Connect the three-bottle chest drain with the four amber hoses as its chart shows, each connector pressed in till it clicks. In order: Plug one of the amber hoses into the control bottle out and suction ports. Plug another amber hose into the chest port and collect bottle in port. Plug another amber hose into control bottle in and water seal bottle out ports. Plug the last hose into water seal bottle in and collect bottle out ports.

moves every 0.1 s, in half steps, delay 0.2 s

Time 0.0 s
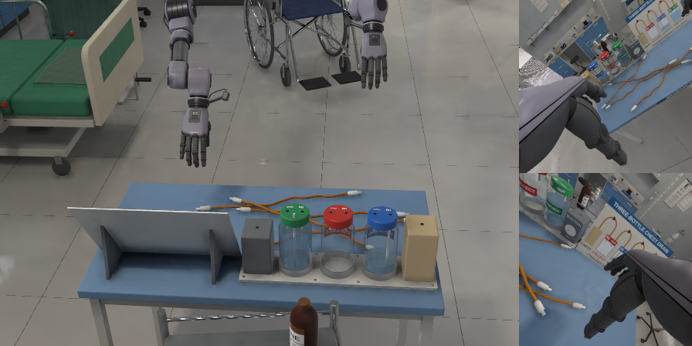C533 R450764692500600500487500401096t515488623i526605624m505606625r484606622l460602603e432686790 L580729741500600500513500599096t515512623i526395624m505394625r484394622l460398603e612652837

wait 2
Lr501511501l500502501
Lr504542494l505524507
Lr505563467l511553495
Lr504552447l512561467
Lr501524456l508540453
Lr500505478l502512464
Lr500501493l499499484
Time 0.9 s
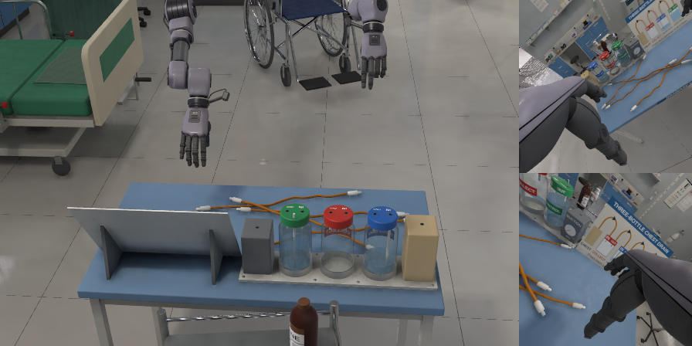C533 R450764692500600500487500401096t515488623i526605624m505606625r484606622l460602603e432686790 L580729741500600500513500599096t515512623i526395624m505394625r489456592l471450599e612652837

Lr500500495l500499494
hold
Rr501490501l500498501
Rr504458494l505476507 Lr500500499l500500499
Rr505436467l511447495
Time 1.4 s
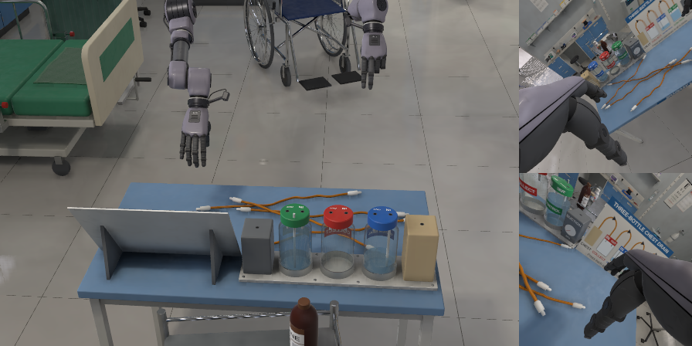C533 R450764692500600500487500401096t515488623i526605624m505606625r484606622l460602603e432686790 L580729741500600500513500599096t515512623i526395624m505394625r489460568l473462561e612652837

Rr504447447l512439467
Rr501476456l508460453
Rr500496477l502488464
Rr500499493l499501484
Rr500500495l500501494
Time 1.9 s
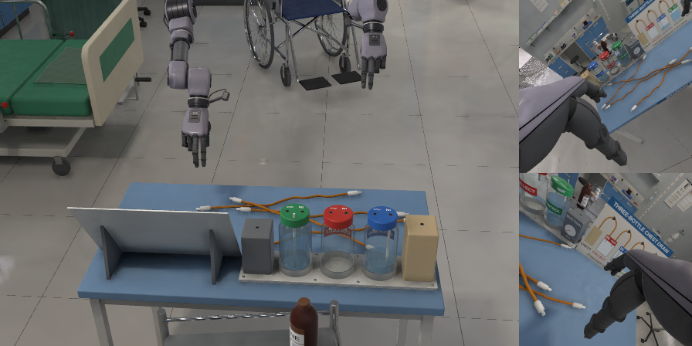C533 R450764692500600500487500401096t515488623i526605624m505606625r489539575l473537577e432686790 L580729741500600500513500599096t515512623i526395624m505394625r489460566l473462560e612652837

R497500498496502502500t500503501i500497501m500496500 L495496493497502500500t500497501i500503501m500504500
R489500494493504505500t500507501i499493501m500493500 L485492483494502501500t500493501i499507501m500507500
R482498491485508509500t500510501i499490501m500490500l500500499 L474486469494504501500t500490501i499510501m500510500
R474494487478512511500t500511501i499489500m500489500 L464480456492504501500t500489501i499511500m500511500
R473492486473512512500t500511500i499490500m500489500 L455472444493506499500t500489500i499510500m500511500
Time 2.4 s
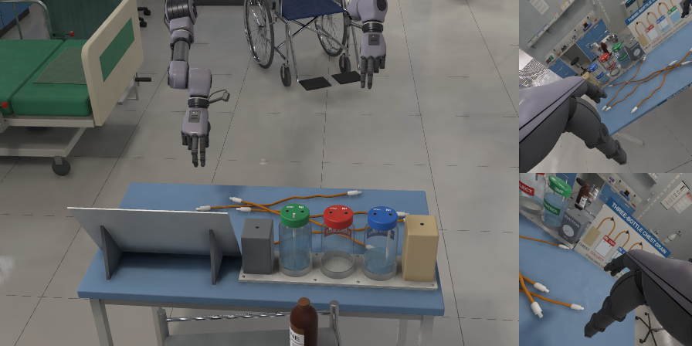C533 R449764691498600498486497401096t515491624i526602625m505603625r489540567l473538560e432686791 L579728739500600498513502599096t515509624i526398625m505397625r489460566l473462560e611655837

R470488484467510509500t500511500i499490500m500489500 L449470436496504499500t500489500i499510500m500511500
R468486482462506506500t500511500i499490500m500489500 L444470430498504499500t500489500i499510500m500511500
R468486485460502502500t500511500i499490500m500489500 L445470428500504500500t500489500i499510500m500511500
R475484490461496497500t500511500i499490500m500489500 L446470429502506501500t500489500i499510500m500511500
R479484494462492493500t500510500i499489500m500489500 L448468428502506501500t500490500i499511500m500511500
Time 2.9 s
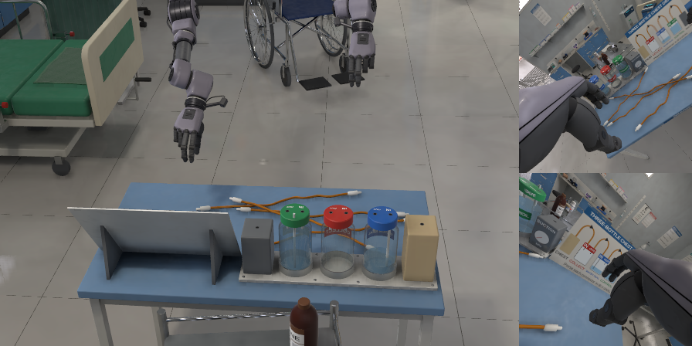C533 R442761687489596473479471407063t515508624i524585626m505586625r489540567l473538560e434690797 L568722725500600494517506598063t515492624i524415626m505414625r489460566l473462560e592681831

R480482499465488490500t500509500i499489500m500488500 L446466429500506503500t500491500i499511500m500512500
R480482502464486487500t500509500i499494500m500495500 L448464430500506503500t500491500i499506500m500505500
R481480508467484484500t500503500i499494500m500495500 L448464433500508503500t500497500i499506500m500505500
R480478509471480482500t500504500m500497500 L447462432500510503500t500496500m500503500
R471470510472478483500t500505499i500495499m500497499r500500499 L445460434500510503500t500495499i500505499m500503499
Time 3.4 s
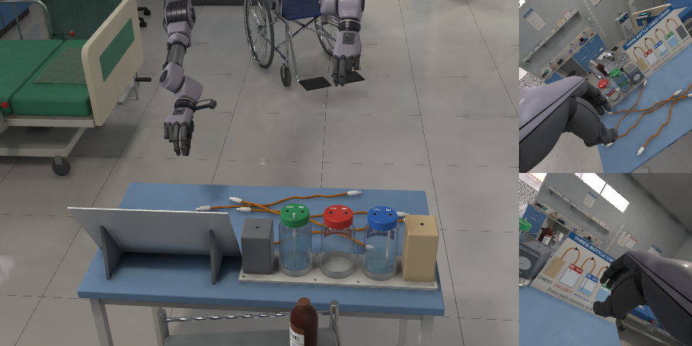C533 R437757684497584446482446418034t515521625i523571626m505570625r489540567l473538560e429695804 L555714708497600495522506597035t515479625i523429626m505430625r489460566l473462560e568694808

R468466511474476484500t501520495i499490497m500491497r500500497l500500498 L446458436499510502500t501480495i499510497m500509497r500500498l500500498
R463464511478470485500t500502500i500501500m500499500r500500499l500499500 L446456436497512500500t500498500i500499500m500501500r500499500l500501500
R457458509482466488500i500503501m500501501r500500501l500500501 L445456438498512499500i500497501m500499501r500500501l500500501
R452454503491464493500l500500501 L446454439500512497500r500500501l500500501
R446452500500462497500r500500501 L445450438498514496500
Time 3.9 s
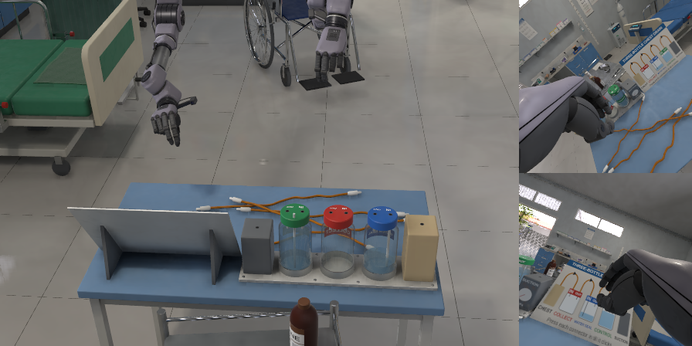C533 R430748686523565428488428432010t516536622i522561624m505562624r489540564l473537558e419697809 L539703689495600495532506595010t516464622i522439624m505438624r489460565l473463558e549691786

R445448495510464503500 L448454440498514493500m500499500
R447450493519468508500 L448454440498514493500
R449444490526476513500 L443452440499516494500
R455442489530484516500 L443450440499514494500
R467442494533492519500 L446452442501514493500
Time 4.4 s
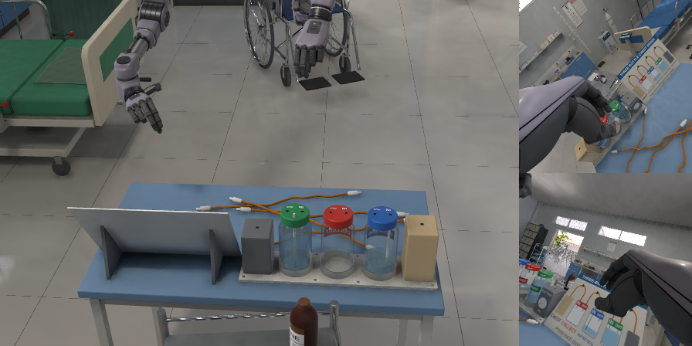C533 R418736687545566440510430429023t515528624i522566626m505566625r489540566l473537560e406694806 L526691674498600495544505590024t515472624i522434626m505434625r489460566l473463560e534680768

R473438496534498522500 L446450442499514492500
R480436502532506521500 L446450446498512493500
R487434510532512518500 L446454452499510494500
R489438514530518516500 L456462462501508496500
R489436517528522517500 L464468471501506496500
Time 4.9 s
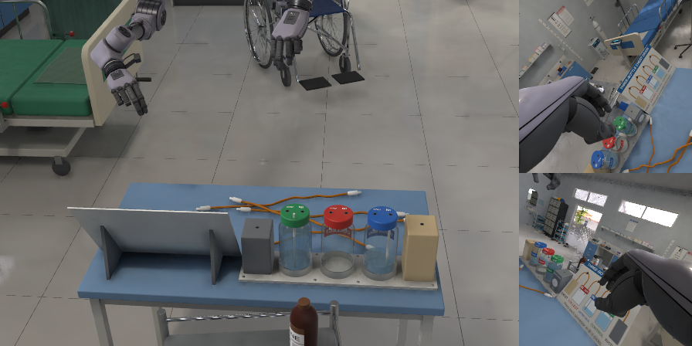C533 R409721686536587465525455414023t515528624i522566626m505566625r489540566l473537560e406691801 L511678658504600495555502583024t515472624i522434626m505434625r489460566l473463560e522660754

R488440518525526517500 L480482484500504497500
R485438522522530515500 L489492494
R485440522520532513500
R485440522518534512500
R485438522517534511500
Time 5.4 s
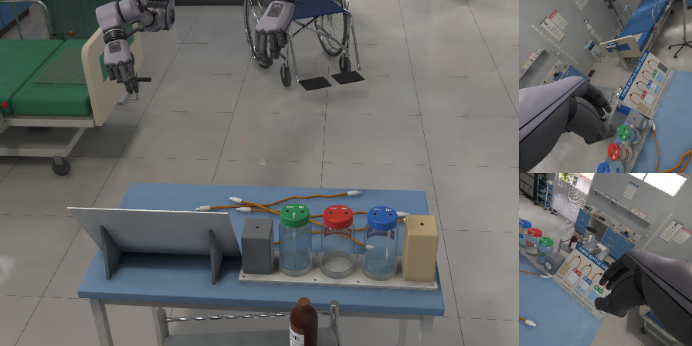C533 R404704692518597481509479403023t515528624i522566626m505566625r489540566l473537560e414690797 L504671652506600496559500581024t515472624i522434626m505434625r489460566l473463560e517647749

R485438522515534510500
R485438522514534511500 L500500500
R487436520514534511500
R488434518514532511500
R489434517514532511500
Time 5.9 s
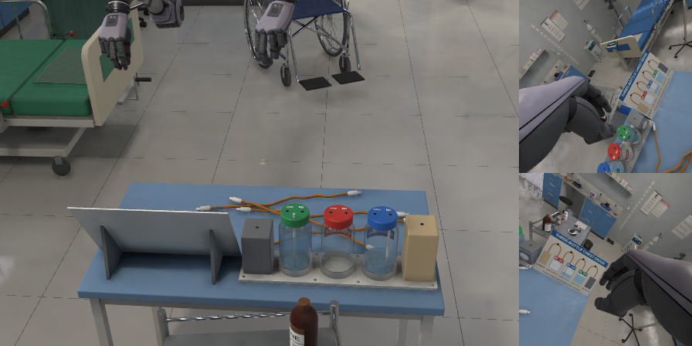C533 R399688698504600492480493402023t515528624i522566626m505566625r489540566l473537560e423686790 L504671652506600495559500581024t515472624i522434626m505434625r489460566l473463560e517647749

R493442512511526512500
R497452508510518510500
R498470503507510508500
R500488500
hold
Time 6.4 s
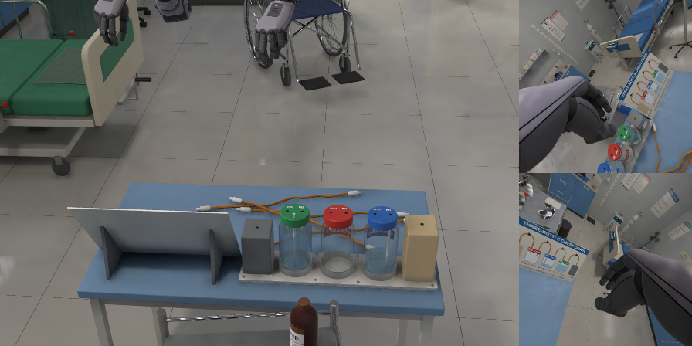C533 R396673703494600502456499410023t515528624i522566626m505566625r489540566l473537560e430677780 L504671652506600495559500581024t515472624i522434626m505434625r489460566l473463560e517647749

hold
B500501500
B500506499
B500515497
B500526495
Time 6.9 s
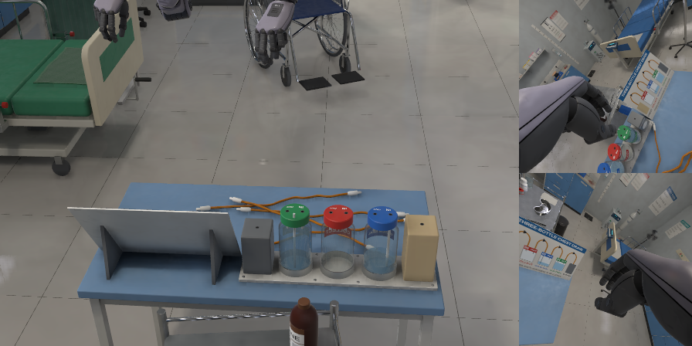C533 R396671703493600503454500411023t515528624i522566626m505566625r489540566l473537560e430676779 L504671652506600495559500581024t515472624i522434626m505434625r489460566l473463560e517647749

B500537493
B499547492
B499554491
B500560489
B500567488
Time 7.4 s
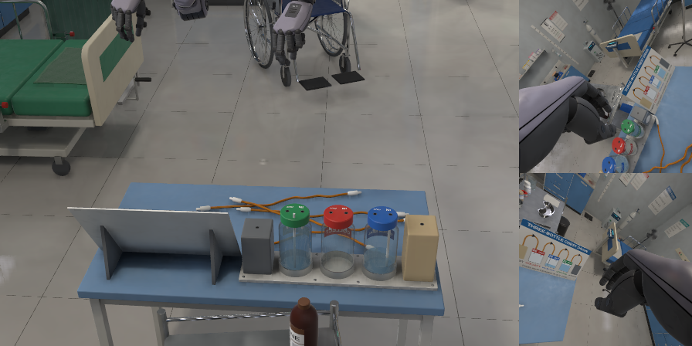C533 R408671703493600503453500412023t515528624i522566626m505566625r489540566l473537560e444676778 L515671650506600495561500580024t515472624i522434626m505434625r489460566l473463560e530647746

B500570487
B499571487
B500570487
B500568488
B500565488
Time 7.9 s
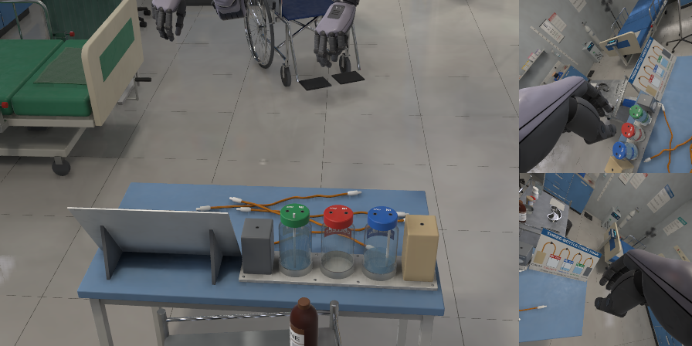C533 R439671701493600504449500414023t515528624i522566626m505566625r489540566l473537560e475676775 L543671643506600495564500577024t515472624i522434626m505434625r489460566l473463560e560647740

B499559489
B500553490
B500546492
B500537494
B499527495
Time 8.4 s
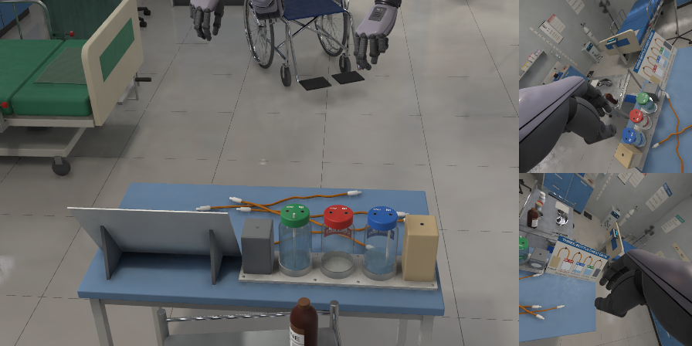C533 R463671699493600504445500416023t515528624i522566626m505566625r489540566l473537560e504676771 L564671638506600495567500574024t515472624i522434626m505434625r489460566l473463560e588647732

B500516497
hold
hold
hold
hold
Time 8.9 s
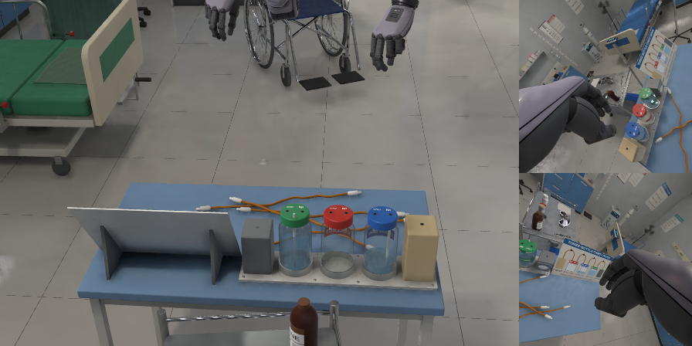C533 R473671697493600504444500417023t515528624i522566626m505566625r489540566l473537560e516676769 L574671634506600495568500573024t515472624i522434626m505434625r489460566l473463560e598647729

hold
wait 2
R500506500e500506500 L500506500e500506500
R500516500e500516500 L500516500e500516500
R500526500e500526500 L500528500e500526500
R500534500e500536500 L500534500e500536500
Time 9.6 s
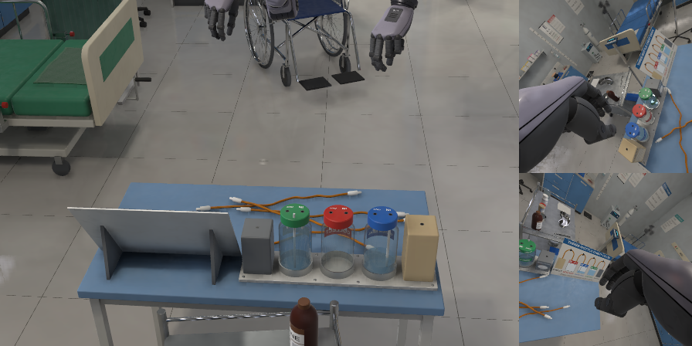C533 R473671698493600504444499417023t515528624i522566626m505566625r489540566l473537560e515676769 L573671635506600494568500573024t515472624i522434626m505434625r489460566l473463560e598648729

R500542500e500542500 L500542500e500542500
R500552500e500548503 L500550500e502548501
R500556500e501550506 L500556500e500550503
R500548500e500546503 L500550500e502546501
R500542500e500544500 L500542500e500544500
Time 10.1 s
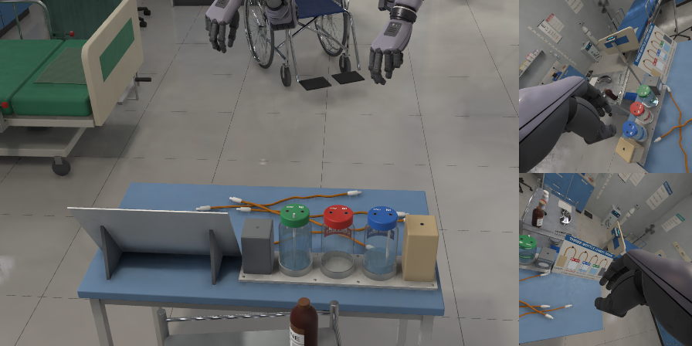C533 R473682698493600504444500417023t515528624i522566626m505566625r489540566l473537560e515686770 L573682635506600495568500573024t515472624i522434626m505434625r489460566l473463560e598657729

R500546500e500546500 L500544500e500546500
R500546500e500546500 L500546500e500546500
R500548500e500546500 L500548500e500546500
R500542500e500542500 L500540500e500542500
R500540500e500542500 L500540500e500542500
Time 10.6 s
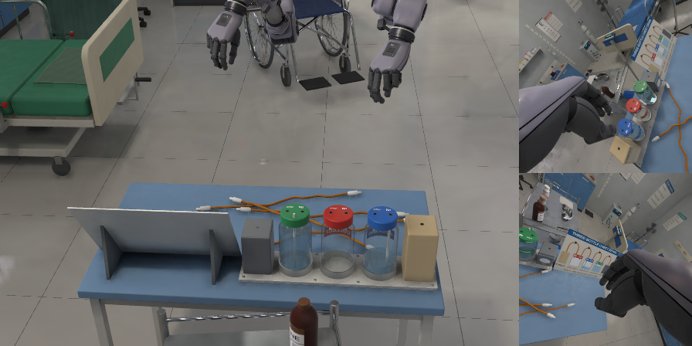C533 R473694698493600504444500417023t515528624i522566626m505566625r489540566l473537560e516698770 L573694635506600495568500573024t515472624i522434626m505434625r489460566l473463560e598669729

R500540500e500542500 L500542500e500542500
R500542500e500542500 L500542500e500544500
R500544500e500544500 L500544500e500544500
R500546500e500544500 L500544500e500544500
R500542500e500542500 L500542500e500542500
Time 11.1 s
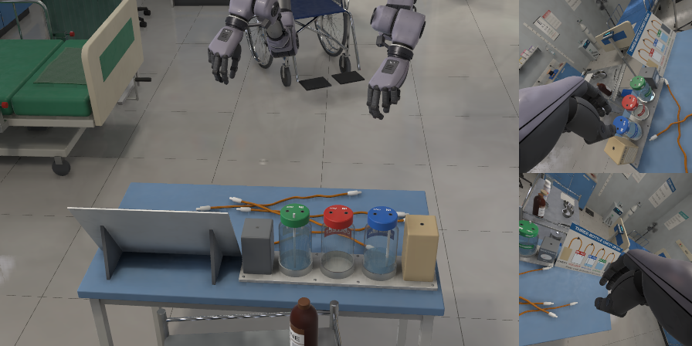C533 R473704698493600504444499417023t515528624i522566626m505566625r489540566l473537560e516709770 L573704635506600495568500573024t515472624i522434626m505434625r489460566l473463560e598680729

R500540500e500542500 L500540500e500542500
R500540500e500542500 L500540500e500542500
R500544500e500544500 L500544500e500544500
R500544500e500544500 L500544500e500544500
R500542500e500544500 L500544500e500544500
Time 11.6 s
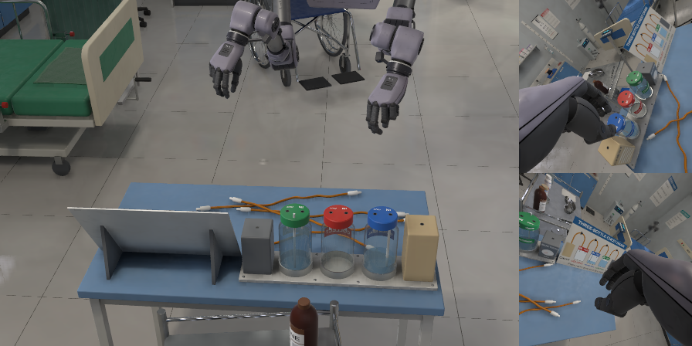C533 R473716698493600504444500417023t515528624i522566626m505566625r489540566l473537560e516721770 L573716635506600495568500573024t515472624i522434626m505434625r489460566l473463560e598692729

R500544500e500544500 L500544500e500544500
R500544500e500544500 L500544500e500544500
R500542500e500542500 L500540500e500542500
R500530500e499536494 L500530500e500536497
R500520500e499526494 L500520500e500528497
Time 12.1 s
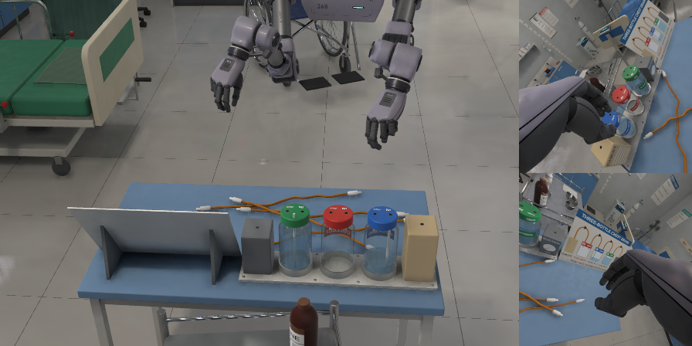C533 R473727697493600504444500417023t515528624i522566626m505566625r489540566l473537560e516732770 L573727635506600495568500573024t515472624i522434626m505434625r489460566l473463560e598703729

R500512500e500516497 L500512500
hold
hold
hold
R500504500 L500506500
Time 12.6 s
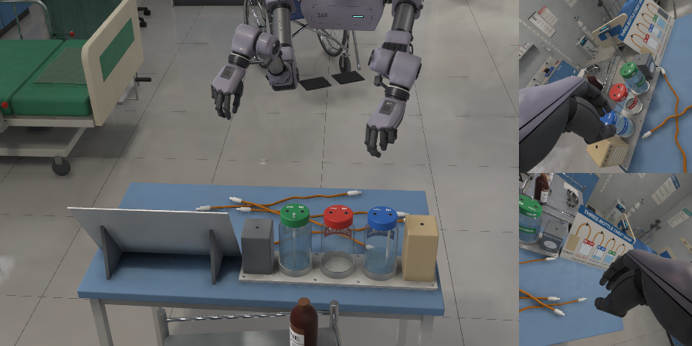C533 R473733698493600504444499417023t515528624i522566626m505566625r489540566l473537560e515738769 L573732635506600494568500573024t515472624i522434626m505434625r489460566l473463560e598709729

R500510500e500510500 L500512500e500510500
R500520500e500520500 L500520500e500520500
R500530500e500532500 L500530500e500532500
R500538500e500538500 L500538500e500538500
R500548500e500546503 L500548500e500546500
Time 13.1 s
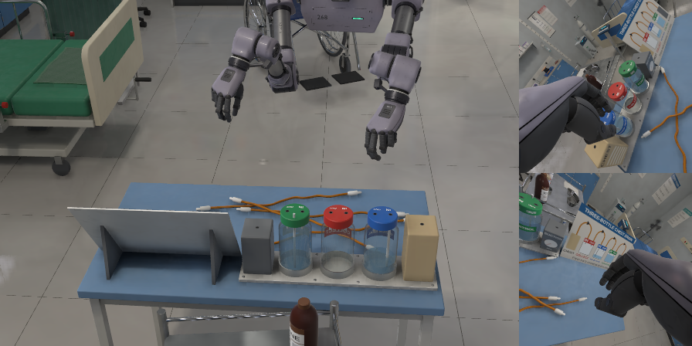C533 R473736698493600504444500417023t515528624i522566626m505566625r489540566l473537560e515740769 L573736635506600495568500573024t515472624i522434626m505434625r489460566l473463560e598711729

R500554500e501548506 L500554500e502548501
R500552500e501548506 L500552500e502548501
R500546500e500544503 L500546500e500544500
R500542500e500544500 L500542500e500544500
R500542500e500544500 L500542500e500544500
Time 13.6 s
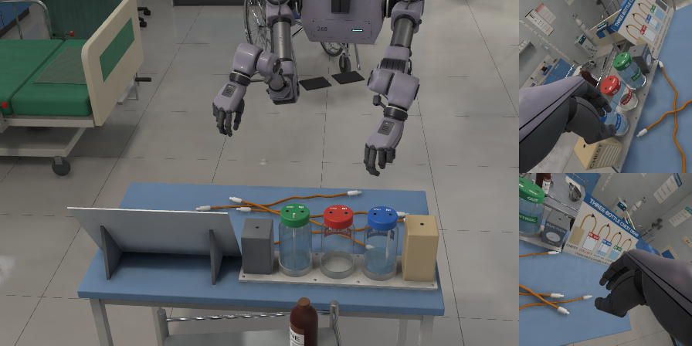C533 R473747698493600504444500417023t515528624i522566626m505566625r489540566l473537560e516751770 L573747635506600495568500573024t515472624i522434626m505434625r489460566l473463560e598722729

R500544500e500544500 L500544500e500544500
R500542500e500542500 L500542500e500542500
R500544500e500544500 L500544500e500544500
R500546500e500546500 L500546500e500546500
R500548500e500548500 L500548500e500548500
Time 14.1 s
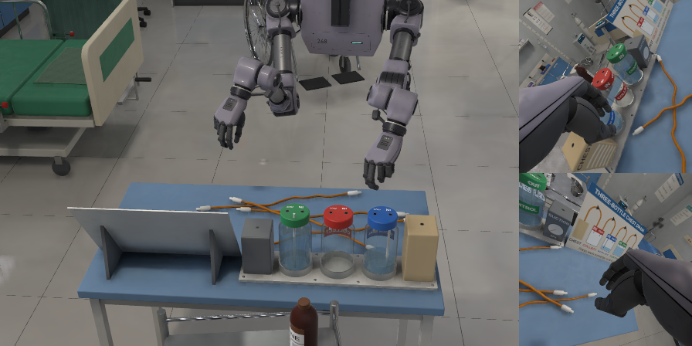C533 R473759698493600504444500417023t515528624i522566626m505566625r489540566l473537560e516762770 L573759635506600495568500573024t515472624i522434626m505434625r489460566l473463560e598733729

R500546500e500546500 L500546500e500546500
R500544500e500544500 L500544500e500544500
R500542500e500542500 L500542500e500542500
R500544500e500544500 L500544500e500544500
R500544500e500544500 L500544500e500544500
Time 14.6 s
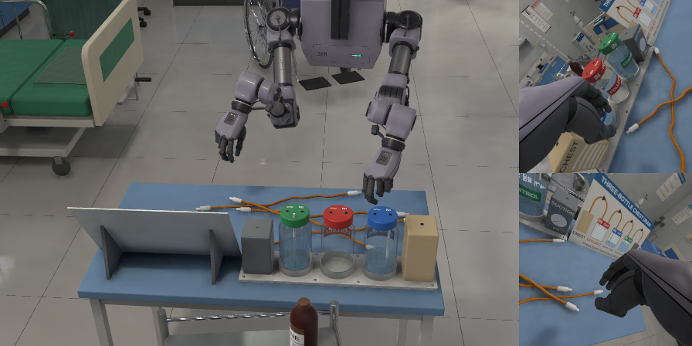C533 R473771698493600504444500417023t515528624i522566626m505566625r489540566l473537560e516774770 L573771635506600495568500573024t515472624i522434626m505434625r489460566l473463560e598745729

R500542500e500544500 L500542500e500544500
R500542500e500542500 L500542500e500542500
R500542500e500542500 L500542500e500542500
R500542500e500542500 L500542500e500542500
R500542500e500542500 L500542500e500542500
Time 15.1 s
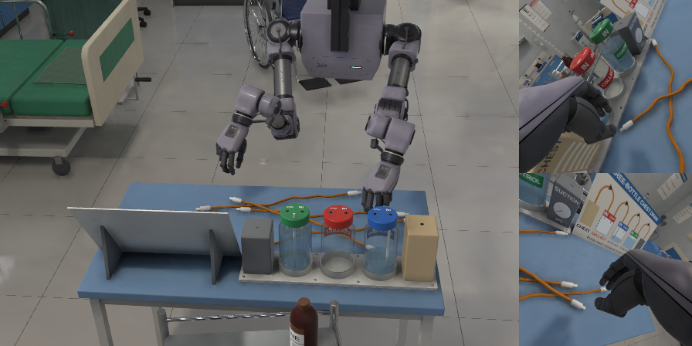C533 R473783697493600504444500417023t515528624i522566626m505566625r489540566l473537560e516785770 L573782635506600495568500573024t515472624i522434626m505434625r489460566l473463560e598756729

R500542500e500542500 L500542500e500542500
R500536500e500540497 L500536500e500540500
R500528500e498536493 L500528500e500536497
R500518500e499524494 L500518500e500524497
R500508500 L500508500
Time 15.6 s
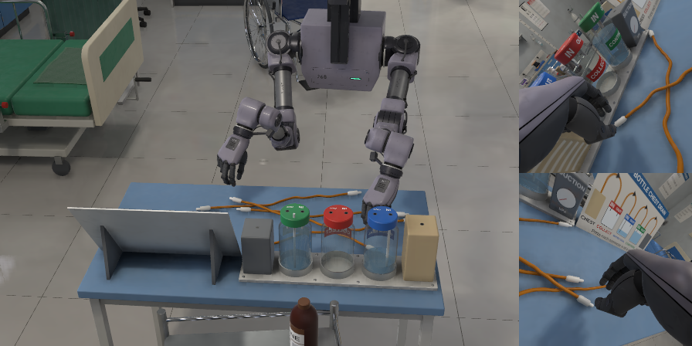C533 R473793698493600504444500417023t515528624i522566626m505566625r489540566l473537560e516796770 L573793635506600495568500573024t515472624i522434626m505434625r489460566l473463560e598767729

hold
hold
hold
hold
hold
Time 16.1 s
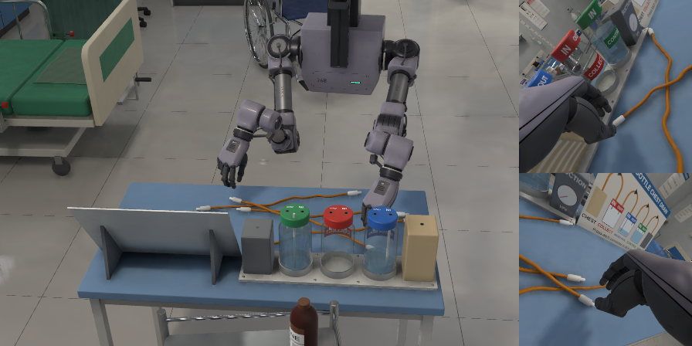C533 R473794698493600504444500417023t515528624i522566626m505566625r489540566l473537560e515799769 L573794635506600495568500573024t515472624i522434626m505434625r489460566l473463560e598770729

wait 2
R503516500500498500500t500504500i500496500m500496500 L496516492499498502500t500497500i500503500m500503500
R504532498500494500500t500504499i500497499m500498499 L491534485498496503500t500496499i500503499m500502499
R507550498500492500500t501511497i500494498m500496498r500500498l500500498 L489552481496494505500t501489497i500506498m500504498r500500498l500500498
R506558499500492500500t500502500i500498500m500498500r500500499l500501500 L488558483495492503500t500499500i500501500m500502500r500500499l500499500
R503554500t500504499i500497500m500498500l500500499 L492554488t500496499i500503500m500502500l500500499
R500544500t500504499i500497500m500497500r500500499 L495542493t501491498i500505499m500504499r500500498l500500498
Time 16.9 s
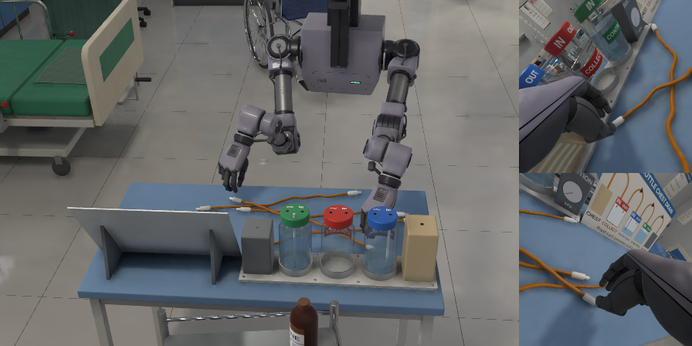C533 R473800697493600504447500415015t515533624i522562625m505563624r489540566l473537559e516802772 L572800632504600493566502575016t515468624i522437625m505436624r489460566l473463559e598771729

R500526500t500503499i500499499m500499499 L498530496t500503501i500499500m500500501r500500501l500500501
R501516498t500496501i500504500m500503500r500500501l500500501 L501522498
R501512498t499490502i501507501m500506501 L502514501502500497500t499509502l500500502
R500514500t499493502i500503501m500502501 L502510504507500495500
R500510500m500500501 L500510503
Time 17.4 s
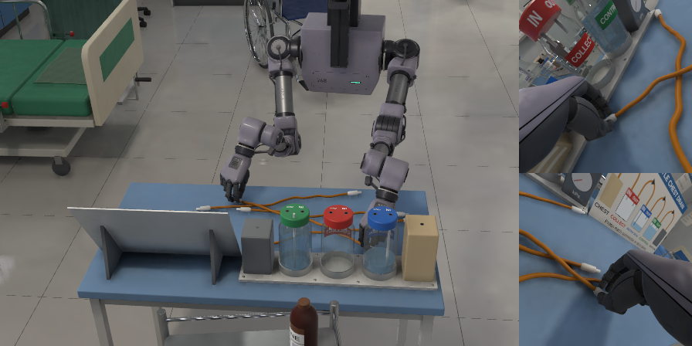C533 R474809697493600504449499414009t515537623i522560624m505561624r489540564l473538558e517806777 L571810630504600492565504576013t516466624i522438625m505438625r489460565l473462559e598772730

R499508502 L502512504t500500501i500501501m500502500
R500512503t500501500 Lt500496501i500503501m500505500
R502516504i500503501 Lt500495500i500504500m500505500
Rt500503500i500501501m500498500 L503514505t500493500i499506500m500506500
Rt500506500i500498501m500495500 Lt500497499i499507499m500501499
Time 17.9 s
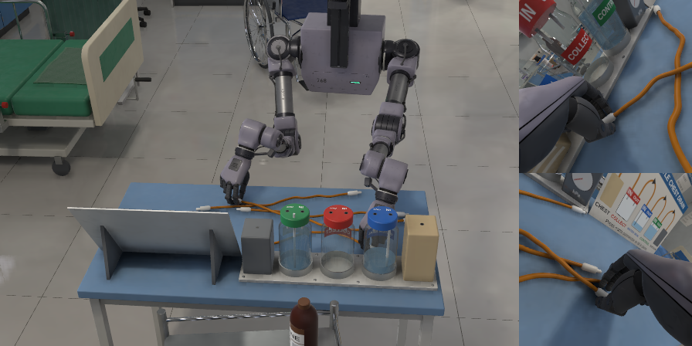C533 R474811696493600503449499414017t515530625i522561625m505563625r489540566l473538559e517807777 L571811630505600494565501576015t515469625i522438626m505439626r489460566l473462560e597771729

Rm500495500 Lt500494498i500502499m500502498
Rt500501500m500495500 Lt501486496i500505498m500506497r500500498l500500498
Rt501506499i500499500m500497499 Lt502478493i499507497m500509497r500500497
Rt502515495i500494498m500494497r500500498l500500498 Lt502476491i499509496m500509496l500500497
Rt502522492i499491496m500491495r500500497 Lt502477492i499510496m500510496r500500497
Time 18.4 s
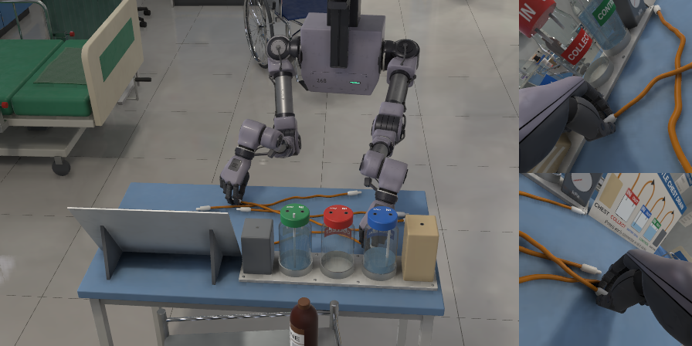C533 R474811696493600502449498414012t514532625i521559625m505560626r489540566l473538559e517807778 L571811630506600495565501576011t515468625i521442625m505442625r489460566l473462559e597771729

Rt503523491i499490496m500489495l500500497 Lr500500497l500500498
Rr500500497 Ll500500498
Rr500500497l500500498 Lm500510495r500500497l500500498
Rl500500498
Rr500500497l500500498 Lr500499497l500499498
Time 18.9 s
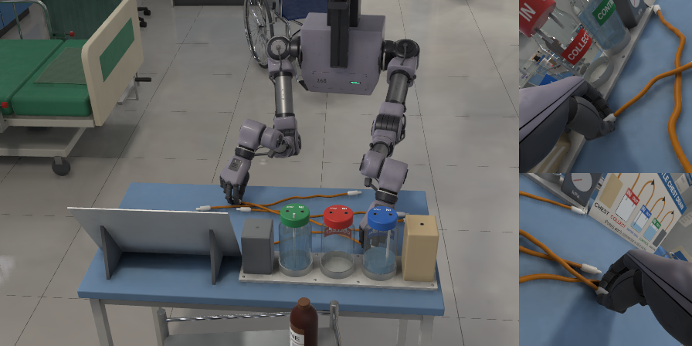C533 R474811696493600502449498414009t515535624i522559625m505559625r489540563l473538557e517807778 L571811630506600494565501576009t515466625i521442625m505443625r489460561l473462556e597771729

hold
R502514507504500498500t503524491i499488496m500488495r500501497l500501498 L502512504t503475491i499512496m500511495r500499498l500499498
R500500503501500493500t503526490i499487496m500487494l500501498 L503500502502498507500t503473489i499513495m500512494r500499499l500499498
R501486498496500486500r500501498l500501498 L504486501505494517500r500499499
R501474496488500480500t503526489r500501499l500501498 L507472498506488525500r500499499
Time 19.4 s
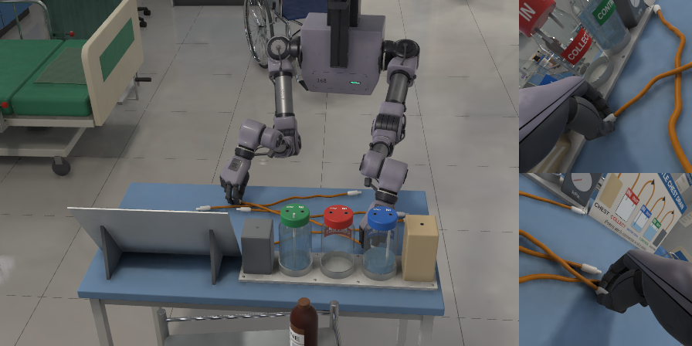C533 R474811696493600502449498414009t515535624i522559625m505559626r489540558l473538554e517807778 L571811630506600495565500576009t515467625i521442625m505443625r488459557l473461553e597770729

R502464494483502476500r500501499 L507464495508484532500r500499499l500499499
R502462491480502474500r500501499l500501499 L507462498507484533500
R503460490480502474500 L512462502504482534500
R506460487482502475500 L513462506502478532500
R508456481483504476500 L516460505499476533500
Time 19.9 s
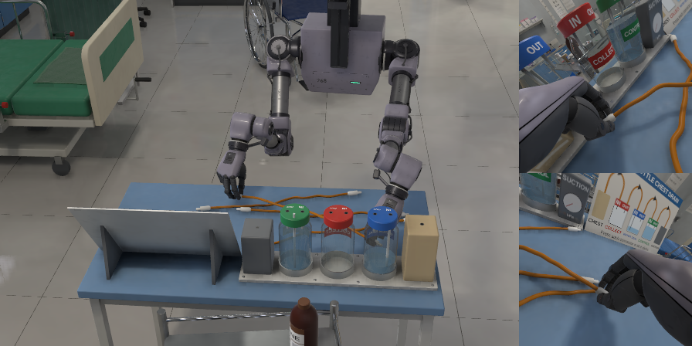C533 R475804694510599491447497415008t514536624i522559626m505559626r488542556l472539551e510807777 L572804630484599499555509583009t515466625i521442625m505443625r488457556l472460551e603772728

R510456475482504478500 L513456506496474530500
R510456472483504479500 L516456505496474527500
R511456470484504482500 L518456509494472526500
R512454469484504482500 L518454509493470525500
R512456469484504482500 L517456508493470525500
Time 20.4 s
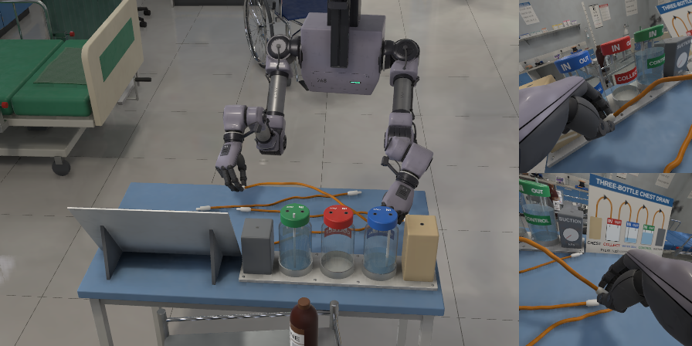C533 R478791688531591473444495417008t514536624i522559626m505559626r488542556l472540551e504804775 L575792631457590490528524593009t515466625i521442625m505443625r488457556l472460551e608784733

R513454467485504483500 L514456508491472524500
R515456466485504483500 L514458508491470524500
R518458468485504483500 L512458507493470522500
R519460469485506483500 L511458506491470524500
R519458469485506483500 L508460503491470524500
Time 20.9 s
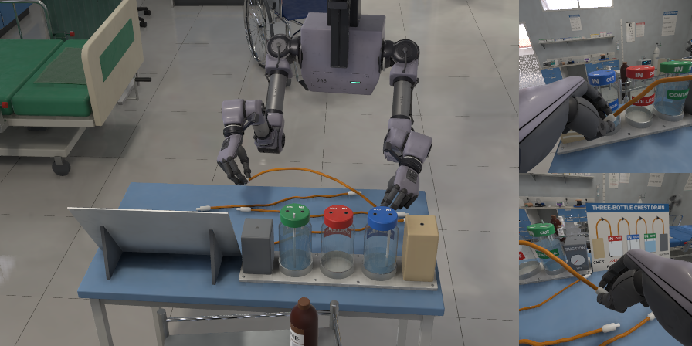C533 R482779679544581460440493420008t514536624i522559626m505559626r488542556l472540551e502799771 L579779633444577470496534594009t515466625i521442625m505443625r488457556l472460551e609793739

R521460468485504483500 L506462502491470524500
R522460469484504482500 L504462501491470524500
R523462467484504482500 L502464501491470524500
R525464469484504482500 L502464501491468524500
R526464470485504483500 L500464500491468524500
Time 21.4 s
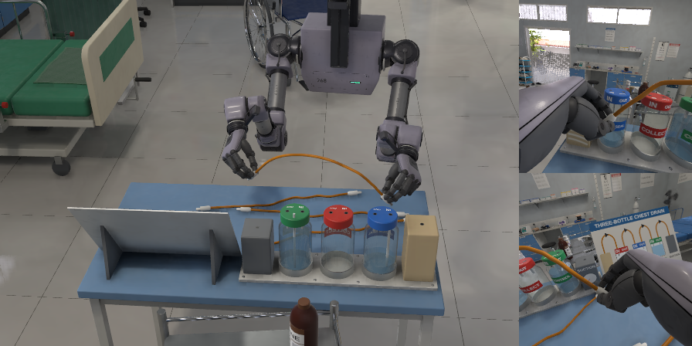C533 R487769671552569450436493423008t514536624i522559626m505559626r488542556l472540551e504795767 L580770633440563451468536587009t515466625i521442625m505443625r488457556l472460551e604797744

R526466470485506483500 L497464498491470524500
R529464470485506483500 L497466495491470524500
R529466470485504483500 L498466496493470522500
R529466470485504483500 L495466496491470524500
R528466471485504483500 L495466496491468524500
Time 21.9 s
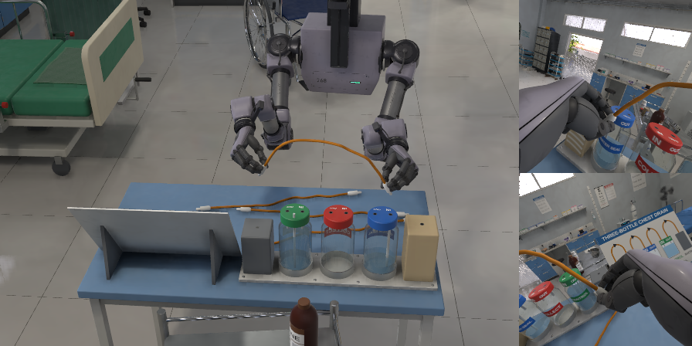C533 R494759663559553439432493427008t514536624i522559626m505559626r488542556l472540551e510792764 L580759632444546431438532571009t515466625i521442625m505443625r488457556l472460551e595797747

R528468471485504483500 L494468495491470524500
R529468470484504482500 L494466495493470525500
R529468470485504483500 L494466495493470525500
R529466470484504485500 L494464495491470524500
R528468471486506486500 L495468493491472524500
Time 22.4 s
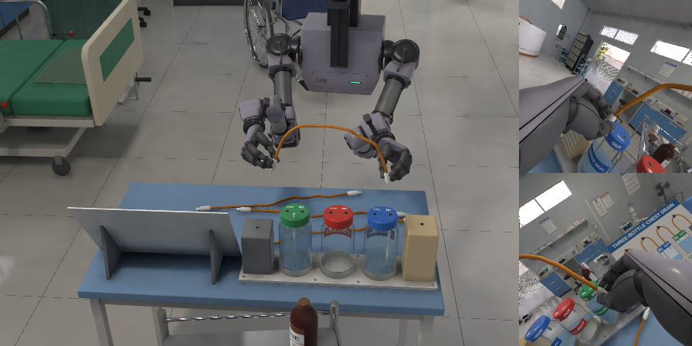C533 R503749654564533431428494431008t514536624i522559626m505559626r488542556l472540551e516789761 L580749630459529413414519547009t515466625i521442625m505443625r488457556l472460551e587792747

R526474474488504486500 L497472495493474522500
R519480482492502488500 L497478498495480516500
R512486489493502492500 L498486499495488509500
L498494499
R504500498 L500498500499498502500
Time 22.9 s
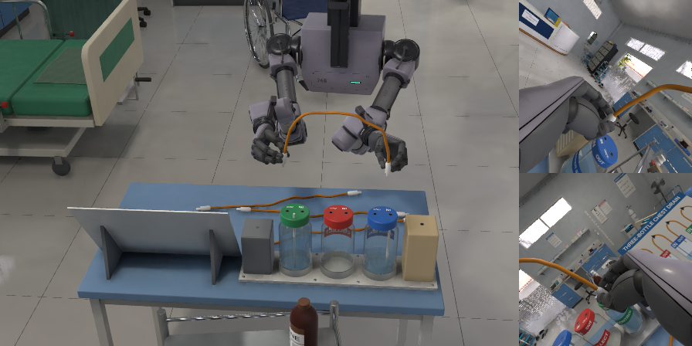C533 R509741647565518426425496433008t514536624i522559626m505559626r488542556l472540551e521785759 L579741629475517405404505526009t515466624i521442625m505443625r488457556l472460551e583784744

hold
R500500500
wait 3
R498500499 Lt504473489i499514494
hold
hold
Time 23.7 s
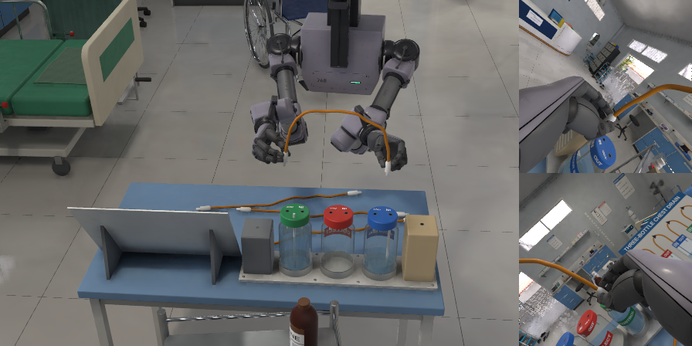C533 R509741647565517426425496434008t514536624i522559626m505559626r488542556l472540551e522785759 L579741629476516404403504525009t515466625i521442625m505443625r488457556l472460551e582783743

hold
B501497501
B503489502
R497500500 B505478504
B508466507
B512456509
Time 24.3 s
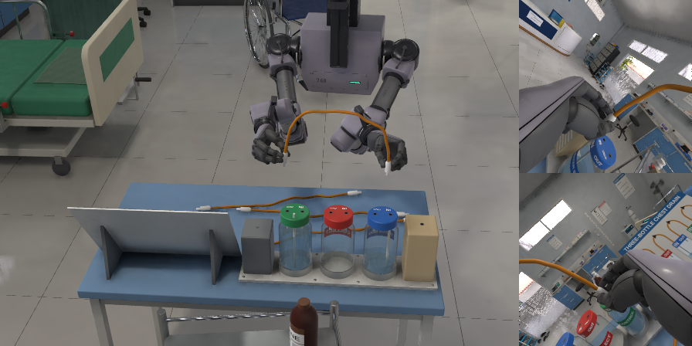C533 R509741647565516426425496434008t514536624i522559626m505559626r488542556l472540551e520785759 L579741629477516404403504524009t515466625i521442625m505443625r488457556l472460551e581783743

B514447511
B516442513
B517437514
B518434514
B518433514
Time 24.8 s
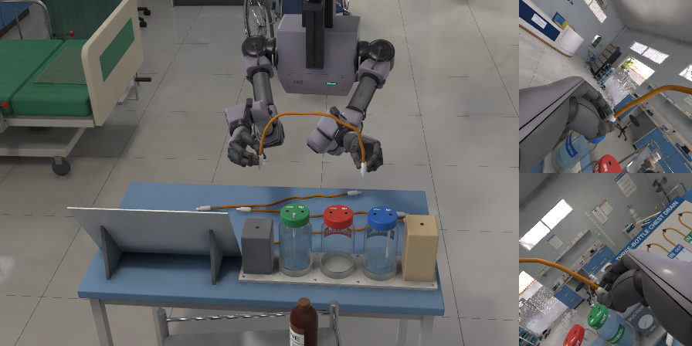C533 R490741644567516428427496431008t514536624i522559626m505559626r488542556l472540551e499785757 L561741629480516403402504521009t515466625i521442625m505443625r488457556l472460551e560783743

B517436514
B516439513
B514446511
B512455509
B510465508
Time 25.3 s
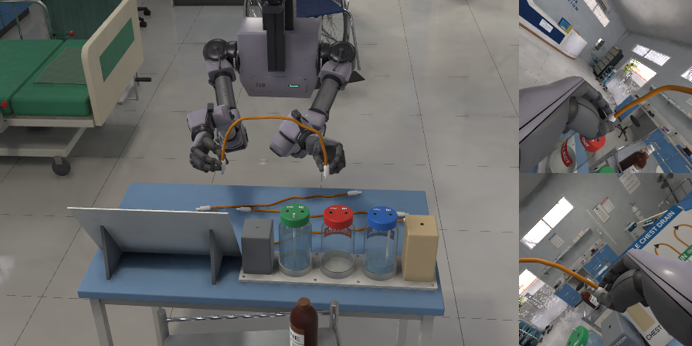C533 R467741640571517431431496428008t514536624i522559626m505559626r488542556l472540551e468785752 L538741627484516403401504517009t515466625i521442625m505443625r488457556l472460551e529783742

B507475506
B503487503
hold
hold
hold
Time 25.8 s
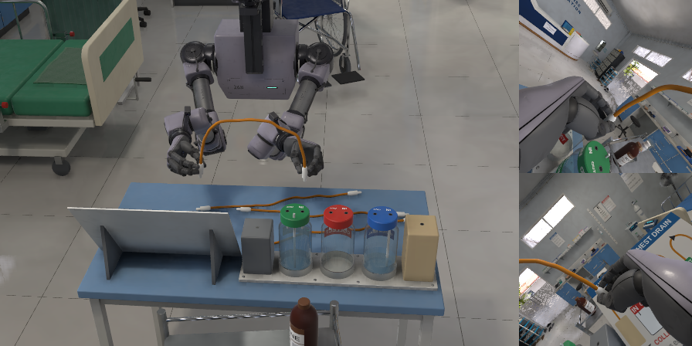C533 R451741636573517433433496426008t514536624i522559626m505559626r488542556l472540551e452785749 L523741626487516402401504514009t515466625i521442625m505443625r488457556l472460551e514783740

hold
hold
hold
hold
hold
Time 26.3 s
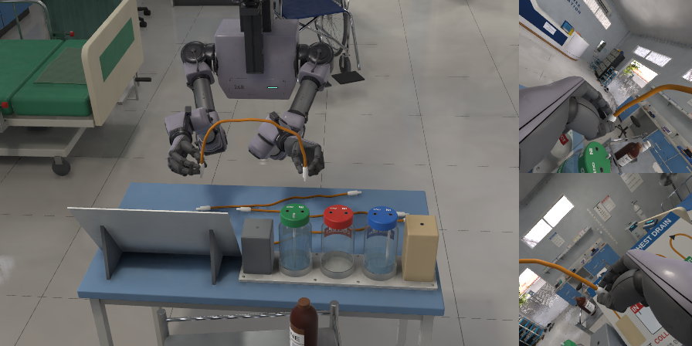C533 R452741636573517433433496426008t514536624i522559626m505559626r488542556l472540551e452785749 L524741626487516402401504514009t515466625i521442625m505443625r488457556l472460551e514783740

hold
L497500498
L483506489t505473489
L463514479500500497500
L446528465501500496500
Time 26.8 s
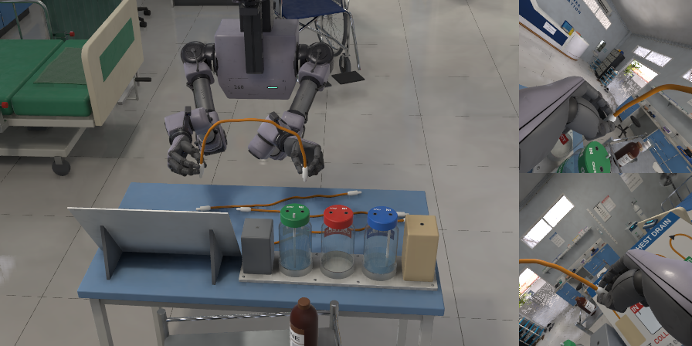C533 R452741636573517433433496426008t514536624i522559626m505559626r488542556l472540551e452785749 L524741626487516402401504514009t515466625i521442625m505443625r488457556l472460551e514783740

L440538457
L454542461500500497500
L477542471
L494536482
L497524488
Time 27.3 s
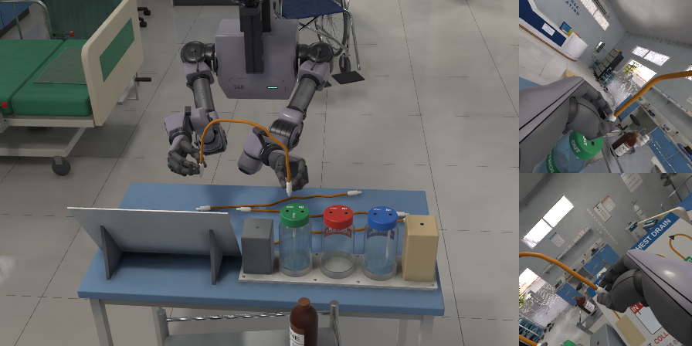C533 R452741636572517433433496426008t514536624i522559626m505559626r488542556l472540551e452785749 L512748618488516402401507513009t516466625i521442625m505443625r488457556l472460551e513777737

hold
L500502497
hold
hold
hold
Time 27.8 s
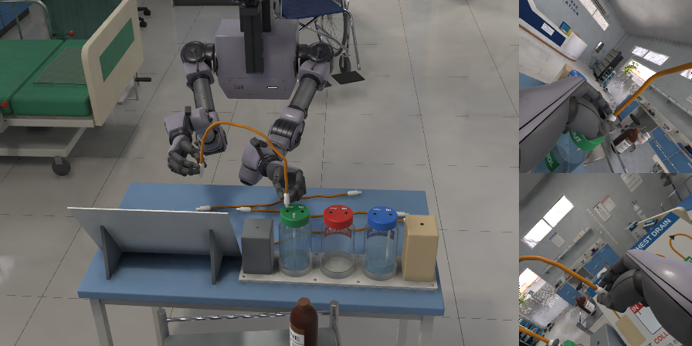C533 R452741636573517433433496426008t514536624i522559626m505559626r488542556l472540551e452785749 L511754615488516402401507513009t516466625i521442625m505443625r488457556l472460551e514776736

L501508498501502498500
L501516498500502497500
L500518500
L500514500
L500510500t503474490
L500508500
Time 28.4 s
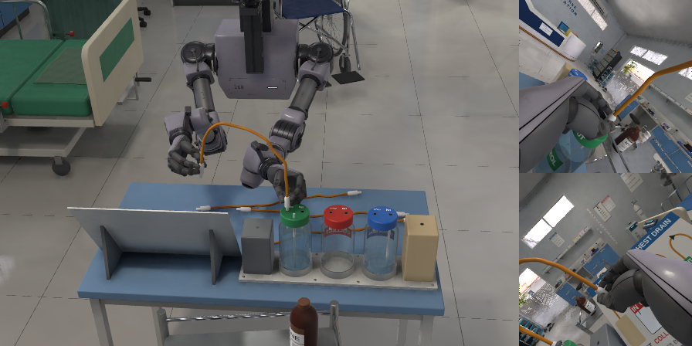C533 R452741636573517433433496426008t514536624i522559626m505559626r488542556l472540551e452785749 L511756615487516402401508514009t516466625i521442625m505443625r488457556l472460551e514777737

L499506502
hold
hold
L500504500
hold
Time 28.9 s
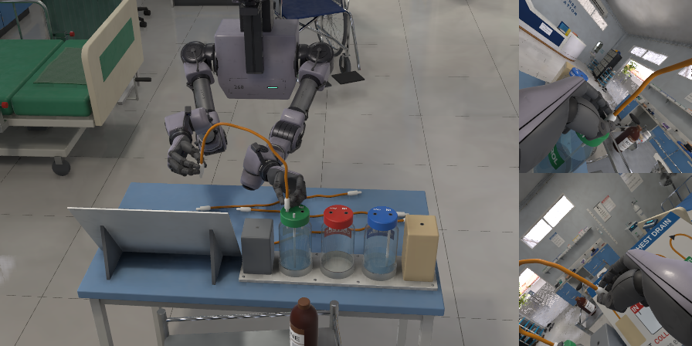C533 R452741636573517433433496426008t514536624i522559626m505559626r488542556l472540551e452785749 L511757615487516402401508514009t516466625i521442625m505443625r488457556l472460551e514778737

L499506502
L498510503
L498518503
L498522503
L500520503t501474490i499515494m500511495
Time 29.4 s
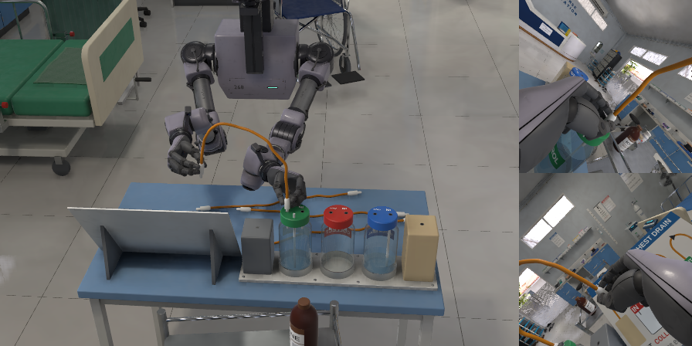C533 R452741636573516433433496426008t514536624i522559626m505559626r488542556l472540551e452785749 L511758615487516402401509514009t516466625i521441625m505443625r488457556l472460551e514779738

L499516502
hold
hold
hold
L499506502t500481493i499512496m500509496
L500500500500500500500t500493498i500504499m500503499
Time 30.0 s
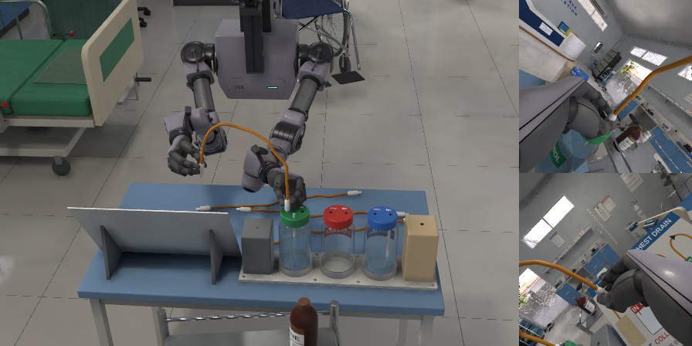C533 R452741636573516433433496426008t514536624i522559626m505559626r488542556l472540551e452785749 L511759615487515402401509514008t517465625i522441625m505443625r488457556l472460551e515780738

L500500500t500501500i500499500m500499500
hold
Li500499500m500499500
Lt500501500
Lt500503500i500497500m500497500
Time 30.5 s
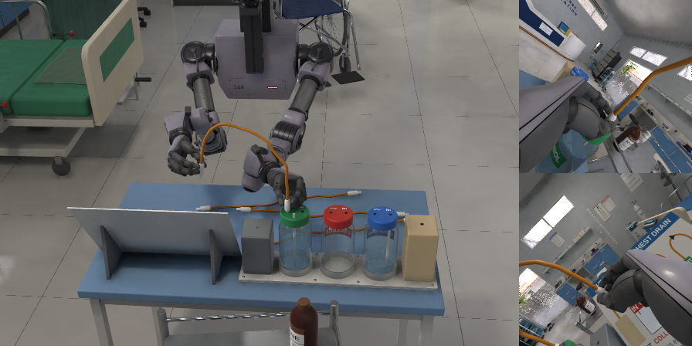C533 R452741636573517433433496426008t514536624i522559626m505559626r488542556l472540551e452785749 L511759615487515402401509514012t517467625i522439626m505441626r488457556l472460551e515779738

Lt500505499i500495499m500494499r500501503l500501502
Lt499503499i500496499r500501505l500501504
Lt499501500i500499500m500497500r500501505l500501504
L500496500502500501500r500502508l500501505
L500488500504498508500t499499500r500502508l500501504
L498482499506498512500t499497500i500502500m500502500r500501506l500501504
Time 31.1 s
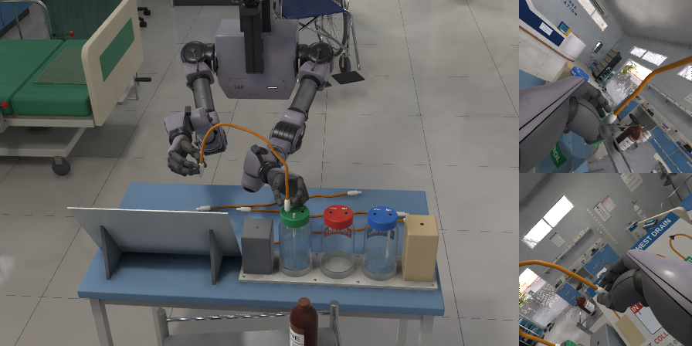C533 R452741636573517433433496426008t514536624i522559626m505559626r488542556l472540551e452785749 L511759615487515402401509514021t516471624i522435625m505436625r488458559l472461553e515779738

L497482498507498511500t499494500i500505500m500505500r500500501l500501503
L498490496507498508500t500495500i499505500m500505500
Lt500495500i499506500m500505500
Li499506500m500500499
Lt500499500i499506500
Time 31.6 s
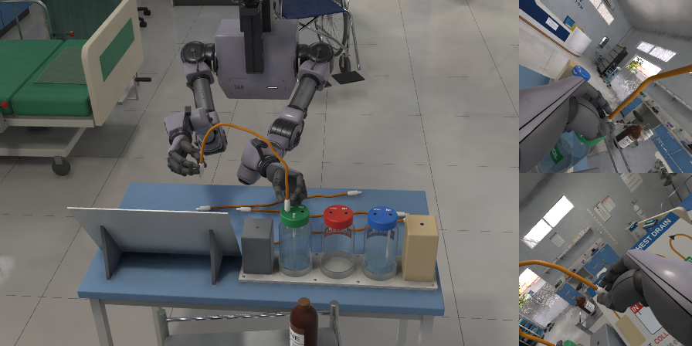C533 R452741636573517433433496426008t514536624i522559626m505559626r488542556l472540551e452785749 L511756615487519403401501513013t515467625i522439626m505439626r489460566l473462560e513775736

Lt500498499i500503499m500502499
Lt502480493i499510496m500510497r500500499l500500499
Lt505460480i498519490m500519491r500500497l500500497
Lt508451469i498525486m500524486
L500502497i498525486r500500497
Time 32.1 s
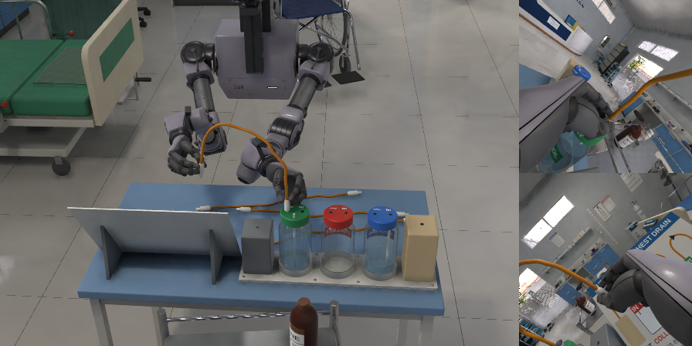C533 R452741636573517433433496426008t514536624i522559626m505559626r488542556l472540551e452785749 L511756614487519403401500513009t515466625i521444626m505441625r489460566l473462560e513775736

L500508497t508453469m500524486r500500497l500500498
L500516500t509450464i498528484m500527484l500500498
L499526502i498529484r500500497l500500498
L498538503r500500497l500500498
L498548506t509450463m500528483l500499498
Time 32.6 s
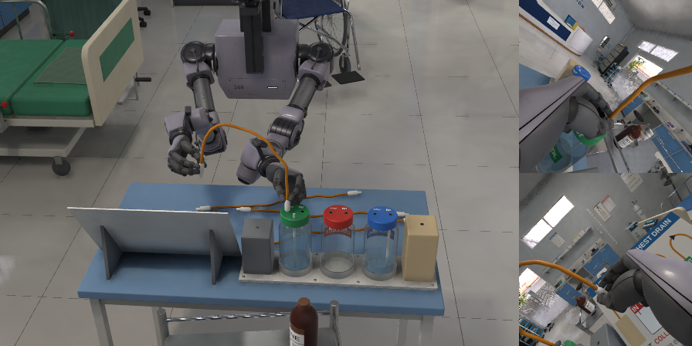C533 R452741636573517433433496426008t514536624i522559626m505559626r488542556l472540551e452785749 L511756614488519403401500513005t515462624i521444625m505441625r489460562l473462556e513775736

L498552506i498530483r500499497l500499498
L499546504
Ll500499498
Lr500499499
hold
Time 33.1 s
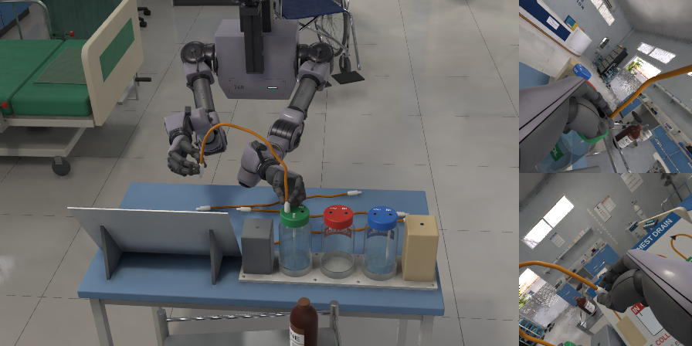C533 R452741635573516433433496426008t514536624i522559626m505559626r488542556l472540551e452785749 L510757615488516402401501513005t515462624i521443625m505441625r488459557l473462553e513777737

L499538504t508451466i498529485m500527484r500499500
L500520503504500501500t504467482i499517492m500517491r500500503l500501502
L500508500502500501500t501495497i500499498m500501498r500501505l500501505
L500502500t500510501i501491500m500493500r500501505l500501506
R507504498500498500500 L502498507500500500500t500512501i501490500m500493500r500501506l500500506
R524512489501494498500 L504494527t499512501i501490500m500494501r500501505l500501504
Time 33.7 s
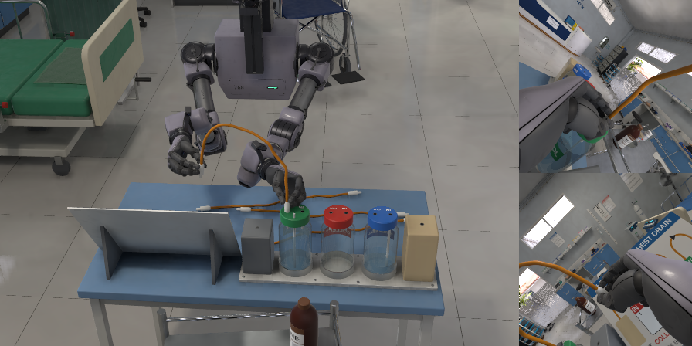C533 R452741636573516433433496426008t514536624i522559626m505559626r488542556l472540551e452785749 L510757615488517402401501513007t515463623i521442625m505440625r488459559l473462553e513777737

R547524479501490498500 L509490540500504500500t499506500i500496500m500498500r500501504
R566534471501486498500 L517488547500516500500t500501500i500500501r500500502
R572538468501484498500 L528486542500528500500t500498500i500502500m500501500
R564534471501484498500 L532484528498536499500
R554528474501486498500 L531484512498538499500t500499500
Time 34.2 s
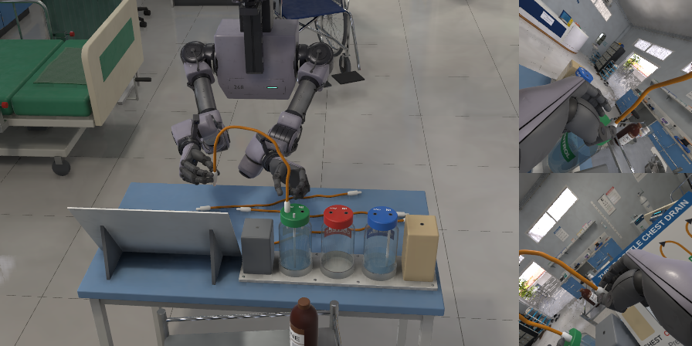C533 R461745632577516438438497422008t514536624i522559626m505559626r488542556l472540551e455784749 L512756622483517403402500518027t515474624i522432625m505433625r489460566l473463560e512784742

R547526476503488500500 L530484504498538499500
R545522479503490500500 L529486502498538499500
R545524479501490498500 L528486500498540499500
R542524480501490498500 L527488498498540499500
R540524478501492498500 L527486498498540499500
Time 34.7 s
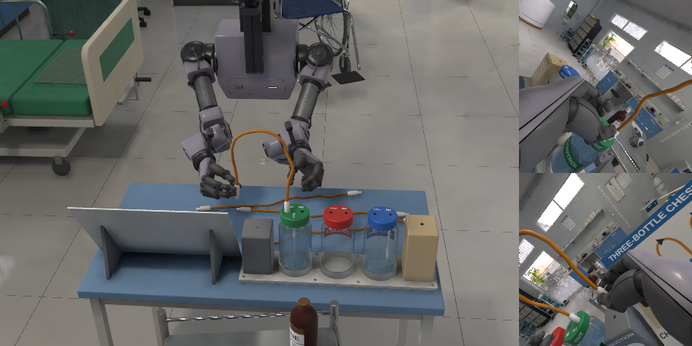C533 R477753626585516449449499414008t514536624i522559626m505559626r488542556l472540551e457779747 L519751626449516416415502552024t515473624i522434625m505434625r489460566l473463560e519793745

R540526478500492500500 L525486497501542498500
R537530479500492500500 L527486496501542498500
R530534478502492501500 L525488497501540498500
R519538477 L522490497500534500500
R507538478500498500500 L520492498500528500500
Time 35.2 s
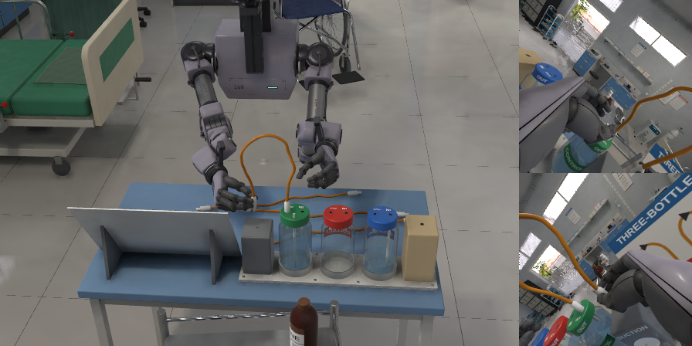C533 R487760620588516456456500410008t514536624i522559626m505559626r488542556l472540551e458772744 L525748626422516439439503579024t515473624i522434625m505434625r489460566l473463560e537793740

R500532484 L514494498500518500500
R496518492 L507498501500510500500
R497508498t504525489i499486494r500501500
R498502499502500501500 L500502500
R500500500
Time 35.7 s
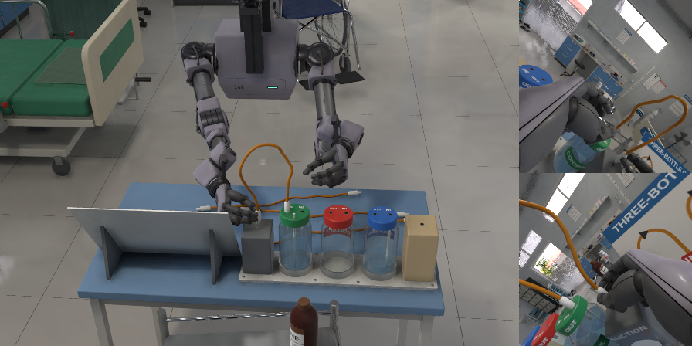C533 R489768616589516458457500410008t514536624i522559626m505559626r488542556l472540551e455765741 L528746627413516454454504589024t515473624i522434625m505434625r489460566l473463560e551790736

hold
hold
hold
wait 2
R504500498
R506500499
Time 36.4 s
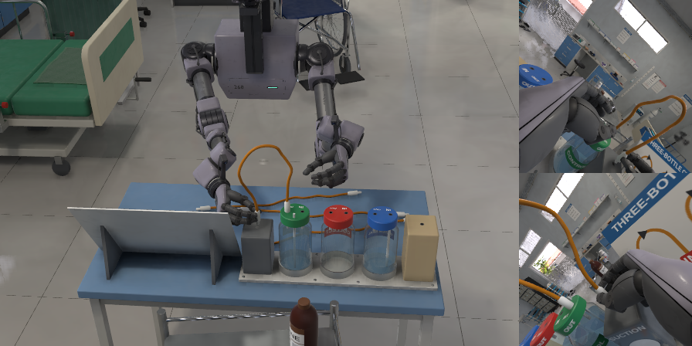C533 R488768616589516458457501410008t515536624i522560625m505559626r488543556l472540551e455765741 L528746627413516454454504589024t515473624i522434625m505434625r489460566l473463560e551790736

hold
hold
hold
R497504500496498502500
R496508499493498502500t502525490
R496510499
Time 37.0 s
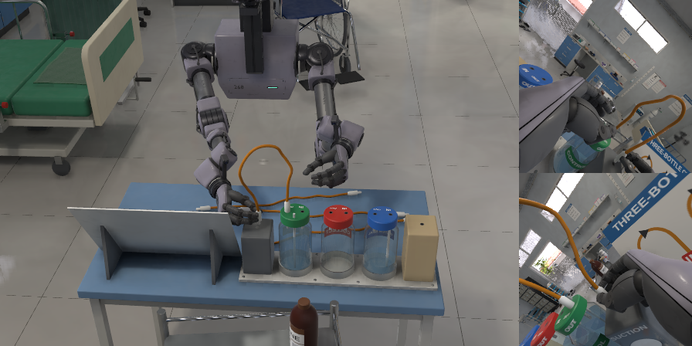C533 R489768616589516458457501410008t515536624i522560625m505559626r488543556l472540551e455764741 L528746627413516454454504589024t515473624i522434625m505434625r489460566l473463560e551790736

R497508500499500502500
R500508500
R502510501
R502510501
R502510501
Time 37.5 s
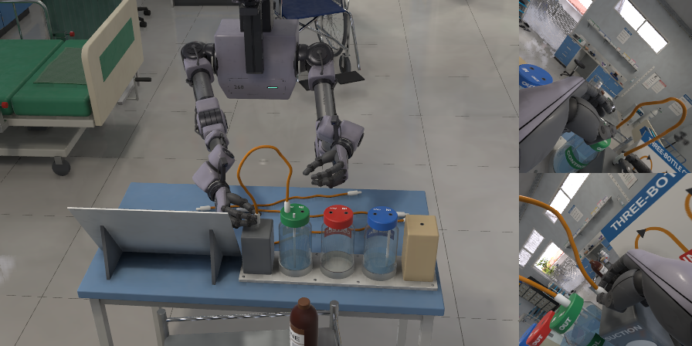C533 R488770616589516458458498409008t515536624i522560625m505559626r488543556l472540551e454765740 L528746627413516454454504589024t515473624i522434625m505434625r489460566l473463560e551790736

R502508501
hold
hold
R500508503
R501512506
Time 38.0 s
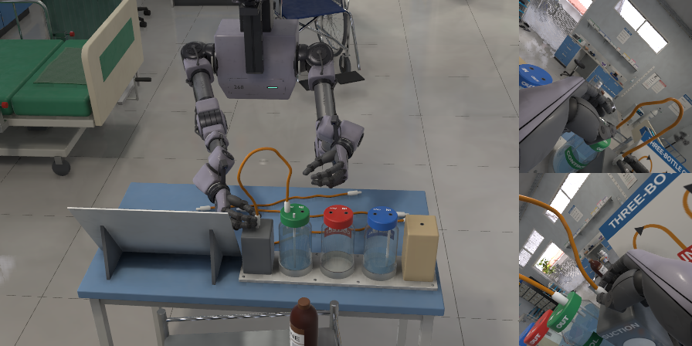C533 R488771616589516458458497409008t515536624i522560625m505559625r488543556l472540551e454766741 L528746627413516454454504589024t515473624i522434625m505434625r489460566l473463560e551790736

R501518506500500500500
R503524505
R503524505
Rt501525490
hold
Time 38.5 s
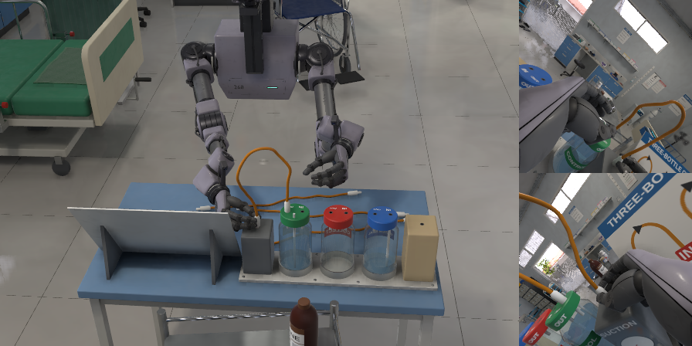C533 R488773616589515457457497410008t516536624i522560625m505559626r488543556l472540551e454768741 L528746626413516454454504589024t515473624i522434625m505434625r489460566l473463560e551790736

R503516505
hold
hold
R502508501t499513496i499492498m500493497
R500500500500500500500t500501500i500499500m500499500
R500498500t500499500i500501500m500501500
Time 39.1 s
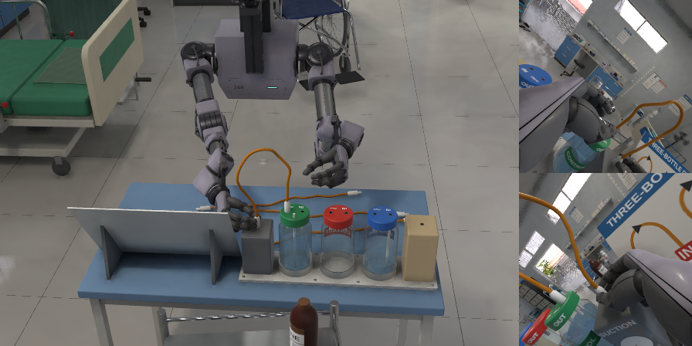C533 R488773616589515457457496410008t516536624i522560625m505559626r488543556l472540551e454768741 L528746626413516454454504589024t515473624i522434625m505434625r489460566l473463560e551790736

Rm500501500
Rt500500499i500501499m500501499
Rt500499500m500501500
Rt500496500i500504500m500505500
Rt500494500i500505500m500505500r500498504l500499504
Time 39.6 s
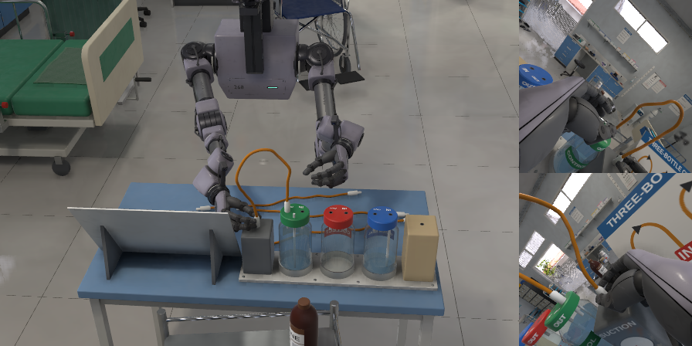C533 R488773616589515457457496410012t516534625i522562626m505561626r488543556l472540551e454767741 L528746627413516454454504589024t515473624i522434625m505434625r489460566l473463560e551790736

Rt499496500i500504500m500503500r500499505l501498505
Ri500500499m500500499r500499505l501498506
Rt499500500i500497500r500499506l500499504
R500494500504500501500t500501500m500499500l500500503
R501488498508500503500t500504500i500500501m500498501r500499504l500500502
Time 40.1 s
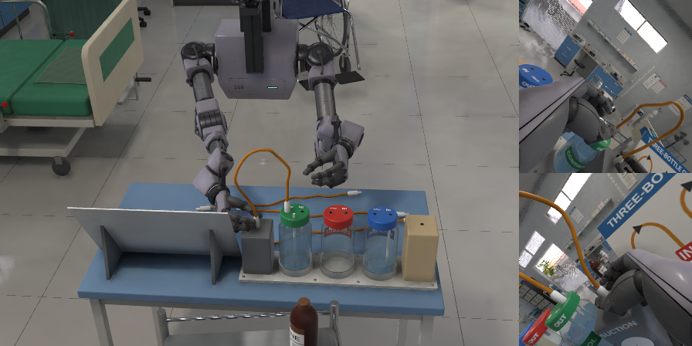C533 R488773616589515457457496410022t515529625i522567625m505565626r488542560l473538556e454766741 L528746627413516454454504589024t515473624i522434625m505434625r489460566l473463560e551790736

R504486495508500503500t500506500i500498500m500496500r500499502
R507492495t500506500i500495500m500495500l500500501
R504496498502500501500t500505500m500494500
Rt500501500i500495500m500499500 L500500500
R500500500i499495500
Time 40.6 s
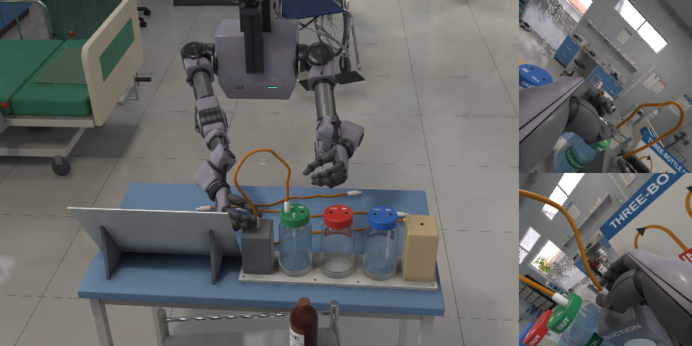C533 R489771616589519458457500409013t515534625i522563625m505561625r489540566l473538559e455763740 L528746627413516454454504589024t515473624i522434625m505434625r489460566l473463560e551790736

Rt500500499i499495500m500500499
Ri499494500
Rt500505499i500497499m500497499
R503500502t502522492i499490495m500490495r500500498l500500498
R505502504t504535485i499484492m500484492r500500497
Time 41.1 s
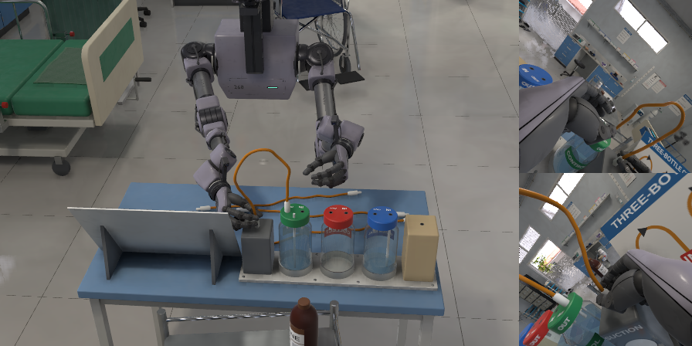C533 R489770616589519458457500410010t515533625i521556626m505561626r489540566l473538559e455763740 L528746627413516454454504589024t515473624i522434625m505434625r489460566l473463560e551790736

R503506505t506539479i498480490m500481490l500500497
R502514507t506540477i498479490m500480489r500500497
R503526510t507543472i498477488m500477487r500500497l500500498
R503538512t508547467i498474486m500474485l500500498
R503550515t509549464i498472484m500472483r500500497l500500498
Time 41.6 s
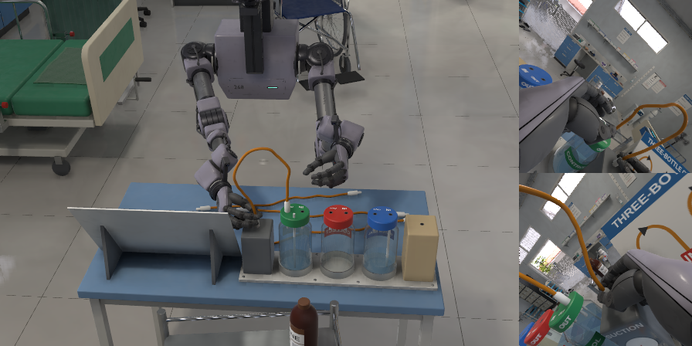C533 R489770616589519458457499410004t515538624i521555625m505560625r489540563l473538557e456765741 L528746626413516454454504589024t515473624i522434625m505434625r489460566l473463560e551790736

R503558518l500500498
R502556520r500501497l500501498
Ri498472485l500501498
hold
Rt508543467r500501498l500501498
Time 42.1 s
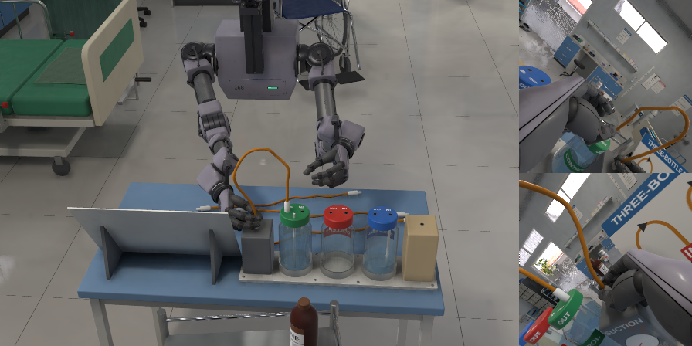C533 R491772616589517457457497410000t515544622i521555625m505560625r489540559l473538554e457769742 L528745625413516454454504589024t515473624i522434625m505434625r489460566l473463560e551790736

hold
hold
R494526511506500499500t507540472i498474486m500474484
R498510506503500500500t504522488i499487494m500485492r500500502l500499502
R499504502501502498500t501495500i500504499m500500498r500498507l500498506
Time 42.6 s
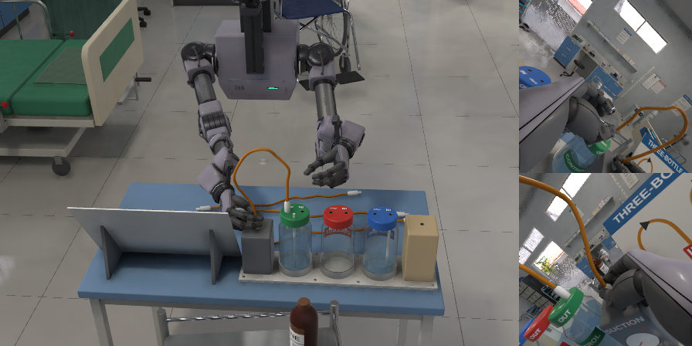C533 R491773617589518458458496409000t515545621i521555625m505560625r488542557l472540551e457769742 L528745625413516454454504589024t515473624i522434625m505434625r489460566l473463560e551790736

R497500500500502497500t500482503i501511501m500507500r500499506l500499505 L499504504501502498500
R488496506t500480504i501512501l500499504 L501508508502504491500
R476496511t499483503i501511501m500505499r500500504l500500504 L503514512502504484500
R457496522500500503500t500494501i500503500r500499506l500499504 L505524519504506475500
R443498534503498510500t500501500m500501499r500499504 L503534525508510468500
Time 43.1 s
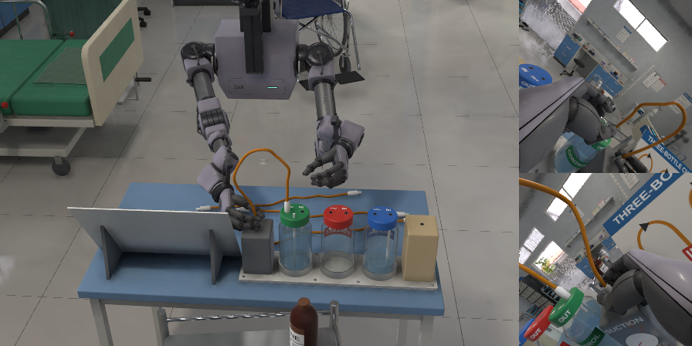C533 R490772617589518458458496409018t515532624i522564625m505566626r489541562l473538556e456767741 L528747627412518455455504589024t515473624i522434625m505434625r489460566l473463560e551790736

R431502545505494519500t500502500i500498500m500499500r500500501 L503536528507512465500
R433508552506492528500 L503536525509510466500
R435512553505492532500i500499500 L503532522508510468500
R436514554507490533500 L501530524506510469500
R440514552508488535500 L501528521507508472500
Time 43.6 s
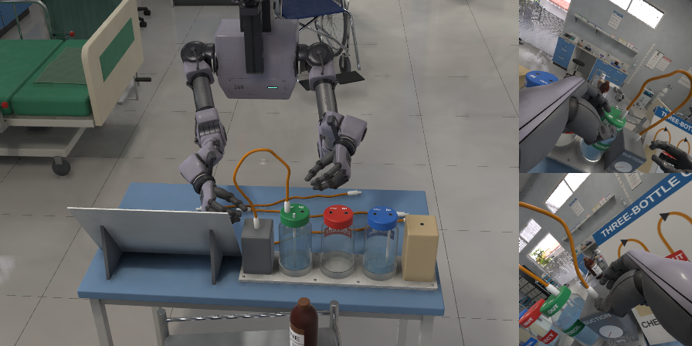C533 R476773626587530461461494408025t515527625i522567625m505567625r489540567l473537560e452781747 L529755633418543463464510593024t515473624i522434625m505434625r489460566l473463560e554791737

R442514551509488537500 L499528520506508474500
R443516549509490537500 L501526518506508474500
R444516548507490536500 L501528521507508472500
R445518543507488536500 L501528521507508472500
R443516539507488536500 L501530521505510471500
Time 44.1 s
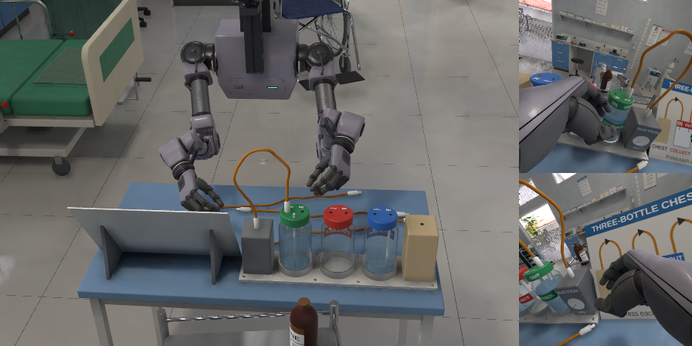C533 R460777640575559471471489405025t515527625i522567625m505567625r489540566l473537560e446788750 L530764639429565472474513596024t515473624i522434625m505434625r489460566l473463560e552791737

R443516536510490536500 L500530523506510469500
R445516533510490536500 L500530523506510469500
R445516530507490536500 L501532524506510469500
R445518528507490536500 L500536526508510468500
R444518525508490535500 L499538527509510466500
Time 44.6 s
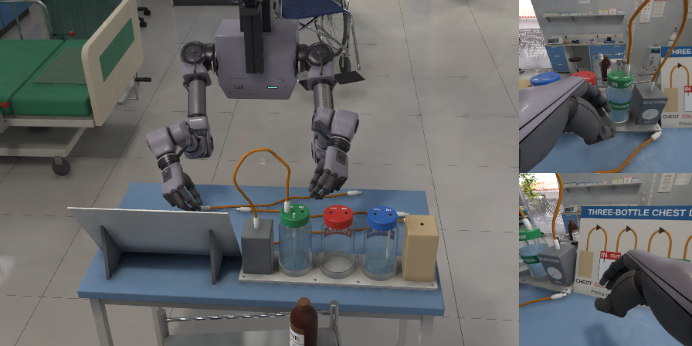C533 R445783651555582481484489402025t515527625i522567625m505567625r489540566l473537560e440790751 L531772646447582481485513598024t515473624i522434625m505434625r489460566l473463560e548792738

R443516521508490535500 L499536527509510466500
R442518518507490536500 L499538527507510465500
R445520518508490535500 L499538527507510465500
R445520518508492535500 L499540527509510463500
R444520516508492535500 L499540527509510463500
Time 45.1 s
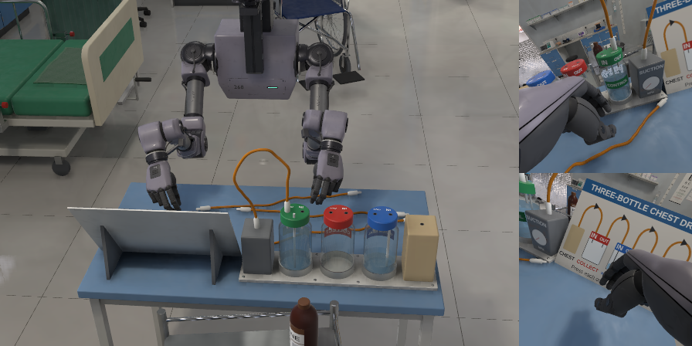C533 R429788658528596491495491400025t515527625i522567625m505567625r489540566l473537560e435789750 L532782653472596491497509600024t515473624i522434625m505434625r489460566l473463560e540794740

R448518514507492533500 L498538524507510465500
R453516514506492531500 L498536524506510469500
R466514511505494522500 L501526518505508478500
R478510508503496515500 L501516511504504485500
R490504503 L502508504
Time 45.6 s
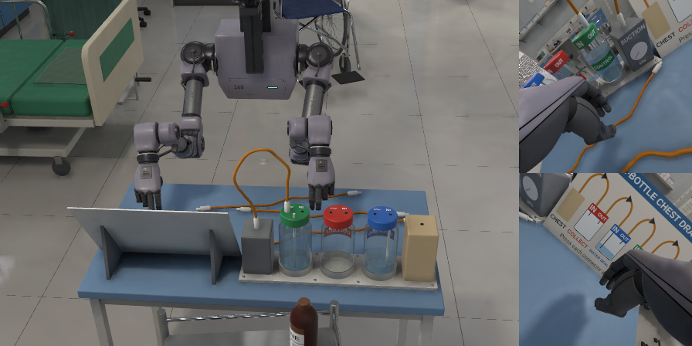C533 R415792662502600497504497400025t515527625i522567625m505567625r489540566l473537560e433789750 L532791659499600497507503600024t515473624i522434625m505434625r489460566l473463560e530797744

hold
L500500500
hold
B499501500
B492503504
B478508512
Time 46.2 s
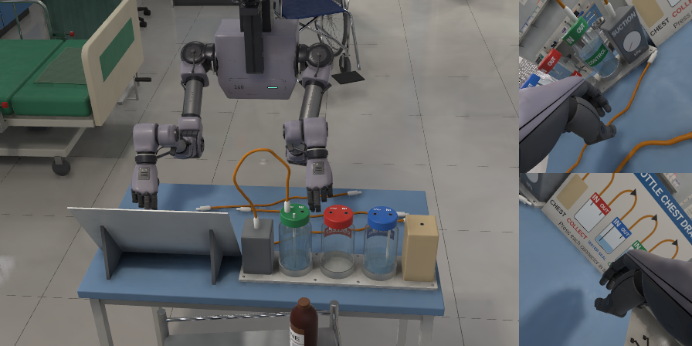C533 R411794663492600499506500400025t515527625i522567625m505567625r489540566l473537560e432789751 L533794661508600500510500600024t515473624i522434625m505434625r489460566l473463560e528798746

R503504505502500501500 B463513520
B452518526
B446520529
B447519529
B455516525
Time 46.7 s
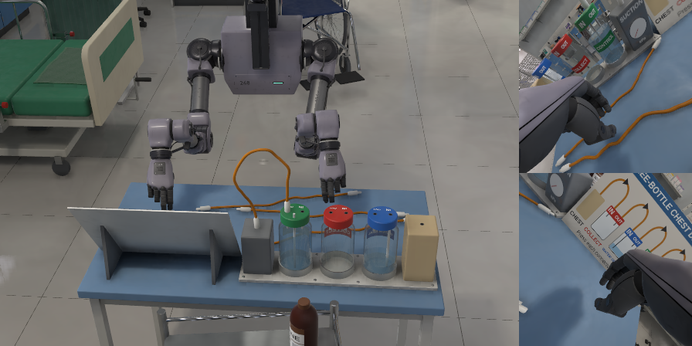C533 R425794671492600499511500401025t515527625i522567625m505567625r489540566l473537560e442789760 L547794675508600500505500600024t515473624i522434625m505434625r489460566l473463560e538798760

L494498495 B466512518
B482507510
hold
hold
hold
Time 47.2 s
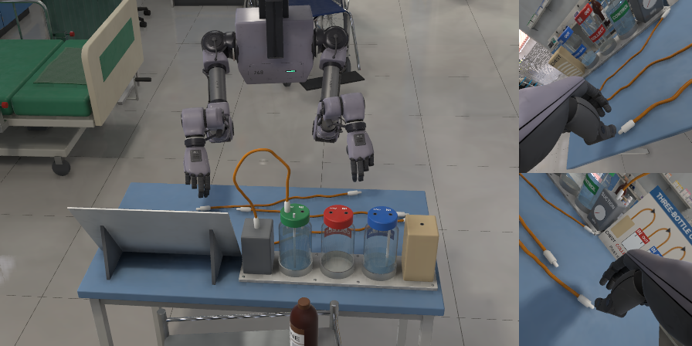C533 R448795688492600499519501402025t515527625i522567625m505567625r489540566l473537560e458789776 L569794701508600501497499600024t515473624i522434625m505434625r489460566l473463560e553798783

hold
hold
hold
hold
hold
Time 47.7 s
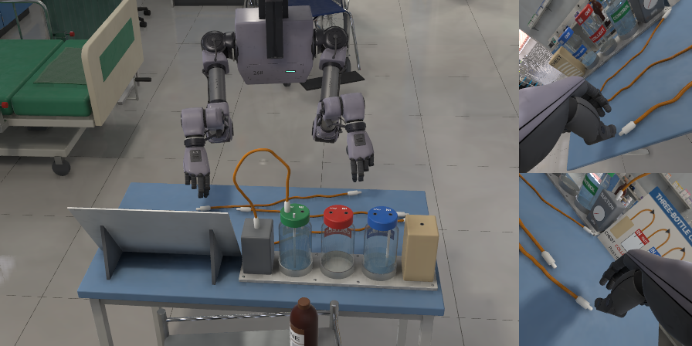C533 R447794686492600499519500402025t515527625i522567625m505567625r489540566l473537560e458789775 L569794700508600501497500600024t515473624i522434625m505434625r489460566l473463560e553798783

hold
hold
hold
hold
hold
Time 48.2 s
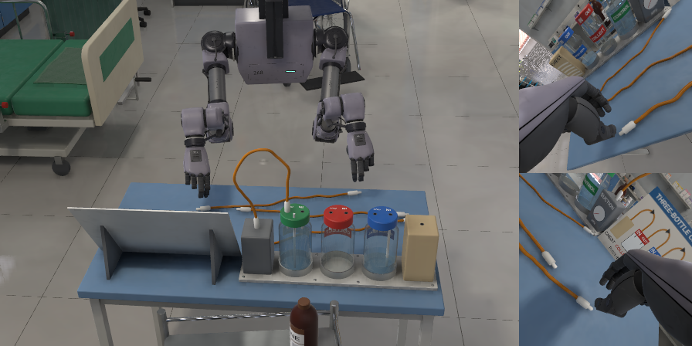C533 R447794686492600499519500402025t515527625i522567625m505567625r489540566l473537560e458789776 L569794700508600501497500600024t515473624i522434625m505434625r489460566l473463560e553798783

hold
hold
hold
R498500499
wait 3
R503516505500504500500 L495516503500496500500
R505534509500508500500 L488534506500492500500
R509552515500510500500 L485552509500490500500
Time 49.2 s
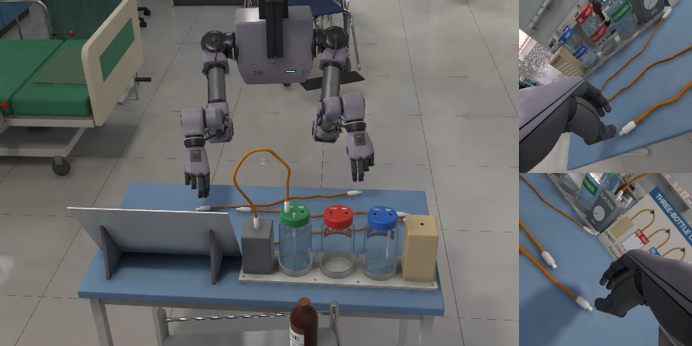C533 R447794686492600499519500402025t515527625i522567625m505567625r489540566l473537560e457789775 L569794700508600501497500600024t515473624i522434625m505434625r489460566l473463560e553798783

R507558513500510500500 L485560509500488500500
R507552508 L491552505
R502540501 L497540500
R500530500 L500530497
R498522499 L501524498
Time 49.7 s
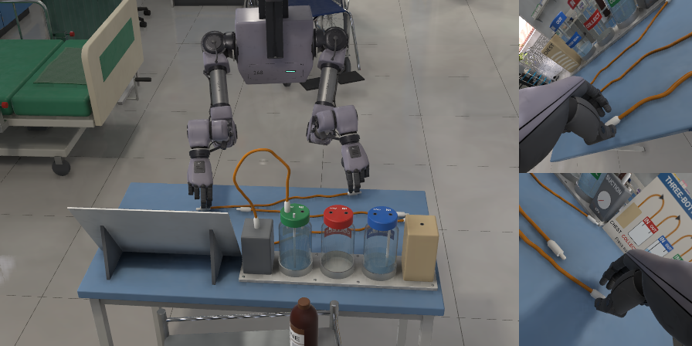C533 R449807689492600499512500401025t515527625i522567625m505567625r489540566l473537560e460796781 L566807702508600501489500599024t515473624i522434625m505434625r489460566l473463560e548803789

R500520500 L500520500
R500516500 L500516500
hold
Lt500498500i500498501m500501500
R500512503t500505499i500498500m500497500 Lt501491498i500502500m500504499r500500499l500500499
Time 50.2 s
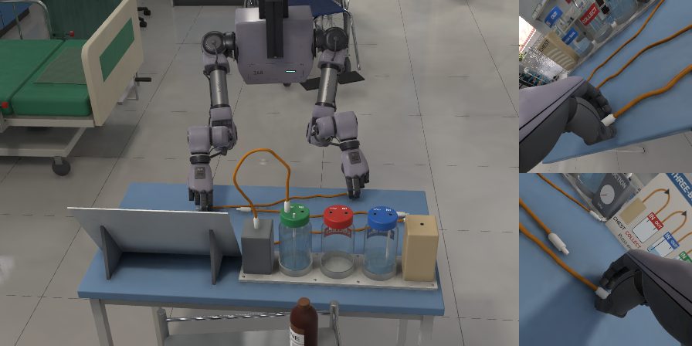C533 R449811688492600499512500401025t515526625i522566625m505567625r489540566l473537560e460798783 L566811701508600501489500599025t515474624i522435625m505434625r489460566l473463560e548805792

Rt500506499i500496500m500496500 Lt502484496i500505499m500507498r500500497l500500497
Lt502480494i499508498m500509497
Rt501505500i500496500m500496500 L499510507m500507497r500500497l500500497
Ri500496500m500496500 Li499507498m500507497r500500497l500500498
Rt500503500m500496500 Li499508498l500500498
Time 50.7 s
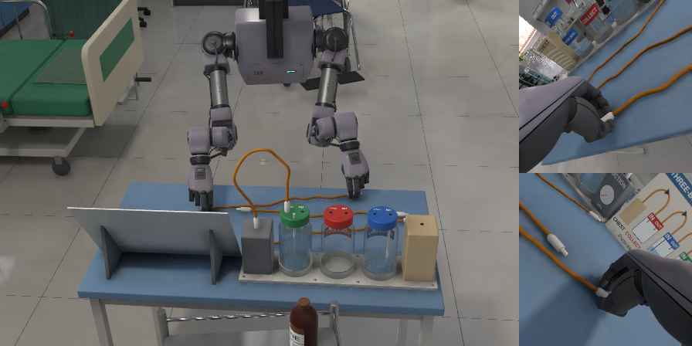C533 R449811687492600499512499401018t515530624i522563625m505563625r489540566l473537560e460799783 L566811700508600500489501599011t516463622i522437624m505438624r489460564l473463557e548805792

Rt500504500i500495500m500496500 Lm500508497r500500497l500500498
Rt500504500i500496500m500501500 Lt501489497r500499497l500500498
Rt500499500i500495500m500501500 Ll500499498
Rt500502500i500499500m500499500 Lt501488496r500499497l500499498
Rt501510497i500495498m500495498r500500498l500500498
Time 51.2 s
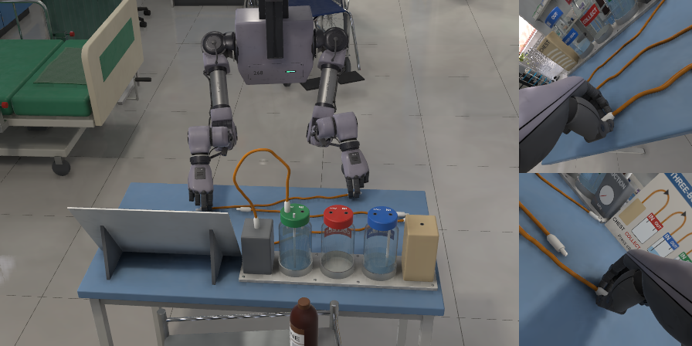C533 R449811687492600498512499401012t515532625i522560626m505559625r489540566l473537560e460799783 L566811700508600500489501599010t516463622i522438624m505439624r489460559l473463554e548805792

Rt502518494i499492497m500491497r500500497l500500497
Rt503521492i499490496m500490496 Lt501487495i499508498m500508497r500499499l500499499
Ri499490496r500500497l500500497
Ri499489496r500500497
Rl500500498
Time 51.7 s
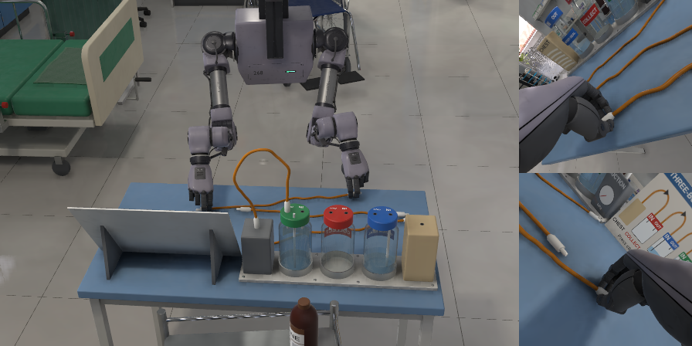C533 R449811687492600498512499401009t515534624i521559625m505559625r489540564l473537557e460799783 L566811700508600500489501599009t516463622i522438624m505439624r488458556l473461552e548805792

Rr500500497l500500498 Lr500499500l500499499
hold
Rr500501497l500501498
R498504506501502496500t503523491i499487495m500488494r500501497l500501498 L501502506502500504500t501483494i499510497m500510496
R499490502502504488500 L500490500500500510500t501482493i499511497
R498476496500504477500t503524491i499486495r500501498l500501498 L501476496498500522500m500511496
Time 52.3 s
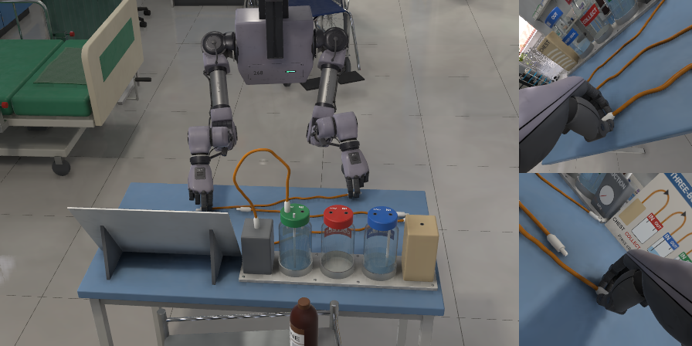C533 R449811687492600498512499401009t515535624i521559625m505559625r489540559l473537554e460799783 L566811700508600500489501599009t516463622i522438624m505439624r488457556l472460551e548805792

R497462490498506468500 L503462490495500532500t502481492i499511496
R496456489496508463500i499487495r500502499l500501499 L504456485494500536500m500511495
R498452493494510462500 L501456483493500538500
R499452494493510461500 L498452480493500538500
R501446493491512463500 L496448473493500538500
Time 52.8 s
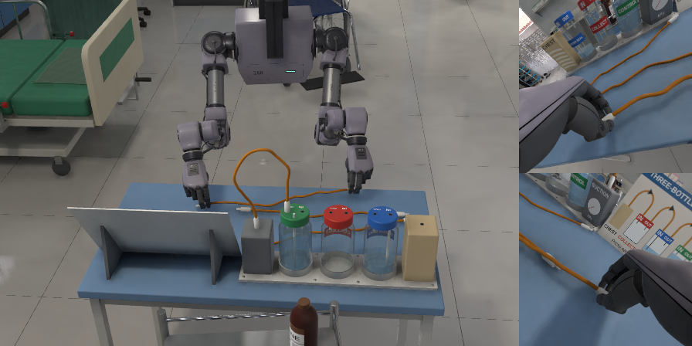C533 R449805686513599497507496400009t515535624i521558625m505558625r488542556l472539551e453797781 L565805699487599498489501599009t515463623i522439625m505440625r488457556l472460551e557804788

R502442491490516464500 L494446462494498536500
R505440491489518466500 L492444455494498536500
R507440491489518466500 L489442453495498535500
R512438489489518466500 L485442452494500533500
R516438487489518466500 L480444451494500533500
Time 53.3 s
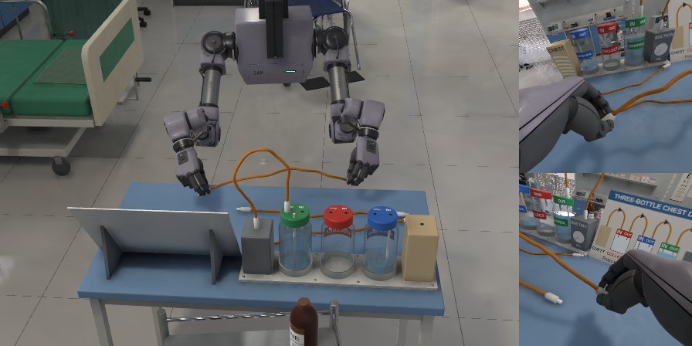C533 R451790684543589486492488401009t515535624i521558625m505558625r488543556l472539551e445796781 L563791691456590492487502599009t515463623i522439625m505440624r488457556l472460551e569798782

R522442485488520467500 L476444453493498535500
R528446484488520467500 L472448458494498533500
R531448484488518467500 L467450461494498533500
R535448482488518467500 L461450462493498535500
R536450480489520468500 L456450462493498535500
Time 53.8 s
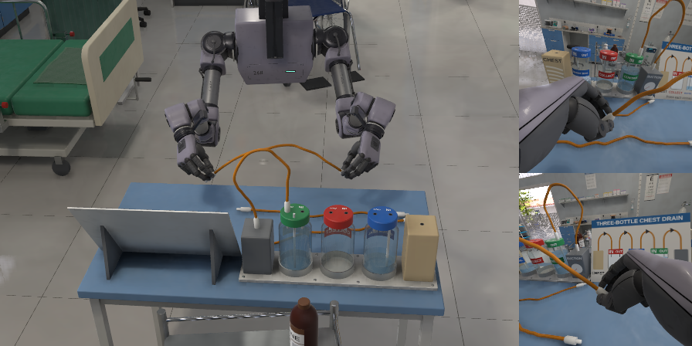C533 R456774680563571468471484406009t515535624i521558625m505558625r488543556l472539551e446796781 L556776678431572488486503599009t515463623i522439625m505440624r488457556l472460551e574789775

R543452478489520466500 L453450463494498533500
R546454478489518466500 L455452464494498533500
R546454478488518467500 L452454464494498533500
R547452479488520467500 L449454465493500535500
R546456478489520468500 L452456467494500533500
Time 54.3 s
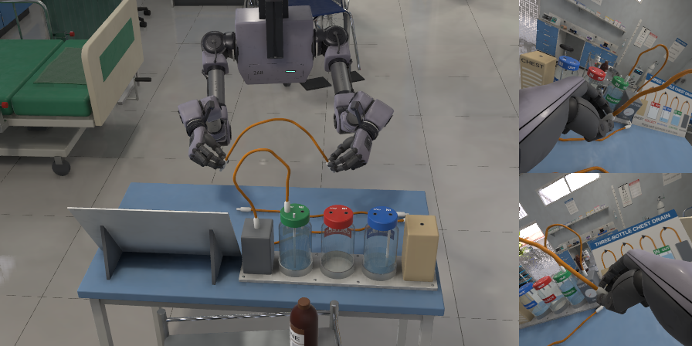C533 R465761675573549452453486413009t515535624i521558625m505558625r488543556l472539551e457795780 L546763669415550485484504599009t515463623i522439625m505440624r488457556l472460551e571782771

R546458478489518468500 L454458468494498531500
R538466481492514475500 L463464473496498525500
R524476489494510482500 L474476482496498518500
R512486494 L485488490498498509500
R507496498498502496500
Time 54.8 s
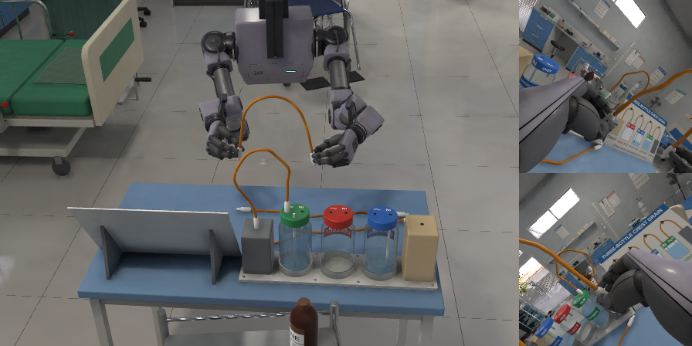C533 R477749668574522437436494423009t515535624i521558625m505558625r488543556l472539551e472792780 L533751661404523482483504598009t515463623i522439625m505440624r488457556l472460551e565776768

hold
L502500501500500500500
hold
B501502500
B505508500
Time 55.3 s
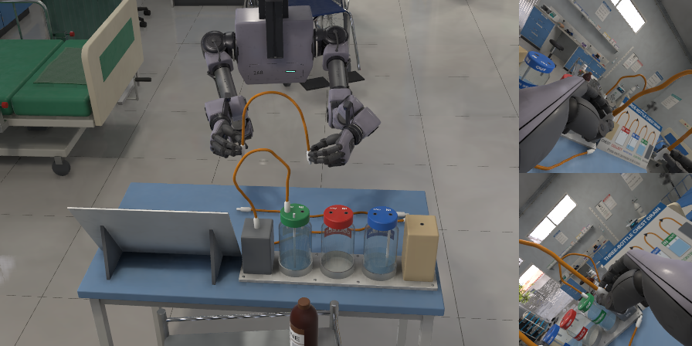C533 R480746667573516434433496426009t515535624i521558625m505558625r488543556l472539551e474791780 L530748659403517481482504598009t515463623i522439625m505440624r488457556l472460551e564775767

R500500500 L501500498 B509517500
B514527500
B519537499
B524545499
B527552499
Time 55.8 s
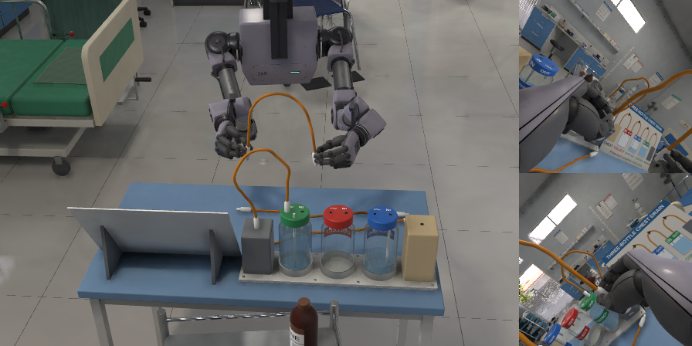C533 R485746664573516434433496426009t515535624i521558625m505558625r488543556l472539551e480792777 L536748656403517481482504598009t515463623i522439625m505440624r488457556l472460551e570775764

B529556500
B531559500
B533562499
B533563499
B533563499
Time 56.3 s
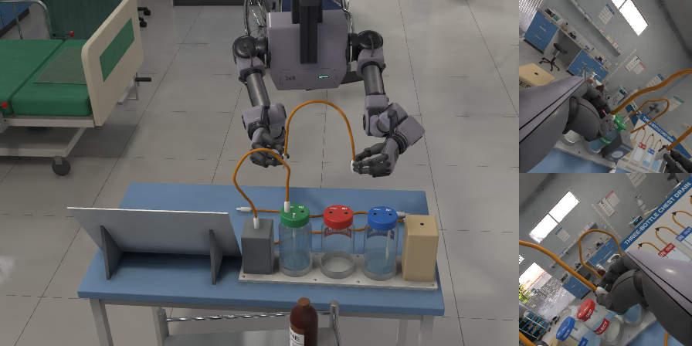C533 R512746650573516434433496426009t515535624i521558625m505558625r488543556l472539551e507792763 L563748641403517481482504598009t515463623i522439625m505440624r488457556l472460551e597775750

B531560499
B530557499
B527552499
B524545500
B520538500
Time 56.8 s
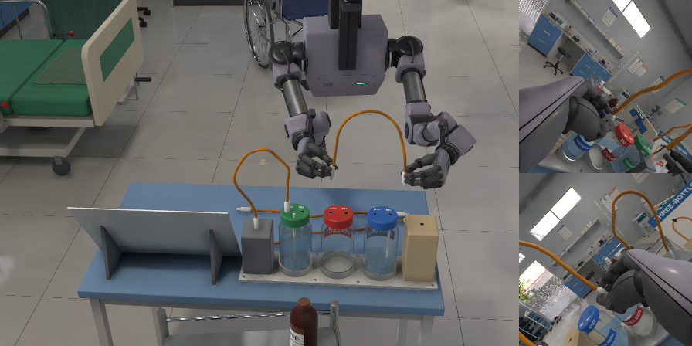C533 R543746633573516433433496426009t515535624i521558625m505558625r488543556l472539551e538792746 L594748624403517482482504598009t515463623i522439625m505440624r488457556l472460551e628775732

B516530500
B511521500
B506511500
hold
hold
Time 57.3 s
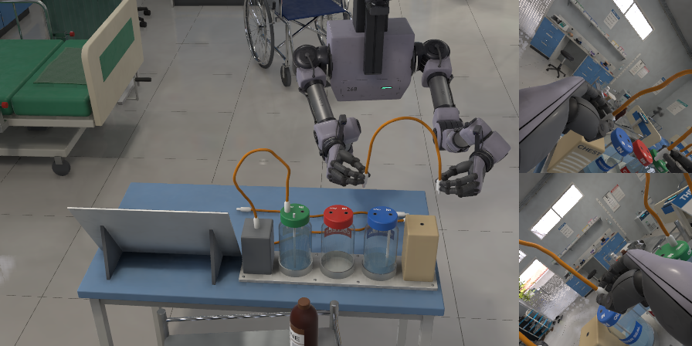C533 R562746623573516433433496426009t515535624i521558625m505558625r488543556l472539551e557792736 L612748614403517482482504598009t515463623i522439625m505440624r488457556l472460551e647775722

hold
hold
hold
hold
hold
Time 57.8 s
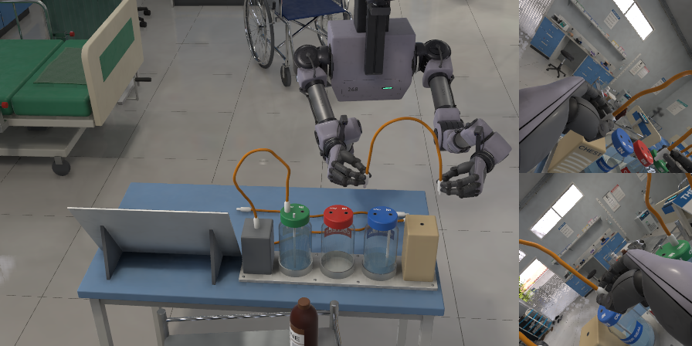C533 R562746623573516433433496426009t515535624i521558625m505558625r488543556l472539551e557792735 L612748614403517482482504598009t515463623i522439625m505440624r488457556l472460551e647775722

L480506489
L462514477
L443524465
L437532457502498501500
L451542461
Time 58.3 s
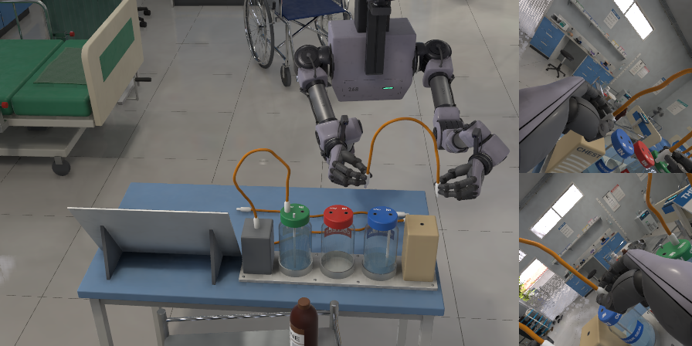C533 R562746623573516433433496426009t515535624i521558625m505558625r488543556l472539551e557792735 L609750612403517482483504598009t515463623i522439625m505440624r488457556l472460551e645773721

L475544470
L493536479
L500522487
L499510494
hold
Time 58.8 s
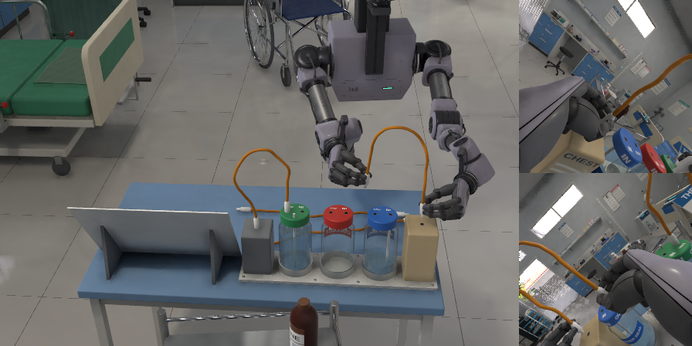C533 R562746622573516433433496426009t515535624i521558625m505558625r488543556l472539551e557792735 L599759603403516482482503598009t515463623i522439625m505440624r488457556l472460551e641762718

L500500500
hold
hold
hold
L498506499497500500500
L497514498496502499500
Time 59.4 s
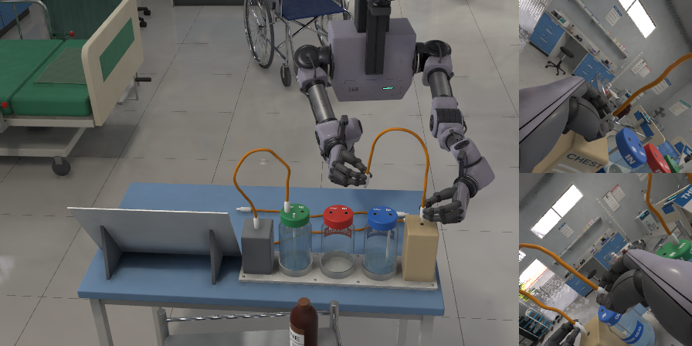C533 R562746622573516433433496426009t515535624i521558625m505558625r488543556l472539551e557792735 L599760603403516481482503598009t515463623i522439625m505440624r488457556l472460551e641761718

L498516499496502499500
L501510498
L500512500
L499510502
hold
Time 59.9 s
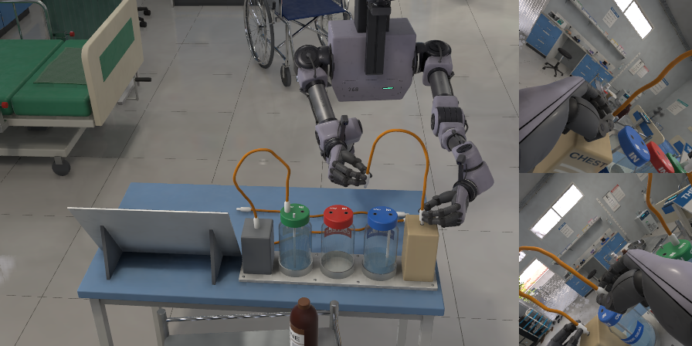C533 R562746622573516433433496426009t515535624i521558625m505558625r488543556l472539551e557792735 L599763602403516482483506598009t515463623i522439625m505440624r488457556l472460551e642759717

hold
L499504502
hold
hold
L500508503
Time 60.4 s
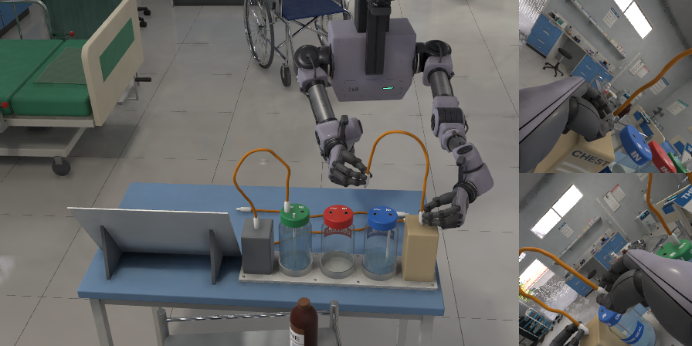C533 R562746622573516433433496426009t515535624i521558625m505558625r488543556l472539551e557792735 L599764602403516482483506598008t516463623i522439625m505441624r488457556l472460551e642760717

L502512504
L503518505500500500500
L501522506
L499522504
hold
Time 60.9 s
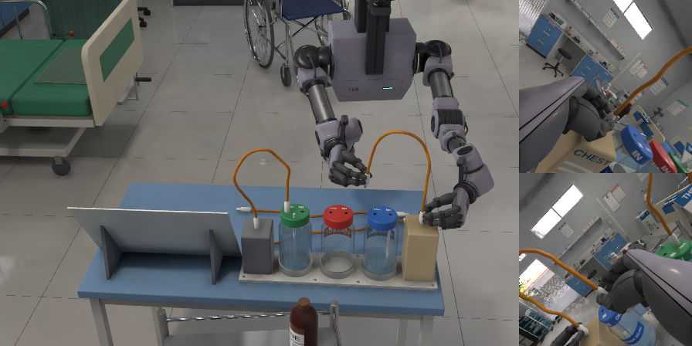C533 R562746622573516433433496426009t515535624i521558625m505558625r488543556l472539551e557792735 L600765602403516482482507598008t516462622i522439625m505441624r488457556l472460551e642762718

hold
hold
hold
L499506502500500500500t500491497i500506498m500505498
L500500500t500501500i500501500m500501500
L500498500i500499500m500499500
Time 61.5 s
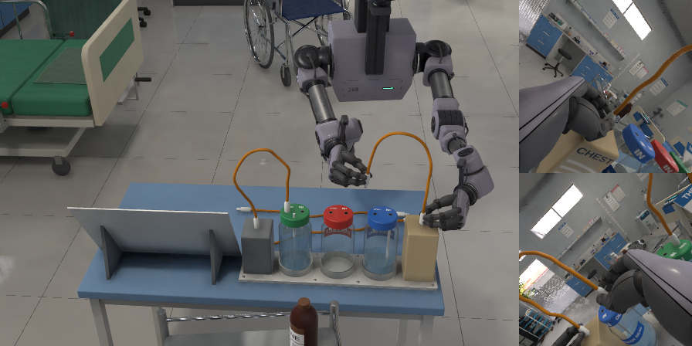C533 R562746622573516433433496426009t515535624i521558625m505558625r488543556l472539551e557792735 L600766602403515481482507598008t517462622i522438625m505441624r488457556l472460551e643762718

hold
Lt500500499i500499500m500499500
hold
hold
hold
Rt502523491i499486494m500489495l500501500 Lt500499501
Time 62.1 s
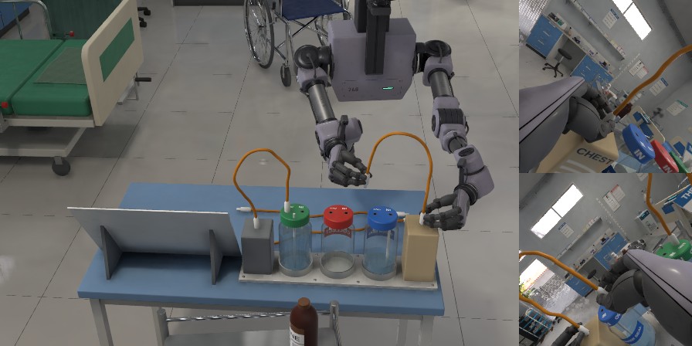C533 R562746622573516433433496426009t515535624i521558625m505558625r488543556l472539551e557792735 L600765602403516481482507598012t517465622i522436625m505439624r488457556l472460551e643761717

L497498500
Lm500500499
Lt500499500
L498500499
Lt500499499
L498498499501500498500
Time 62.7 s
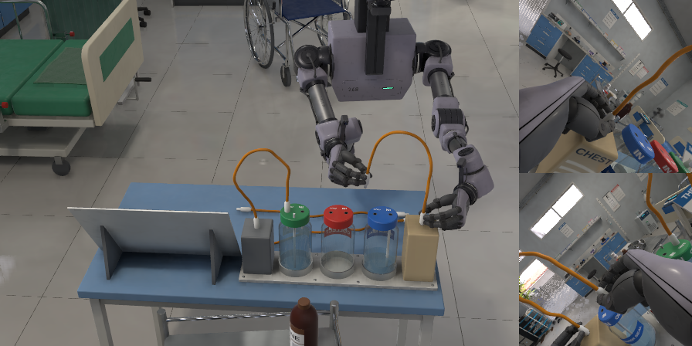C533 R562746622573516433433496426009t514535624i521558625m505558625r488543556l472540551e557792735 L600765602403516481482507598012t517464623i522436625m505439624r488457556l472460551e643761717

L498492499507500498500i500501499
L497488498510498497500t499496499i500504499m500501500r500503510l501502509
L497488495510498497500t502475489i499515495m500511495r500503508l501502507
L497492498507498498500t505459475i498523490m500521489r500501503l500501503
Lt507455469i498525488m500523487r500500497l500500498
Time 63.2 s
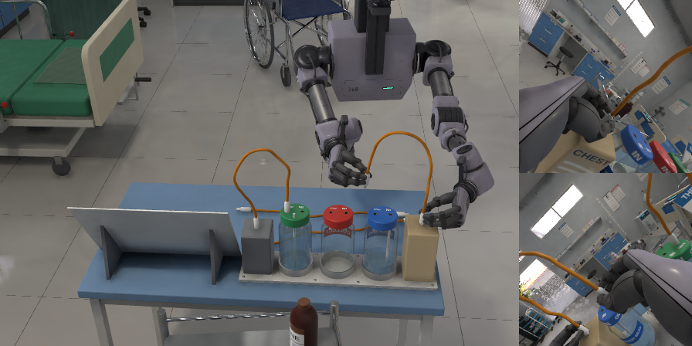C533 R562746623573516433433496426009t514535624i521558625m505558625r488543556l472540551e557792735 L600764602403517482482504598012t517464622i522437625m505438624r488457556l472460551e642759717

L498496499500500500500
Li498525488m500523487r500500497l500500498
Lt509456470i498526488m500524487r500499497l500499498
Lt509456469l500499498
Li498527487m500525487r500499498l500499498
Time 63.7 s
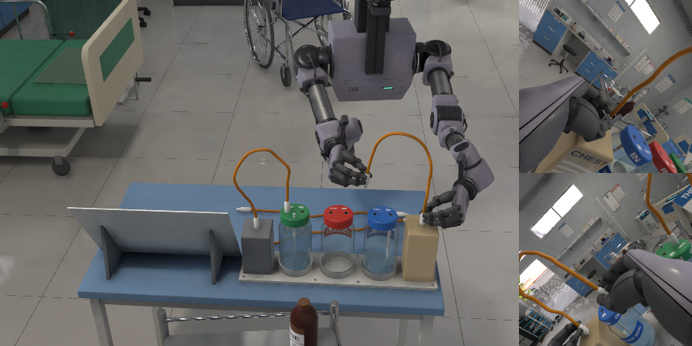C533 R562746623573516433433496426009t514535624i521558625m505558625r488543556l472540551e557792735 L599763602404519482481500598006t514460621i522440624m505440623r489459560l473462555e641758717

hold
L497500500t509455468i498528486m500526485r500499498l500499498
L496506502
L495514503
L495526506
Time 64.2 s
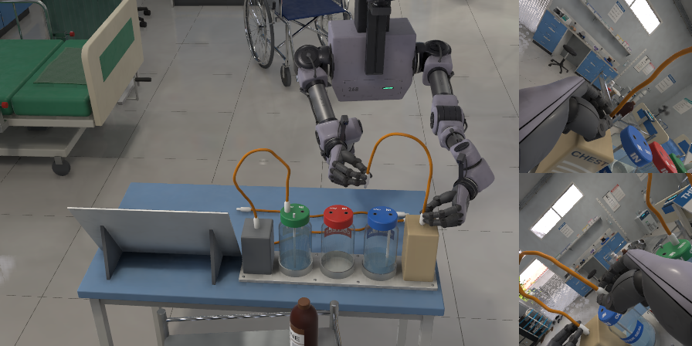C533 R562746623573516433433496426009t514535624i521558625m505558625r488543556l472540551e557792735 L600763602404519482481500598005t514460622i522440625m505440624r488458557l472461552e641759717

Rt504524491 L494538511
L496548515
L495554516
hold
hold
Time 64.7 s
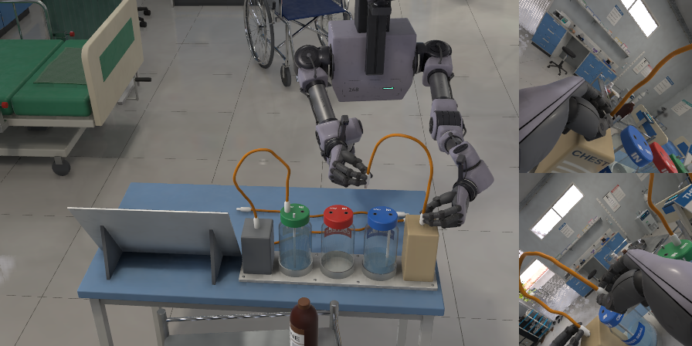C533 R562745622573516433433496426009t514534624i521558625m505558625r488543556l472540551e557791735 L600764602403517480481503598005t516460622i522439625m505440624r488457555l472460551e641764718

hold
L490534515
L489520514
L487516513
hold
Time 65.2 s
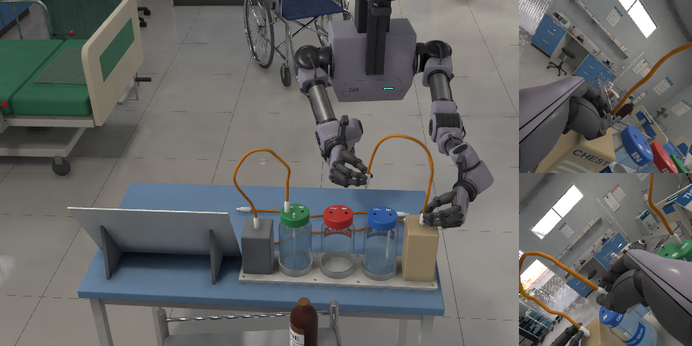C533 R562746621573516433433496426009t515534624i521558625m505558625r488543556l472540551e557792735 L600764602404518480481503598005t516459621i522438625m505439624r488457555l472460551e641765719

L491528511
L492540514
L492548517
L491554518
hold
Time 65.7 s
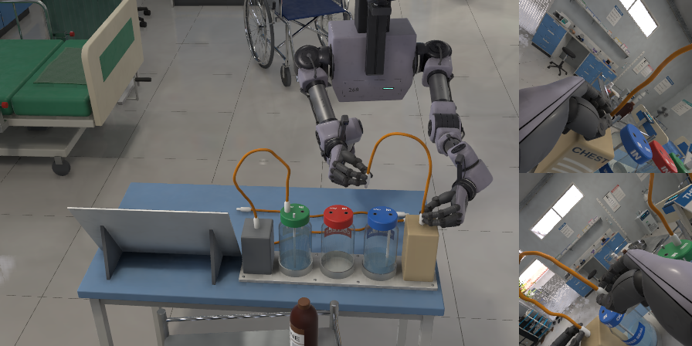C533 R562745622573516433433496426009t515534624i521558625m505558625r488543556l472540551e557792735 L599764603404518480481503598005t515458621i522439625m505438625r488457555l472460551e640766719

hold
hold
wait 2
L493526509506502499500t508460473i498528487m500526486r500500501l500500501
L496510505501502498500t504479490i499516494m500515493r500501505l500501504
L497504500500500500500t501504501i500501499m500501499r500502508
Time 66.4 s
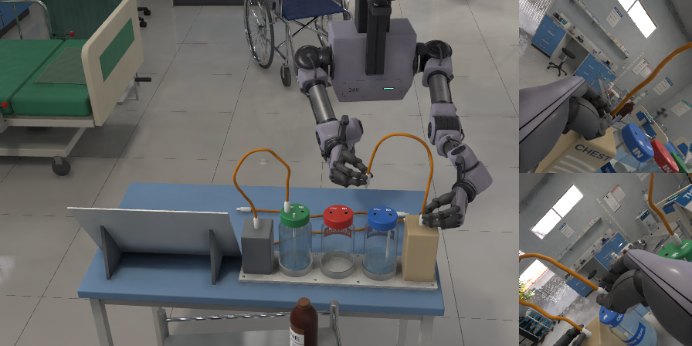C533 R562745621573516433433496426009t515534624i521558625m505558625r488543556l472540551e557792735 L600765603404517480480504598005t515458621i522438625m505438625r488457555l472460551e640768720

R498500503500502500500 L500500500t500514503i500495500m500496500r500500507l501503506
R496500499500508500500 L509498502t500515503i501495500m500495500r500501506l500501506
R490500497500516500500 L519496505t500514502i500495500
R484502495501526498500 L535496507500500500500t500505501i500498500l500500502
R476500491501536498500 L543492511t501500500m500500501
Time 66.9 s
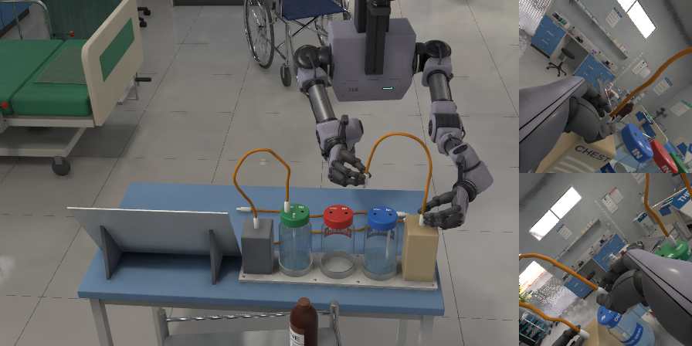C533 R561746622570516431430496429009t515534624i521558625m505558625r488543556l472540551e558791736 L600765603404517480481504598023t515471624i522434625m505434625r489459565l473463558e641766719

R470500489500540500500 L538484513500496500500t500498500i500501500m500501500
R465498490500540500500 L526476516500492500500
R465500490500540500500 L512474517500490500500
R470500489500540500500 L505470519499490502500
R479500488500540500500 L502466520499488502500
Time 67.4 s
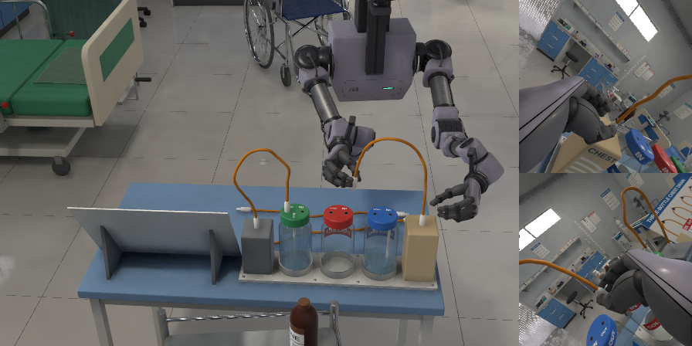C533 R553746619545516412412497453009t515534624i521558625m505558625r488543556l472540551e563790736 L609761607404517476477504597025t515473625i522433625m505434625r489460566l473463559e644773721

R487500487498540499500 L499464520500488500500
R496500486498540499500 L495464519500488500500
R501502486500540500500 L494462521499486502500
R508506483501540498500 L494460521500486503500
R511512480501538498500 L495458522499486502500
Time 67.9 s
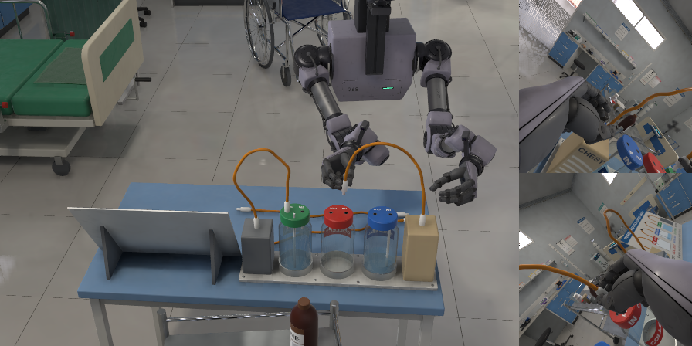C533 R548746616512516402401498488009t515534624i521558625m505558625r488543556l472540551e565785733 L609751611408517466466505594024t515473625i522434625m505434625r489460566l473463559e640780725

R510524477498528499500 L497462520500486500500
R507532478497514500500 L496472515500488500500
R502532484500506500500 L497480510
R502522488 L497490508500498500500
R501512493 L499494502500498500500
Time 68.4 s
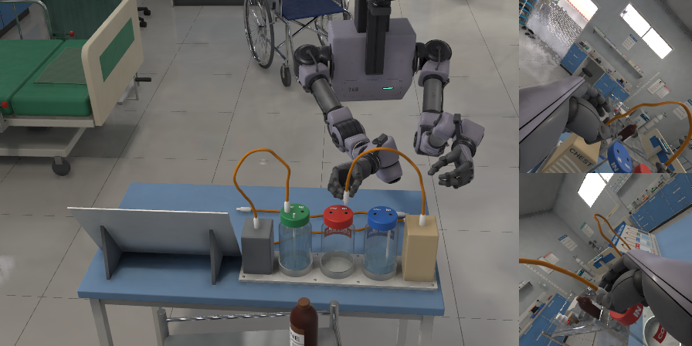C533 R549751610488516402401498512009t515534624i521558625m505558625r488543556l472540551e566774728 L609742616412516455455504589024t515473625i522434625m505434625r489460566l473463559e632782727

hold
L500500500
hold
hold
hold
hold
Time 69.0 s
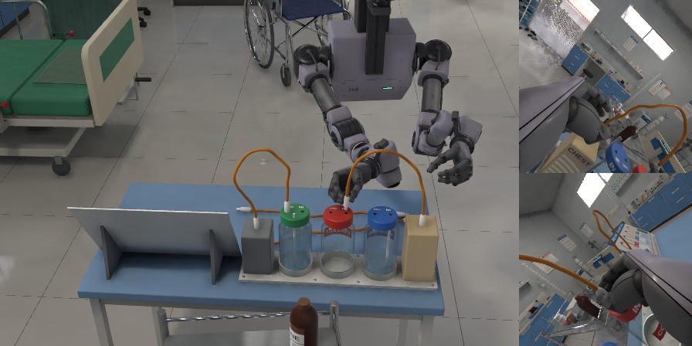C533 R549753609488516402401498512009t515534624i521558625m505558625r488543556l472540551e565773727 L608741616413516454454504589024t515473625i522434625m505434625r489460566l473463559e631782728

R500508500500500497500
R500514500499500494500
R502516501
R502512501
R500510500
R500508500
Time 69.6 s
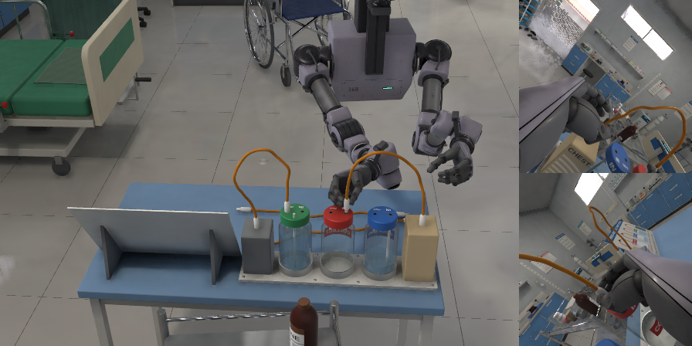C533 R549756610488516402401500512009t515534624i521558625m505558625r488543556l472540551e565773727 L608741616413516454454504589024t515473625i522434625m505434625r489460566l473463559e631782728

R500506500
hold
hold
hold
hold
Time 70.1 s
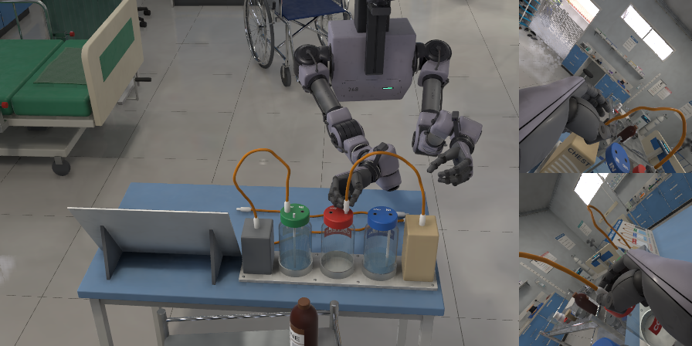C533 R549757609488516402401500512009t515534624i521558625m505558625r488543556l472540551e565774728 L608741616413516454454504589024t515473625i522434625m505434625r489460566l473463559e631782728

R503508502
R503512505
R503518505
R503522505
R503522502i499487495m500488494
R503516502
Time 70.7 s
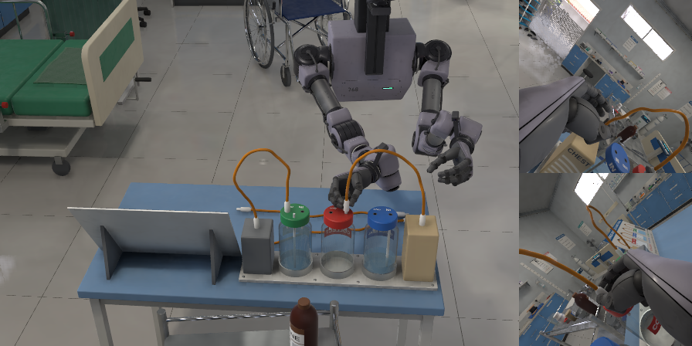C533 R549758610488515402401500512009t515535624i521558625m505558625r488543556l472540551e565775728 L608741616413516454454504589024t515473625i522434625m505434625r489460566l473463559e631782728

hold
hold
hold
R502506501501500498500t501512496i499493498m500494497
R500500500500500500500t499500500i500499500m500499500
R500498500t500499500i500501500m500501500
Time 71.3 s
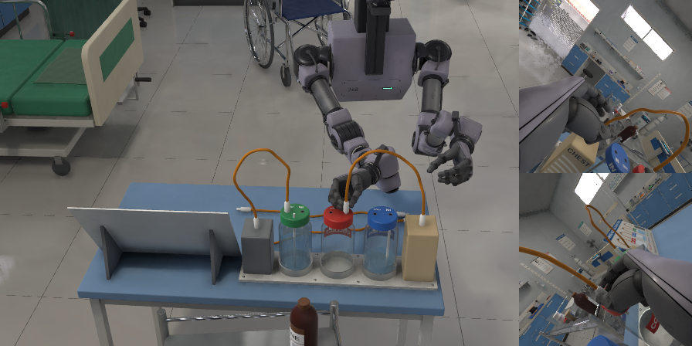C533 R549759610488515402401500512008t516535624i521559625m505558625r488543556l472540551e565776728 L608741616413516454454504589024t515473625i522434625m505434625r489460566l473463559e631782728

hold
Rt500500499i500501500m500501500
Rt500499500i500501500m500501500
Rt500497500i500504500m500504500
hold
Ri500502500r500499502l500499502
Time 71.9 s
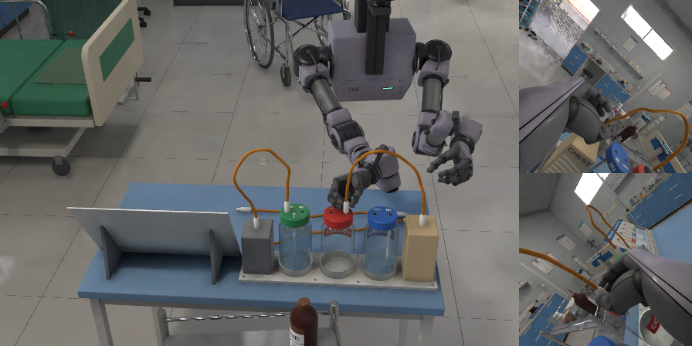C533 R549758610488515402401500512014t515532624i522561626m505561626r488543556l472540551e565776728 L608741616413516454454504589024t515473625i522434625m505434625r489460566l473463559e631782728

R500498500r500498506l500499504
R501492498503500500500r500497506l501498506
R502488497506500499500t500503500i500497500m500496500r500498508l501498507
R501486496506500499500t500505500i499494500m500494500r500499506
R501490496506500499500
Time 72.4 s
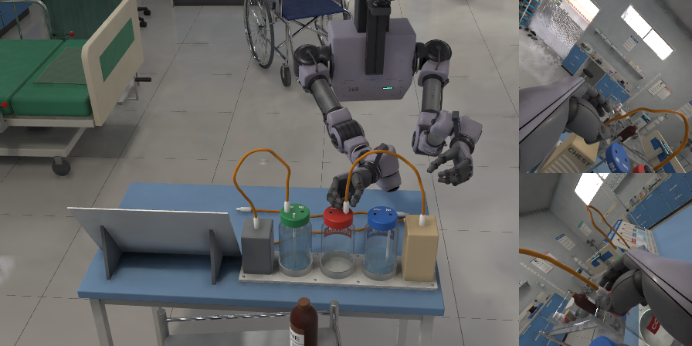C533 R549757610488516402401500512019t515530624i522564626m505564626r489541561l473538556e565775728 L608741616413516454454504589024t515473625i522434625m505434625r489460566l473463559e631782728

Rt499505500i499494500m500499500
R501498498t499500500i499494500m500500499
Ri499494500
Rt502519494i499490496m500489496r500500499l500500499
Rt505539481i498480490m500479490r500500497l500500497
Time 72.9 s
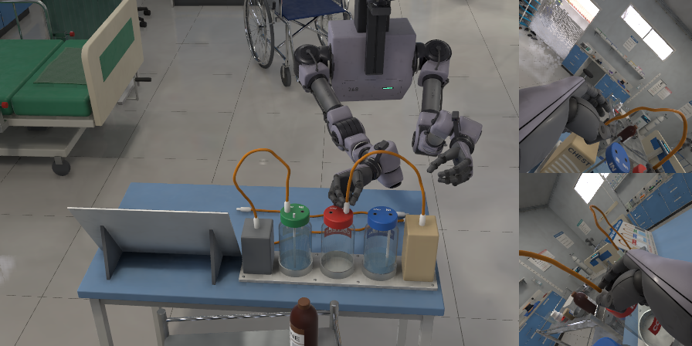C533 R549756609488519403401500512011t515533625i521557626m505561626r489540566l473537560e565772727 L608741616413516454454504589024t515473625i522434625m505434625r489460566l473463559e631782728

Rt506542477i498479488m500478489
Ri498479489r500500497
R500504500t506540478r500500497l500500498
R500510500l500500498
R502518501t507544473i498475487m500476486r500500497l500500498
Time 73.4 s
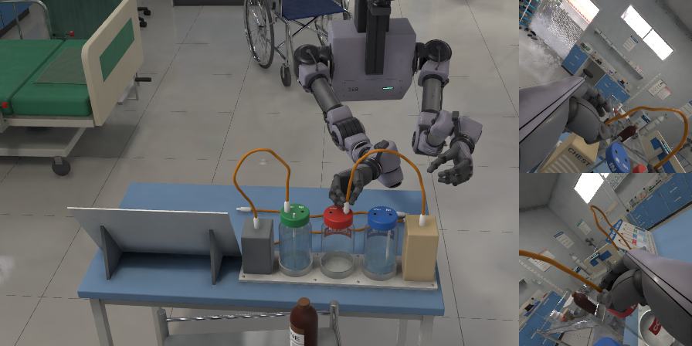C533 R549756609488519403401500512006t515537624i521556625m505559625r489540563l473537557e565772727 L608741616413516454454504589024t515473625i522434625m505434625r489460566l473463559e631782728

R502528501t508548468i498472485m500473484r500500497l500500498
R502538504t509551463i498470483m500471482l500501498
R502548507r500501497l500501498
R504552508l500501498
R503546505l500501498
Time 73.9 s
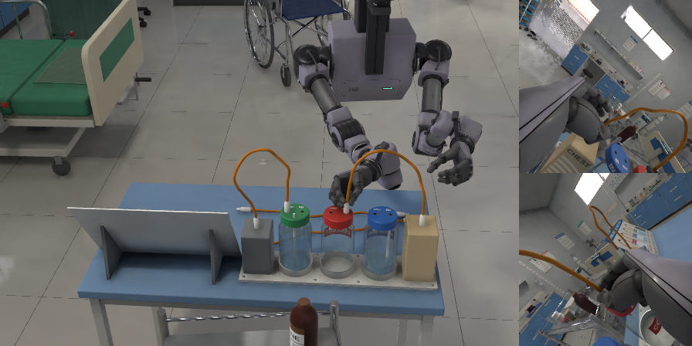C533 R549757609488518402401500512005t515537624i521556626m505559625r489540559l473538554e566774728 L608741616413516454454504589024t515473625i522434625m505434625r489460566l473463559e631782728

Ri497469483m500470482r500501499
hold
hold
Rt509551463r500501499l500501499
hold
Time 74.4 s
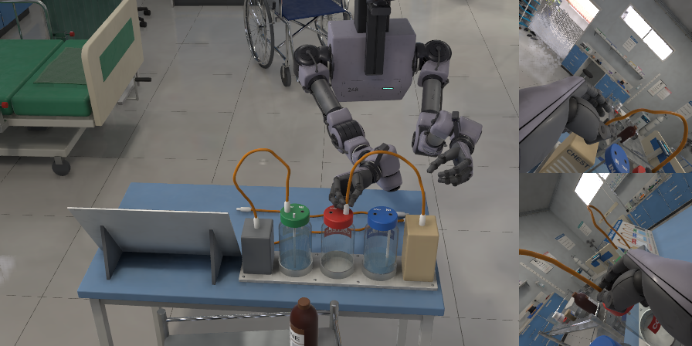C533 R549757610488516402401500513005t515537624i521557626m505559626r488542556l473539551e566775728 L608741616413516454454504589024t515473625i522434625m505434625r489460566l473463559e631782728

R503534505506500499500t508547468i498472485m500473484r500501500l500501500
R502518501503500500500t504528486i499486493m500485492r500499504l500499504
R502506501501500498500t500501498i500503498m500501498r500497507l500499506
R500502500500500500500t500490501i501510500m500507500r500499506l500500506 L502502504
R502496507t499488501i501510500m500507500r500499506l500499505 L503504502501502496500
R505492519t499488501m500506500r500500505 L507514508502504488500
R499494533503498500500t499495501i500502500m500502500 L514524514503506480500
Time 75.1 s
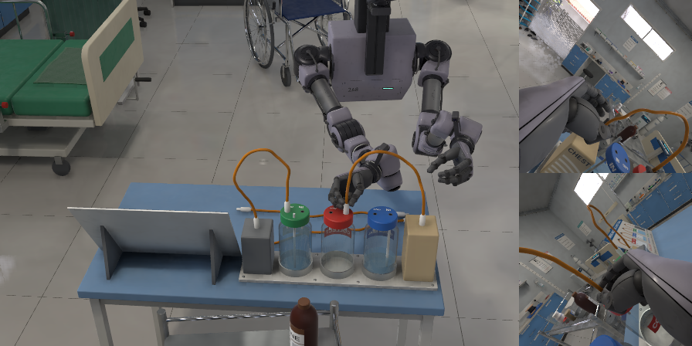C533 R549757609487516402401500513011t516536623i522560625m505562625r489540562l473539556e565774727 L608741616413516454454504589024t515473625i522434625m505434625r489460566l473463559e631782728

R487502546509498502500t500500501l500499501 L521536519506510469500
R468512546518496504500t500502500m500499500 L521538522507512465500
R447524537529494505500m500499500 L519538521506512467500
R436532529535490507500 L516534518505510471500
R440532521535486510500 L512530514506508474500
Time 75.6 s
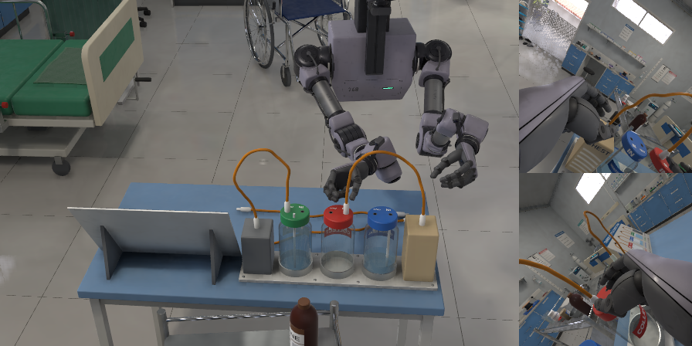C533 R548757617489520403401499511026t515526625i522567625m505567625r489540566l473538559e568783733 L612747619414532460460509591024t515473625i522434625m505434625r489460566l473463559e635783728

R447532519534482512500 L512526514506506477500
R453530517531478512500 L513524513505506478500
R459530516528476512500 L513524513505506478500
R465526515527474514500 L513524513505508478500
R469524516524472514500 L511522512505506481500
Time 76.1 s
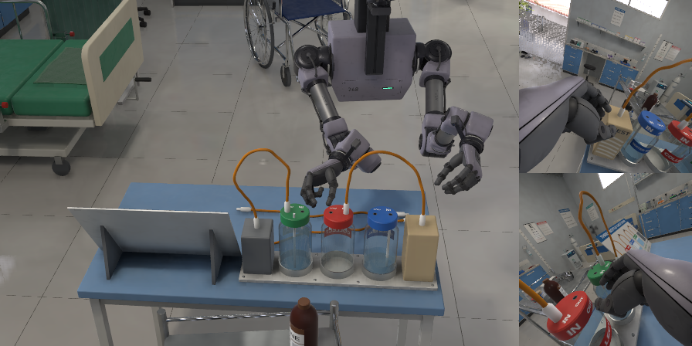C533 R533767624499550413401488495024t515527624i522567625m505567625r489540566l473537560e561790736 L616757625423556468470513595024t515473625i522434625m505434625r489460566l473463559e637784728

R476522517523472516500 L510522510505506481500
R478520518522472517500 L510524513503506480500
R482520519522472517500 L510526513505508478500
R485520522521470519500 L510526513505508478500
R488520521519470521500 L511526512505506478500
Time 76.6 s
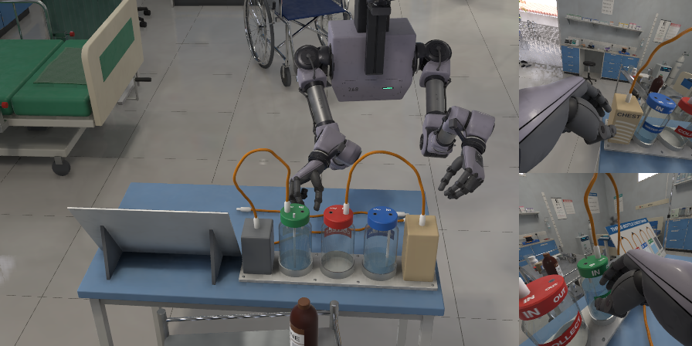C533 R526774629511568427408479467024t515527624i522567625m505567625r489540566l473537560e554795737 L620763628433570475479514597024t515473625i522434625m505434625r489460566l473463559e638784728

R491518524519472521500 L512526514505506478500
R492520527521472519500 L512528514504508475500
R494520526521472519500 L512528514504508475500
R496522527521472519500 L512530514506508474500
R495522529521474519500 L513530516506508474500
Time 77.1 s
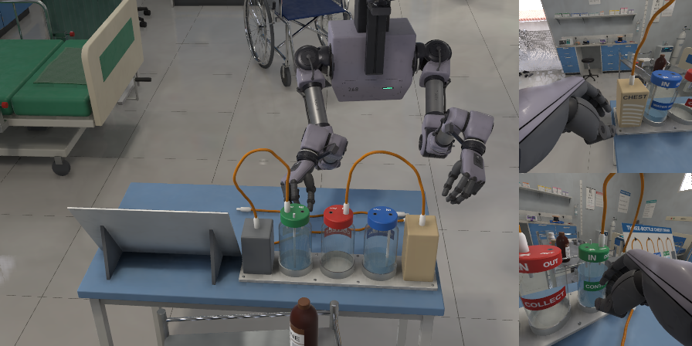C533 R523779636515582445424473440024t515527624i522567625m505567625r489540566l473537560e548799739 L623771632447583482488514598024t515473625i522434625m505434625r489460566l473463559e637785728

R494524531522474520500 L513530516506508474500
R494524531523474519500 L512532517506508474500
R492524532523474519500 L512534517506508474500
R489524533525476517500 L512534517507508472500
R488522534526474518500 L515534517505510471500
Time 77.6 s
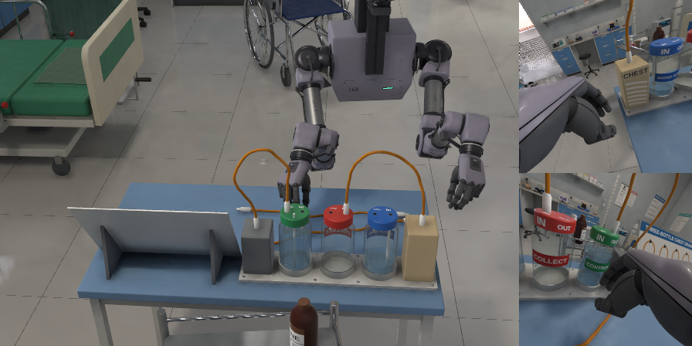C533 R521786644510593465446475419024t515527624i522567625m505567625r489540566l473537560e543801741 L627779636467594489498511599024t515473625i522434625m505434625r489460566l473463559e634786729

R485520534526474518500 L515534517505510471500
R484518533525474517500 L512536517505508471500
R484518530524474514500 L512534517507508472500
R482514529523474513500 L510532516506508474500
R484510523517478511500 L510524513503506480500
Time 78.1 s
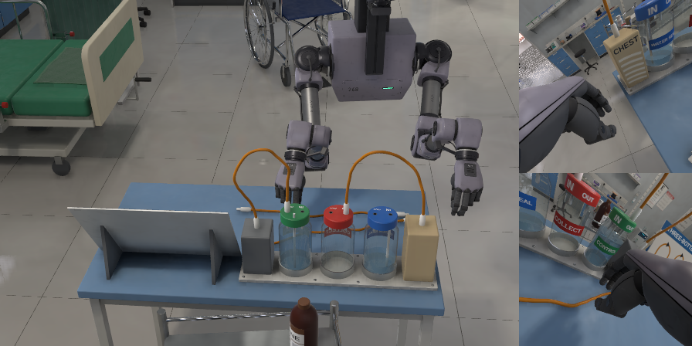C533 R518792654500599487470488405024t515527624i522567625m505567625r489540566l473537560e538801741 L632788641491600495508506600024t515473625i522434625m505434625r489460566l473463559e630788732

R488506516512486507500 L507518508503504487500
R493504509508492503500 L505510504502502491500
L502504501
R500500500
hold
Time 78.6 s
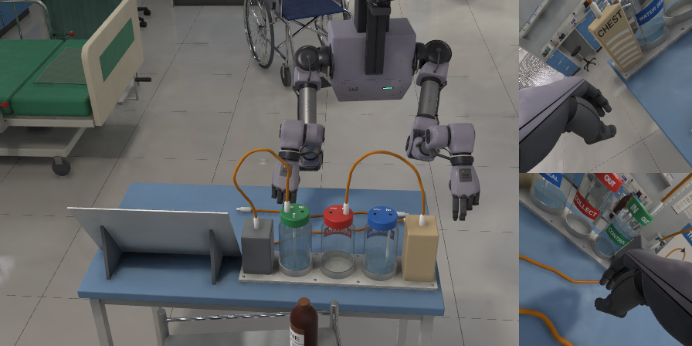C533 R514794660493600501486499401024t515527624i522567625m505567625r489540566l473537560e533800740 L634794644507600499513501599024t515473625i522434625m505434625r489460566l473463559e628790734

hold
B498497500
B492488500
B484475501
B476463501
B470455501
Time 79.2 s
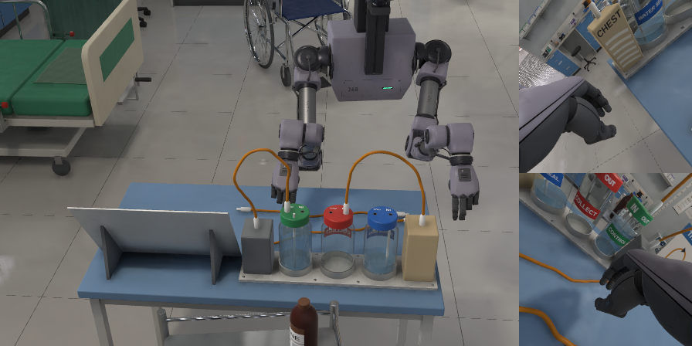C533 R513794661493600501487500401024t515527624i522567625m505567625r489540566l473537560e532801742 L634794645508600498513501599024t515473625i522434625m505434625r489460566l473463559e626791735

B467451501
B466449502
B469453502
B474461501
B481472501
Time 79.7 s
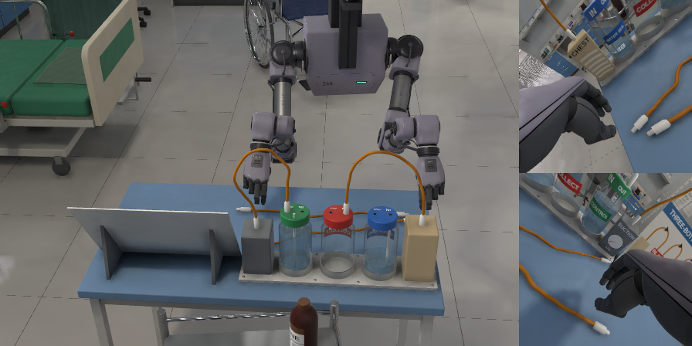C533 R491794676493600501487500401024t515527624i522567625m505567625r489540566l473537560e510800756 L611794661508600499513500599024t515473625i522434625m505434625r489460566l473463559e604791751

B491485500
hold
hold
hold
hold
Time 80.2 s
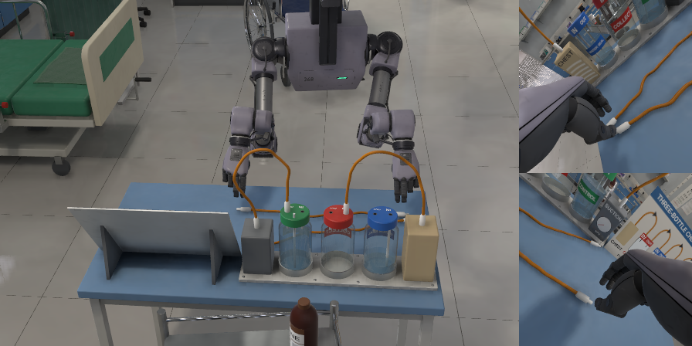C533 R477794685492600501487500401024t515527624i522567625m505567625r489540566l473537560e497801765 L598795670508600499513500599024t515473625i522434625m505434625r489460566l473463559e591791759

hold
hold
hold
hold
hold
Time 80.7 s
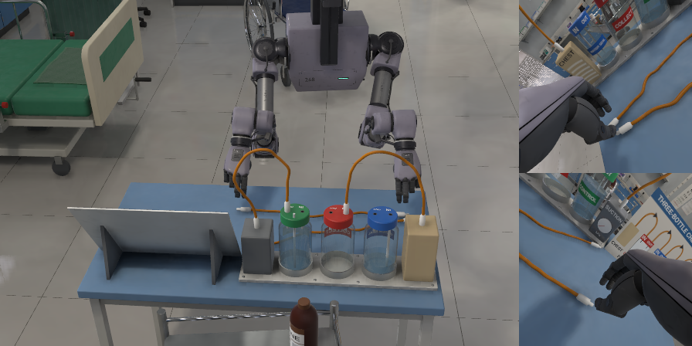C533 R478794684493600501487500401024t515527624i522567625m505567625r489540566l473537560e497801764 L599794669508600499513500599024t515473625i522434625m505434625r489460566l473463559e591791759

hold
hold
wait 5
L503500500
hold
hold
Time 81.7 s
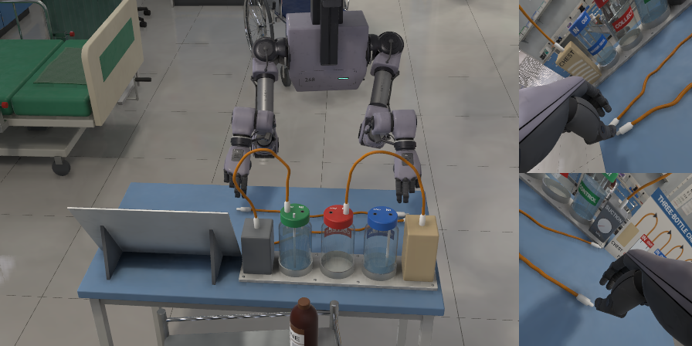C533 R478794684493600501487500401024t515527624i522567625m505567625r489540566l473537560e497801764 L599794669508600499513500599024t515473625i522434625m505434625r489460566l473463559e591791759

hold
R504516501 L496516502t500496500i500503500m500503500
R512534502 L493534505t500497500i500501500m500501500
R515552504 L494552508t501491498i500504499m500504499r500500499l500500499
R513558503 L495560509t500498500i500502500m500502500r500500501l500499500
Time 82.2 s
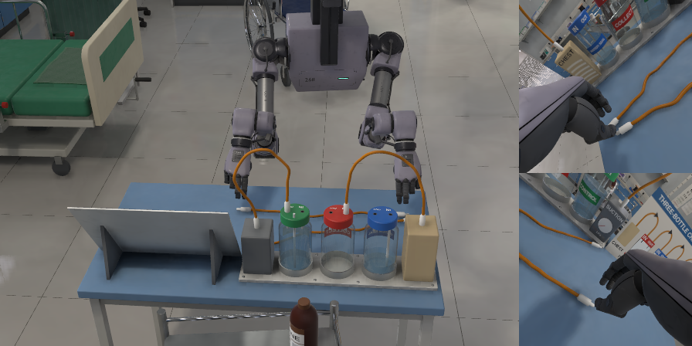C533 R478795684492600501487500401024t515527624i522567625m505567625r489540566l473537560e497801765 L599795669508600498513501599023t515472625i522434625m505434625r489460566l473463559e591791759

R507552501 L496552505t500496499i500502500m500502500r500501500
R503542500 L497540500t500495498i500502499m500502499r500500499l500500499
R500530500 L500524497t500497499i500501499m500501499r500500499l500500499
R500522500 L501516498t500504500i500498500m500498500l500501500
R500518500 L500512500t500509502i500495501m500495501r500500501l500500501
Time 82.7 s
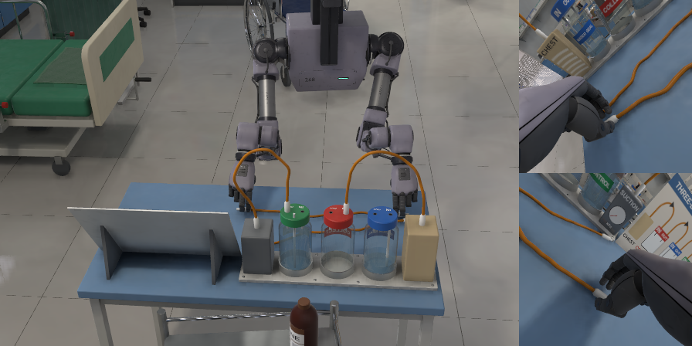C533 R481809684492600501487500401024t515527624i522567625m505567625r489540566l473537560e500807771 L598809670508600499513500599011t515464623i522438624m505438624r489460565l473462559e590797764

R500516500t500501500i500498500m500498500 L500512500t500505501i500498501m500499501
Rt500505500i500496500m500495500 L499510502t500499500m500501500
Rt500505500i500496500 Lt500490498i500504499m500505499r500500498l500500498
R500512503t500506500i500495500m500495500 L500508503t501484495i499507498m500507497r500500497
Rt500507500i500495500m500495500 L502512504t501486496m500506498l500500497
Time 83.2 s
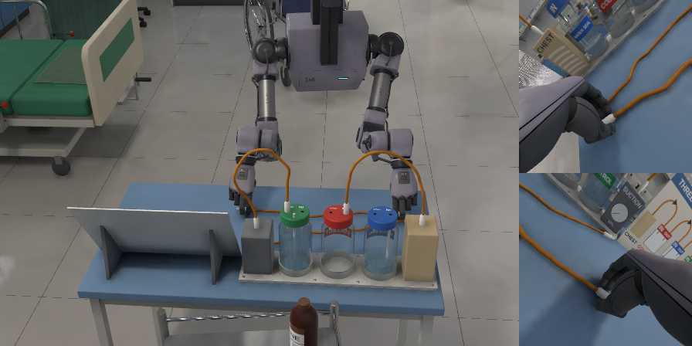C533 R481811684493600500487499401022t515527625i522564625m505564625r489540566l473537560e500808773 L598811670508600498513501599018t515469624i522436625m505437625r489460566l473462559e591798766

Ri500495500m500495500 L502512504t502486495i499508498m500507497r500500497
Rt501508499i500495500m500495500 Lr500500497l500500498
Rt501510499i500495500m500495500 Lt502486495l500500498
Rt501505499i500495500m500497500 Lm500507497r500500497l500500498
Rt501510498i500498499m500498499r500500499 Ll500500498
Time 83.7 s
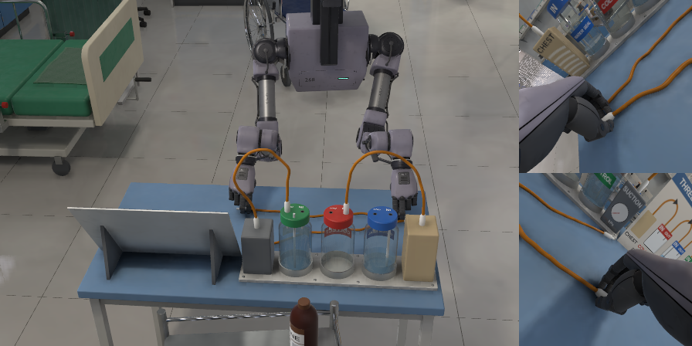C533 R481811684493600501487500401013t514529625i521557626m505557626r489540566l473537560e500808773 L598811669507600497513502599010t515463623i522438624m505439624r489460561l473462556e591799766

Rt502518495i500495498m500495497r500500497l500500498
R499510504t503526491i499492496m500492495 L501510506503498500500t502483494i499509498m500508497r500499498l500499498
R499498502497502495500t504530488i499489495m500489494r500500497l500500497 L500498503503498505500t502481492i499510497m500509496
R498484499493506487500i499488495r500500497 L498486499502498514500t502480492m500510496r500499498l500499498
R497470498486510479500t504528489i499486494m500487493l500500498 L498472496500498523500i499511496m500511496r500499499l500499499
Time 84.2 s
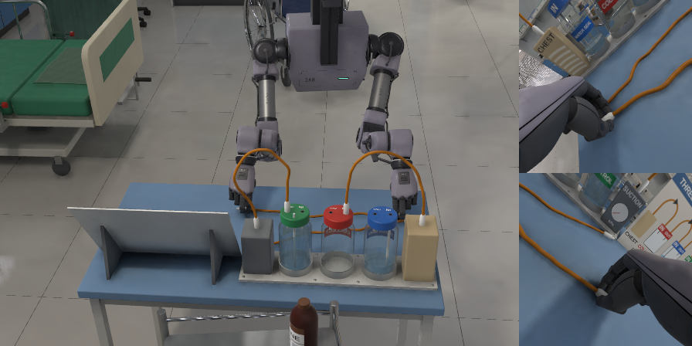C533 R481811684493600501487500401010t514531625i521556625m505556625r489540564l473537558e500808772 L598811669507600498512502599009t515463623i522438624m505439624r488460558l473462553e591799766

R495460496481512472500i499485494r500500497l500500498 L499462494499496530500r500499499l500499499
R495462496480514471500r500500497l500500498 L501462493499494533500r500498499l500499499
R497462498480516471500 L497460495498494534500
R498460496479520475500r500501497l500501498 L495458493497494533500
R498454493477522477500 L493454492496494530500
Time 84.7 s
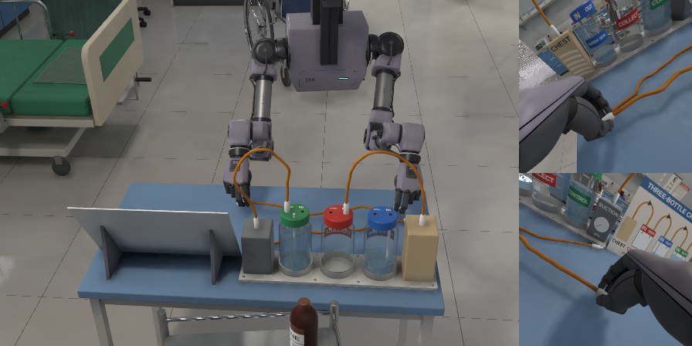C533 R481803683513598487476490403008t514533625i521557625m505556625r489541559l473537555e493809774 L596804668484599498508504600009t515463623i522439625m505439625r488457556l472460551e597797763

R499454492478524480500 L490454490496492527500
R497452490477524481500r500501499l500501498 L489450488495490529500
R499454489477526484500 L486452489496492527500
R499452489477526484500 L486452489494492526500
R503452487477528484500 L484452488496490525500
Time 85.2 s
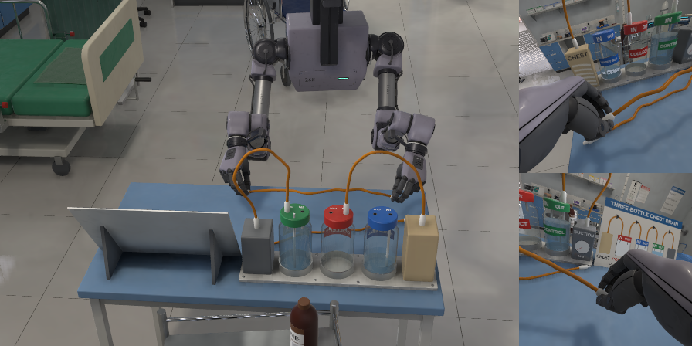C533 R481791680526589463454478414008t514533625i521557625m505556625r488542557l473539552e490810776 L593791666458591492499508600009t515463623i522439625m505440625r488457556l472460551e603796760

R503452487476528486500r500501499l500501499 L484452488496490525500
R503454487476528486500 L482452488494490523500
R504456488477528487500 L483454489494492523500
R506458487477528487500 L480456489496492525500
R506458487477528487500 L482458488496490525500
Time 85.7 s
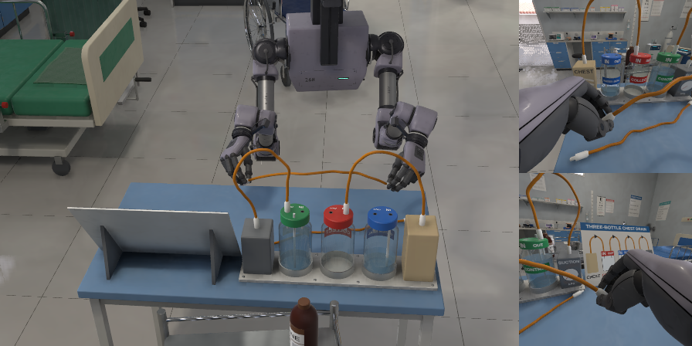C533 R481778676525575439431470434008t514533625i521556625m505556625r488543556l472540551e498810775 L588778662441579484489512599009t515463623i522439625m505440625r488457556l472460551e604793758

R506460487477528487500 L480458489494490523500
R506462487477528487500 L477460490494490523500
R508462486476528486500 L477460490494490523500
R510462485476528486500 L477460490496490525500
R510462485478528485500 L477460490496492525500
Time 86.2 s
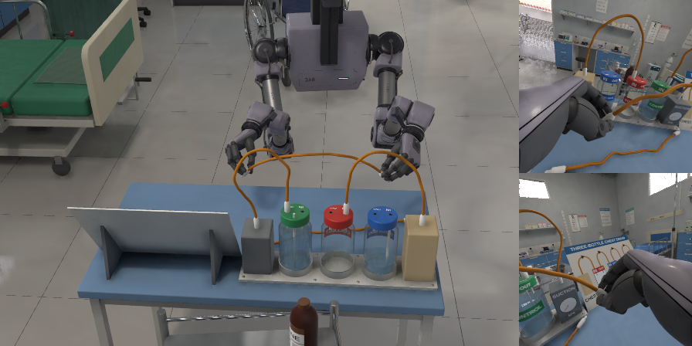C533 R482766672516558420414468460008t514533625i521556625m505556625r488543555l472540551e510808773 L582767659427564475478512597009t515463623i522439625m505440625r488457556l472460551e602792757

R511462486478528485500 L477462490494492523500
R511462486476528486500 L476464488494490523500
R510466485476528486500 L476466488496490525500
R510466485477528487500 L475466490496490525500
R511464483477528487500 L475464490494490523500
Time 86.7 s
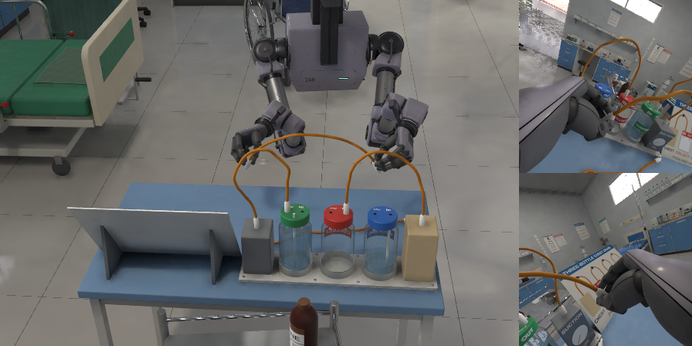C533 R484757668502541409404474486008t514533625i521556625m505556625r488543555l472540551e521803770 L577757656419548467469511594009t515463623i522439625m505440625r488457556l472460551e597791757

R511462483476528486500 L476464488494490523500
R511464483476528486500 L476464488496492525500
R510466485478524485500 L477468490495492522500
R511470486480522487500 L478470493495492522500
R507476491485518490500 L484476495496494518500
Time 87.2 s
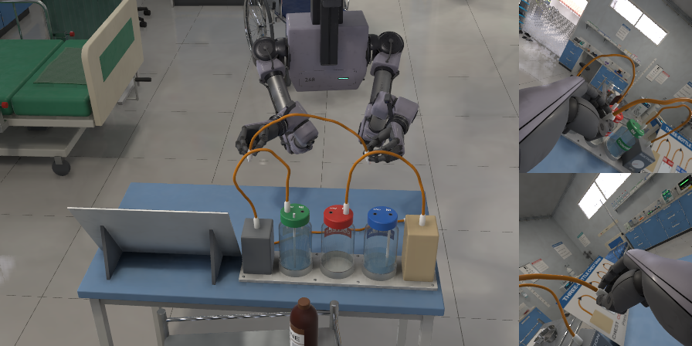C533 R486746663480521404402487517008t514533625i521556625m505556625r488543555l472540551e525795764 L569746653413526458458506591009t515463623i522439625m505440625r488457556l472460551e591789758

R505486494489510494500 L490486497497496510500
R502492497494504498500 L497494498
R500498500
hold
hold
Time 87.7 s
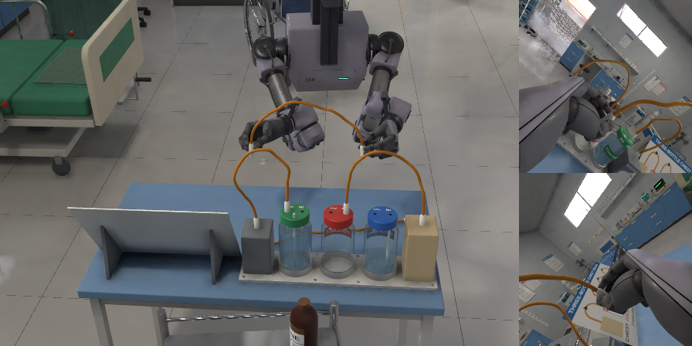C533 R488741661471513405404496529008t514533625i521556625m505556625r488543555l472540551e526790760 L566741652413516454454504589009t515463623i522439625m505440625r488457556l472460551e586788759

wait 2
B501501500
B508505500
B520513500
B534522500
B544529500
B548531500
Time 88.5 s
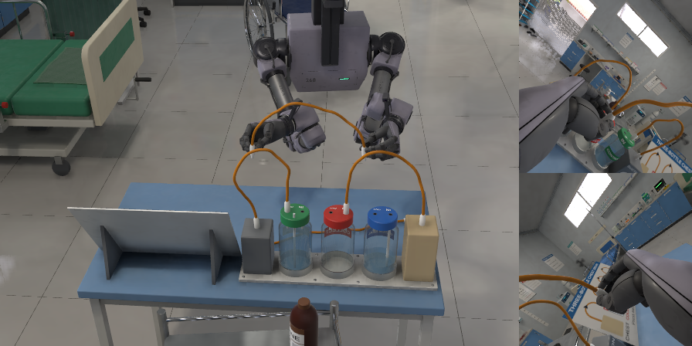C533 R489742659471513405404495529008t514533625i521556625m505556625r488543555l472540551e528790756 L568742649413516454454504589009t515463623i522439625m505440625r488457556l472460551e588788755

B549532500
B545529499
B535523499
B523515500
hold
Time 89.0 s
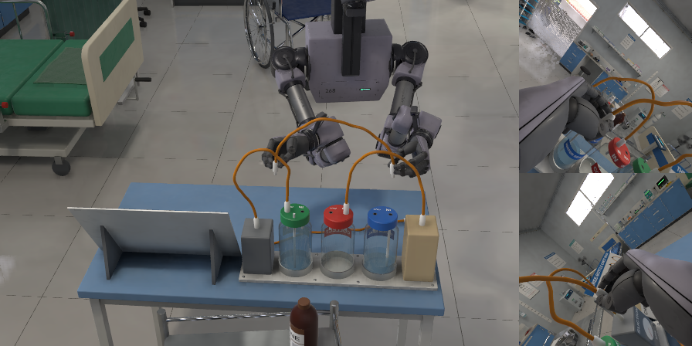C533 R505741634471513405404496529008t514533625i521556625m505556625r488543555l472540551e544790733 L584741624413516454454505589009t515463623i522439625m505440625r488457556l472460551e604788731

hold
hold
hold
hold
hold
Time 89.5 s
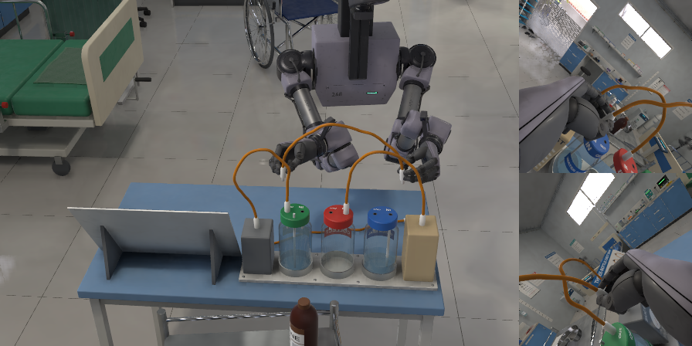C533 R508741629471513405404495529008t514533625i521556625m505556625r488543555l472540551e547790727 L587742619413516454454504589009t515463623i522439625m505440625r488457556l472460551e608788726

Rt505527490i499485494m500486493
L499500502
hold
hold
hold
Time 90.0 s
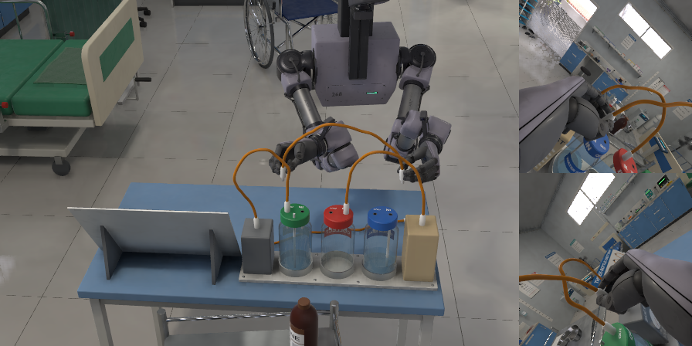C533 R508741629471513405404496529009t514532625i521556625m505556625r488543555l472540551e547790727 L587741619413516454454504589009t515463623i522439625m505440625r488457556l472460551e607788726

hold
hold
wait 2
R512504489
R526510474500500497500
R541516461498500493500
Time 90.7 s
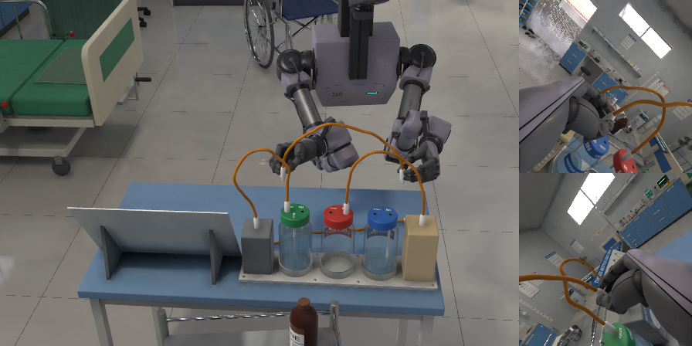C533 R509741628471513405404496529009t514532625i521556625m505556625r488543555l472540551e547790727 L587741619413516454454504589009t515463623i522439625m505440625r488457556l472460551e607788726

R549520452498502493500
R543526452499502494500
R531530458498500496500
R515536468
R505536478
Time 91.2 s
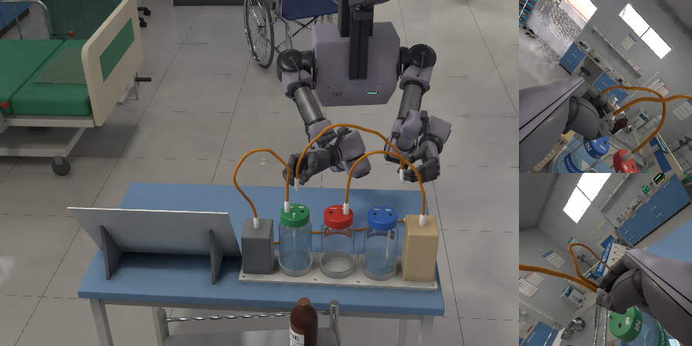C533 R518745619470513405405500530009t514532625i521556625m505556625r488543555l472540551e550783723 L588741619413516454454504589009t515463623i522439625m505440625r488457556l472460551e607788726

R501528486
R500516490
R499508494
R498502499501500498500
hold
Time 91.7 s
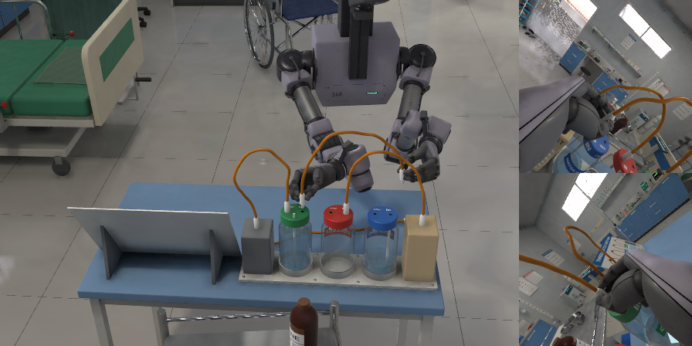C533 R520753613471512405405501530009t514532625i521556625m505556625r488543555l472540551e548782722 L587741619413516454454504589009t515463623i522439625m505440625r488457556l472460551e607788726

hold
hold
hold
R500506500501500506500
R502514501503498510500
R500516500
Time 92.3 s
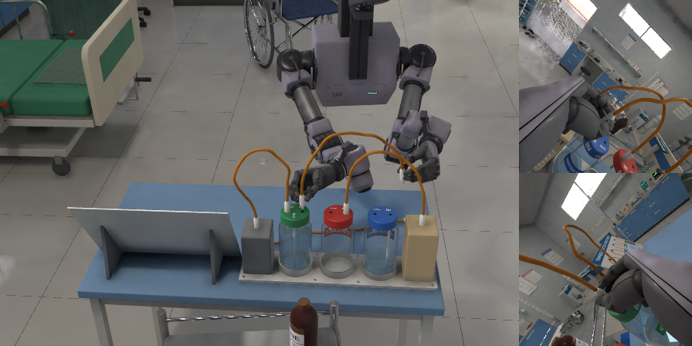C533 R520753613471513405405501530009t514532625i521556625m505556625r488543555l472540551e548782722 L587741619413516454454504589009t515463623i522439625m505440625r488457556l472460551e608788726

R500512500500500503500
R500510500
R500510500
hold
hold
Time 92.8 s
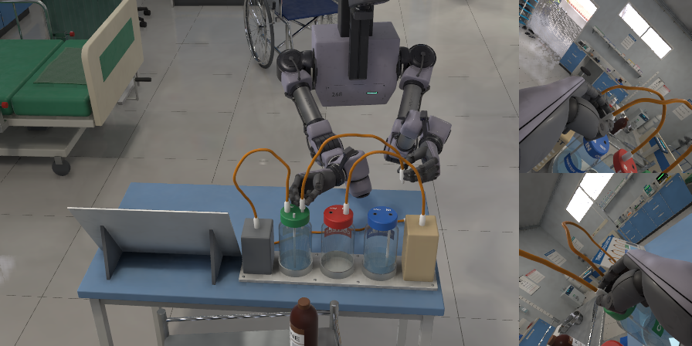C533 R520757613471512405404497529009t514532625i521556625m505556625r488543555l472540551e548784723 L587741619413516454454504589009t515463623i522439625m505440625r488457556l472460551e608788726

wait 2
R502506501
R503510505
R503518505500500500500
R503522502
R502520501
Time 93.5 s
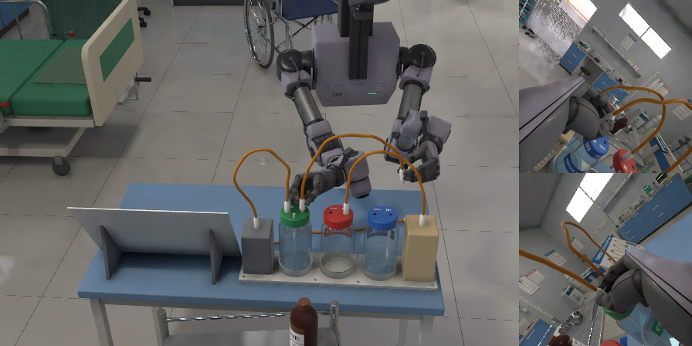C533 R520757613471512405404497529008t515532625i521556625m505556625r488543555l472540551e548785724 L587741619413516454454504589009t515463623i522439625m505440625r488457556l472460551e607788726

R503518502
hold
hold
R503512500
Rt501527490i499484493m500487493
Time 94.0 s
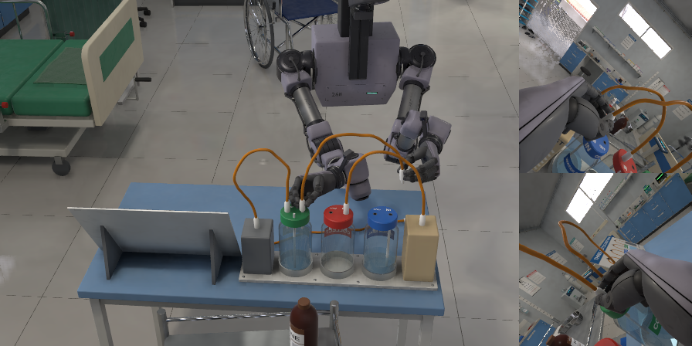C533 R520758614470511405404496529008t516532625i521556626m505556625r488543555l472540551e548786725 L587741619413516454454504589009t515463623i522439625m505440625r488457556l472460551e607788726

hold
hold
R502506501t501518494i499490496m500491496
R500500500500500500500t500504499i500498499m500498499
R500500500t501500500i500501500m500501500
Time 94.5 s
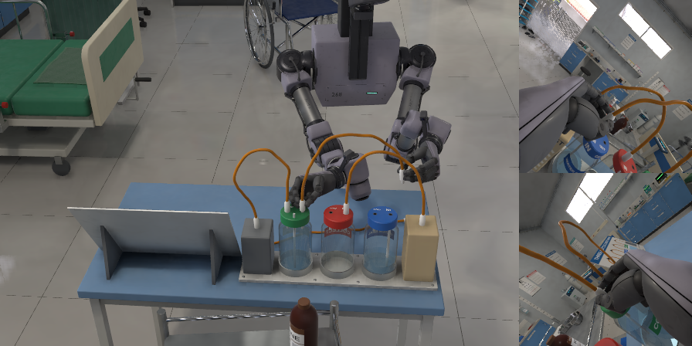C533 R520758614470511405404497529008t516532625i521556625m505556625r488543555l472540551e548786724 L587741619413516454454504589009t515463623i522439625m505440625r488457556l472460551e607788726

R500500500t501500500
Rt501500500i500501500m500501500
Rt500499500i500501500
Rt500497500i500504500m500504500
Rt500496499i501506500m500507500r500498504l500499503
Rt499498499m500506500r500497506l501498505
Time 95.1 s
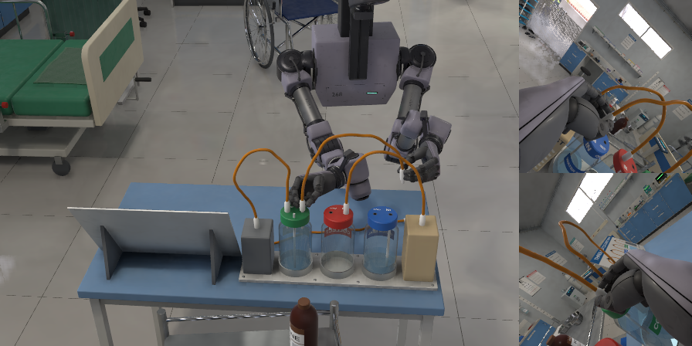C533 R520758614470511405404496529013t516530625i521559626m505558626r488543555l472540551e548785724 L587741619413516454454504589009t515463623i522439625m505440625r488457556l472460551e608788726

Rt499501499i500503500r500498507l501497506
Rr500499506l500499505
R500498500t500502500r500500504l500500504
R501492498505500497500r500500503
R505486497509500492500t500503500i500496500m500497500r500500502l500500502
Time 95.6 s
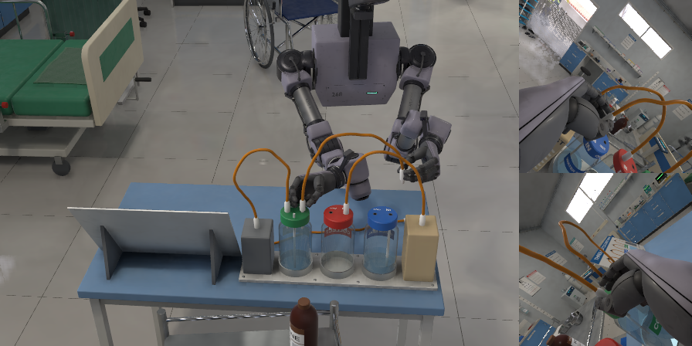C533 R520758614470511405404497529021t515528624i522564626m505564626r489540563l473537557e548785724 L587741619413516454454504589009t515463623i522439625m505440625r488457556l472460551e607788726

R505486494509500492500t500505500i499494500m500494500
R505490494508500493500t500505500i499494500
Rt500505500i499493500m500494500
R501498498t500500499i499493500m500499499
Rt500499500i499493500
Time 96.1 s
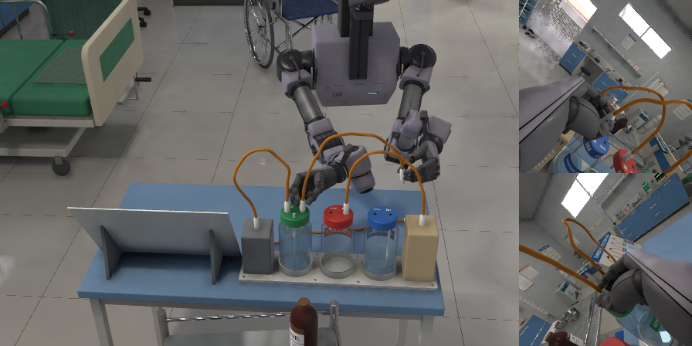C533 R521756613471519406404500529012t515533625i521559626m505561626r489540566l473538560e549781722 L587741619413516454454504589009t515463623i522439625m505440625r488457556l472460551e607788726

Rt502517494i499491496m500490495r500500499l500500499
Rt505538483i498481490m500480490r500500497l500500497
Rt507549471i498475485m500474486
R500500500t506541478i498479489m500478489r500500497
R500502500t506542475i498477488m500476487r500500497l500500498
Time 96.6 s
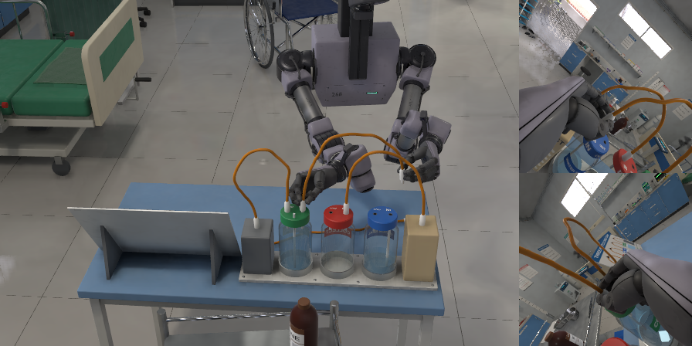C533 R521756613471519406404500529006t515535624i521554626m505559625r489540564l473538558e549781722 L587741619413516454454504589009t515463623i522439625m505440625r488457556l472460551e607788726

R500508500t507544473i498475487m500475486l500500498
R500516500t506542475i498476487r500500497l500500498
R502524501t507546470i498473485m500473484r500501497l500500498
R502534504t509550465i498470483m500470482l500501498
R503542505t509550464r500501497l500501498
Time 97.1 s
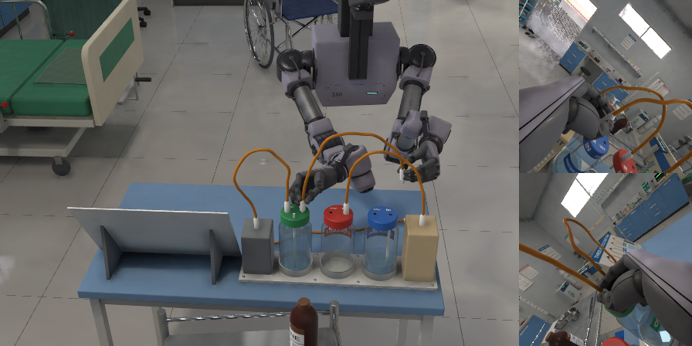C533 R521756613471518406404500529005t515537624i521555626m505559626r489540560l473538555e549781722 L587741619413516454454504589009t515463623i522439625m505440625r488457556l472460551e608788726

R503548505m500470481l500501498
R503548505t508550464r500501498l500501498
Ri497469482m500469481
hold
hold
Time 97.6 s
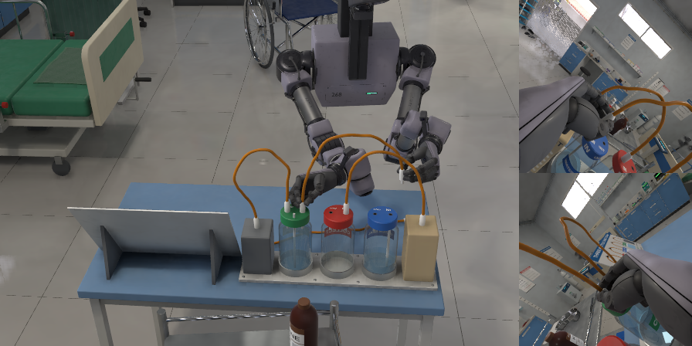C533 R521758613471516406404500529005t516537623i521556626m505559626r488542556l472539551e549783723 L587741618413516454454505589009t515463623i522439625m505440625r488457556l472460551e607788726

R502524504504500498500t507549467i498470483m500470482l500501500
R502510501501500498500t504535481i499481490m500480489r500499503l500500502
R502504501500500500500t500508497i500500498m500497497r500499505l500498505
R500500503t499491501i501510499m500506499r500499505l501498506 L503500502500498500500
R500496516t499489501i501511499m500507499r500499506l500498506 L513498500500492500500
R496494530500498500500t499488501i501510500m500506500r500499505l500500504 L524500499500484500500
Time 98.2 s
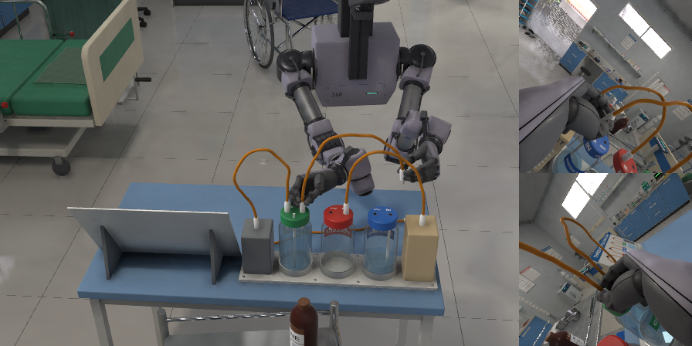C533 R521757613471516406404500529007t516537623i521558626m505561626r488541560l473538555e549782723 L588741619413516454454504589009t515463623i522439625m505440625r488457556l472460551e608788726

R485490534500488500500t500493501i500504501m500503501r500499504 L534502499500474500500
R469484526500478500500t500499500 L540502498500470500500
R457480512499468502500m500499500r500500501 L535500497500472500500
R456480498499462502500i500499500 L529500495500476500500t503479491i499510497
R462480493499462502500 L525500497500480500500
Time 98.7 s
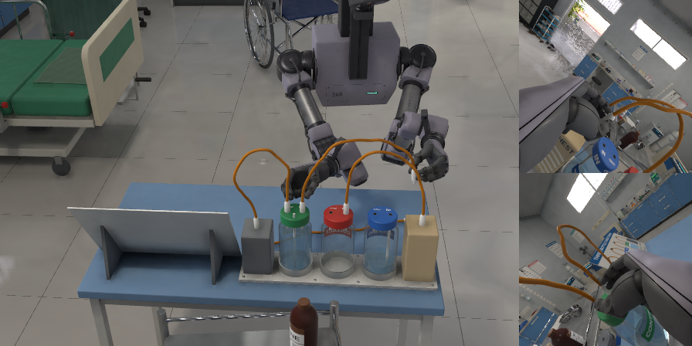C533 R519755619479517404402500521027t515525625i522568626m505567626r489540566l473538560e549789727 L595741618421516440440505580009t515463623i522439625m505439625r488457556l472460551e605789727

R473480492499462502500 L525500497500482500500
R491482495500460503500 L525500497502482501500
R507482501500460503500 L522502497500482503500
R527482504499460502500 L520500498499484502500
R544482509499460502500 L520502498500484500500
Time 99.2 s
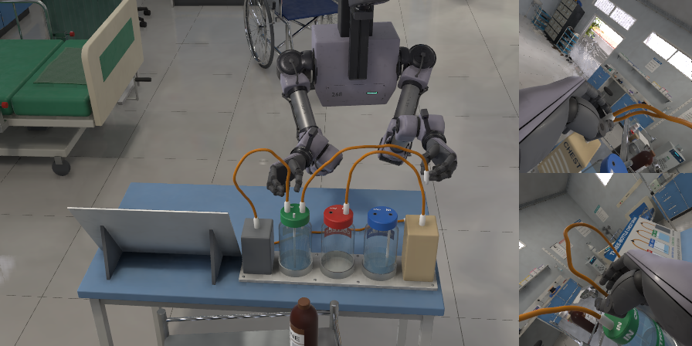C533 R512750617517516403401498483024t515527624i522567626m505567625r489540566l473538560e540795729 L603741617435517426425504567009t515463623i522439625m505439625r488457556l472460551e603789728

R561480513500460500500 L521500496500484500500
R573480515500458500500 L521498496500484500500
R574484513502458501500 L522498497500484500500
R566484514500460503500 L520500498500484500500
R554484510500462503500 L517502498500486500500
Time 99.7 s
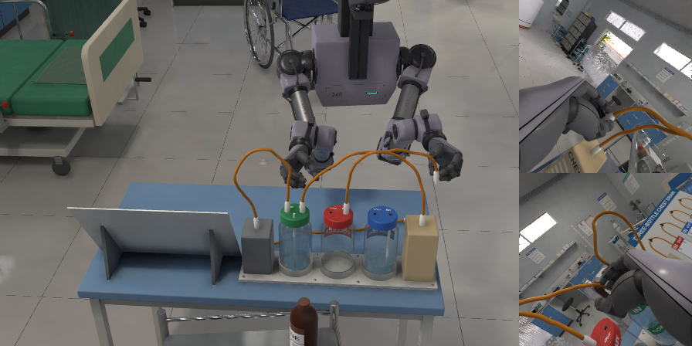C533 R527745621550515415414497449025t515527624i522567626m505567625r489540566l473538560e541796730 L609741615446516417417504555009t515463623i522439625m505439625r488457556l472460551e602789729

R542486505500466500500 L515500497500488500500
R526490503500474500500 L512500497499490502500
R512494502502482501500 L508498499499494502500
R503498500 L504500501
hold
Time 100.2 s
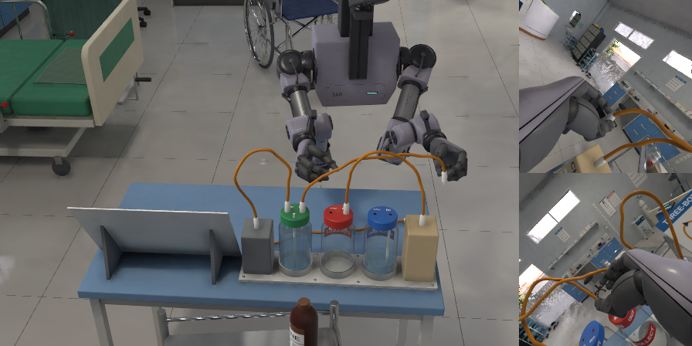C533 R539741623570516431430496428024t515527624i522567626m505566625r489540566l473538560e539795729 L613741615455516412411504546009t514463623i522439625m505439625r488457556l472460551e602789729

hold
hold
B500499500
B497492500
B493480500
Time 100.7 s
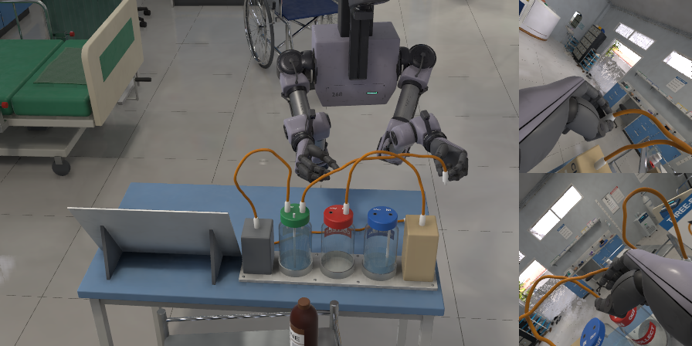C533 R539741623573517434433496426024t515527624i522567626m505566625r489540566l473538560e537795728 L613741615456516412411504545009t514463623i522439625m505439625r488457556l472460551e602789729

B488465500
B484453499
B481445499
Lt505479492i499509497m500511495 B479442499
B480444499
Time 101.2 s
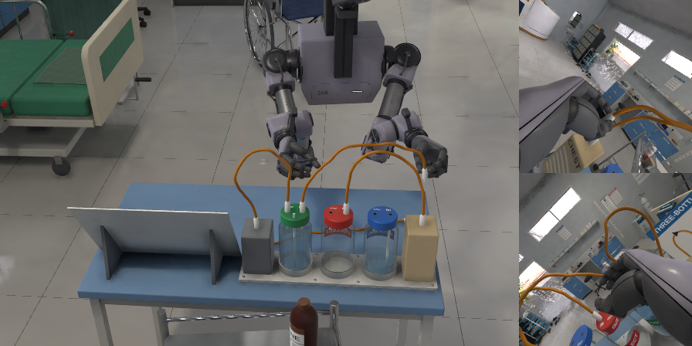C533 R524741629573517434433496426024t515527624i522567626m505566625r489540566l473538560e525795732 L598741620455516412411504546009t514463623i522439625m505439625r488457556l472460551e590789733

B482449499
B486459500
B491473500
R507500498498500499500 B496487500
hold
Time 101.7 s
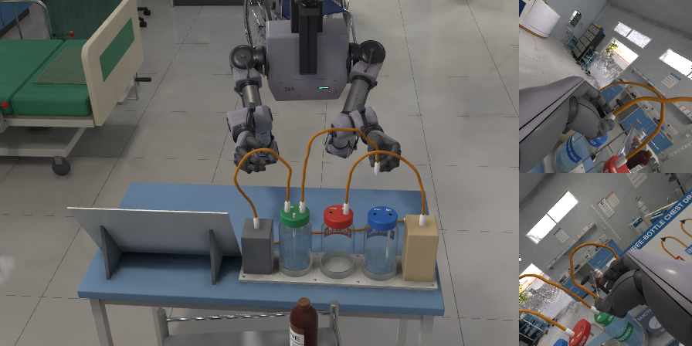C533 R498741638573517433433496426024t515527624i522567626m505566625r489540566l473538560e497795742 L572741629455516412411504546009t516463623i522438625m505440625r488457556l472460551e562789743

hold
hold
hold
Lt502479491i499511496
hold
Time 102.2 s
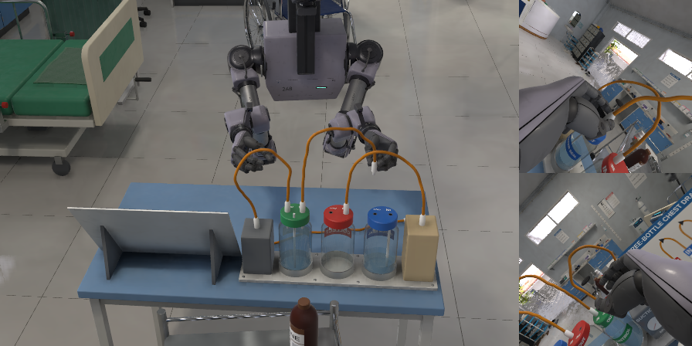C533 R496741639573516433433496426024t515527624i522567626m505566625r489540566l473538560e494795743 L570741630455516412411504546009t516463623i522438625m505440625r488457556l472460551e559789744

hold
L498504486500492500500
L495508468500482500500
L491514447500474500500
L490518436500468500500
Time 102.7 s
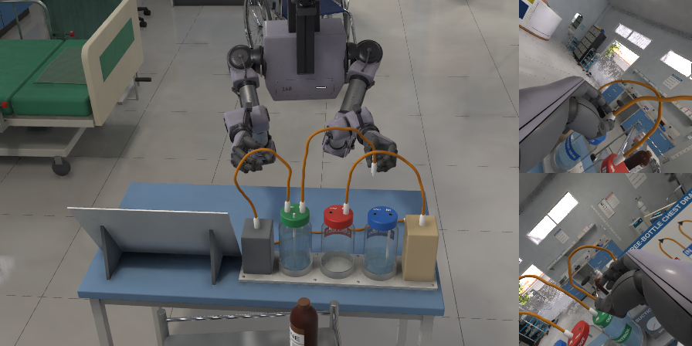C533 R496741639573516433433496426024t515527624i522567626m505566625r489540566l473538560e494795743 L570741629457516411410504544009t516463623i522439625m505440625r488457556l472460551e559788744

L489524430500466500500
L489528430500468500500
L494536447500478500500
L494542462500488500500
L496538479
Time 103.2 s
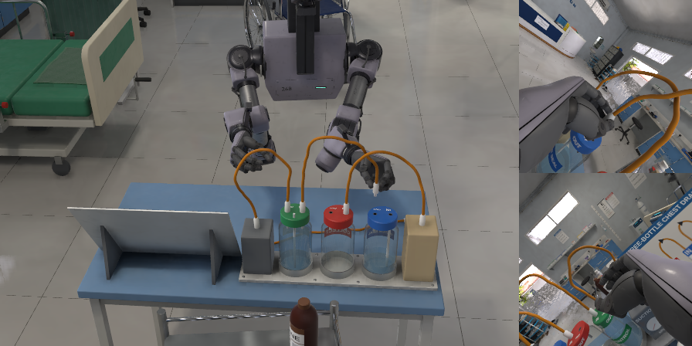C533 R495741639573516433433496426024t515527624i522567626m505566625r489540566l473538560e494795743 L568746613483516403402504518009t516463623i522439625m505440625r488457556l472460551e561776735

L499526489
L499512494
L500504497t501479491
hold
hold
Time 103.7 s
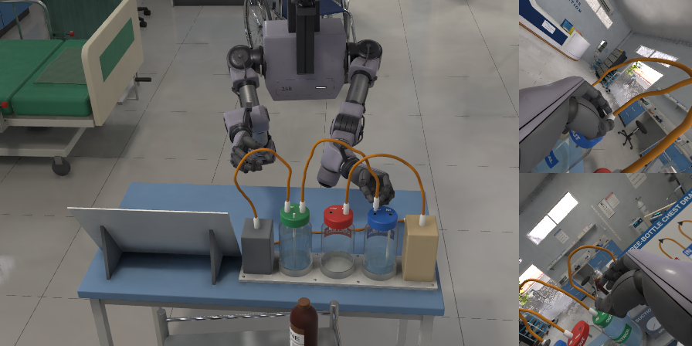C533 R495741639573516433433496426024t515527624i522567626m505566625r489540566l473538560e494795743 L567754607488516402401504513009t516463623i522438625m505440625r488457556l472460551e564771732

hold
L498508499
L497514498500500497500
L498514499
L499512502
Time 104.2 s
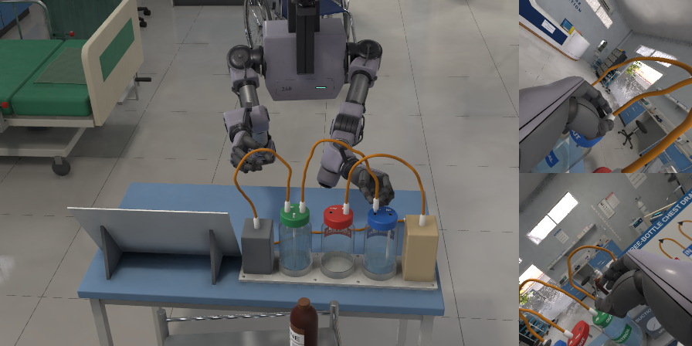C533 R495741639573516433433496426024t515527624i522567626m505566625r489540566l473538560e494795743 L567755607488516402401504513009t515463623i522439625m505440625r488457556l472460551e564771732

L499510502
L499510502
hold
hold
hold
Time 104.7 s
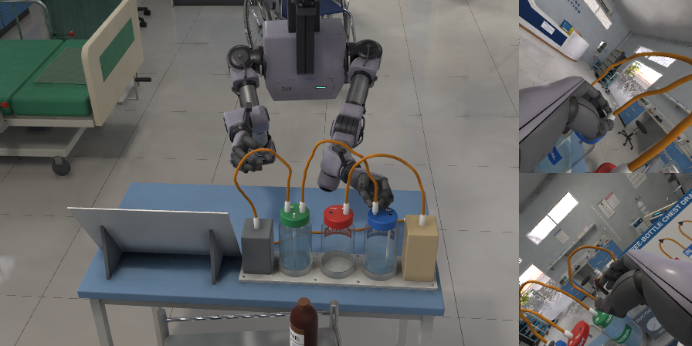C533 R495741639573516433433496426024t515527624i522567626m505566625r489540566l473538560e494795743 L567757607488516402401506513009t515462623i522439625m505439625r488457556l472460551e564772732

L499508504
L499512507
L499518507
L498524506
L499520504
L498518503502500501500
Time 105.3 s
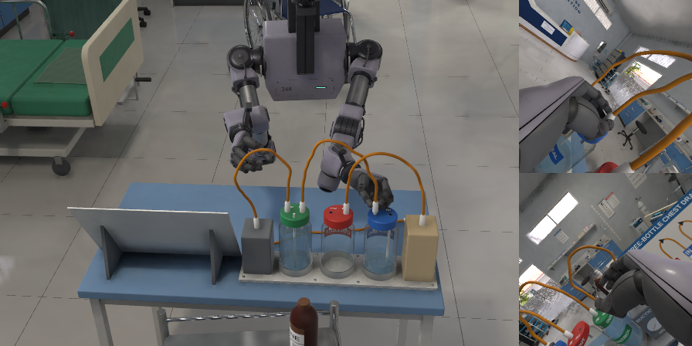C533 R495741639573516433433496426024t515527624i522567626m505566625r489540566l473538560e494795743 L567757607488516402401506513009t515462623i522438625m505439625r488457556l472460551e564774733

hold
hold
L499508502502500501500t500485494i499508498m500508497
L500500500t500495498i500503499m500503499
L500500500500500500500t500501500i500499500m500499500
hold
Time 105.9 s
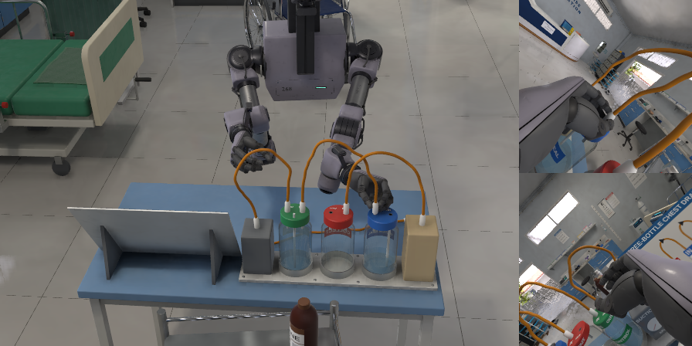C533 R496741639573516433433496426024t515527624i522567626m505566625r489540566l473538560e494795743 L567759608488515402401506513009t516462623i522438625m505439625r488457556l472460551e564774733

Li500499500m500499500
Lt500501500i500499500
L500498500i500499500m500499500
L501492498503500505500t500501500i500499500
L502486497507500508500t499502501i500502500m500502500r501503511l501502509
L501484496507500508500t499499501i500505500m500505500
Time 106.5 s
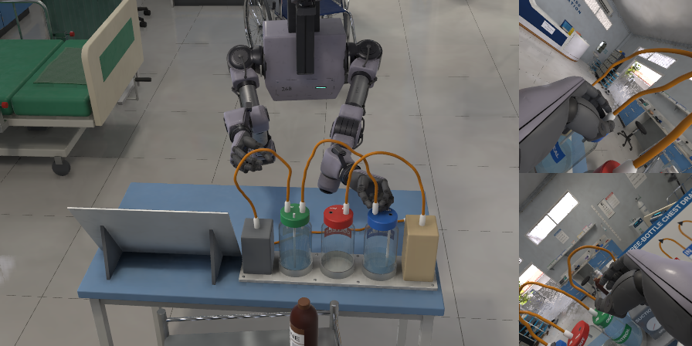C533 R495741639573516433433496426024t515527624i522567626m505566625r489540566l473538560e494795743 L567759608488515402401506513014t516465623i522436625m505437625r488457556l472460551e564774733

L501490496506500505500t499498501
L500494497t500498500i500505500m500501500
Lt500501500i500505500m500500499
Li500505500
Lt502489496i500505498m500506497r500500499
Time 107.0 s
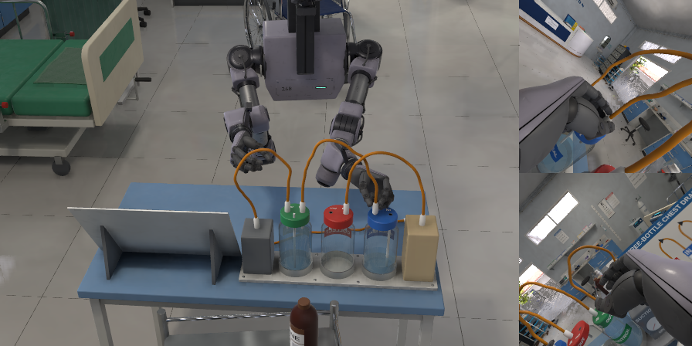C533 R495741639573516433433496426024t515527624i522567626m505566625r489540566l473538560e494795743 L567756607487519403401500513012t514466625i522440625m505439626r489460566l473462560e563770732

Lt504467485i499515493m500516492r500500497l500500498
Lt506458478i498519490m500521490
L500500500m500520490r500500497l500500497
L501502498r500500497
L501506498l500500498
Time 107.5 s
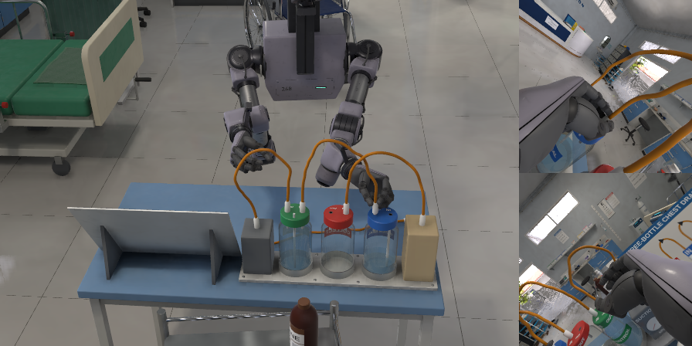C533 R495741639573516433433496426024t515527624i522567626m505566625r489540566l473538560e494795743 L567756607487519403401500513007t515464624i521443625m505440624r489460564l473462558e563770732

L500512500r500500497l500500498
L499522502t507457474i498522489m500523488r500500497l500500498
L499534504t508453469i498525487m500525486l500500498
L498546506t509450464i498528485m500528484r500499497l500499498
L498552509l500499498
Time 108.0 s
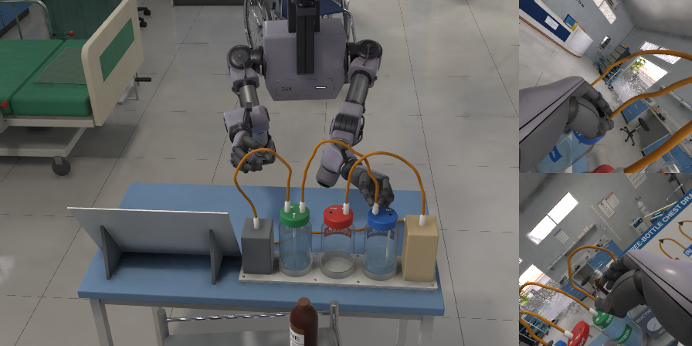C533 R495741639573516433433496426024t515527624i522567626m505566625r489540566l473538560e494795743 L567756607487518403401500513006t515463624i521443625m505440625r489460560l473462555e564771732

L498546509r500499498l500499498
Lm500528483r500499499l500499498
hold
hold
L499526504504500501500t508454469i498526487m500526486
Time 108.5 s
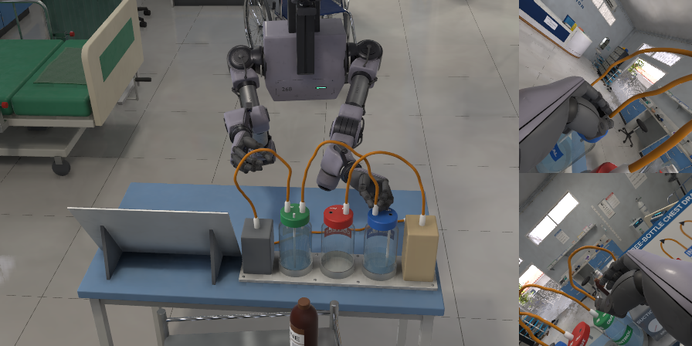C533 R496741638573516433433496426024t515527624i522567626m505566625r489540566l473538560e494795744 L567758607487516402401501513006t515462623i521442625m505440625r488458556l472461552e563774733

L499510502502500501500t503473487i499513494m500514493r500501504l500501503
L500504500t500500499i500497499m500499499r500501505l500500506
L500500500t500510501i501492500m500494500r500501505l500501506
R499506502502496507500 L503498512t499512501i501491500m500494500r500501506l500501505
R498516506503492515500 L506496525t499512501i501492501m500495501r500501506l500501503
R495528509506486525500 L509498540501502498500t500505500i500497500m500498500r500501504
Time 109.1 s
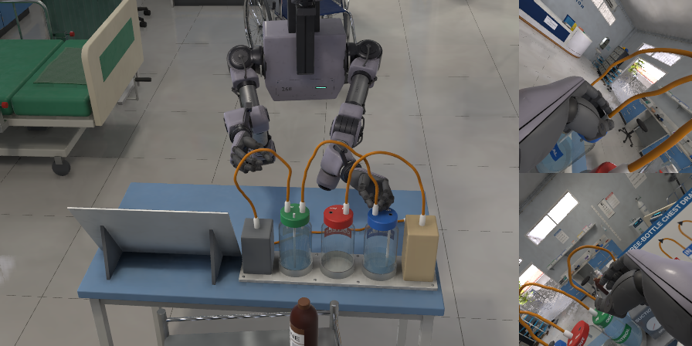C533 R495741639573516433433496426024t515527624i522567626m505566625r489540566l473538560e494795743 L567758607487517402401501513011t516464623i522439625m505437625r488459561l473461556e564772732

R494536511506482531500 L515500548505506494500t500501500i500501500
R494536511507482533500 L527508547511512486500t500498500m500501500
R495536509507482533500 L537516540518518481500
R497534508506482531500 L543520532521522476500
R498530506507484526500 L543522526523524475500
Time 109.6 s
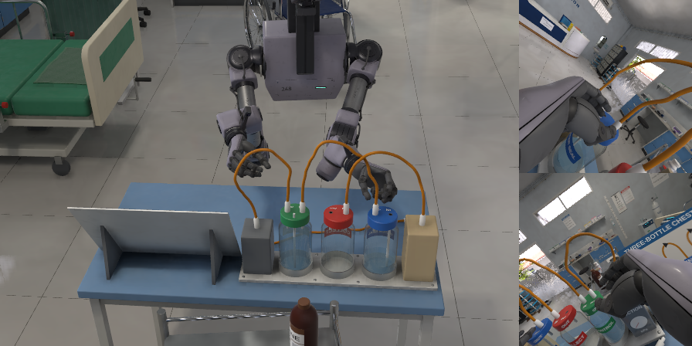C533 R494749641575535443444486418024t515527624i522567626m505566625r489540566l473538560e488796743 L570758617483521404402504518026t515474624i522433625m505433625r489460566l473462559e561784739

R498526506506486525500 L541524522523522475500
R498526506504488524500 L541524520523522475500
R498526506505488522500 L541526520523524475500
R498526506505488522500 L538524520521524476500
R498526506507486523500 L538524520523524475500
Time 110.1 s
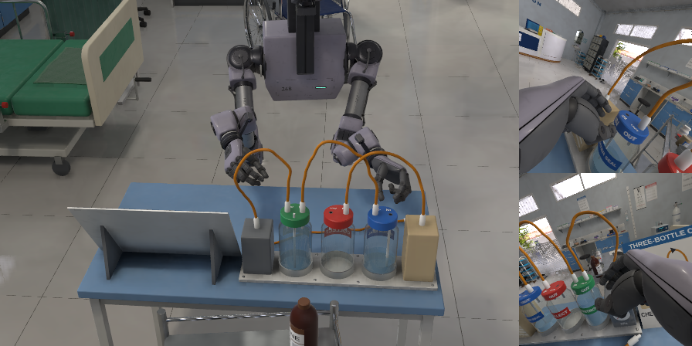C533 R494757644570556456461478411024t515527624i522567626m505566625r489540566l473538560e483795742 L581765624472544415410519540024t515473624i522434625m505434625r489460566l473462559e567792743

R499526504506486525500 L535524520523522475500
R498526503504488524500 L531524522523522475500
R498528503506488525500 L527526527523524475500
R499530502507486526500 L526524531523524475500
R499530502507484526500 L525526533523524475500
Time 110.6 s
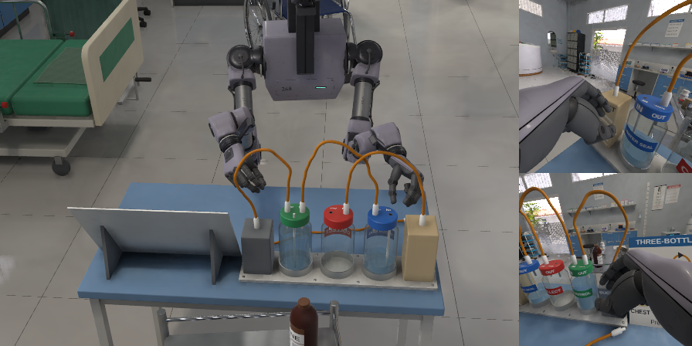C533 R493765645561571466476476406024t515527624i522567626m505566625r489540566l473538560e482794741 L590772630468566432426527562024t515473624i522434625m505434625r489460566l473462559e576796743

R500530500506484528500 L521524532523522475500
R497530500506486528500 L518524535521522476500
R498532499506484528500 L513526538523524477500
R498534499506484528500 L514526540524524476500
R498536499506484531500 L512526540523524475500
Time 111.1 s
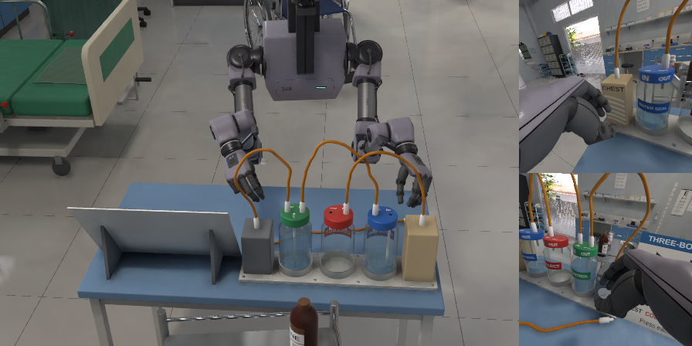C533 R492773646546586478494478403024t515527624i522567626m505566625r489540566l473538560e483792739 L596779639473584453447528580024t515473624i522434625m505434625r489460566l473462559e584797743

R500536497506484531500 L512526540523522475500
R500538497508482532500 L512528543524522476500
R498538496508482532500 L513526541523522477500
R498536496506484531500 L513526538521524476500
R500536497506484531500 L513526536521524476500
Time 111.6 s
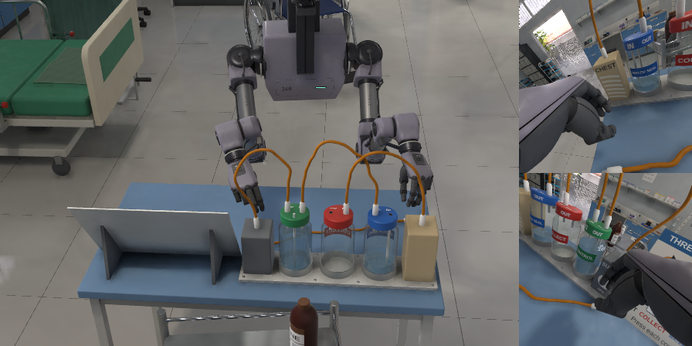C533 R490783646524597489514485402024t515527624i522567626m505566625r489540566l473538560e486789738 L600786651485596476471519594024t515473624i522434625m505434625r489460566l473462559e587799744

R498536499506484531500 L515526532521522476500
R498532499506486528500 L516524528519520479500
R500524497504490521500 L512518520515514484500
R500516497503492512500 L508512512510508490500
R500508500501496506500 L503506505505504497500
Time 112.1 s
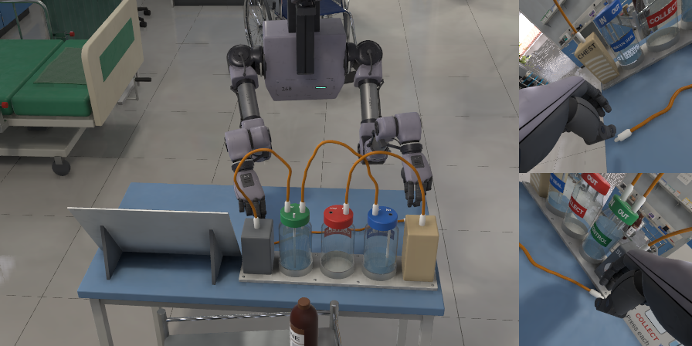C533 R489792646498600496531497405024t515527624i522567626m505566625r489540566l473538560e491786737 L604793661503600496493504600024t515473624i522434625m505434625r489460566l473462559e589799745

hold
hold
R500500500
hold
hold
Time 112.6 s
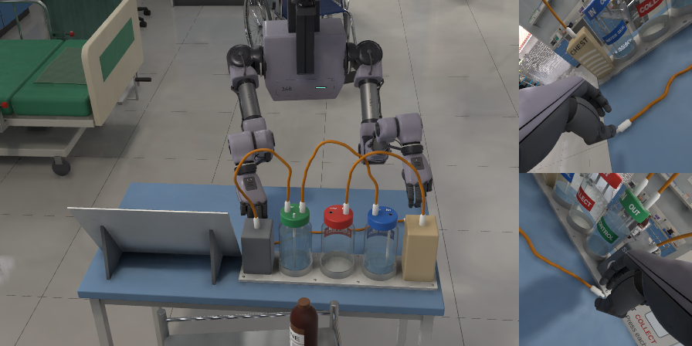C533 R489794646492600497534500406024t515527624i522567626m505566625r489540566l473538560e492786737 L605795663507600500497500600024t515473624i522434625m505434625r489460566l473462559e590799745

R500504497494500498500t500502500i500496500m500496500 L499504502
R501510493487500494500t500501500i500498500m500499500 L497510500500498500500
R499518492479500491500t500508499i500495499m500496499r500500499l500500499 L497518500501494498500
R499522489472500490500t500501500i500499500m500499500r500500501l500499500 L496522499501494498500
R500524487470500489500t500502500i500497500m500498500r500499500l500499500 L496524499500494500500
R501526486470500489500t501507498i500495499m500495499r500500498l500500499 L496526499498494499500
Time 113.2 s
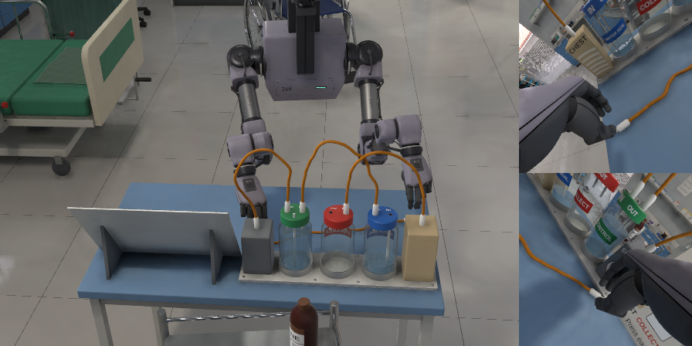C533 R489796644496599489534491406020t515529624i522564625m505564625r489540566l473538559e491790740 L605797663507600501495500600024t515473624i522434625m505434625r489460566l473462559e589800746

R500532484472500490500t500499500i500499500m500499500r500500499l500501500 L496532499498494499500
R498538483476500491500t500499501i500502500m500501500r500500501 L496540499500494500500
R498538486485500493500l500500501 L498538499
R500532487r500500501 L500532500
R499526492 L500526500
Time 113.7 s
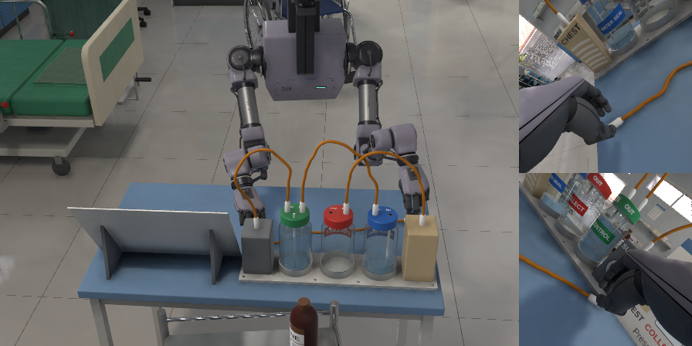C533 R489804639504593465532465412014t515532624i522561625m505561625r489540565l473538559e489801748 L604804662508600501490500599024t515473624i522434625m505434625r489460566l473462559e586804749

R500518497502500501500 L500524500
R499512504509502505500 L500520500
R499508507517500508500 L500516500t500499500i500501500m500502500
R498506506522500507500 Lt500496500i500503500m500505500
R497506508527500508500t499498500 Li500503501m500505500
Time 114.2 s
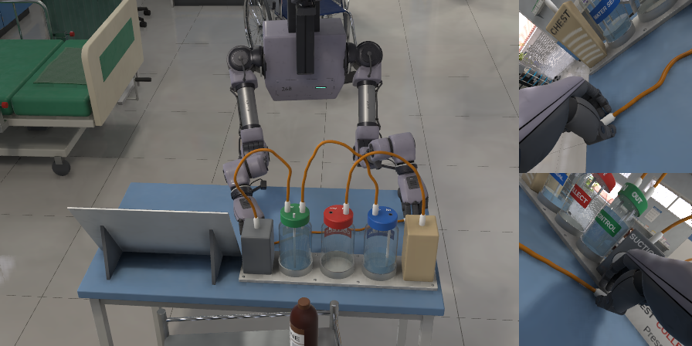C533 R489810638505593464532465412015t515532624i522563625m505563625r489540566l473538560e489802749 L604811662508600501489500599024t515473624i522434625m505434625r489460566l473462559e586806752

R497504510528500510500t499496500 Li500503501m500505500
R498504512527500511500t499495501 L500512503t500494500i500504500m500505500
R497506513525500510500t500495501 Lt500495500i499505500m500505500
R496506512524500509500t500496501 Lt500495500i499505500m500506500
R497508510516500505500 Lt500500499i499506500m500501500
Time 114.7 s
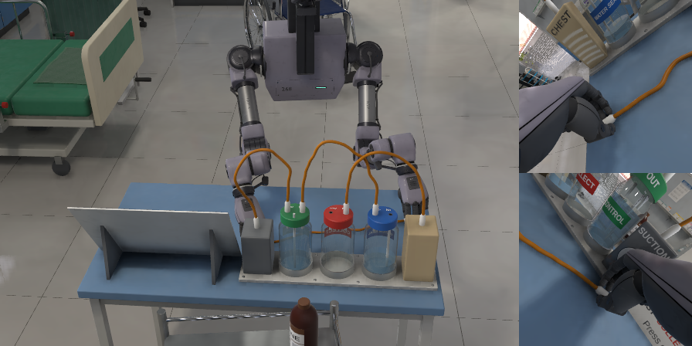C533 R488811640497599486533488407016t515532624i522563625m505563625r489540566l473538560e490795743 L604811661508600500489501599015t515469624i522438625m505440626r489460566l473462559e586806752

R499512507t500496501 Lt500500499i499507499m500500499
Li499507499
Rt500501500i500499500m500499500 Lt501490498i500504498m500506498r500500499
R499512507t500505500i500495500m500496500 Lt502482495i499507497m500509497r500500497l500500498
Lt503476492i499510495m500511495
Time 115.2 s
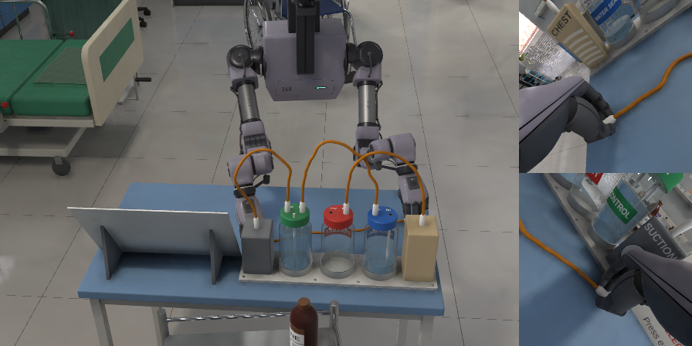C533 R487811641493600497534499406018t515530624i522563625m505563625r489540566l473538560e490791740 L604811661508600500489501599013t514470624i521443626m505442625r489460566l473462559e586806752

Rt500506500m500496500 Lt502478493i499511496r500500497l500500497
Rt500501500i500498500m500495501 Lm500511495r500500497
Rm500498500 Lr500500497l500500498
Rt501509497i500494498m500497498r500500499l500500499 Lr500500497l500500498
Rt502517495i499491497m500494496r500500497l500500497
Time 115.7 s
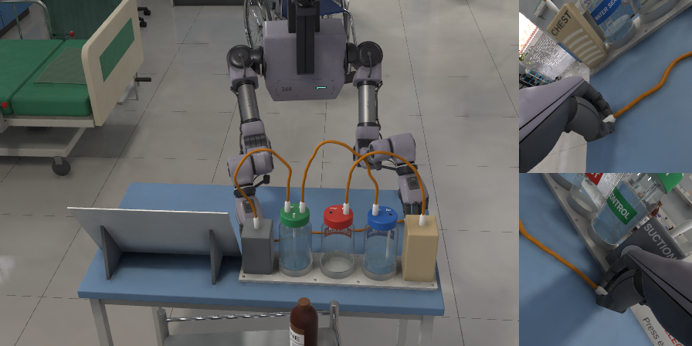C533 R488811641493600496534499406012t515533625i522561626m505559626r489540566l473538560e490791740 L604811661508600500489501599009t515467624i521443625m505444625r489460562l473462556e586806752

Rt503522492i499488496m500492495 Lr500499497l500499498
Rr500500497
Rm500491496r500500497l500500498 Lr500499498l500499498
Rl500500498
Rr500500497l500500498 Lr500499499l500499498
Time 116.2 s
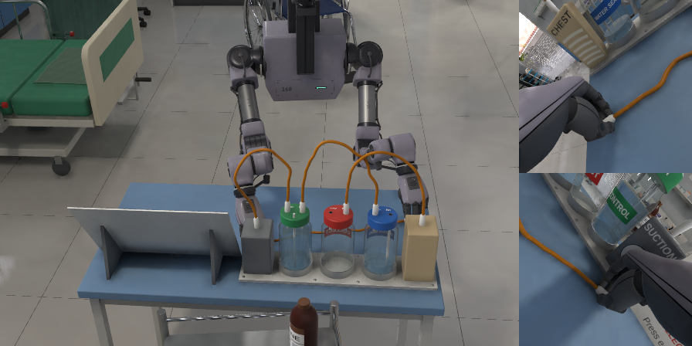C533 R488811641493600496534499406009t515535624i522560626m505558625r489540563l473538557e490791740 L604811661508600500489501599009t514467624i521443626m505443625r488459558l473461554e586806752

R499510507503500500500t503522491i499487495m500489495r500500497l500500498 L499510507t503477491i499512495m500512494r500499499
R498498503503502492500t503524490i499486495m500488494l500501498 L500498503499500507500t503475490i499513494m500513493r500499499
R498484499502504484500i499485495r500501497l500501498 L501484498498498516500t503474490m500514493r500499499
R497468498503506474500t503524490l500501498 L501468496493494525500i499513495
R497458495501508467500l500501498 L500458490488492531500
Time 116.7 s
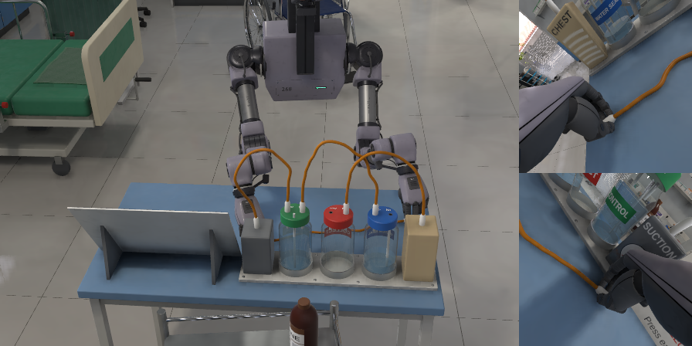C533 R487811641497600498533499406009t515535624i522560625m505558625r489540559l473538554e489791739 L604811661505600500489501599009t514467624i521443625m505444625r488458556l472460551e587806752

R495456496500510464500r500501499 L499456489485492534500
R496456502501512463500 L497456488485490534500
R498452506499514463500 L494452482485488534500
R498446506496518463500t504525490r500502499l500501499 L491446473484486533500
R500442510495520465500 L490440464482486532500
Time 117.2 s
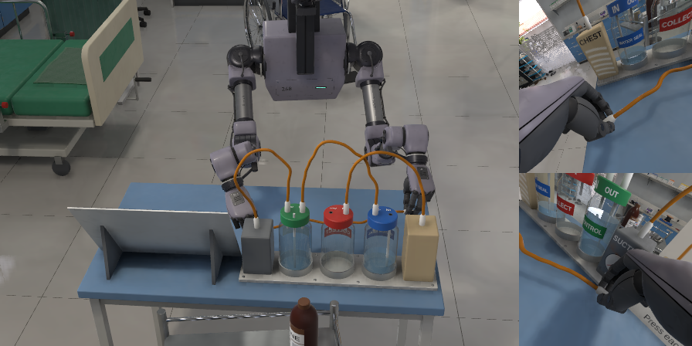C533 R488800641526597498523492403009t514535624i522560626m505558625r488542556l472539551e481789737 L602800658478597488480507598009t514467624i521443625m505444625r488457556l472460551e596805751

R501440511495520465500 L489440463481484531500
R501438511493520467500 L486440460482482529500
R503440510494522469500 L481440459480482528500
R509438505494522469500 L475440457480482528500
R514442498494522469500 L471442462480482528500
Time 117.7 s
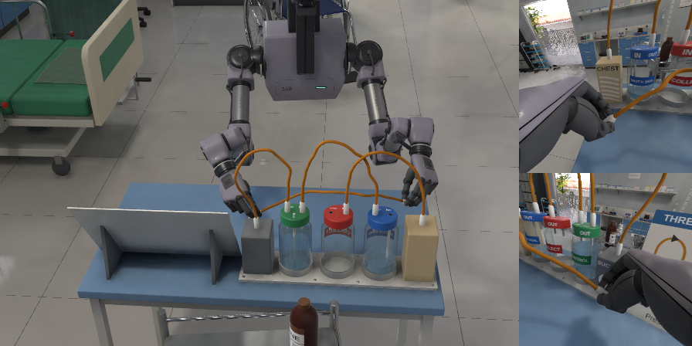C533 R489784643552584486501483402009t514535624i522560626m505558625r488543555l472540550e475793740 L598784648455584469463514592009t514467624i521443625m505444625r488457556l472460551e599801747

R518444494493522467500 L467444464480482528500
R522448489493522467500 L463446466480482528500
R524450486494522469500 L462450467483482528500
R527450483492522471500 L458452469483482528500
R532448479492522468500 L454450468480482528500
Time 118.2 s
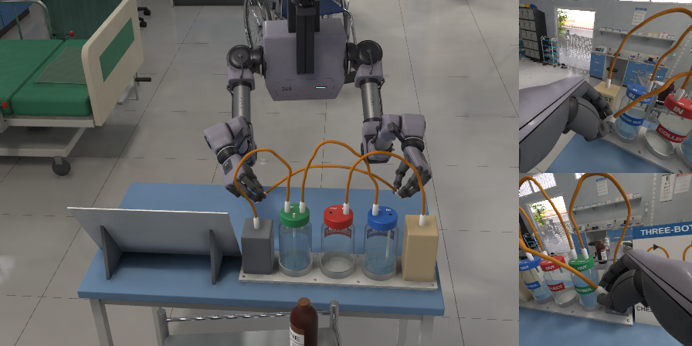C533 R494769642569566470477480405009t514535624i522560626m505558625r488543555l472540550e478795742 L590768638443564448446518582009t514467624i521443625m505444625r488457556l472460551e591797743

R533452478492522468500 L452452470480482528500
R536454475494522469500 L450454470483482528500
R537454473494522469500 L447454470482482529500
R536454470492522468500 L447454470480480528500
R535454472492524468500 L447456470480480528500
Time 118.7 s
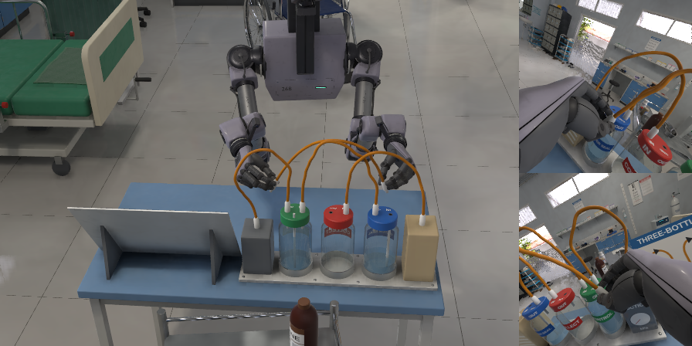C533 R501756636576545453455484412009t514535624i522560626m505558625r488543555l472540550e489793741 L579756630440542432431514571009t514467624i521443625m505444625r488457556l472460551e577793741

R534458473492522471500 L450458473482482526500
R534460476493520474500 L454462474484486523500
R527470483495514481500 L467472481488490518500
R516480490497508488500 L479480488493492512500
R507492495499504494500 L488492496
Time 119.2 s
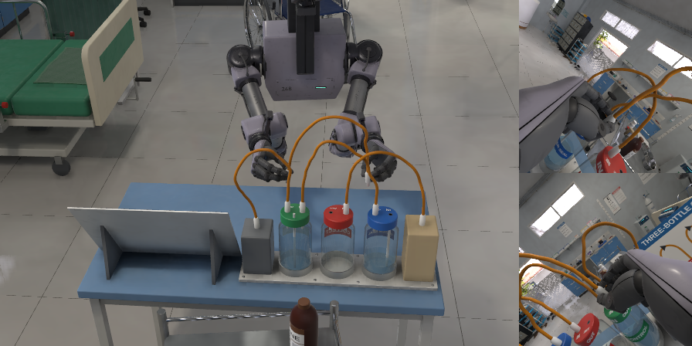C533 R511743628574520436435494424009t514535624i522560626m505558625r488543555l472540550e502788740 L565743622445515418418506556009t514467624i521443625m505444625r488457556l472460551e564787740

hold
hold
hold
hold
B500501500
Rt505525490 B498509500
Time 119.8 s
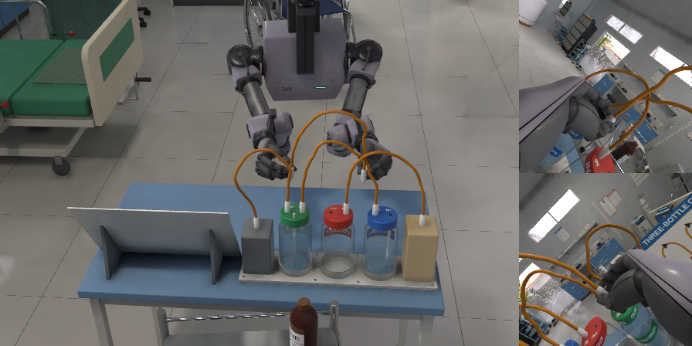C533 R512741627573517433433496426009t514535624i522560626m505558625r488543555l472540550e505786740 L563741621447511416416504554009t514467624i521443625m505444625r488457556l472460551e562785740

B495524500
B492540500
L512500502498500499500 B490550501
B489554501
B490550501
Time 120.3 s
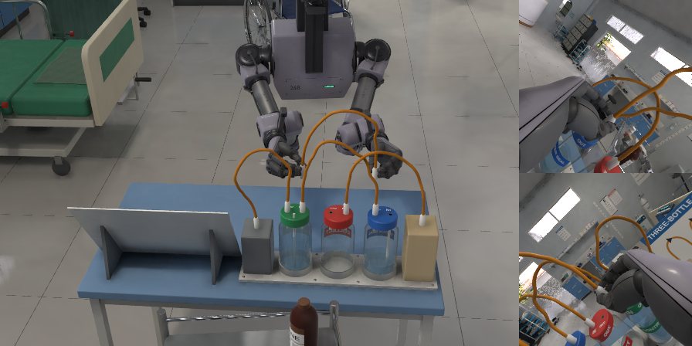C533 R520741628573517434433496426009t515535624i522560626m505558625r488543555l472540550e513786742 L570741622447511416416504554009t514467624i521443625m505444625r488457556l472460551e570785742

B492539500
B495522500
hold
Lt504474490m500514492
hold
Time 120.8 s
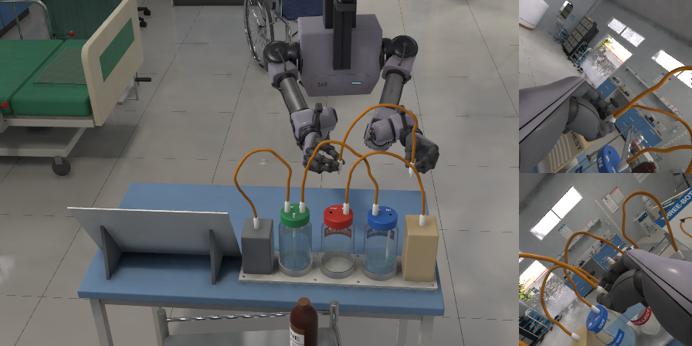C533 R545741633573516434433496426009t515535624i522560626m505558625r488543555l472540550e536786746 L596741627447511416416505554009t514467624i521443625m505444625r488457556l472460551e593785746

hold
hold
hold
hold
hold
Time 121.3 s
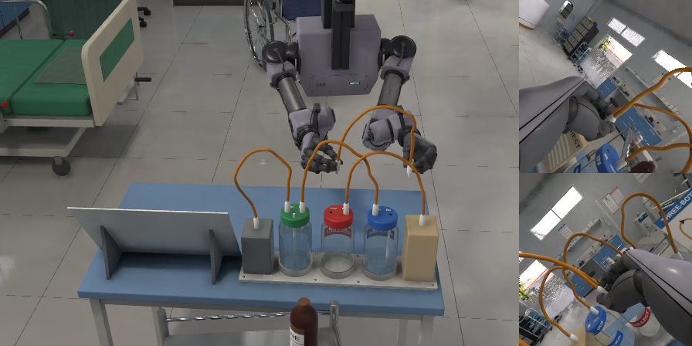C533 R544741633573517434433496426009t515535624i522560626m505558625r488543555l472540550e536786746 L594741627447511416416504554009t515467624i521443625m505444625r488457556l472460551e593785746

hold
hold
L487504484
L471510466499500502500
L456514447498500503500
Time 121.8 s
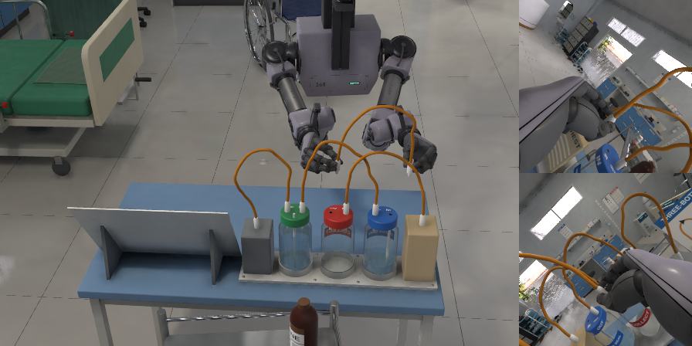C533 R544741633573517434433496426009t515535624i522560626m505558625r488543555l472540550e536786746 L594741626447511416416504554009t515467624i521443625m505444625r488457556l472460551e593785746

L447520435498500503500
L448524433496500502500
L458530441t502474490
L472536455499500502500
L485540468
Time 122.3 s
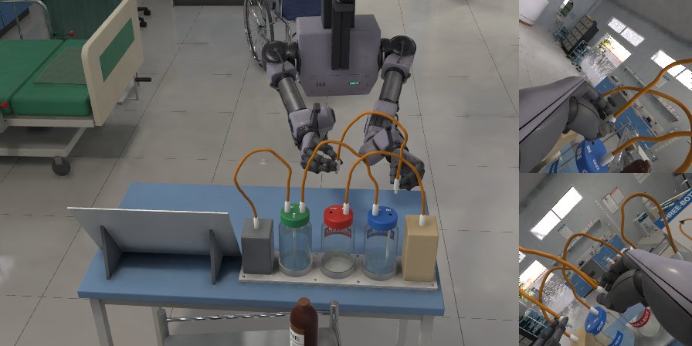C533 R544741633573517434433496426009t515535624i522560626m505558625r488543555l472540550e536786746 L582746612447508416416504553009t515467624i521443625m505444625r488457556l472460551e593775741

L495534481
L500522487
L499512494
L500504497
hold
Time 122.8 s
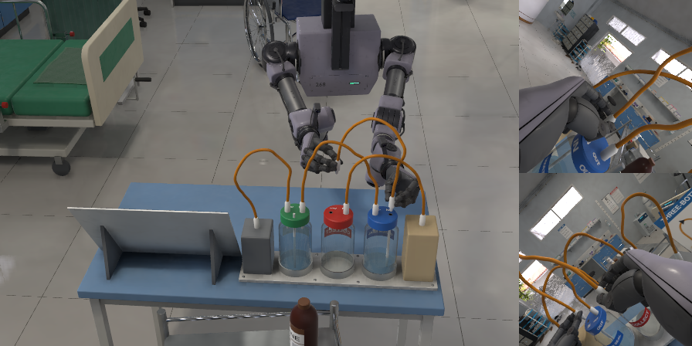C533 R544741633573517434433496426009t515535624i522560626m505558625r488543555l472540550e536786746 L579754605447507415415503553009t515467624i521443625m505444625r488457556l472460551e598768736

hold
hold
L500506500498500496500
L499512502496502492500
L499516502
L502512501
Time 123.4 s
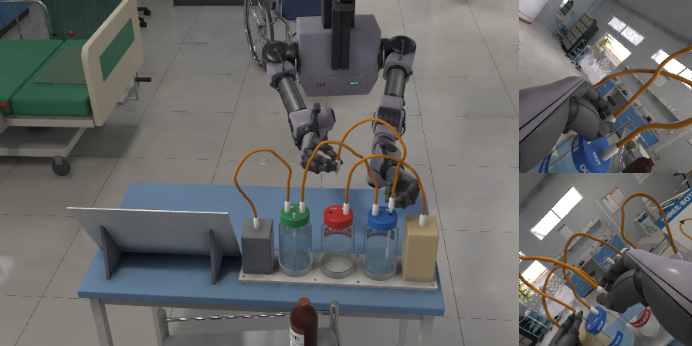C533 R544741633573517434433496426009t515535624i522560626m505558625r488543555l472540550e536786746 L579754605447507415416505553009t515467624i521443625m505444625r488457556l472460551e599768736

Rt503524490i499485494 L500510500
L499510502
hold
hold
L500504500t501474490m500513493
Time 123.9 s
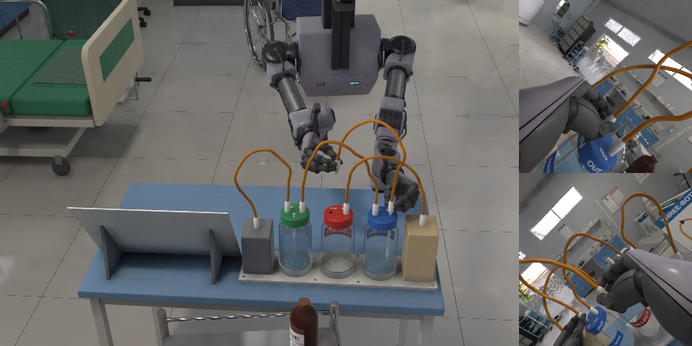C533 R544741633573517434433496426008t514535624i522559626m505558625r488543555l472540550e536786746 L579757606447507416416507554008t515467624i521443625m505445625r488457556l472460551e600770736

hold
hold
L499508502
L499512502
L498518503
L498524503
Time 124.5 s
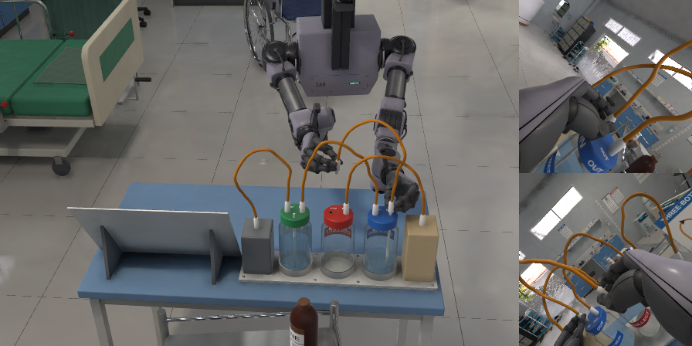C533 R544741633573517434433496426009t514535624i522559626m505558625r488543555l472540550e536786746 L579757606446507416416507554008t515467624i521443625m505445625r488457556l472460551e600770736

L498524503
Lt499475490
hold
hold
L499508502t499487496i500507498m500507497
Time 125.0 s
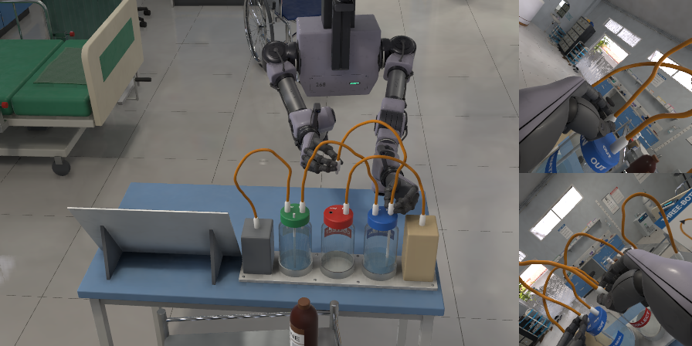C533 R544741632573517434433496426009t514535624i522559626m505558625r488543555l472540550e536786746 L579759606447506416416508554008t516467624i521443626m505445625r488457556l472460551e600771736

L500500500500500500500t501500500i500501500m500501500
L500498500t500501500i500499500m500499500
hold
Lt499500500i500499500m500499500
Lt500501500i500499500m500499500
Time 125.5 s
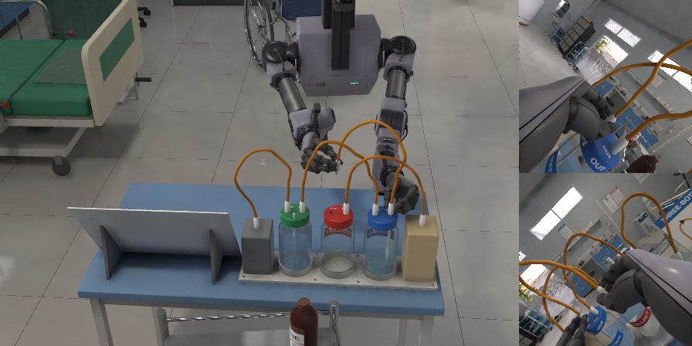C533 R544741633573517434433496426009t514535624i522559626m505558625r488543555l472540550e536786746 L579758606446506416416508554011t516469625i521442626m505444625r488457556l472460551e601770736

Lt500504500i500495500m500495500
Lt500504499i501494499m500493499r500502505l500501504
Lt499502499m500494500r500501505l501502505
Lt499499500i500498500r500501505l501502506
Lt499498500m500500501r500501505l500501504
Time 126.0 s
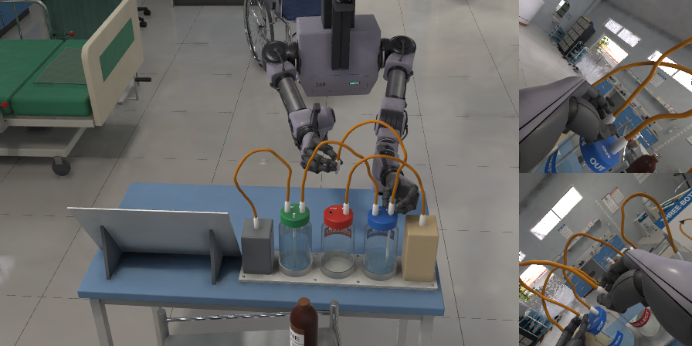C533 R544741633573517434433496426009t514535624i522559625m505558625r488543555l472540550e536786746 L579758606446506416416508554021t516473624i522436625m505437624r488459558l473461553e600770736

Li500501500r500501505l500500503
Lr500501504
Rt505524490 Lt500499500
L500494500506498499500l500500501
L500488500514498498500
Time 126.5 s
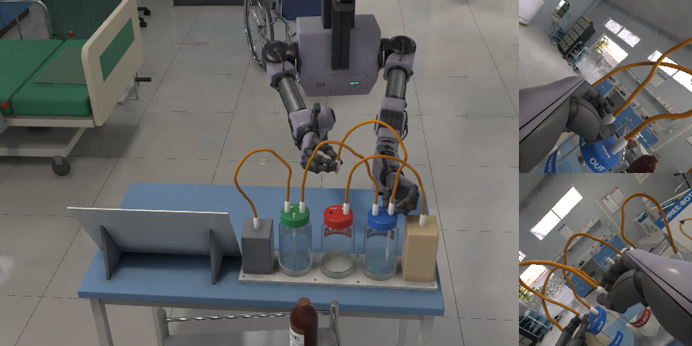C533 R544741633573517434433496426009t514535624i522559625m505558625r488543555l472540550e536786746 L579758606446506416416508554020t515471624i522436625m505436625r489460565l473462559e600770736

L496484499520498501500t500497500i500503500m500504500
L494488498520498501500t500496500i500505500m500505500
L496492499516500500500t500496500m500505500
Lt500496500i500505500
Lt500501500i500505500m500500499
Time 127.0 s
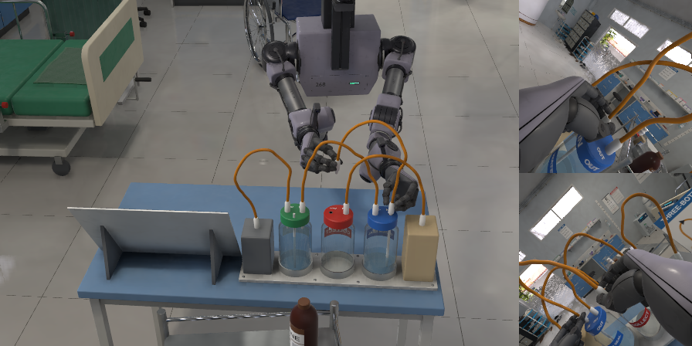C533 R544741633573517434433496426009t515535624i522559626m505558625r488543555l472540550e536786746 L578756605447517417416501554013t515468624i522439625m505440626r489460566l473462560e596766736

Li500505500
Li500505500
L498500499i499506500
Lt501490498i500505498m500504499
L497500500t502475491i499512494m500511495r500500497l500500497
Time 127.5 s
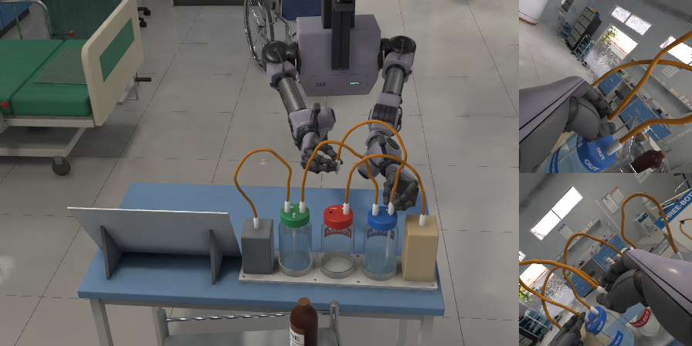C533 R544741633573517434433496426009t515535624i522559626m505558625r488543555l472540550e536786746 L579756605447519417416500554012t515468624i521444626m505440625r489460566l473462560e595765736

L496504502t503471488i499514493m500513494
L496510502t504468485i499517492m500515493r500500497
L498518503t505464481i498519490m500518491r500500497l500500498
L498530506t505460477i498522489m500520489l500500498
L497542508t506456473i498525487m500523488r500500497l500500498
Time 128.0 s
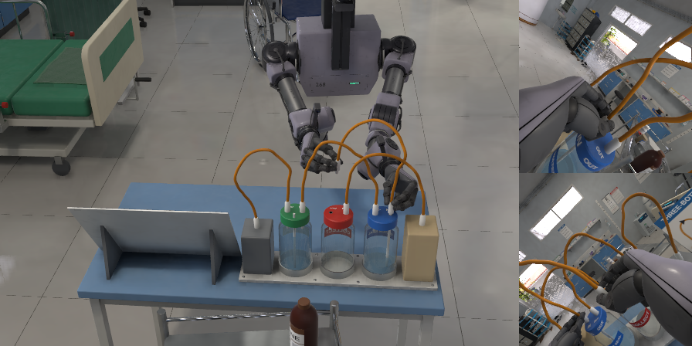C533 R544741633573517434433496426009t515535624i522559626m505558625r488543555l472540550e536786746 L578756605447518417416500554006t516464624i521446625m505441624r489460563l473462557e595765736

L497554510t507453468i498527485m500525485r500499497l500500498
L498558512t508451465i498529483m500527484l500499498
L498556512r500499497l500499498
Li498530483r500499498l500499498
hold
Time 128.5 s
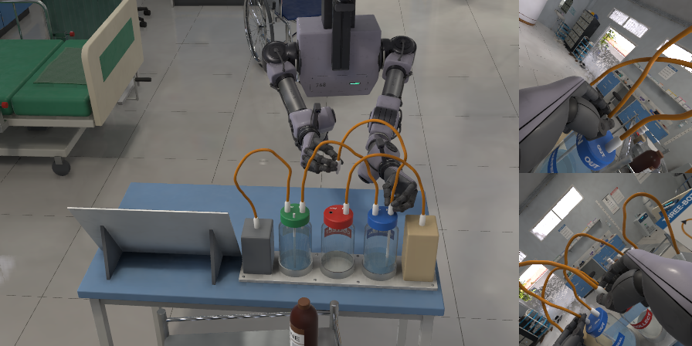C533 R544740632573516434433496426009t515535624i522559626m505558625r488543555l472540550e536786746 L578757605447516417416502554004t517462623i521445625m505441625r488459558l473462554e595768737

hold
Lr500499499l500499499
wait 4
Rt503524490
hold
hold
hold
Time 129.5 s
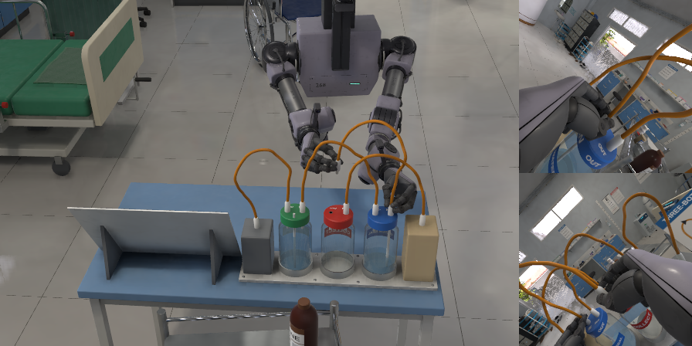C533 R544740632573516434433496426009t515535624i522559625m505558625r488543555l472540550e536786746 L577758605447516417416502554004t517462623i521445625m505441625r488457556l472460551e595768737

L499528507504500501500t507454468i498529484m500527485
L500510503503500500500t503469484i499516492m500516492r500501503l500501502
L499504502502500501500t499496498i500498498m500501498r500503507l501502505
R499502502500502500500 L502498501499500502500t498510501i501489500m500493500r500501506l500501505
R498500493500508500500 L512494514t498512501i501488500m500493500r500501506l500501505
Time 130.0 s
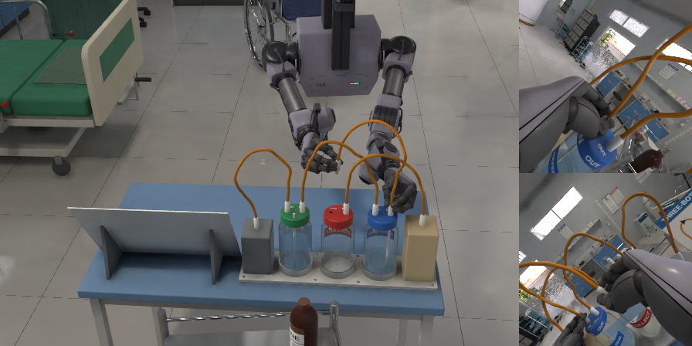C533 R544741632573517434433496426009t514535624i522559625m505558625r488543555l472540550e536786746 L577757605447517417416502554005t517462623i521445625m505440625r488458557l472461552e596766736

R497500482498516499500 L522490533500502500500t498513502i501489501m500494501r500500505l500501504
R495492471496526499500 L525486546500508500500t499506501i500496500m500498501
R491486463494536501500 L521478547500518500500t500501500
R491486460494538501500 L510470536500528500500t501498500i500502500
R494492459494536498500 L497462523498536499500m500501500
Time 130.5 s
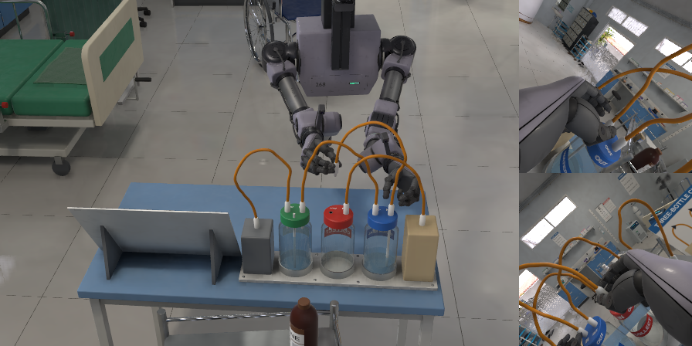C533 R542740629566515426426496433009t514535624i522559625m505558625r488543555l472540550e538784746 L581755611445516418417502556028t514475624i522432625m505432625r489460566l473463559e594774740

R496508461494534498500 L489460514498538499500
R496526463494530501500 L486462512500538497500
R496542466494526501500 L487466510500536497500
R495554468496520499500 L490470510498532499500
R496554473497512498500 L492478507498524499500
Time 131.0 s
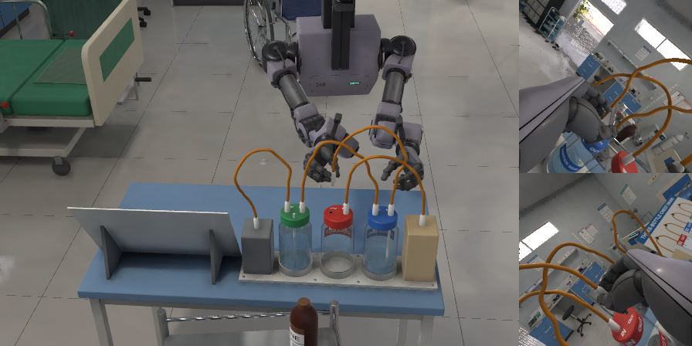C533 R540742617538512408408493461009t514535624i522559625m505558625r488543555l472540550e539777742 L579746618422516440439503579024t515473624i522434625m505434626r489460566l473463559e597777740

R495548481 L495486503498516499500
R496536486 L496492502500510500500
R497522490
R499510494 L500500500500502500500
L501500498500502500500
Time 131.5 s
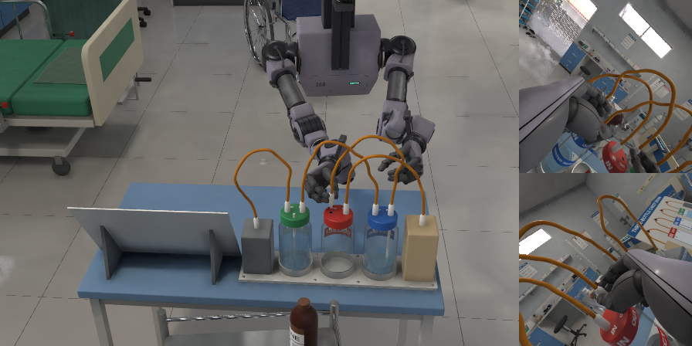C533 R538753612531510405405493469009t514535624i522559625m505558625r488543555l472540550e535775740 L577741620413516453453504588024t515473624i522434625m505434626r489460566l473463559e603774737

hold
L500500500
hold
hold
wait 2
R500506500497502500500
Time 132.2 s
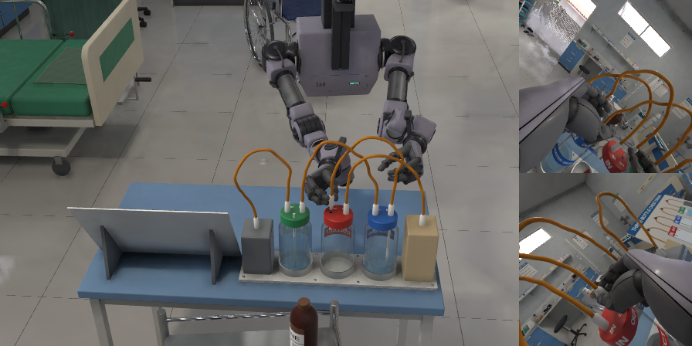C533 R538754611531510405405493468009t514535624i522559625m505558625r488543555l472540550e534775740 L577741620413516454454504589024t515473624i522434625m505434626r489460566l473463559e603774737

R499512502494502501500
R499516502
R500514500
R502512501
R502510501
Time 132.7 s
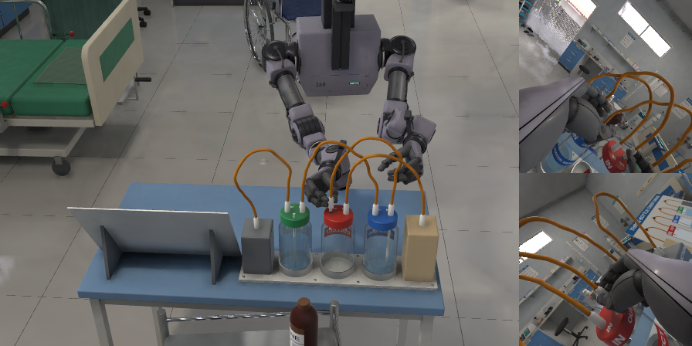C533 R538756611530507405405492470009t514535624i522559625m505558625r488543555l472540550e534776740 L577741620413516454454504589024t515473624i522434625m505434626r489460566l473463559e603774737

R502506501
R500504500t505524491m500488494
hold
hold
hold
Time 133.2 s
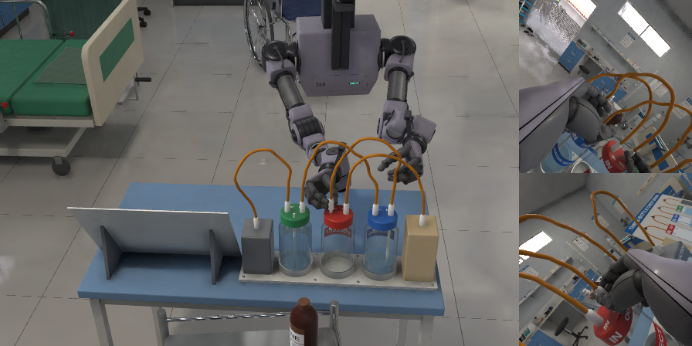C533 R538757611530507405405492470008t515535624i522559625m505558625r488543555l472540550e534777740 L577741620413516454454504589024t515473624i522434625m505434626r489460566l473463559e603774737

R502506501
R503510502
R503516502500500500500
R503522502
R503522502
hold
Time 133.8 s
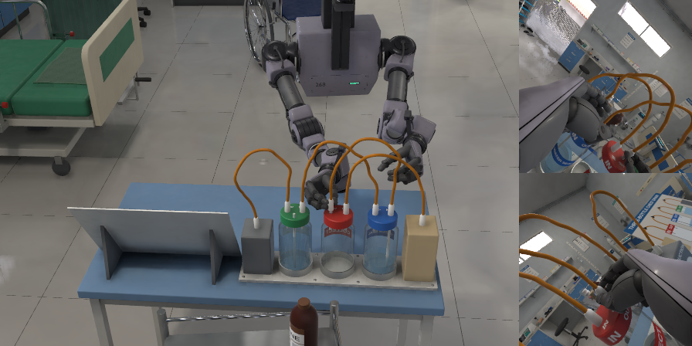C533 R538758611530507405405492470008t515535624i522559625m505558625r488543555l472540550e533777740 L577741620413516454454504589024t515473624i522434625m505434626r489460566l473463559e603774737

Rt501524491
hold
hold
R502506501500500500500t501512496i499493497m500494497
R500500500t501500500i500500501m500499500
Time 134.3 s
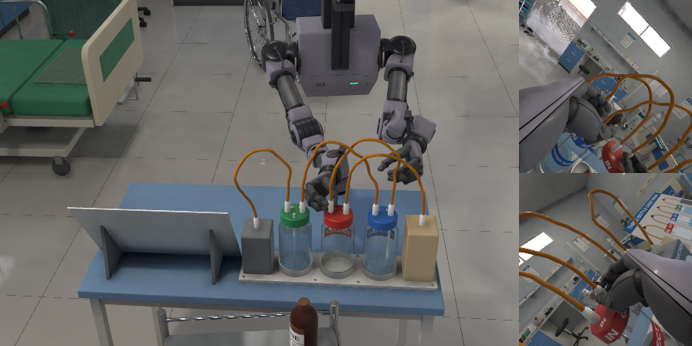C533 R538759611530506405405492470008t516535625i522559625m505558625r488543555l472540550e533778741 L577741620413516454454504589024t515473624i522434625m505434626r489460566l473463559e603774737

R500498500i500501500m500501500
Rt500499500
Ri500501499m500501499
Rt500499500
Rt500496500i500504500m500504500
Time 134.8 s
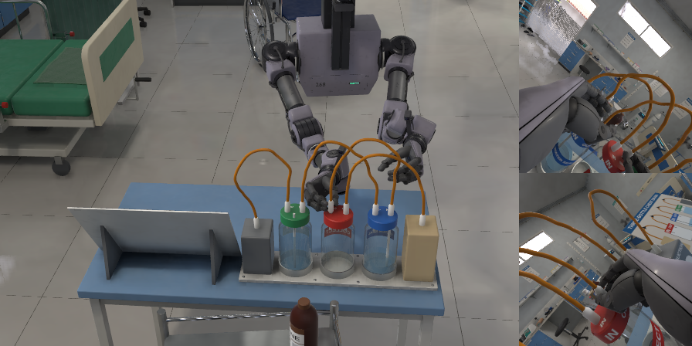C533 R538759611530506405405491470012t516533625i522561626m505559625r488543555l472540550e533778740 L577741620413516454454504589024t515473624i522434625m505434626r489460566l473463559e603774737

Rt500496499
Ri500502500r500499502l500499501
R500498500503502500500t499499500r500498505l500499504
R500490500512502497500t499500500r500497506l501498507
R502482497519500495500t499503500i500497500m500498500r500498509l501498508
R503482492519500495500t499506500i500495500m500496500
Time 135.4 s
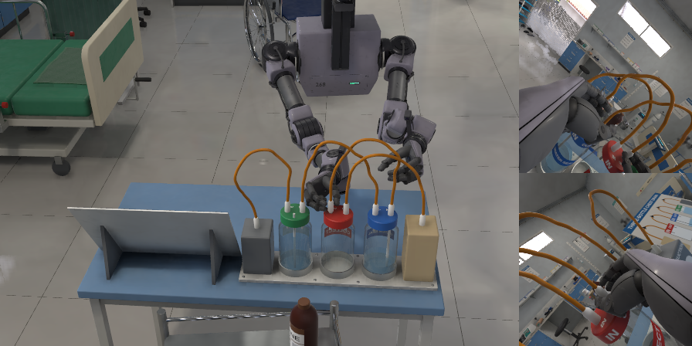C533 R538759611529507405405492470020t516529624i522565625m505563625r488542557l472539552e533777740 L577741620413516454454504589024t515473624i522434625m505434626r489460566l473463559e603774737

R502488491517500495500t500505500i500495500
Rt500504500i499494500m500496500r500500501
Rt501500500i499494500m500501500
R502502501t500499500i499494500
Ri499494500
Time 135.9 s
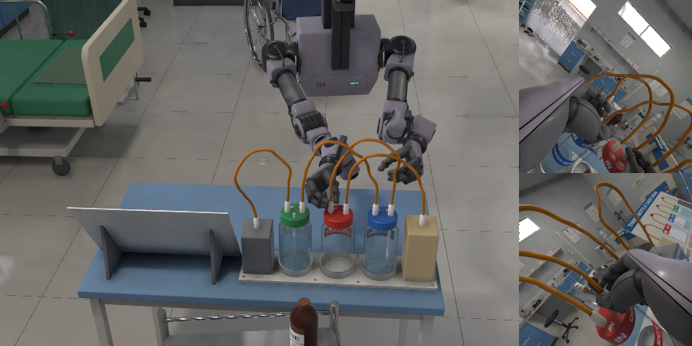C533 R538756610530518406405500469011t515533625i522559626m505561625r489540566l473537560e536771738 L577741620413516454454504589024t515473624i522434625m505434626r489460566l473463559e603774737

Rt500505499i500497499m500498499
Rt502522492i499489495m500489496r500500498l500501498
Rt503530488i499486493m500486494r500500497l500500497
R502502501t504531486i499484493m500485494
R502508501t504535482i499482491m500483492r500500497l500500498
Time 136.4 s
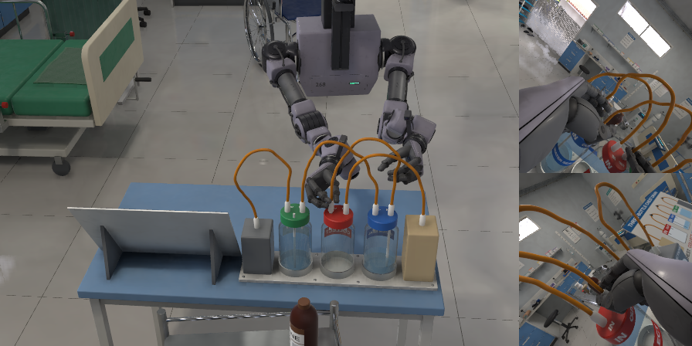C533 R539756610530519406405500470007t515535624i521554626m505560625r489540566l473537559e536771738 L577741620413516454454504589024t515473624i522434625m505434626r489460566l473463559e603774737

R503516502t506539478i498479489m500480490r500500497l500500498
R502526504t507544473i498475487m500477487l500500498
R502538507503500500500t508547468i498473485m500475485r500500497l500500498
R503548510t508549465i498471484m500473484l500501498
R503556510t508549464i498470483r500501497l500501498
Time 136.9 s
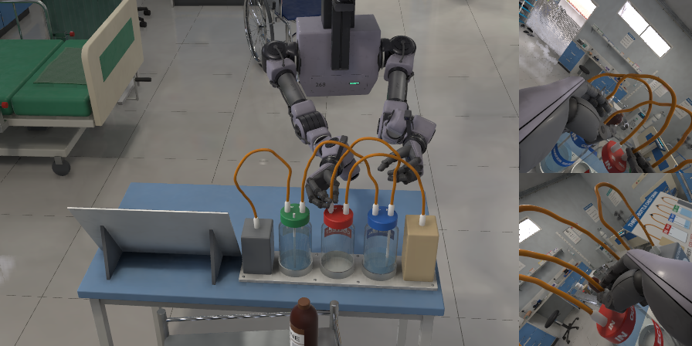C533 R539756610530517406405499470004t516538623i521554625m505559625r489540561l473538555e536772739 L577741620413516454454504589024t515473624i522434625m505434626r489460566l473463559e603774737

R503556510l500501498
Rr500501498l500501498
hold
hold
Rr500501499l500501499
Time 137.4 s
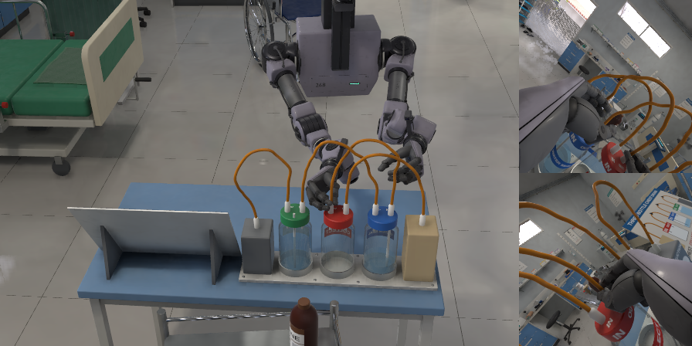C533 R539757610530516406405499469003t516539623i521555626m505560625r488541557l472539552e536773740 L577740619413516454454504589024t515473624i522434625m505434626r489460566l473463559e603774737

R501542511t507547467i498470483
R501524506503500500500t504534482i499482491m500482491r500500502l500500502
R500508503t500506497i500500498m500497498r500499505l501498505
R502502501500500500500t499490501i501511500m500506500r500496507l500498505
R499498504t499487501i501512500m500506500r500498507l500499505 L502500504t500503500i500497500m500497500
R492494519t498486502i501511500m500506500r500499505l500499504 L503500505t500506500i501494500m500494500
R484490539t499496501i500502500m500500501r500501503 L507500508t500508500i501492500m500492500
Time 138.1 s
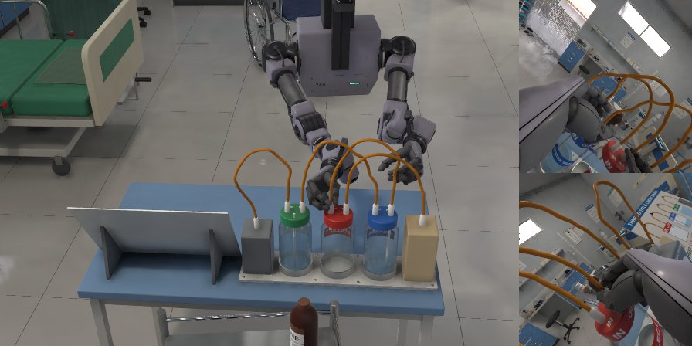C533 R539757610530517406405498469008t517538623i521558625m505562625r489541561l473538555e536772739 L577741620413516454454504589024t515473624i522434625m505434626r489460566l473463559e603774737

R472490557500498500500t500498500i500501500m500501500l500500502 L511502512
R458486566500496500500t500497500i500503500m500504500 L514500514i500497500
R444482560500492500500t500493500i501508500m500508500 L514500514
R438480553500490500500t500493500m500507500 L514498514
R437480547500488500500 L514500514
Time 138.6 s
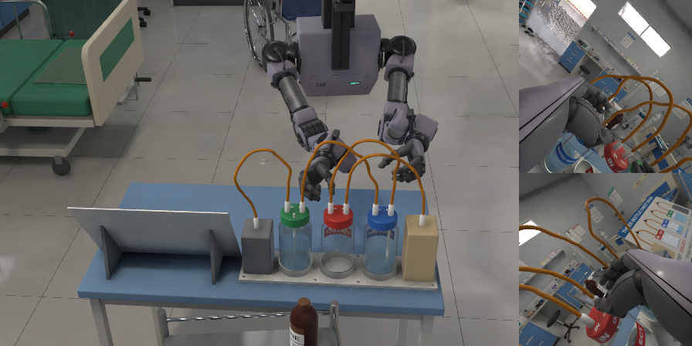C533 R534755621532517407405499468026t515526624i522568625m505567625r489540566l473538559e538784746 L579741622413516454454504589040t515481624i523425625m505426626r489460566l473463559e604776737

R444484542500490500500t500498500 L513498513
R459488529499492502500 L508500509
R475494516 L505500504
R489496507500498500500
hold
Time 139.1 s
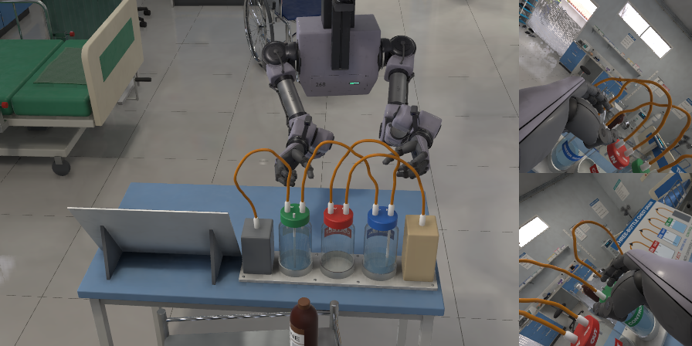C533 R520751633540516410409498459040t515519624i523574625m505574625r489540566l473538560e534793750 L582741626413516454454504589041t515481624i523425625m505425626r489460566l473463559e605779739

L502500501
hold
hold
hold
hold
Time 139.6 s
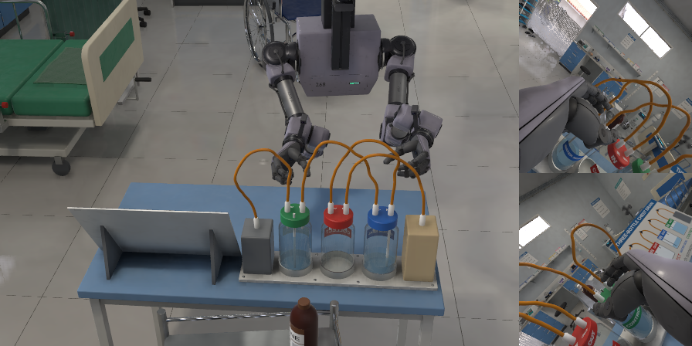C533 R518750633541516410409498458040t515519624i523575625m505574625r489540566l473538560e533793750 L583740626413516454454504589041t515481624i523425625m505425626r489460566l473463559e606779739

hold
L500502500
hold
hold
hold
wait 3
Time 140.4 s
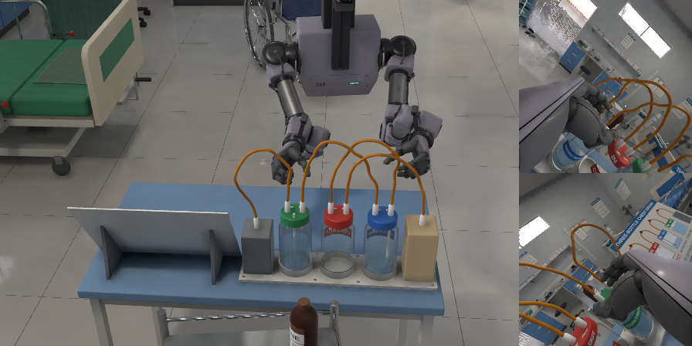C533 R518750633541516410409498458040t515519624i523575625m505574625r489540566l473538560e533793750 L583741626413516454454504589041t515481624i523425625m505425626r489460566l473463559e606779739

hold
hold
hold
hold
hold
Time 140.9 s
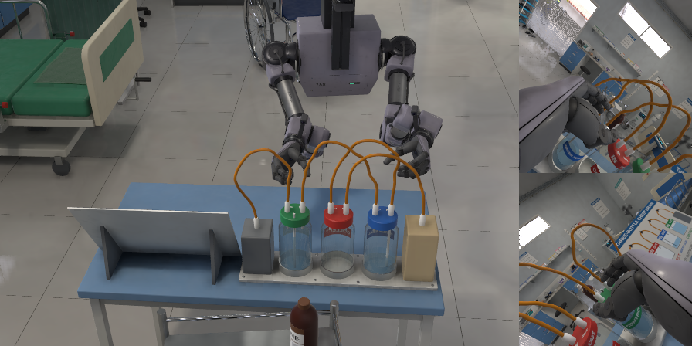C533 R518750633541516410409498458040t515519624i523575625m505574625r489540566l473538560e533793750 L583741626413516454454504589041t515481624i523425625m505425626r489460566l473463559e606779739

done
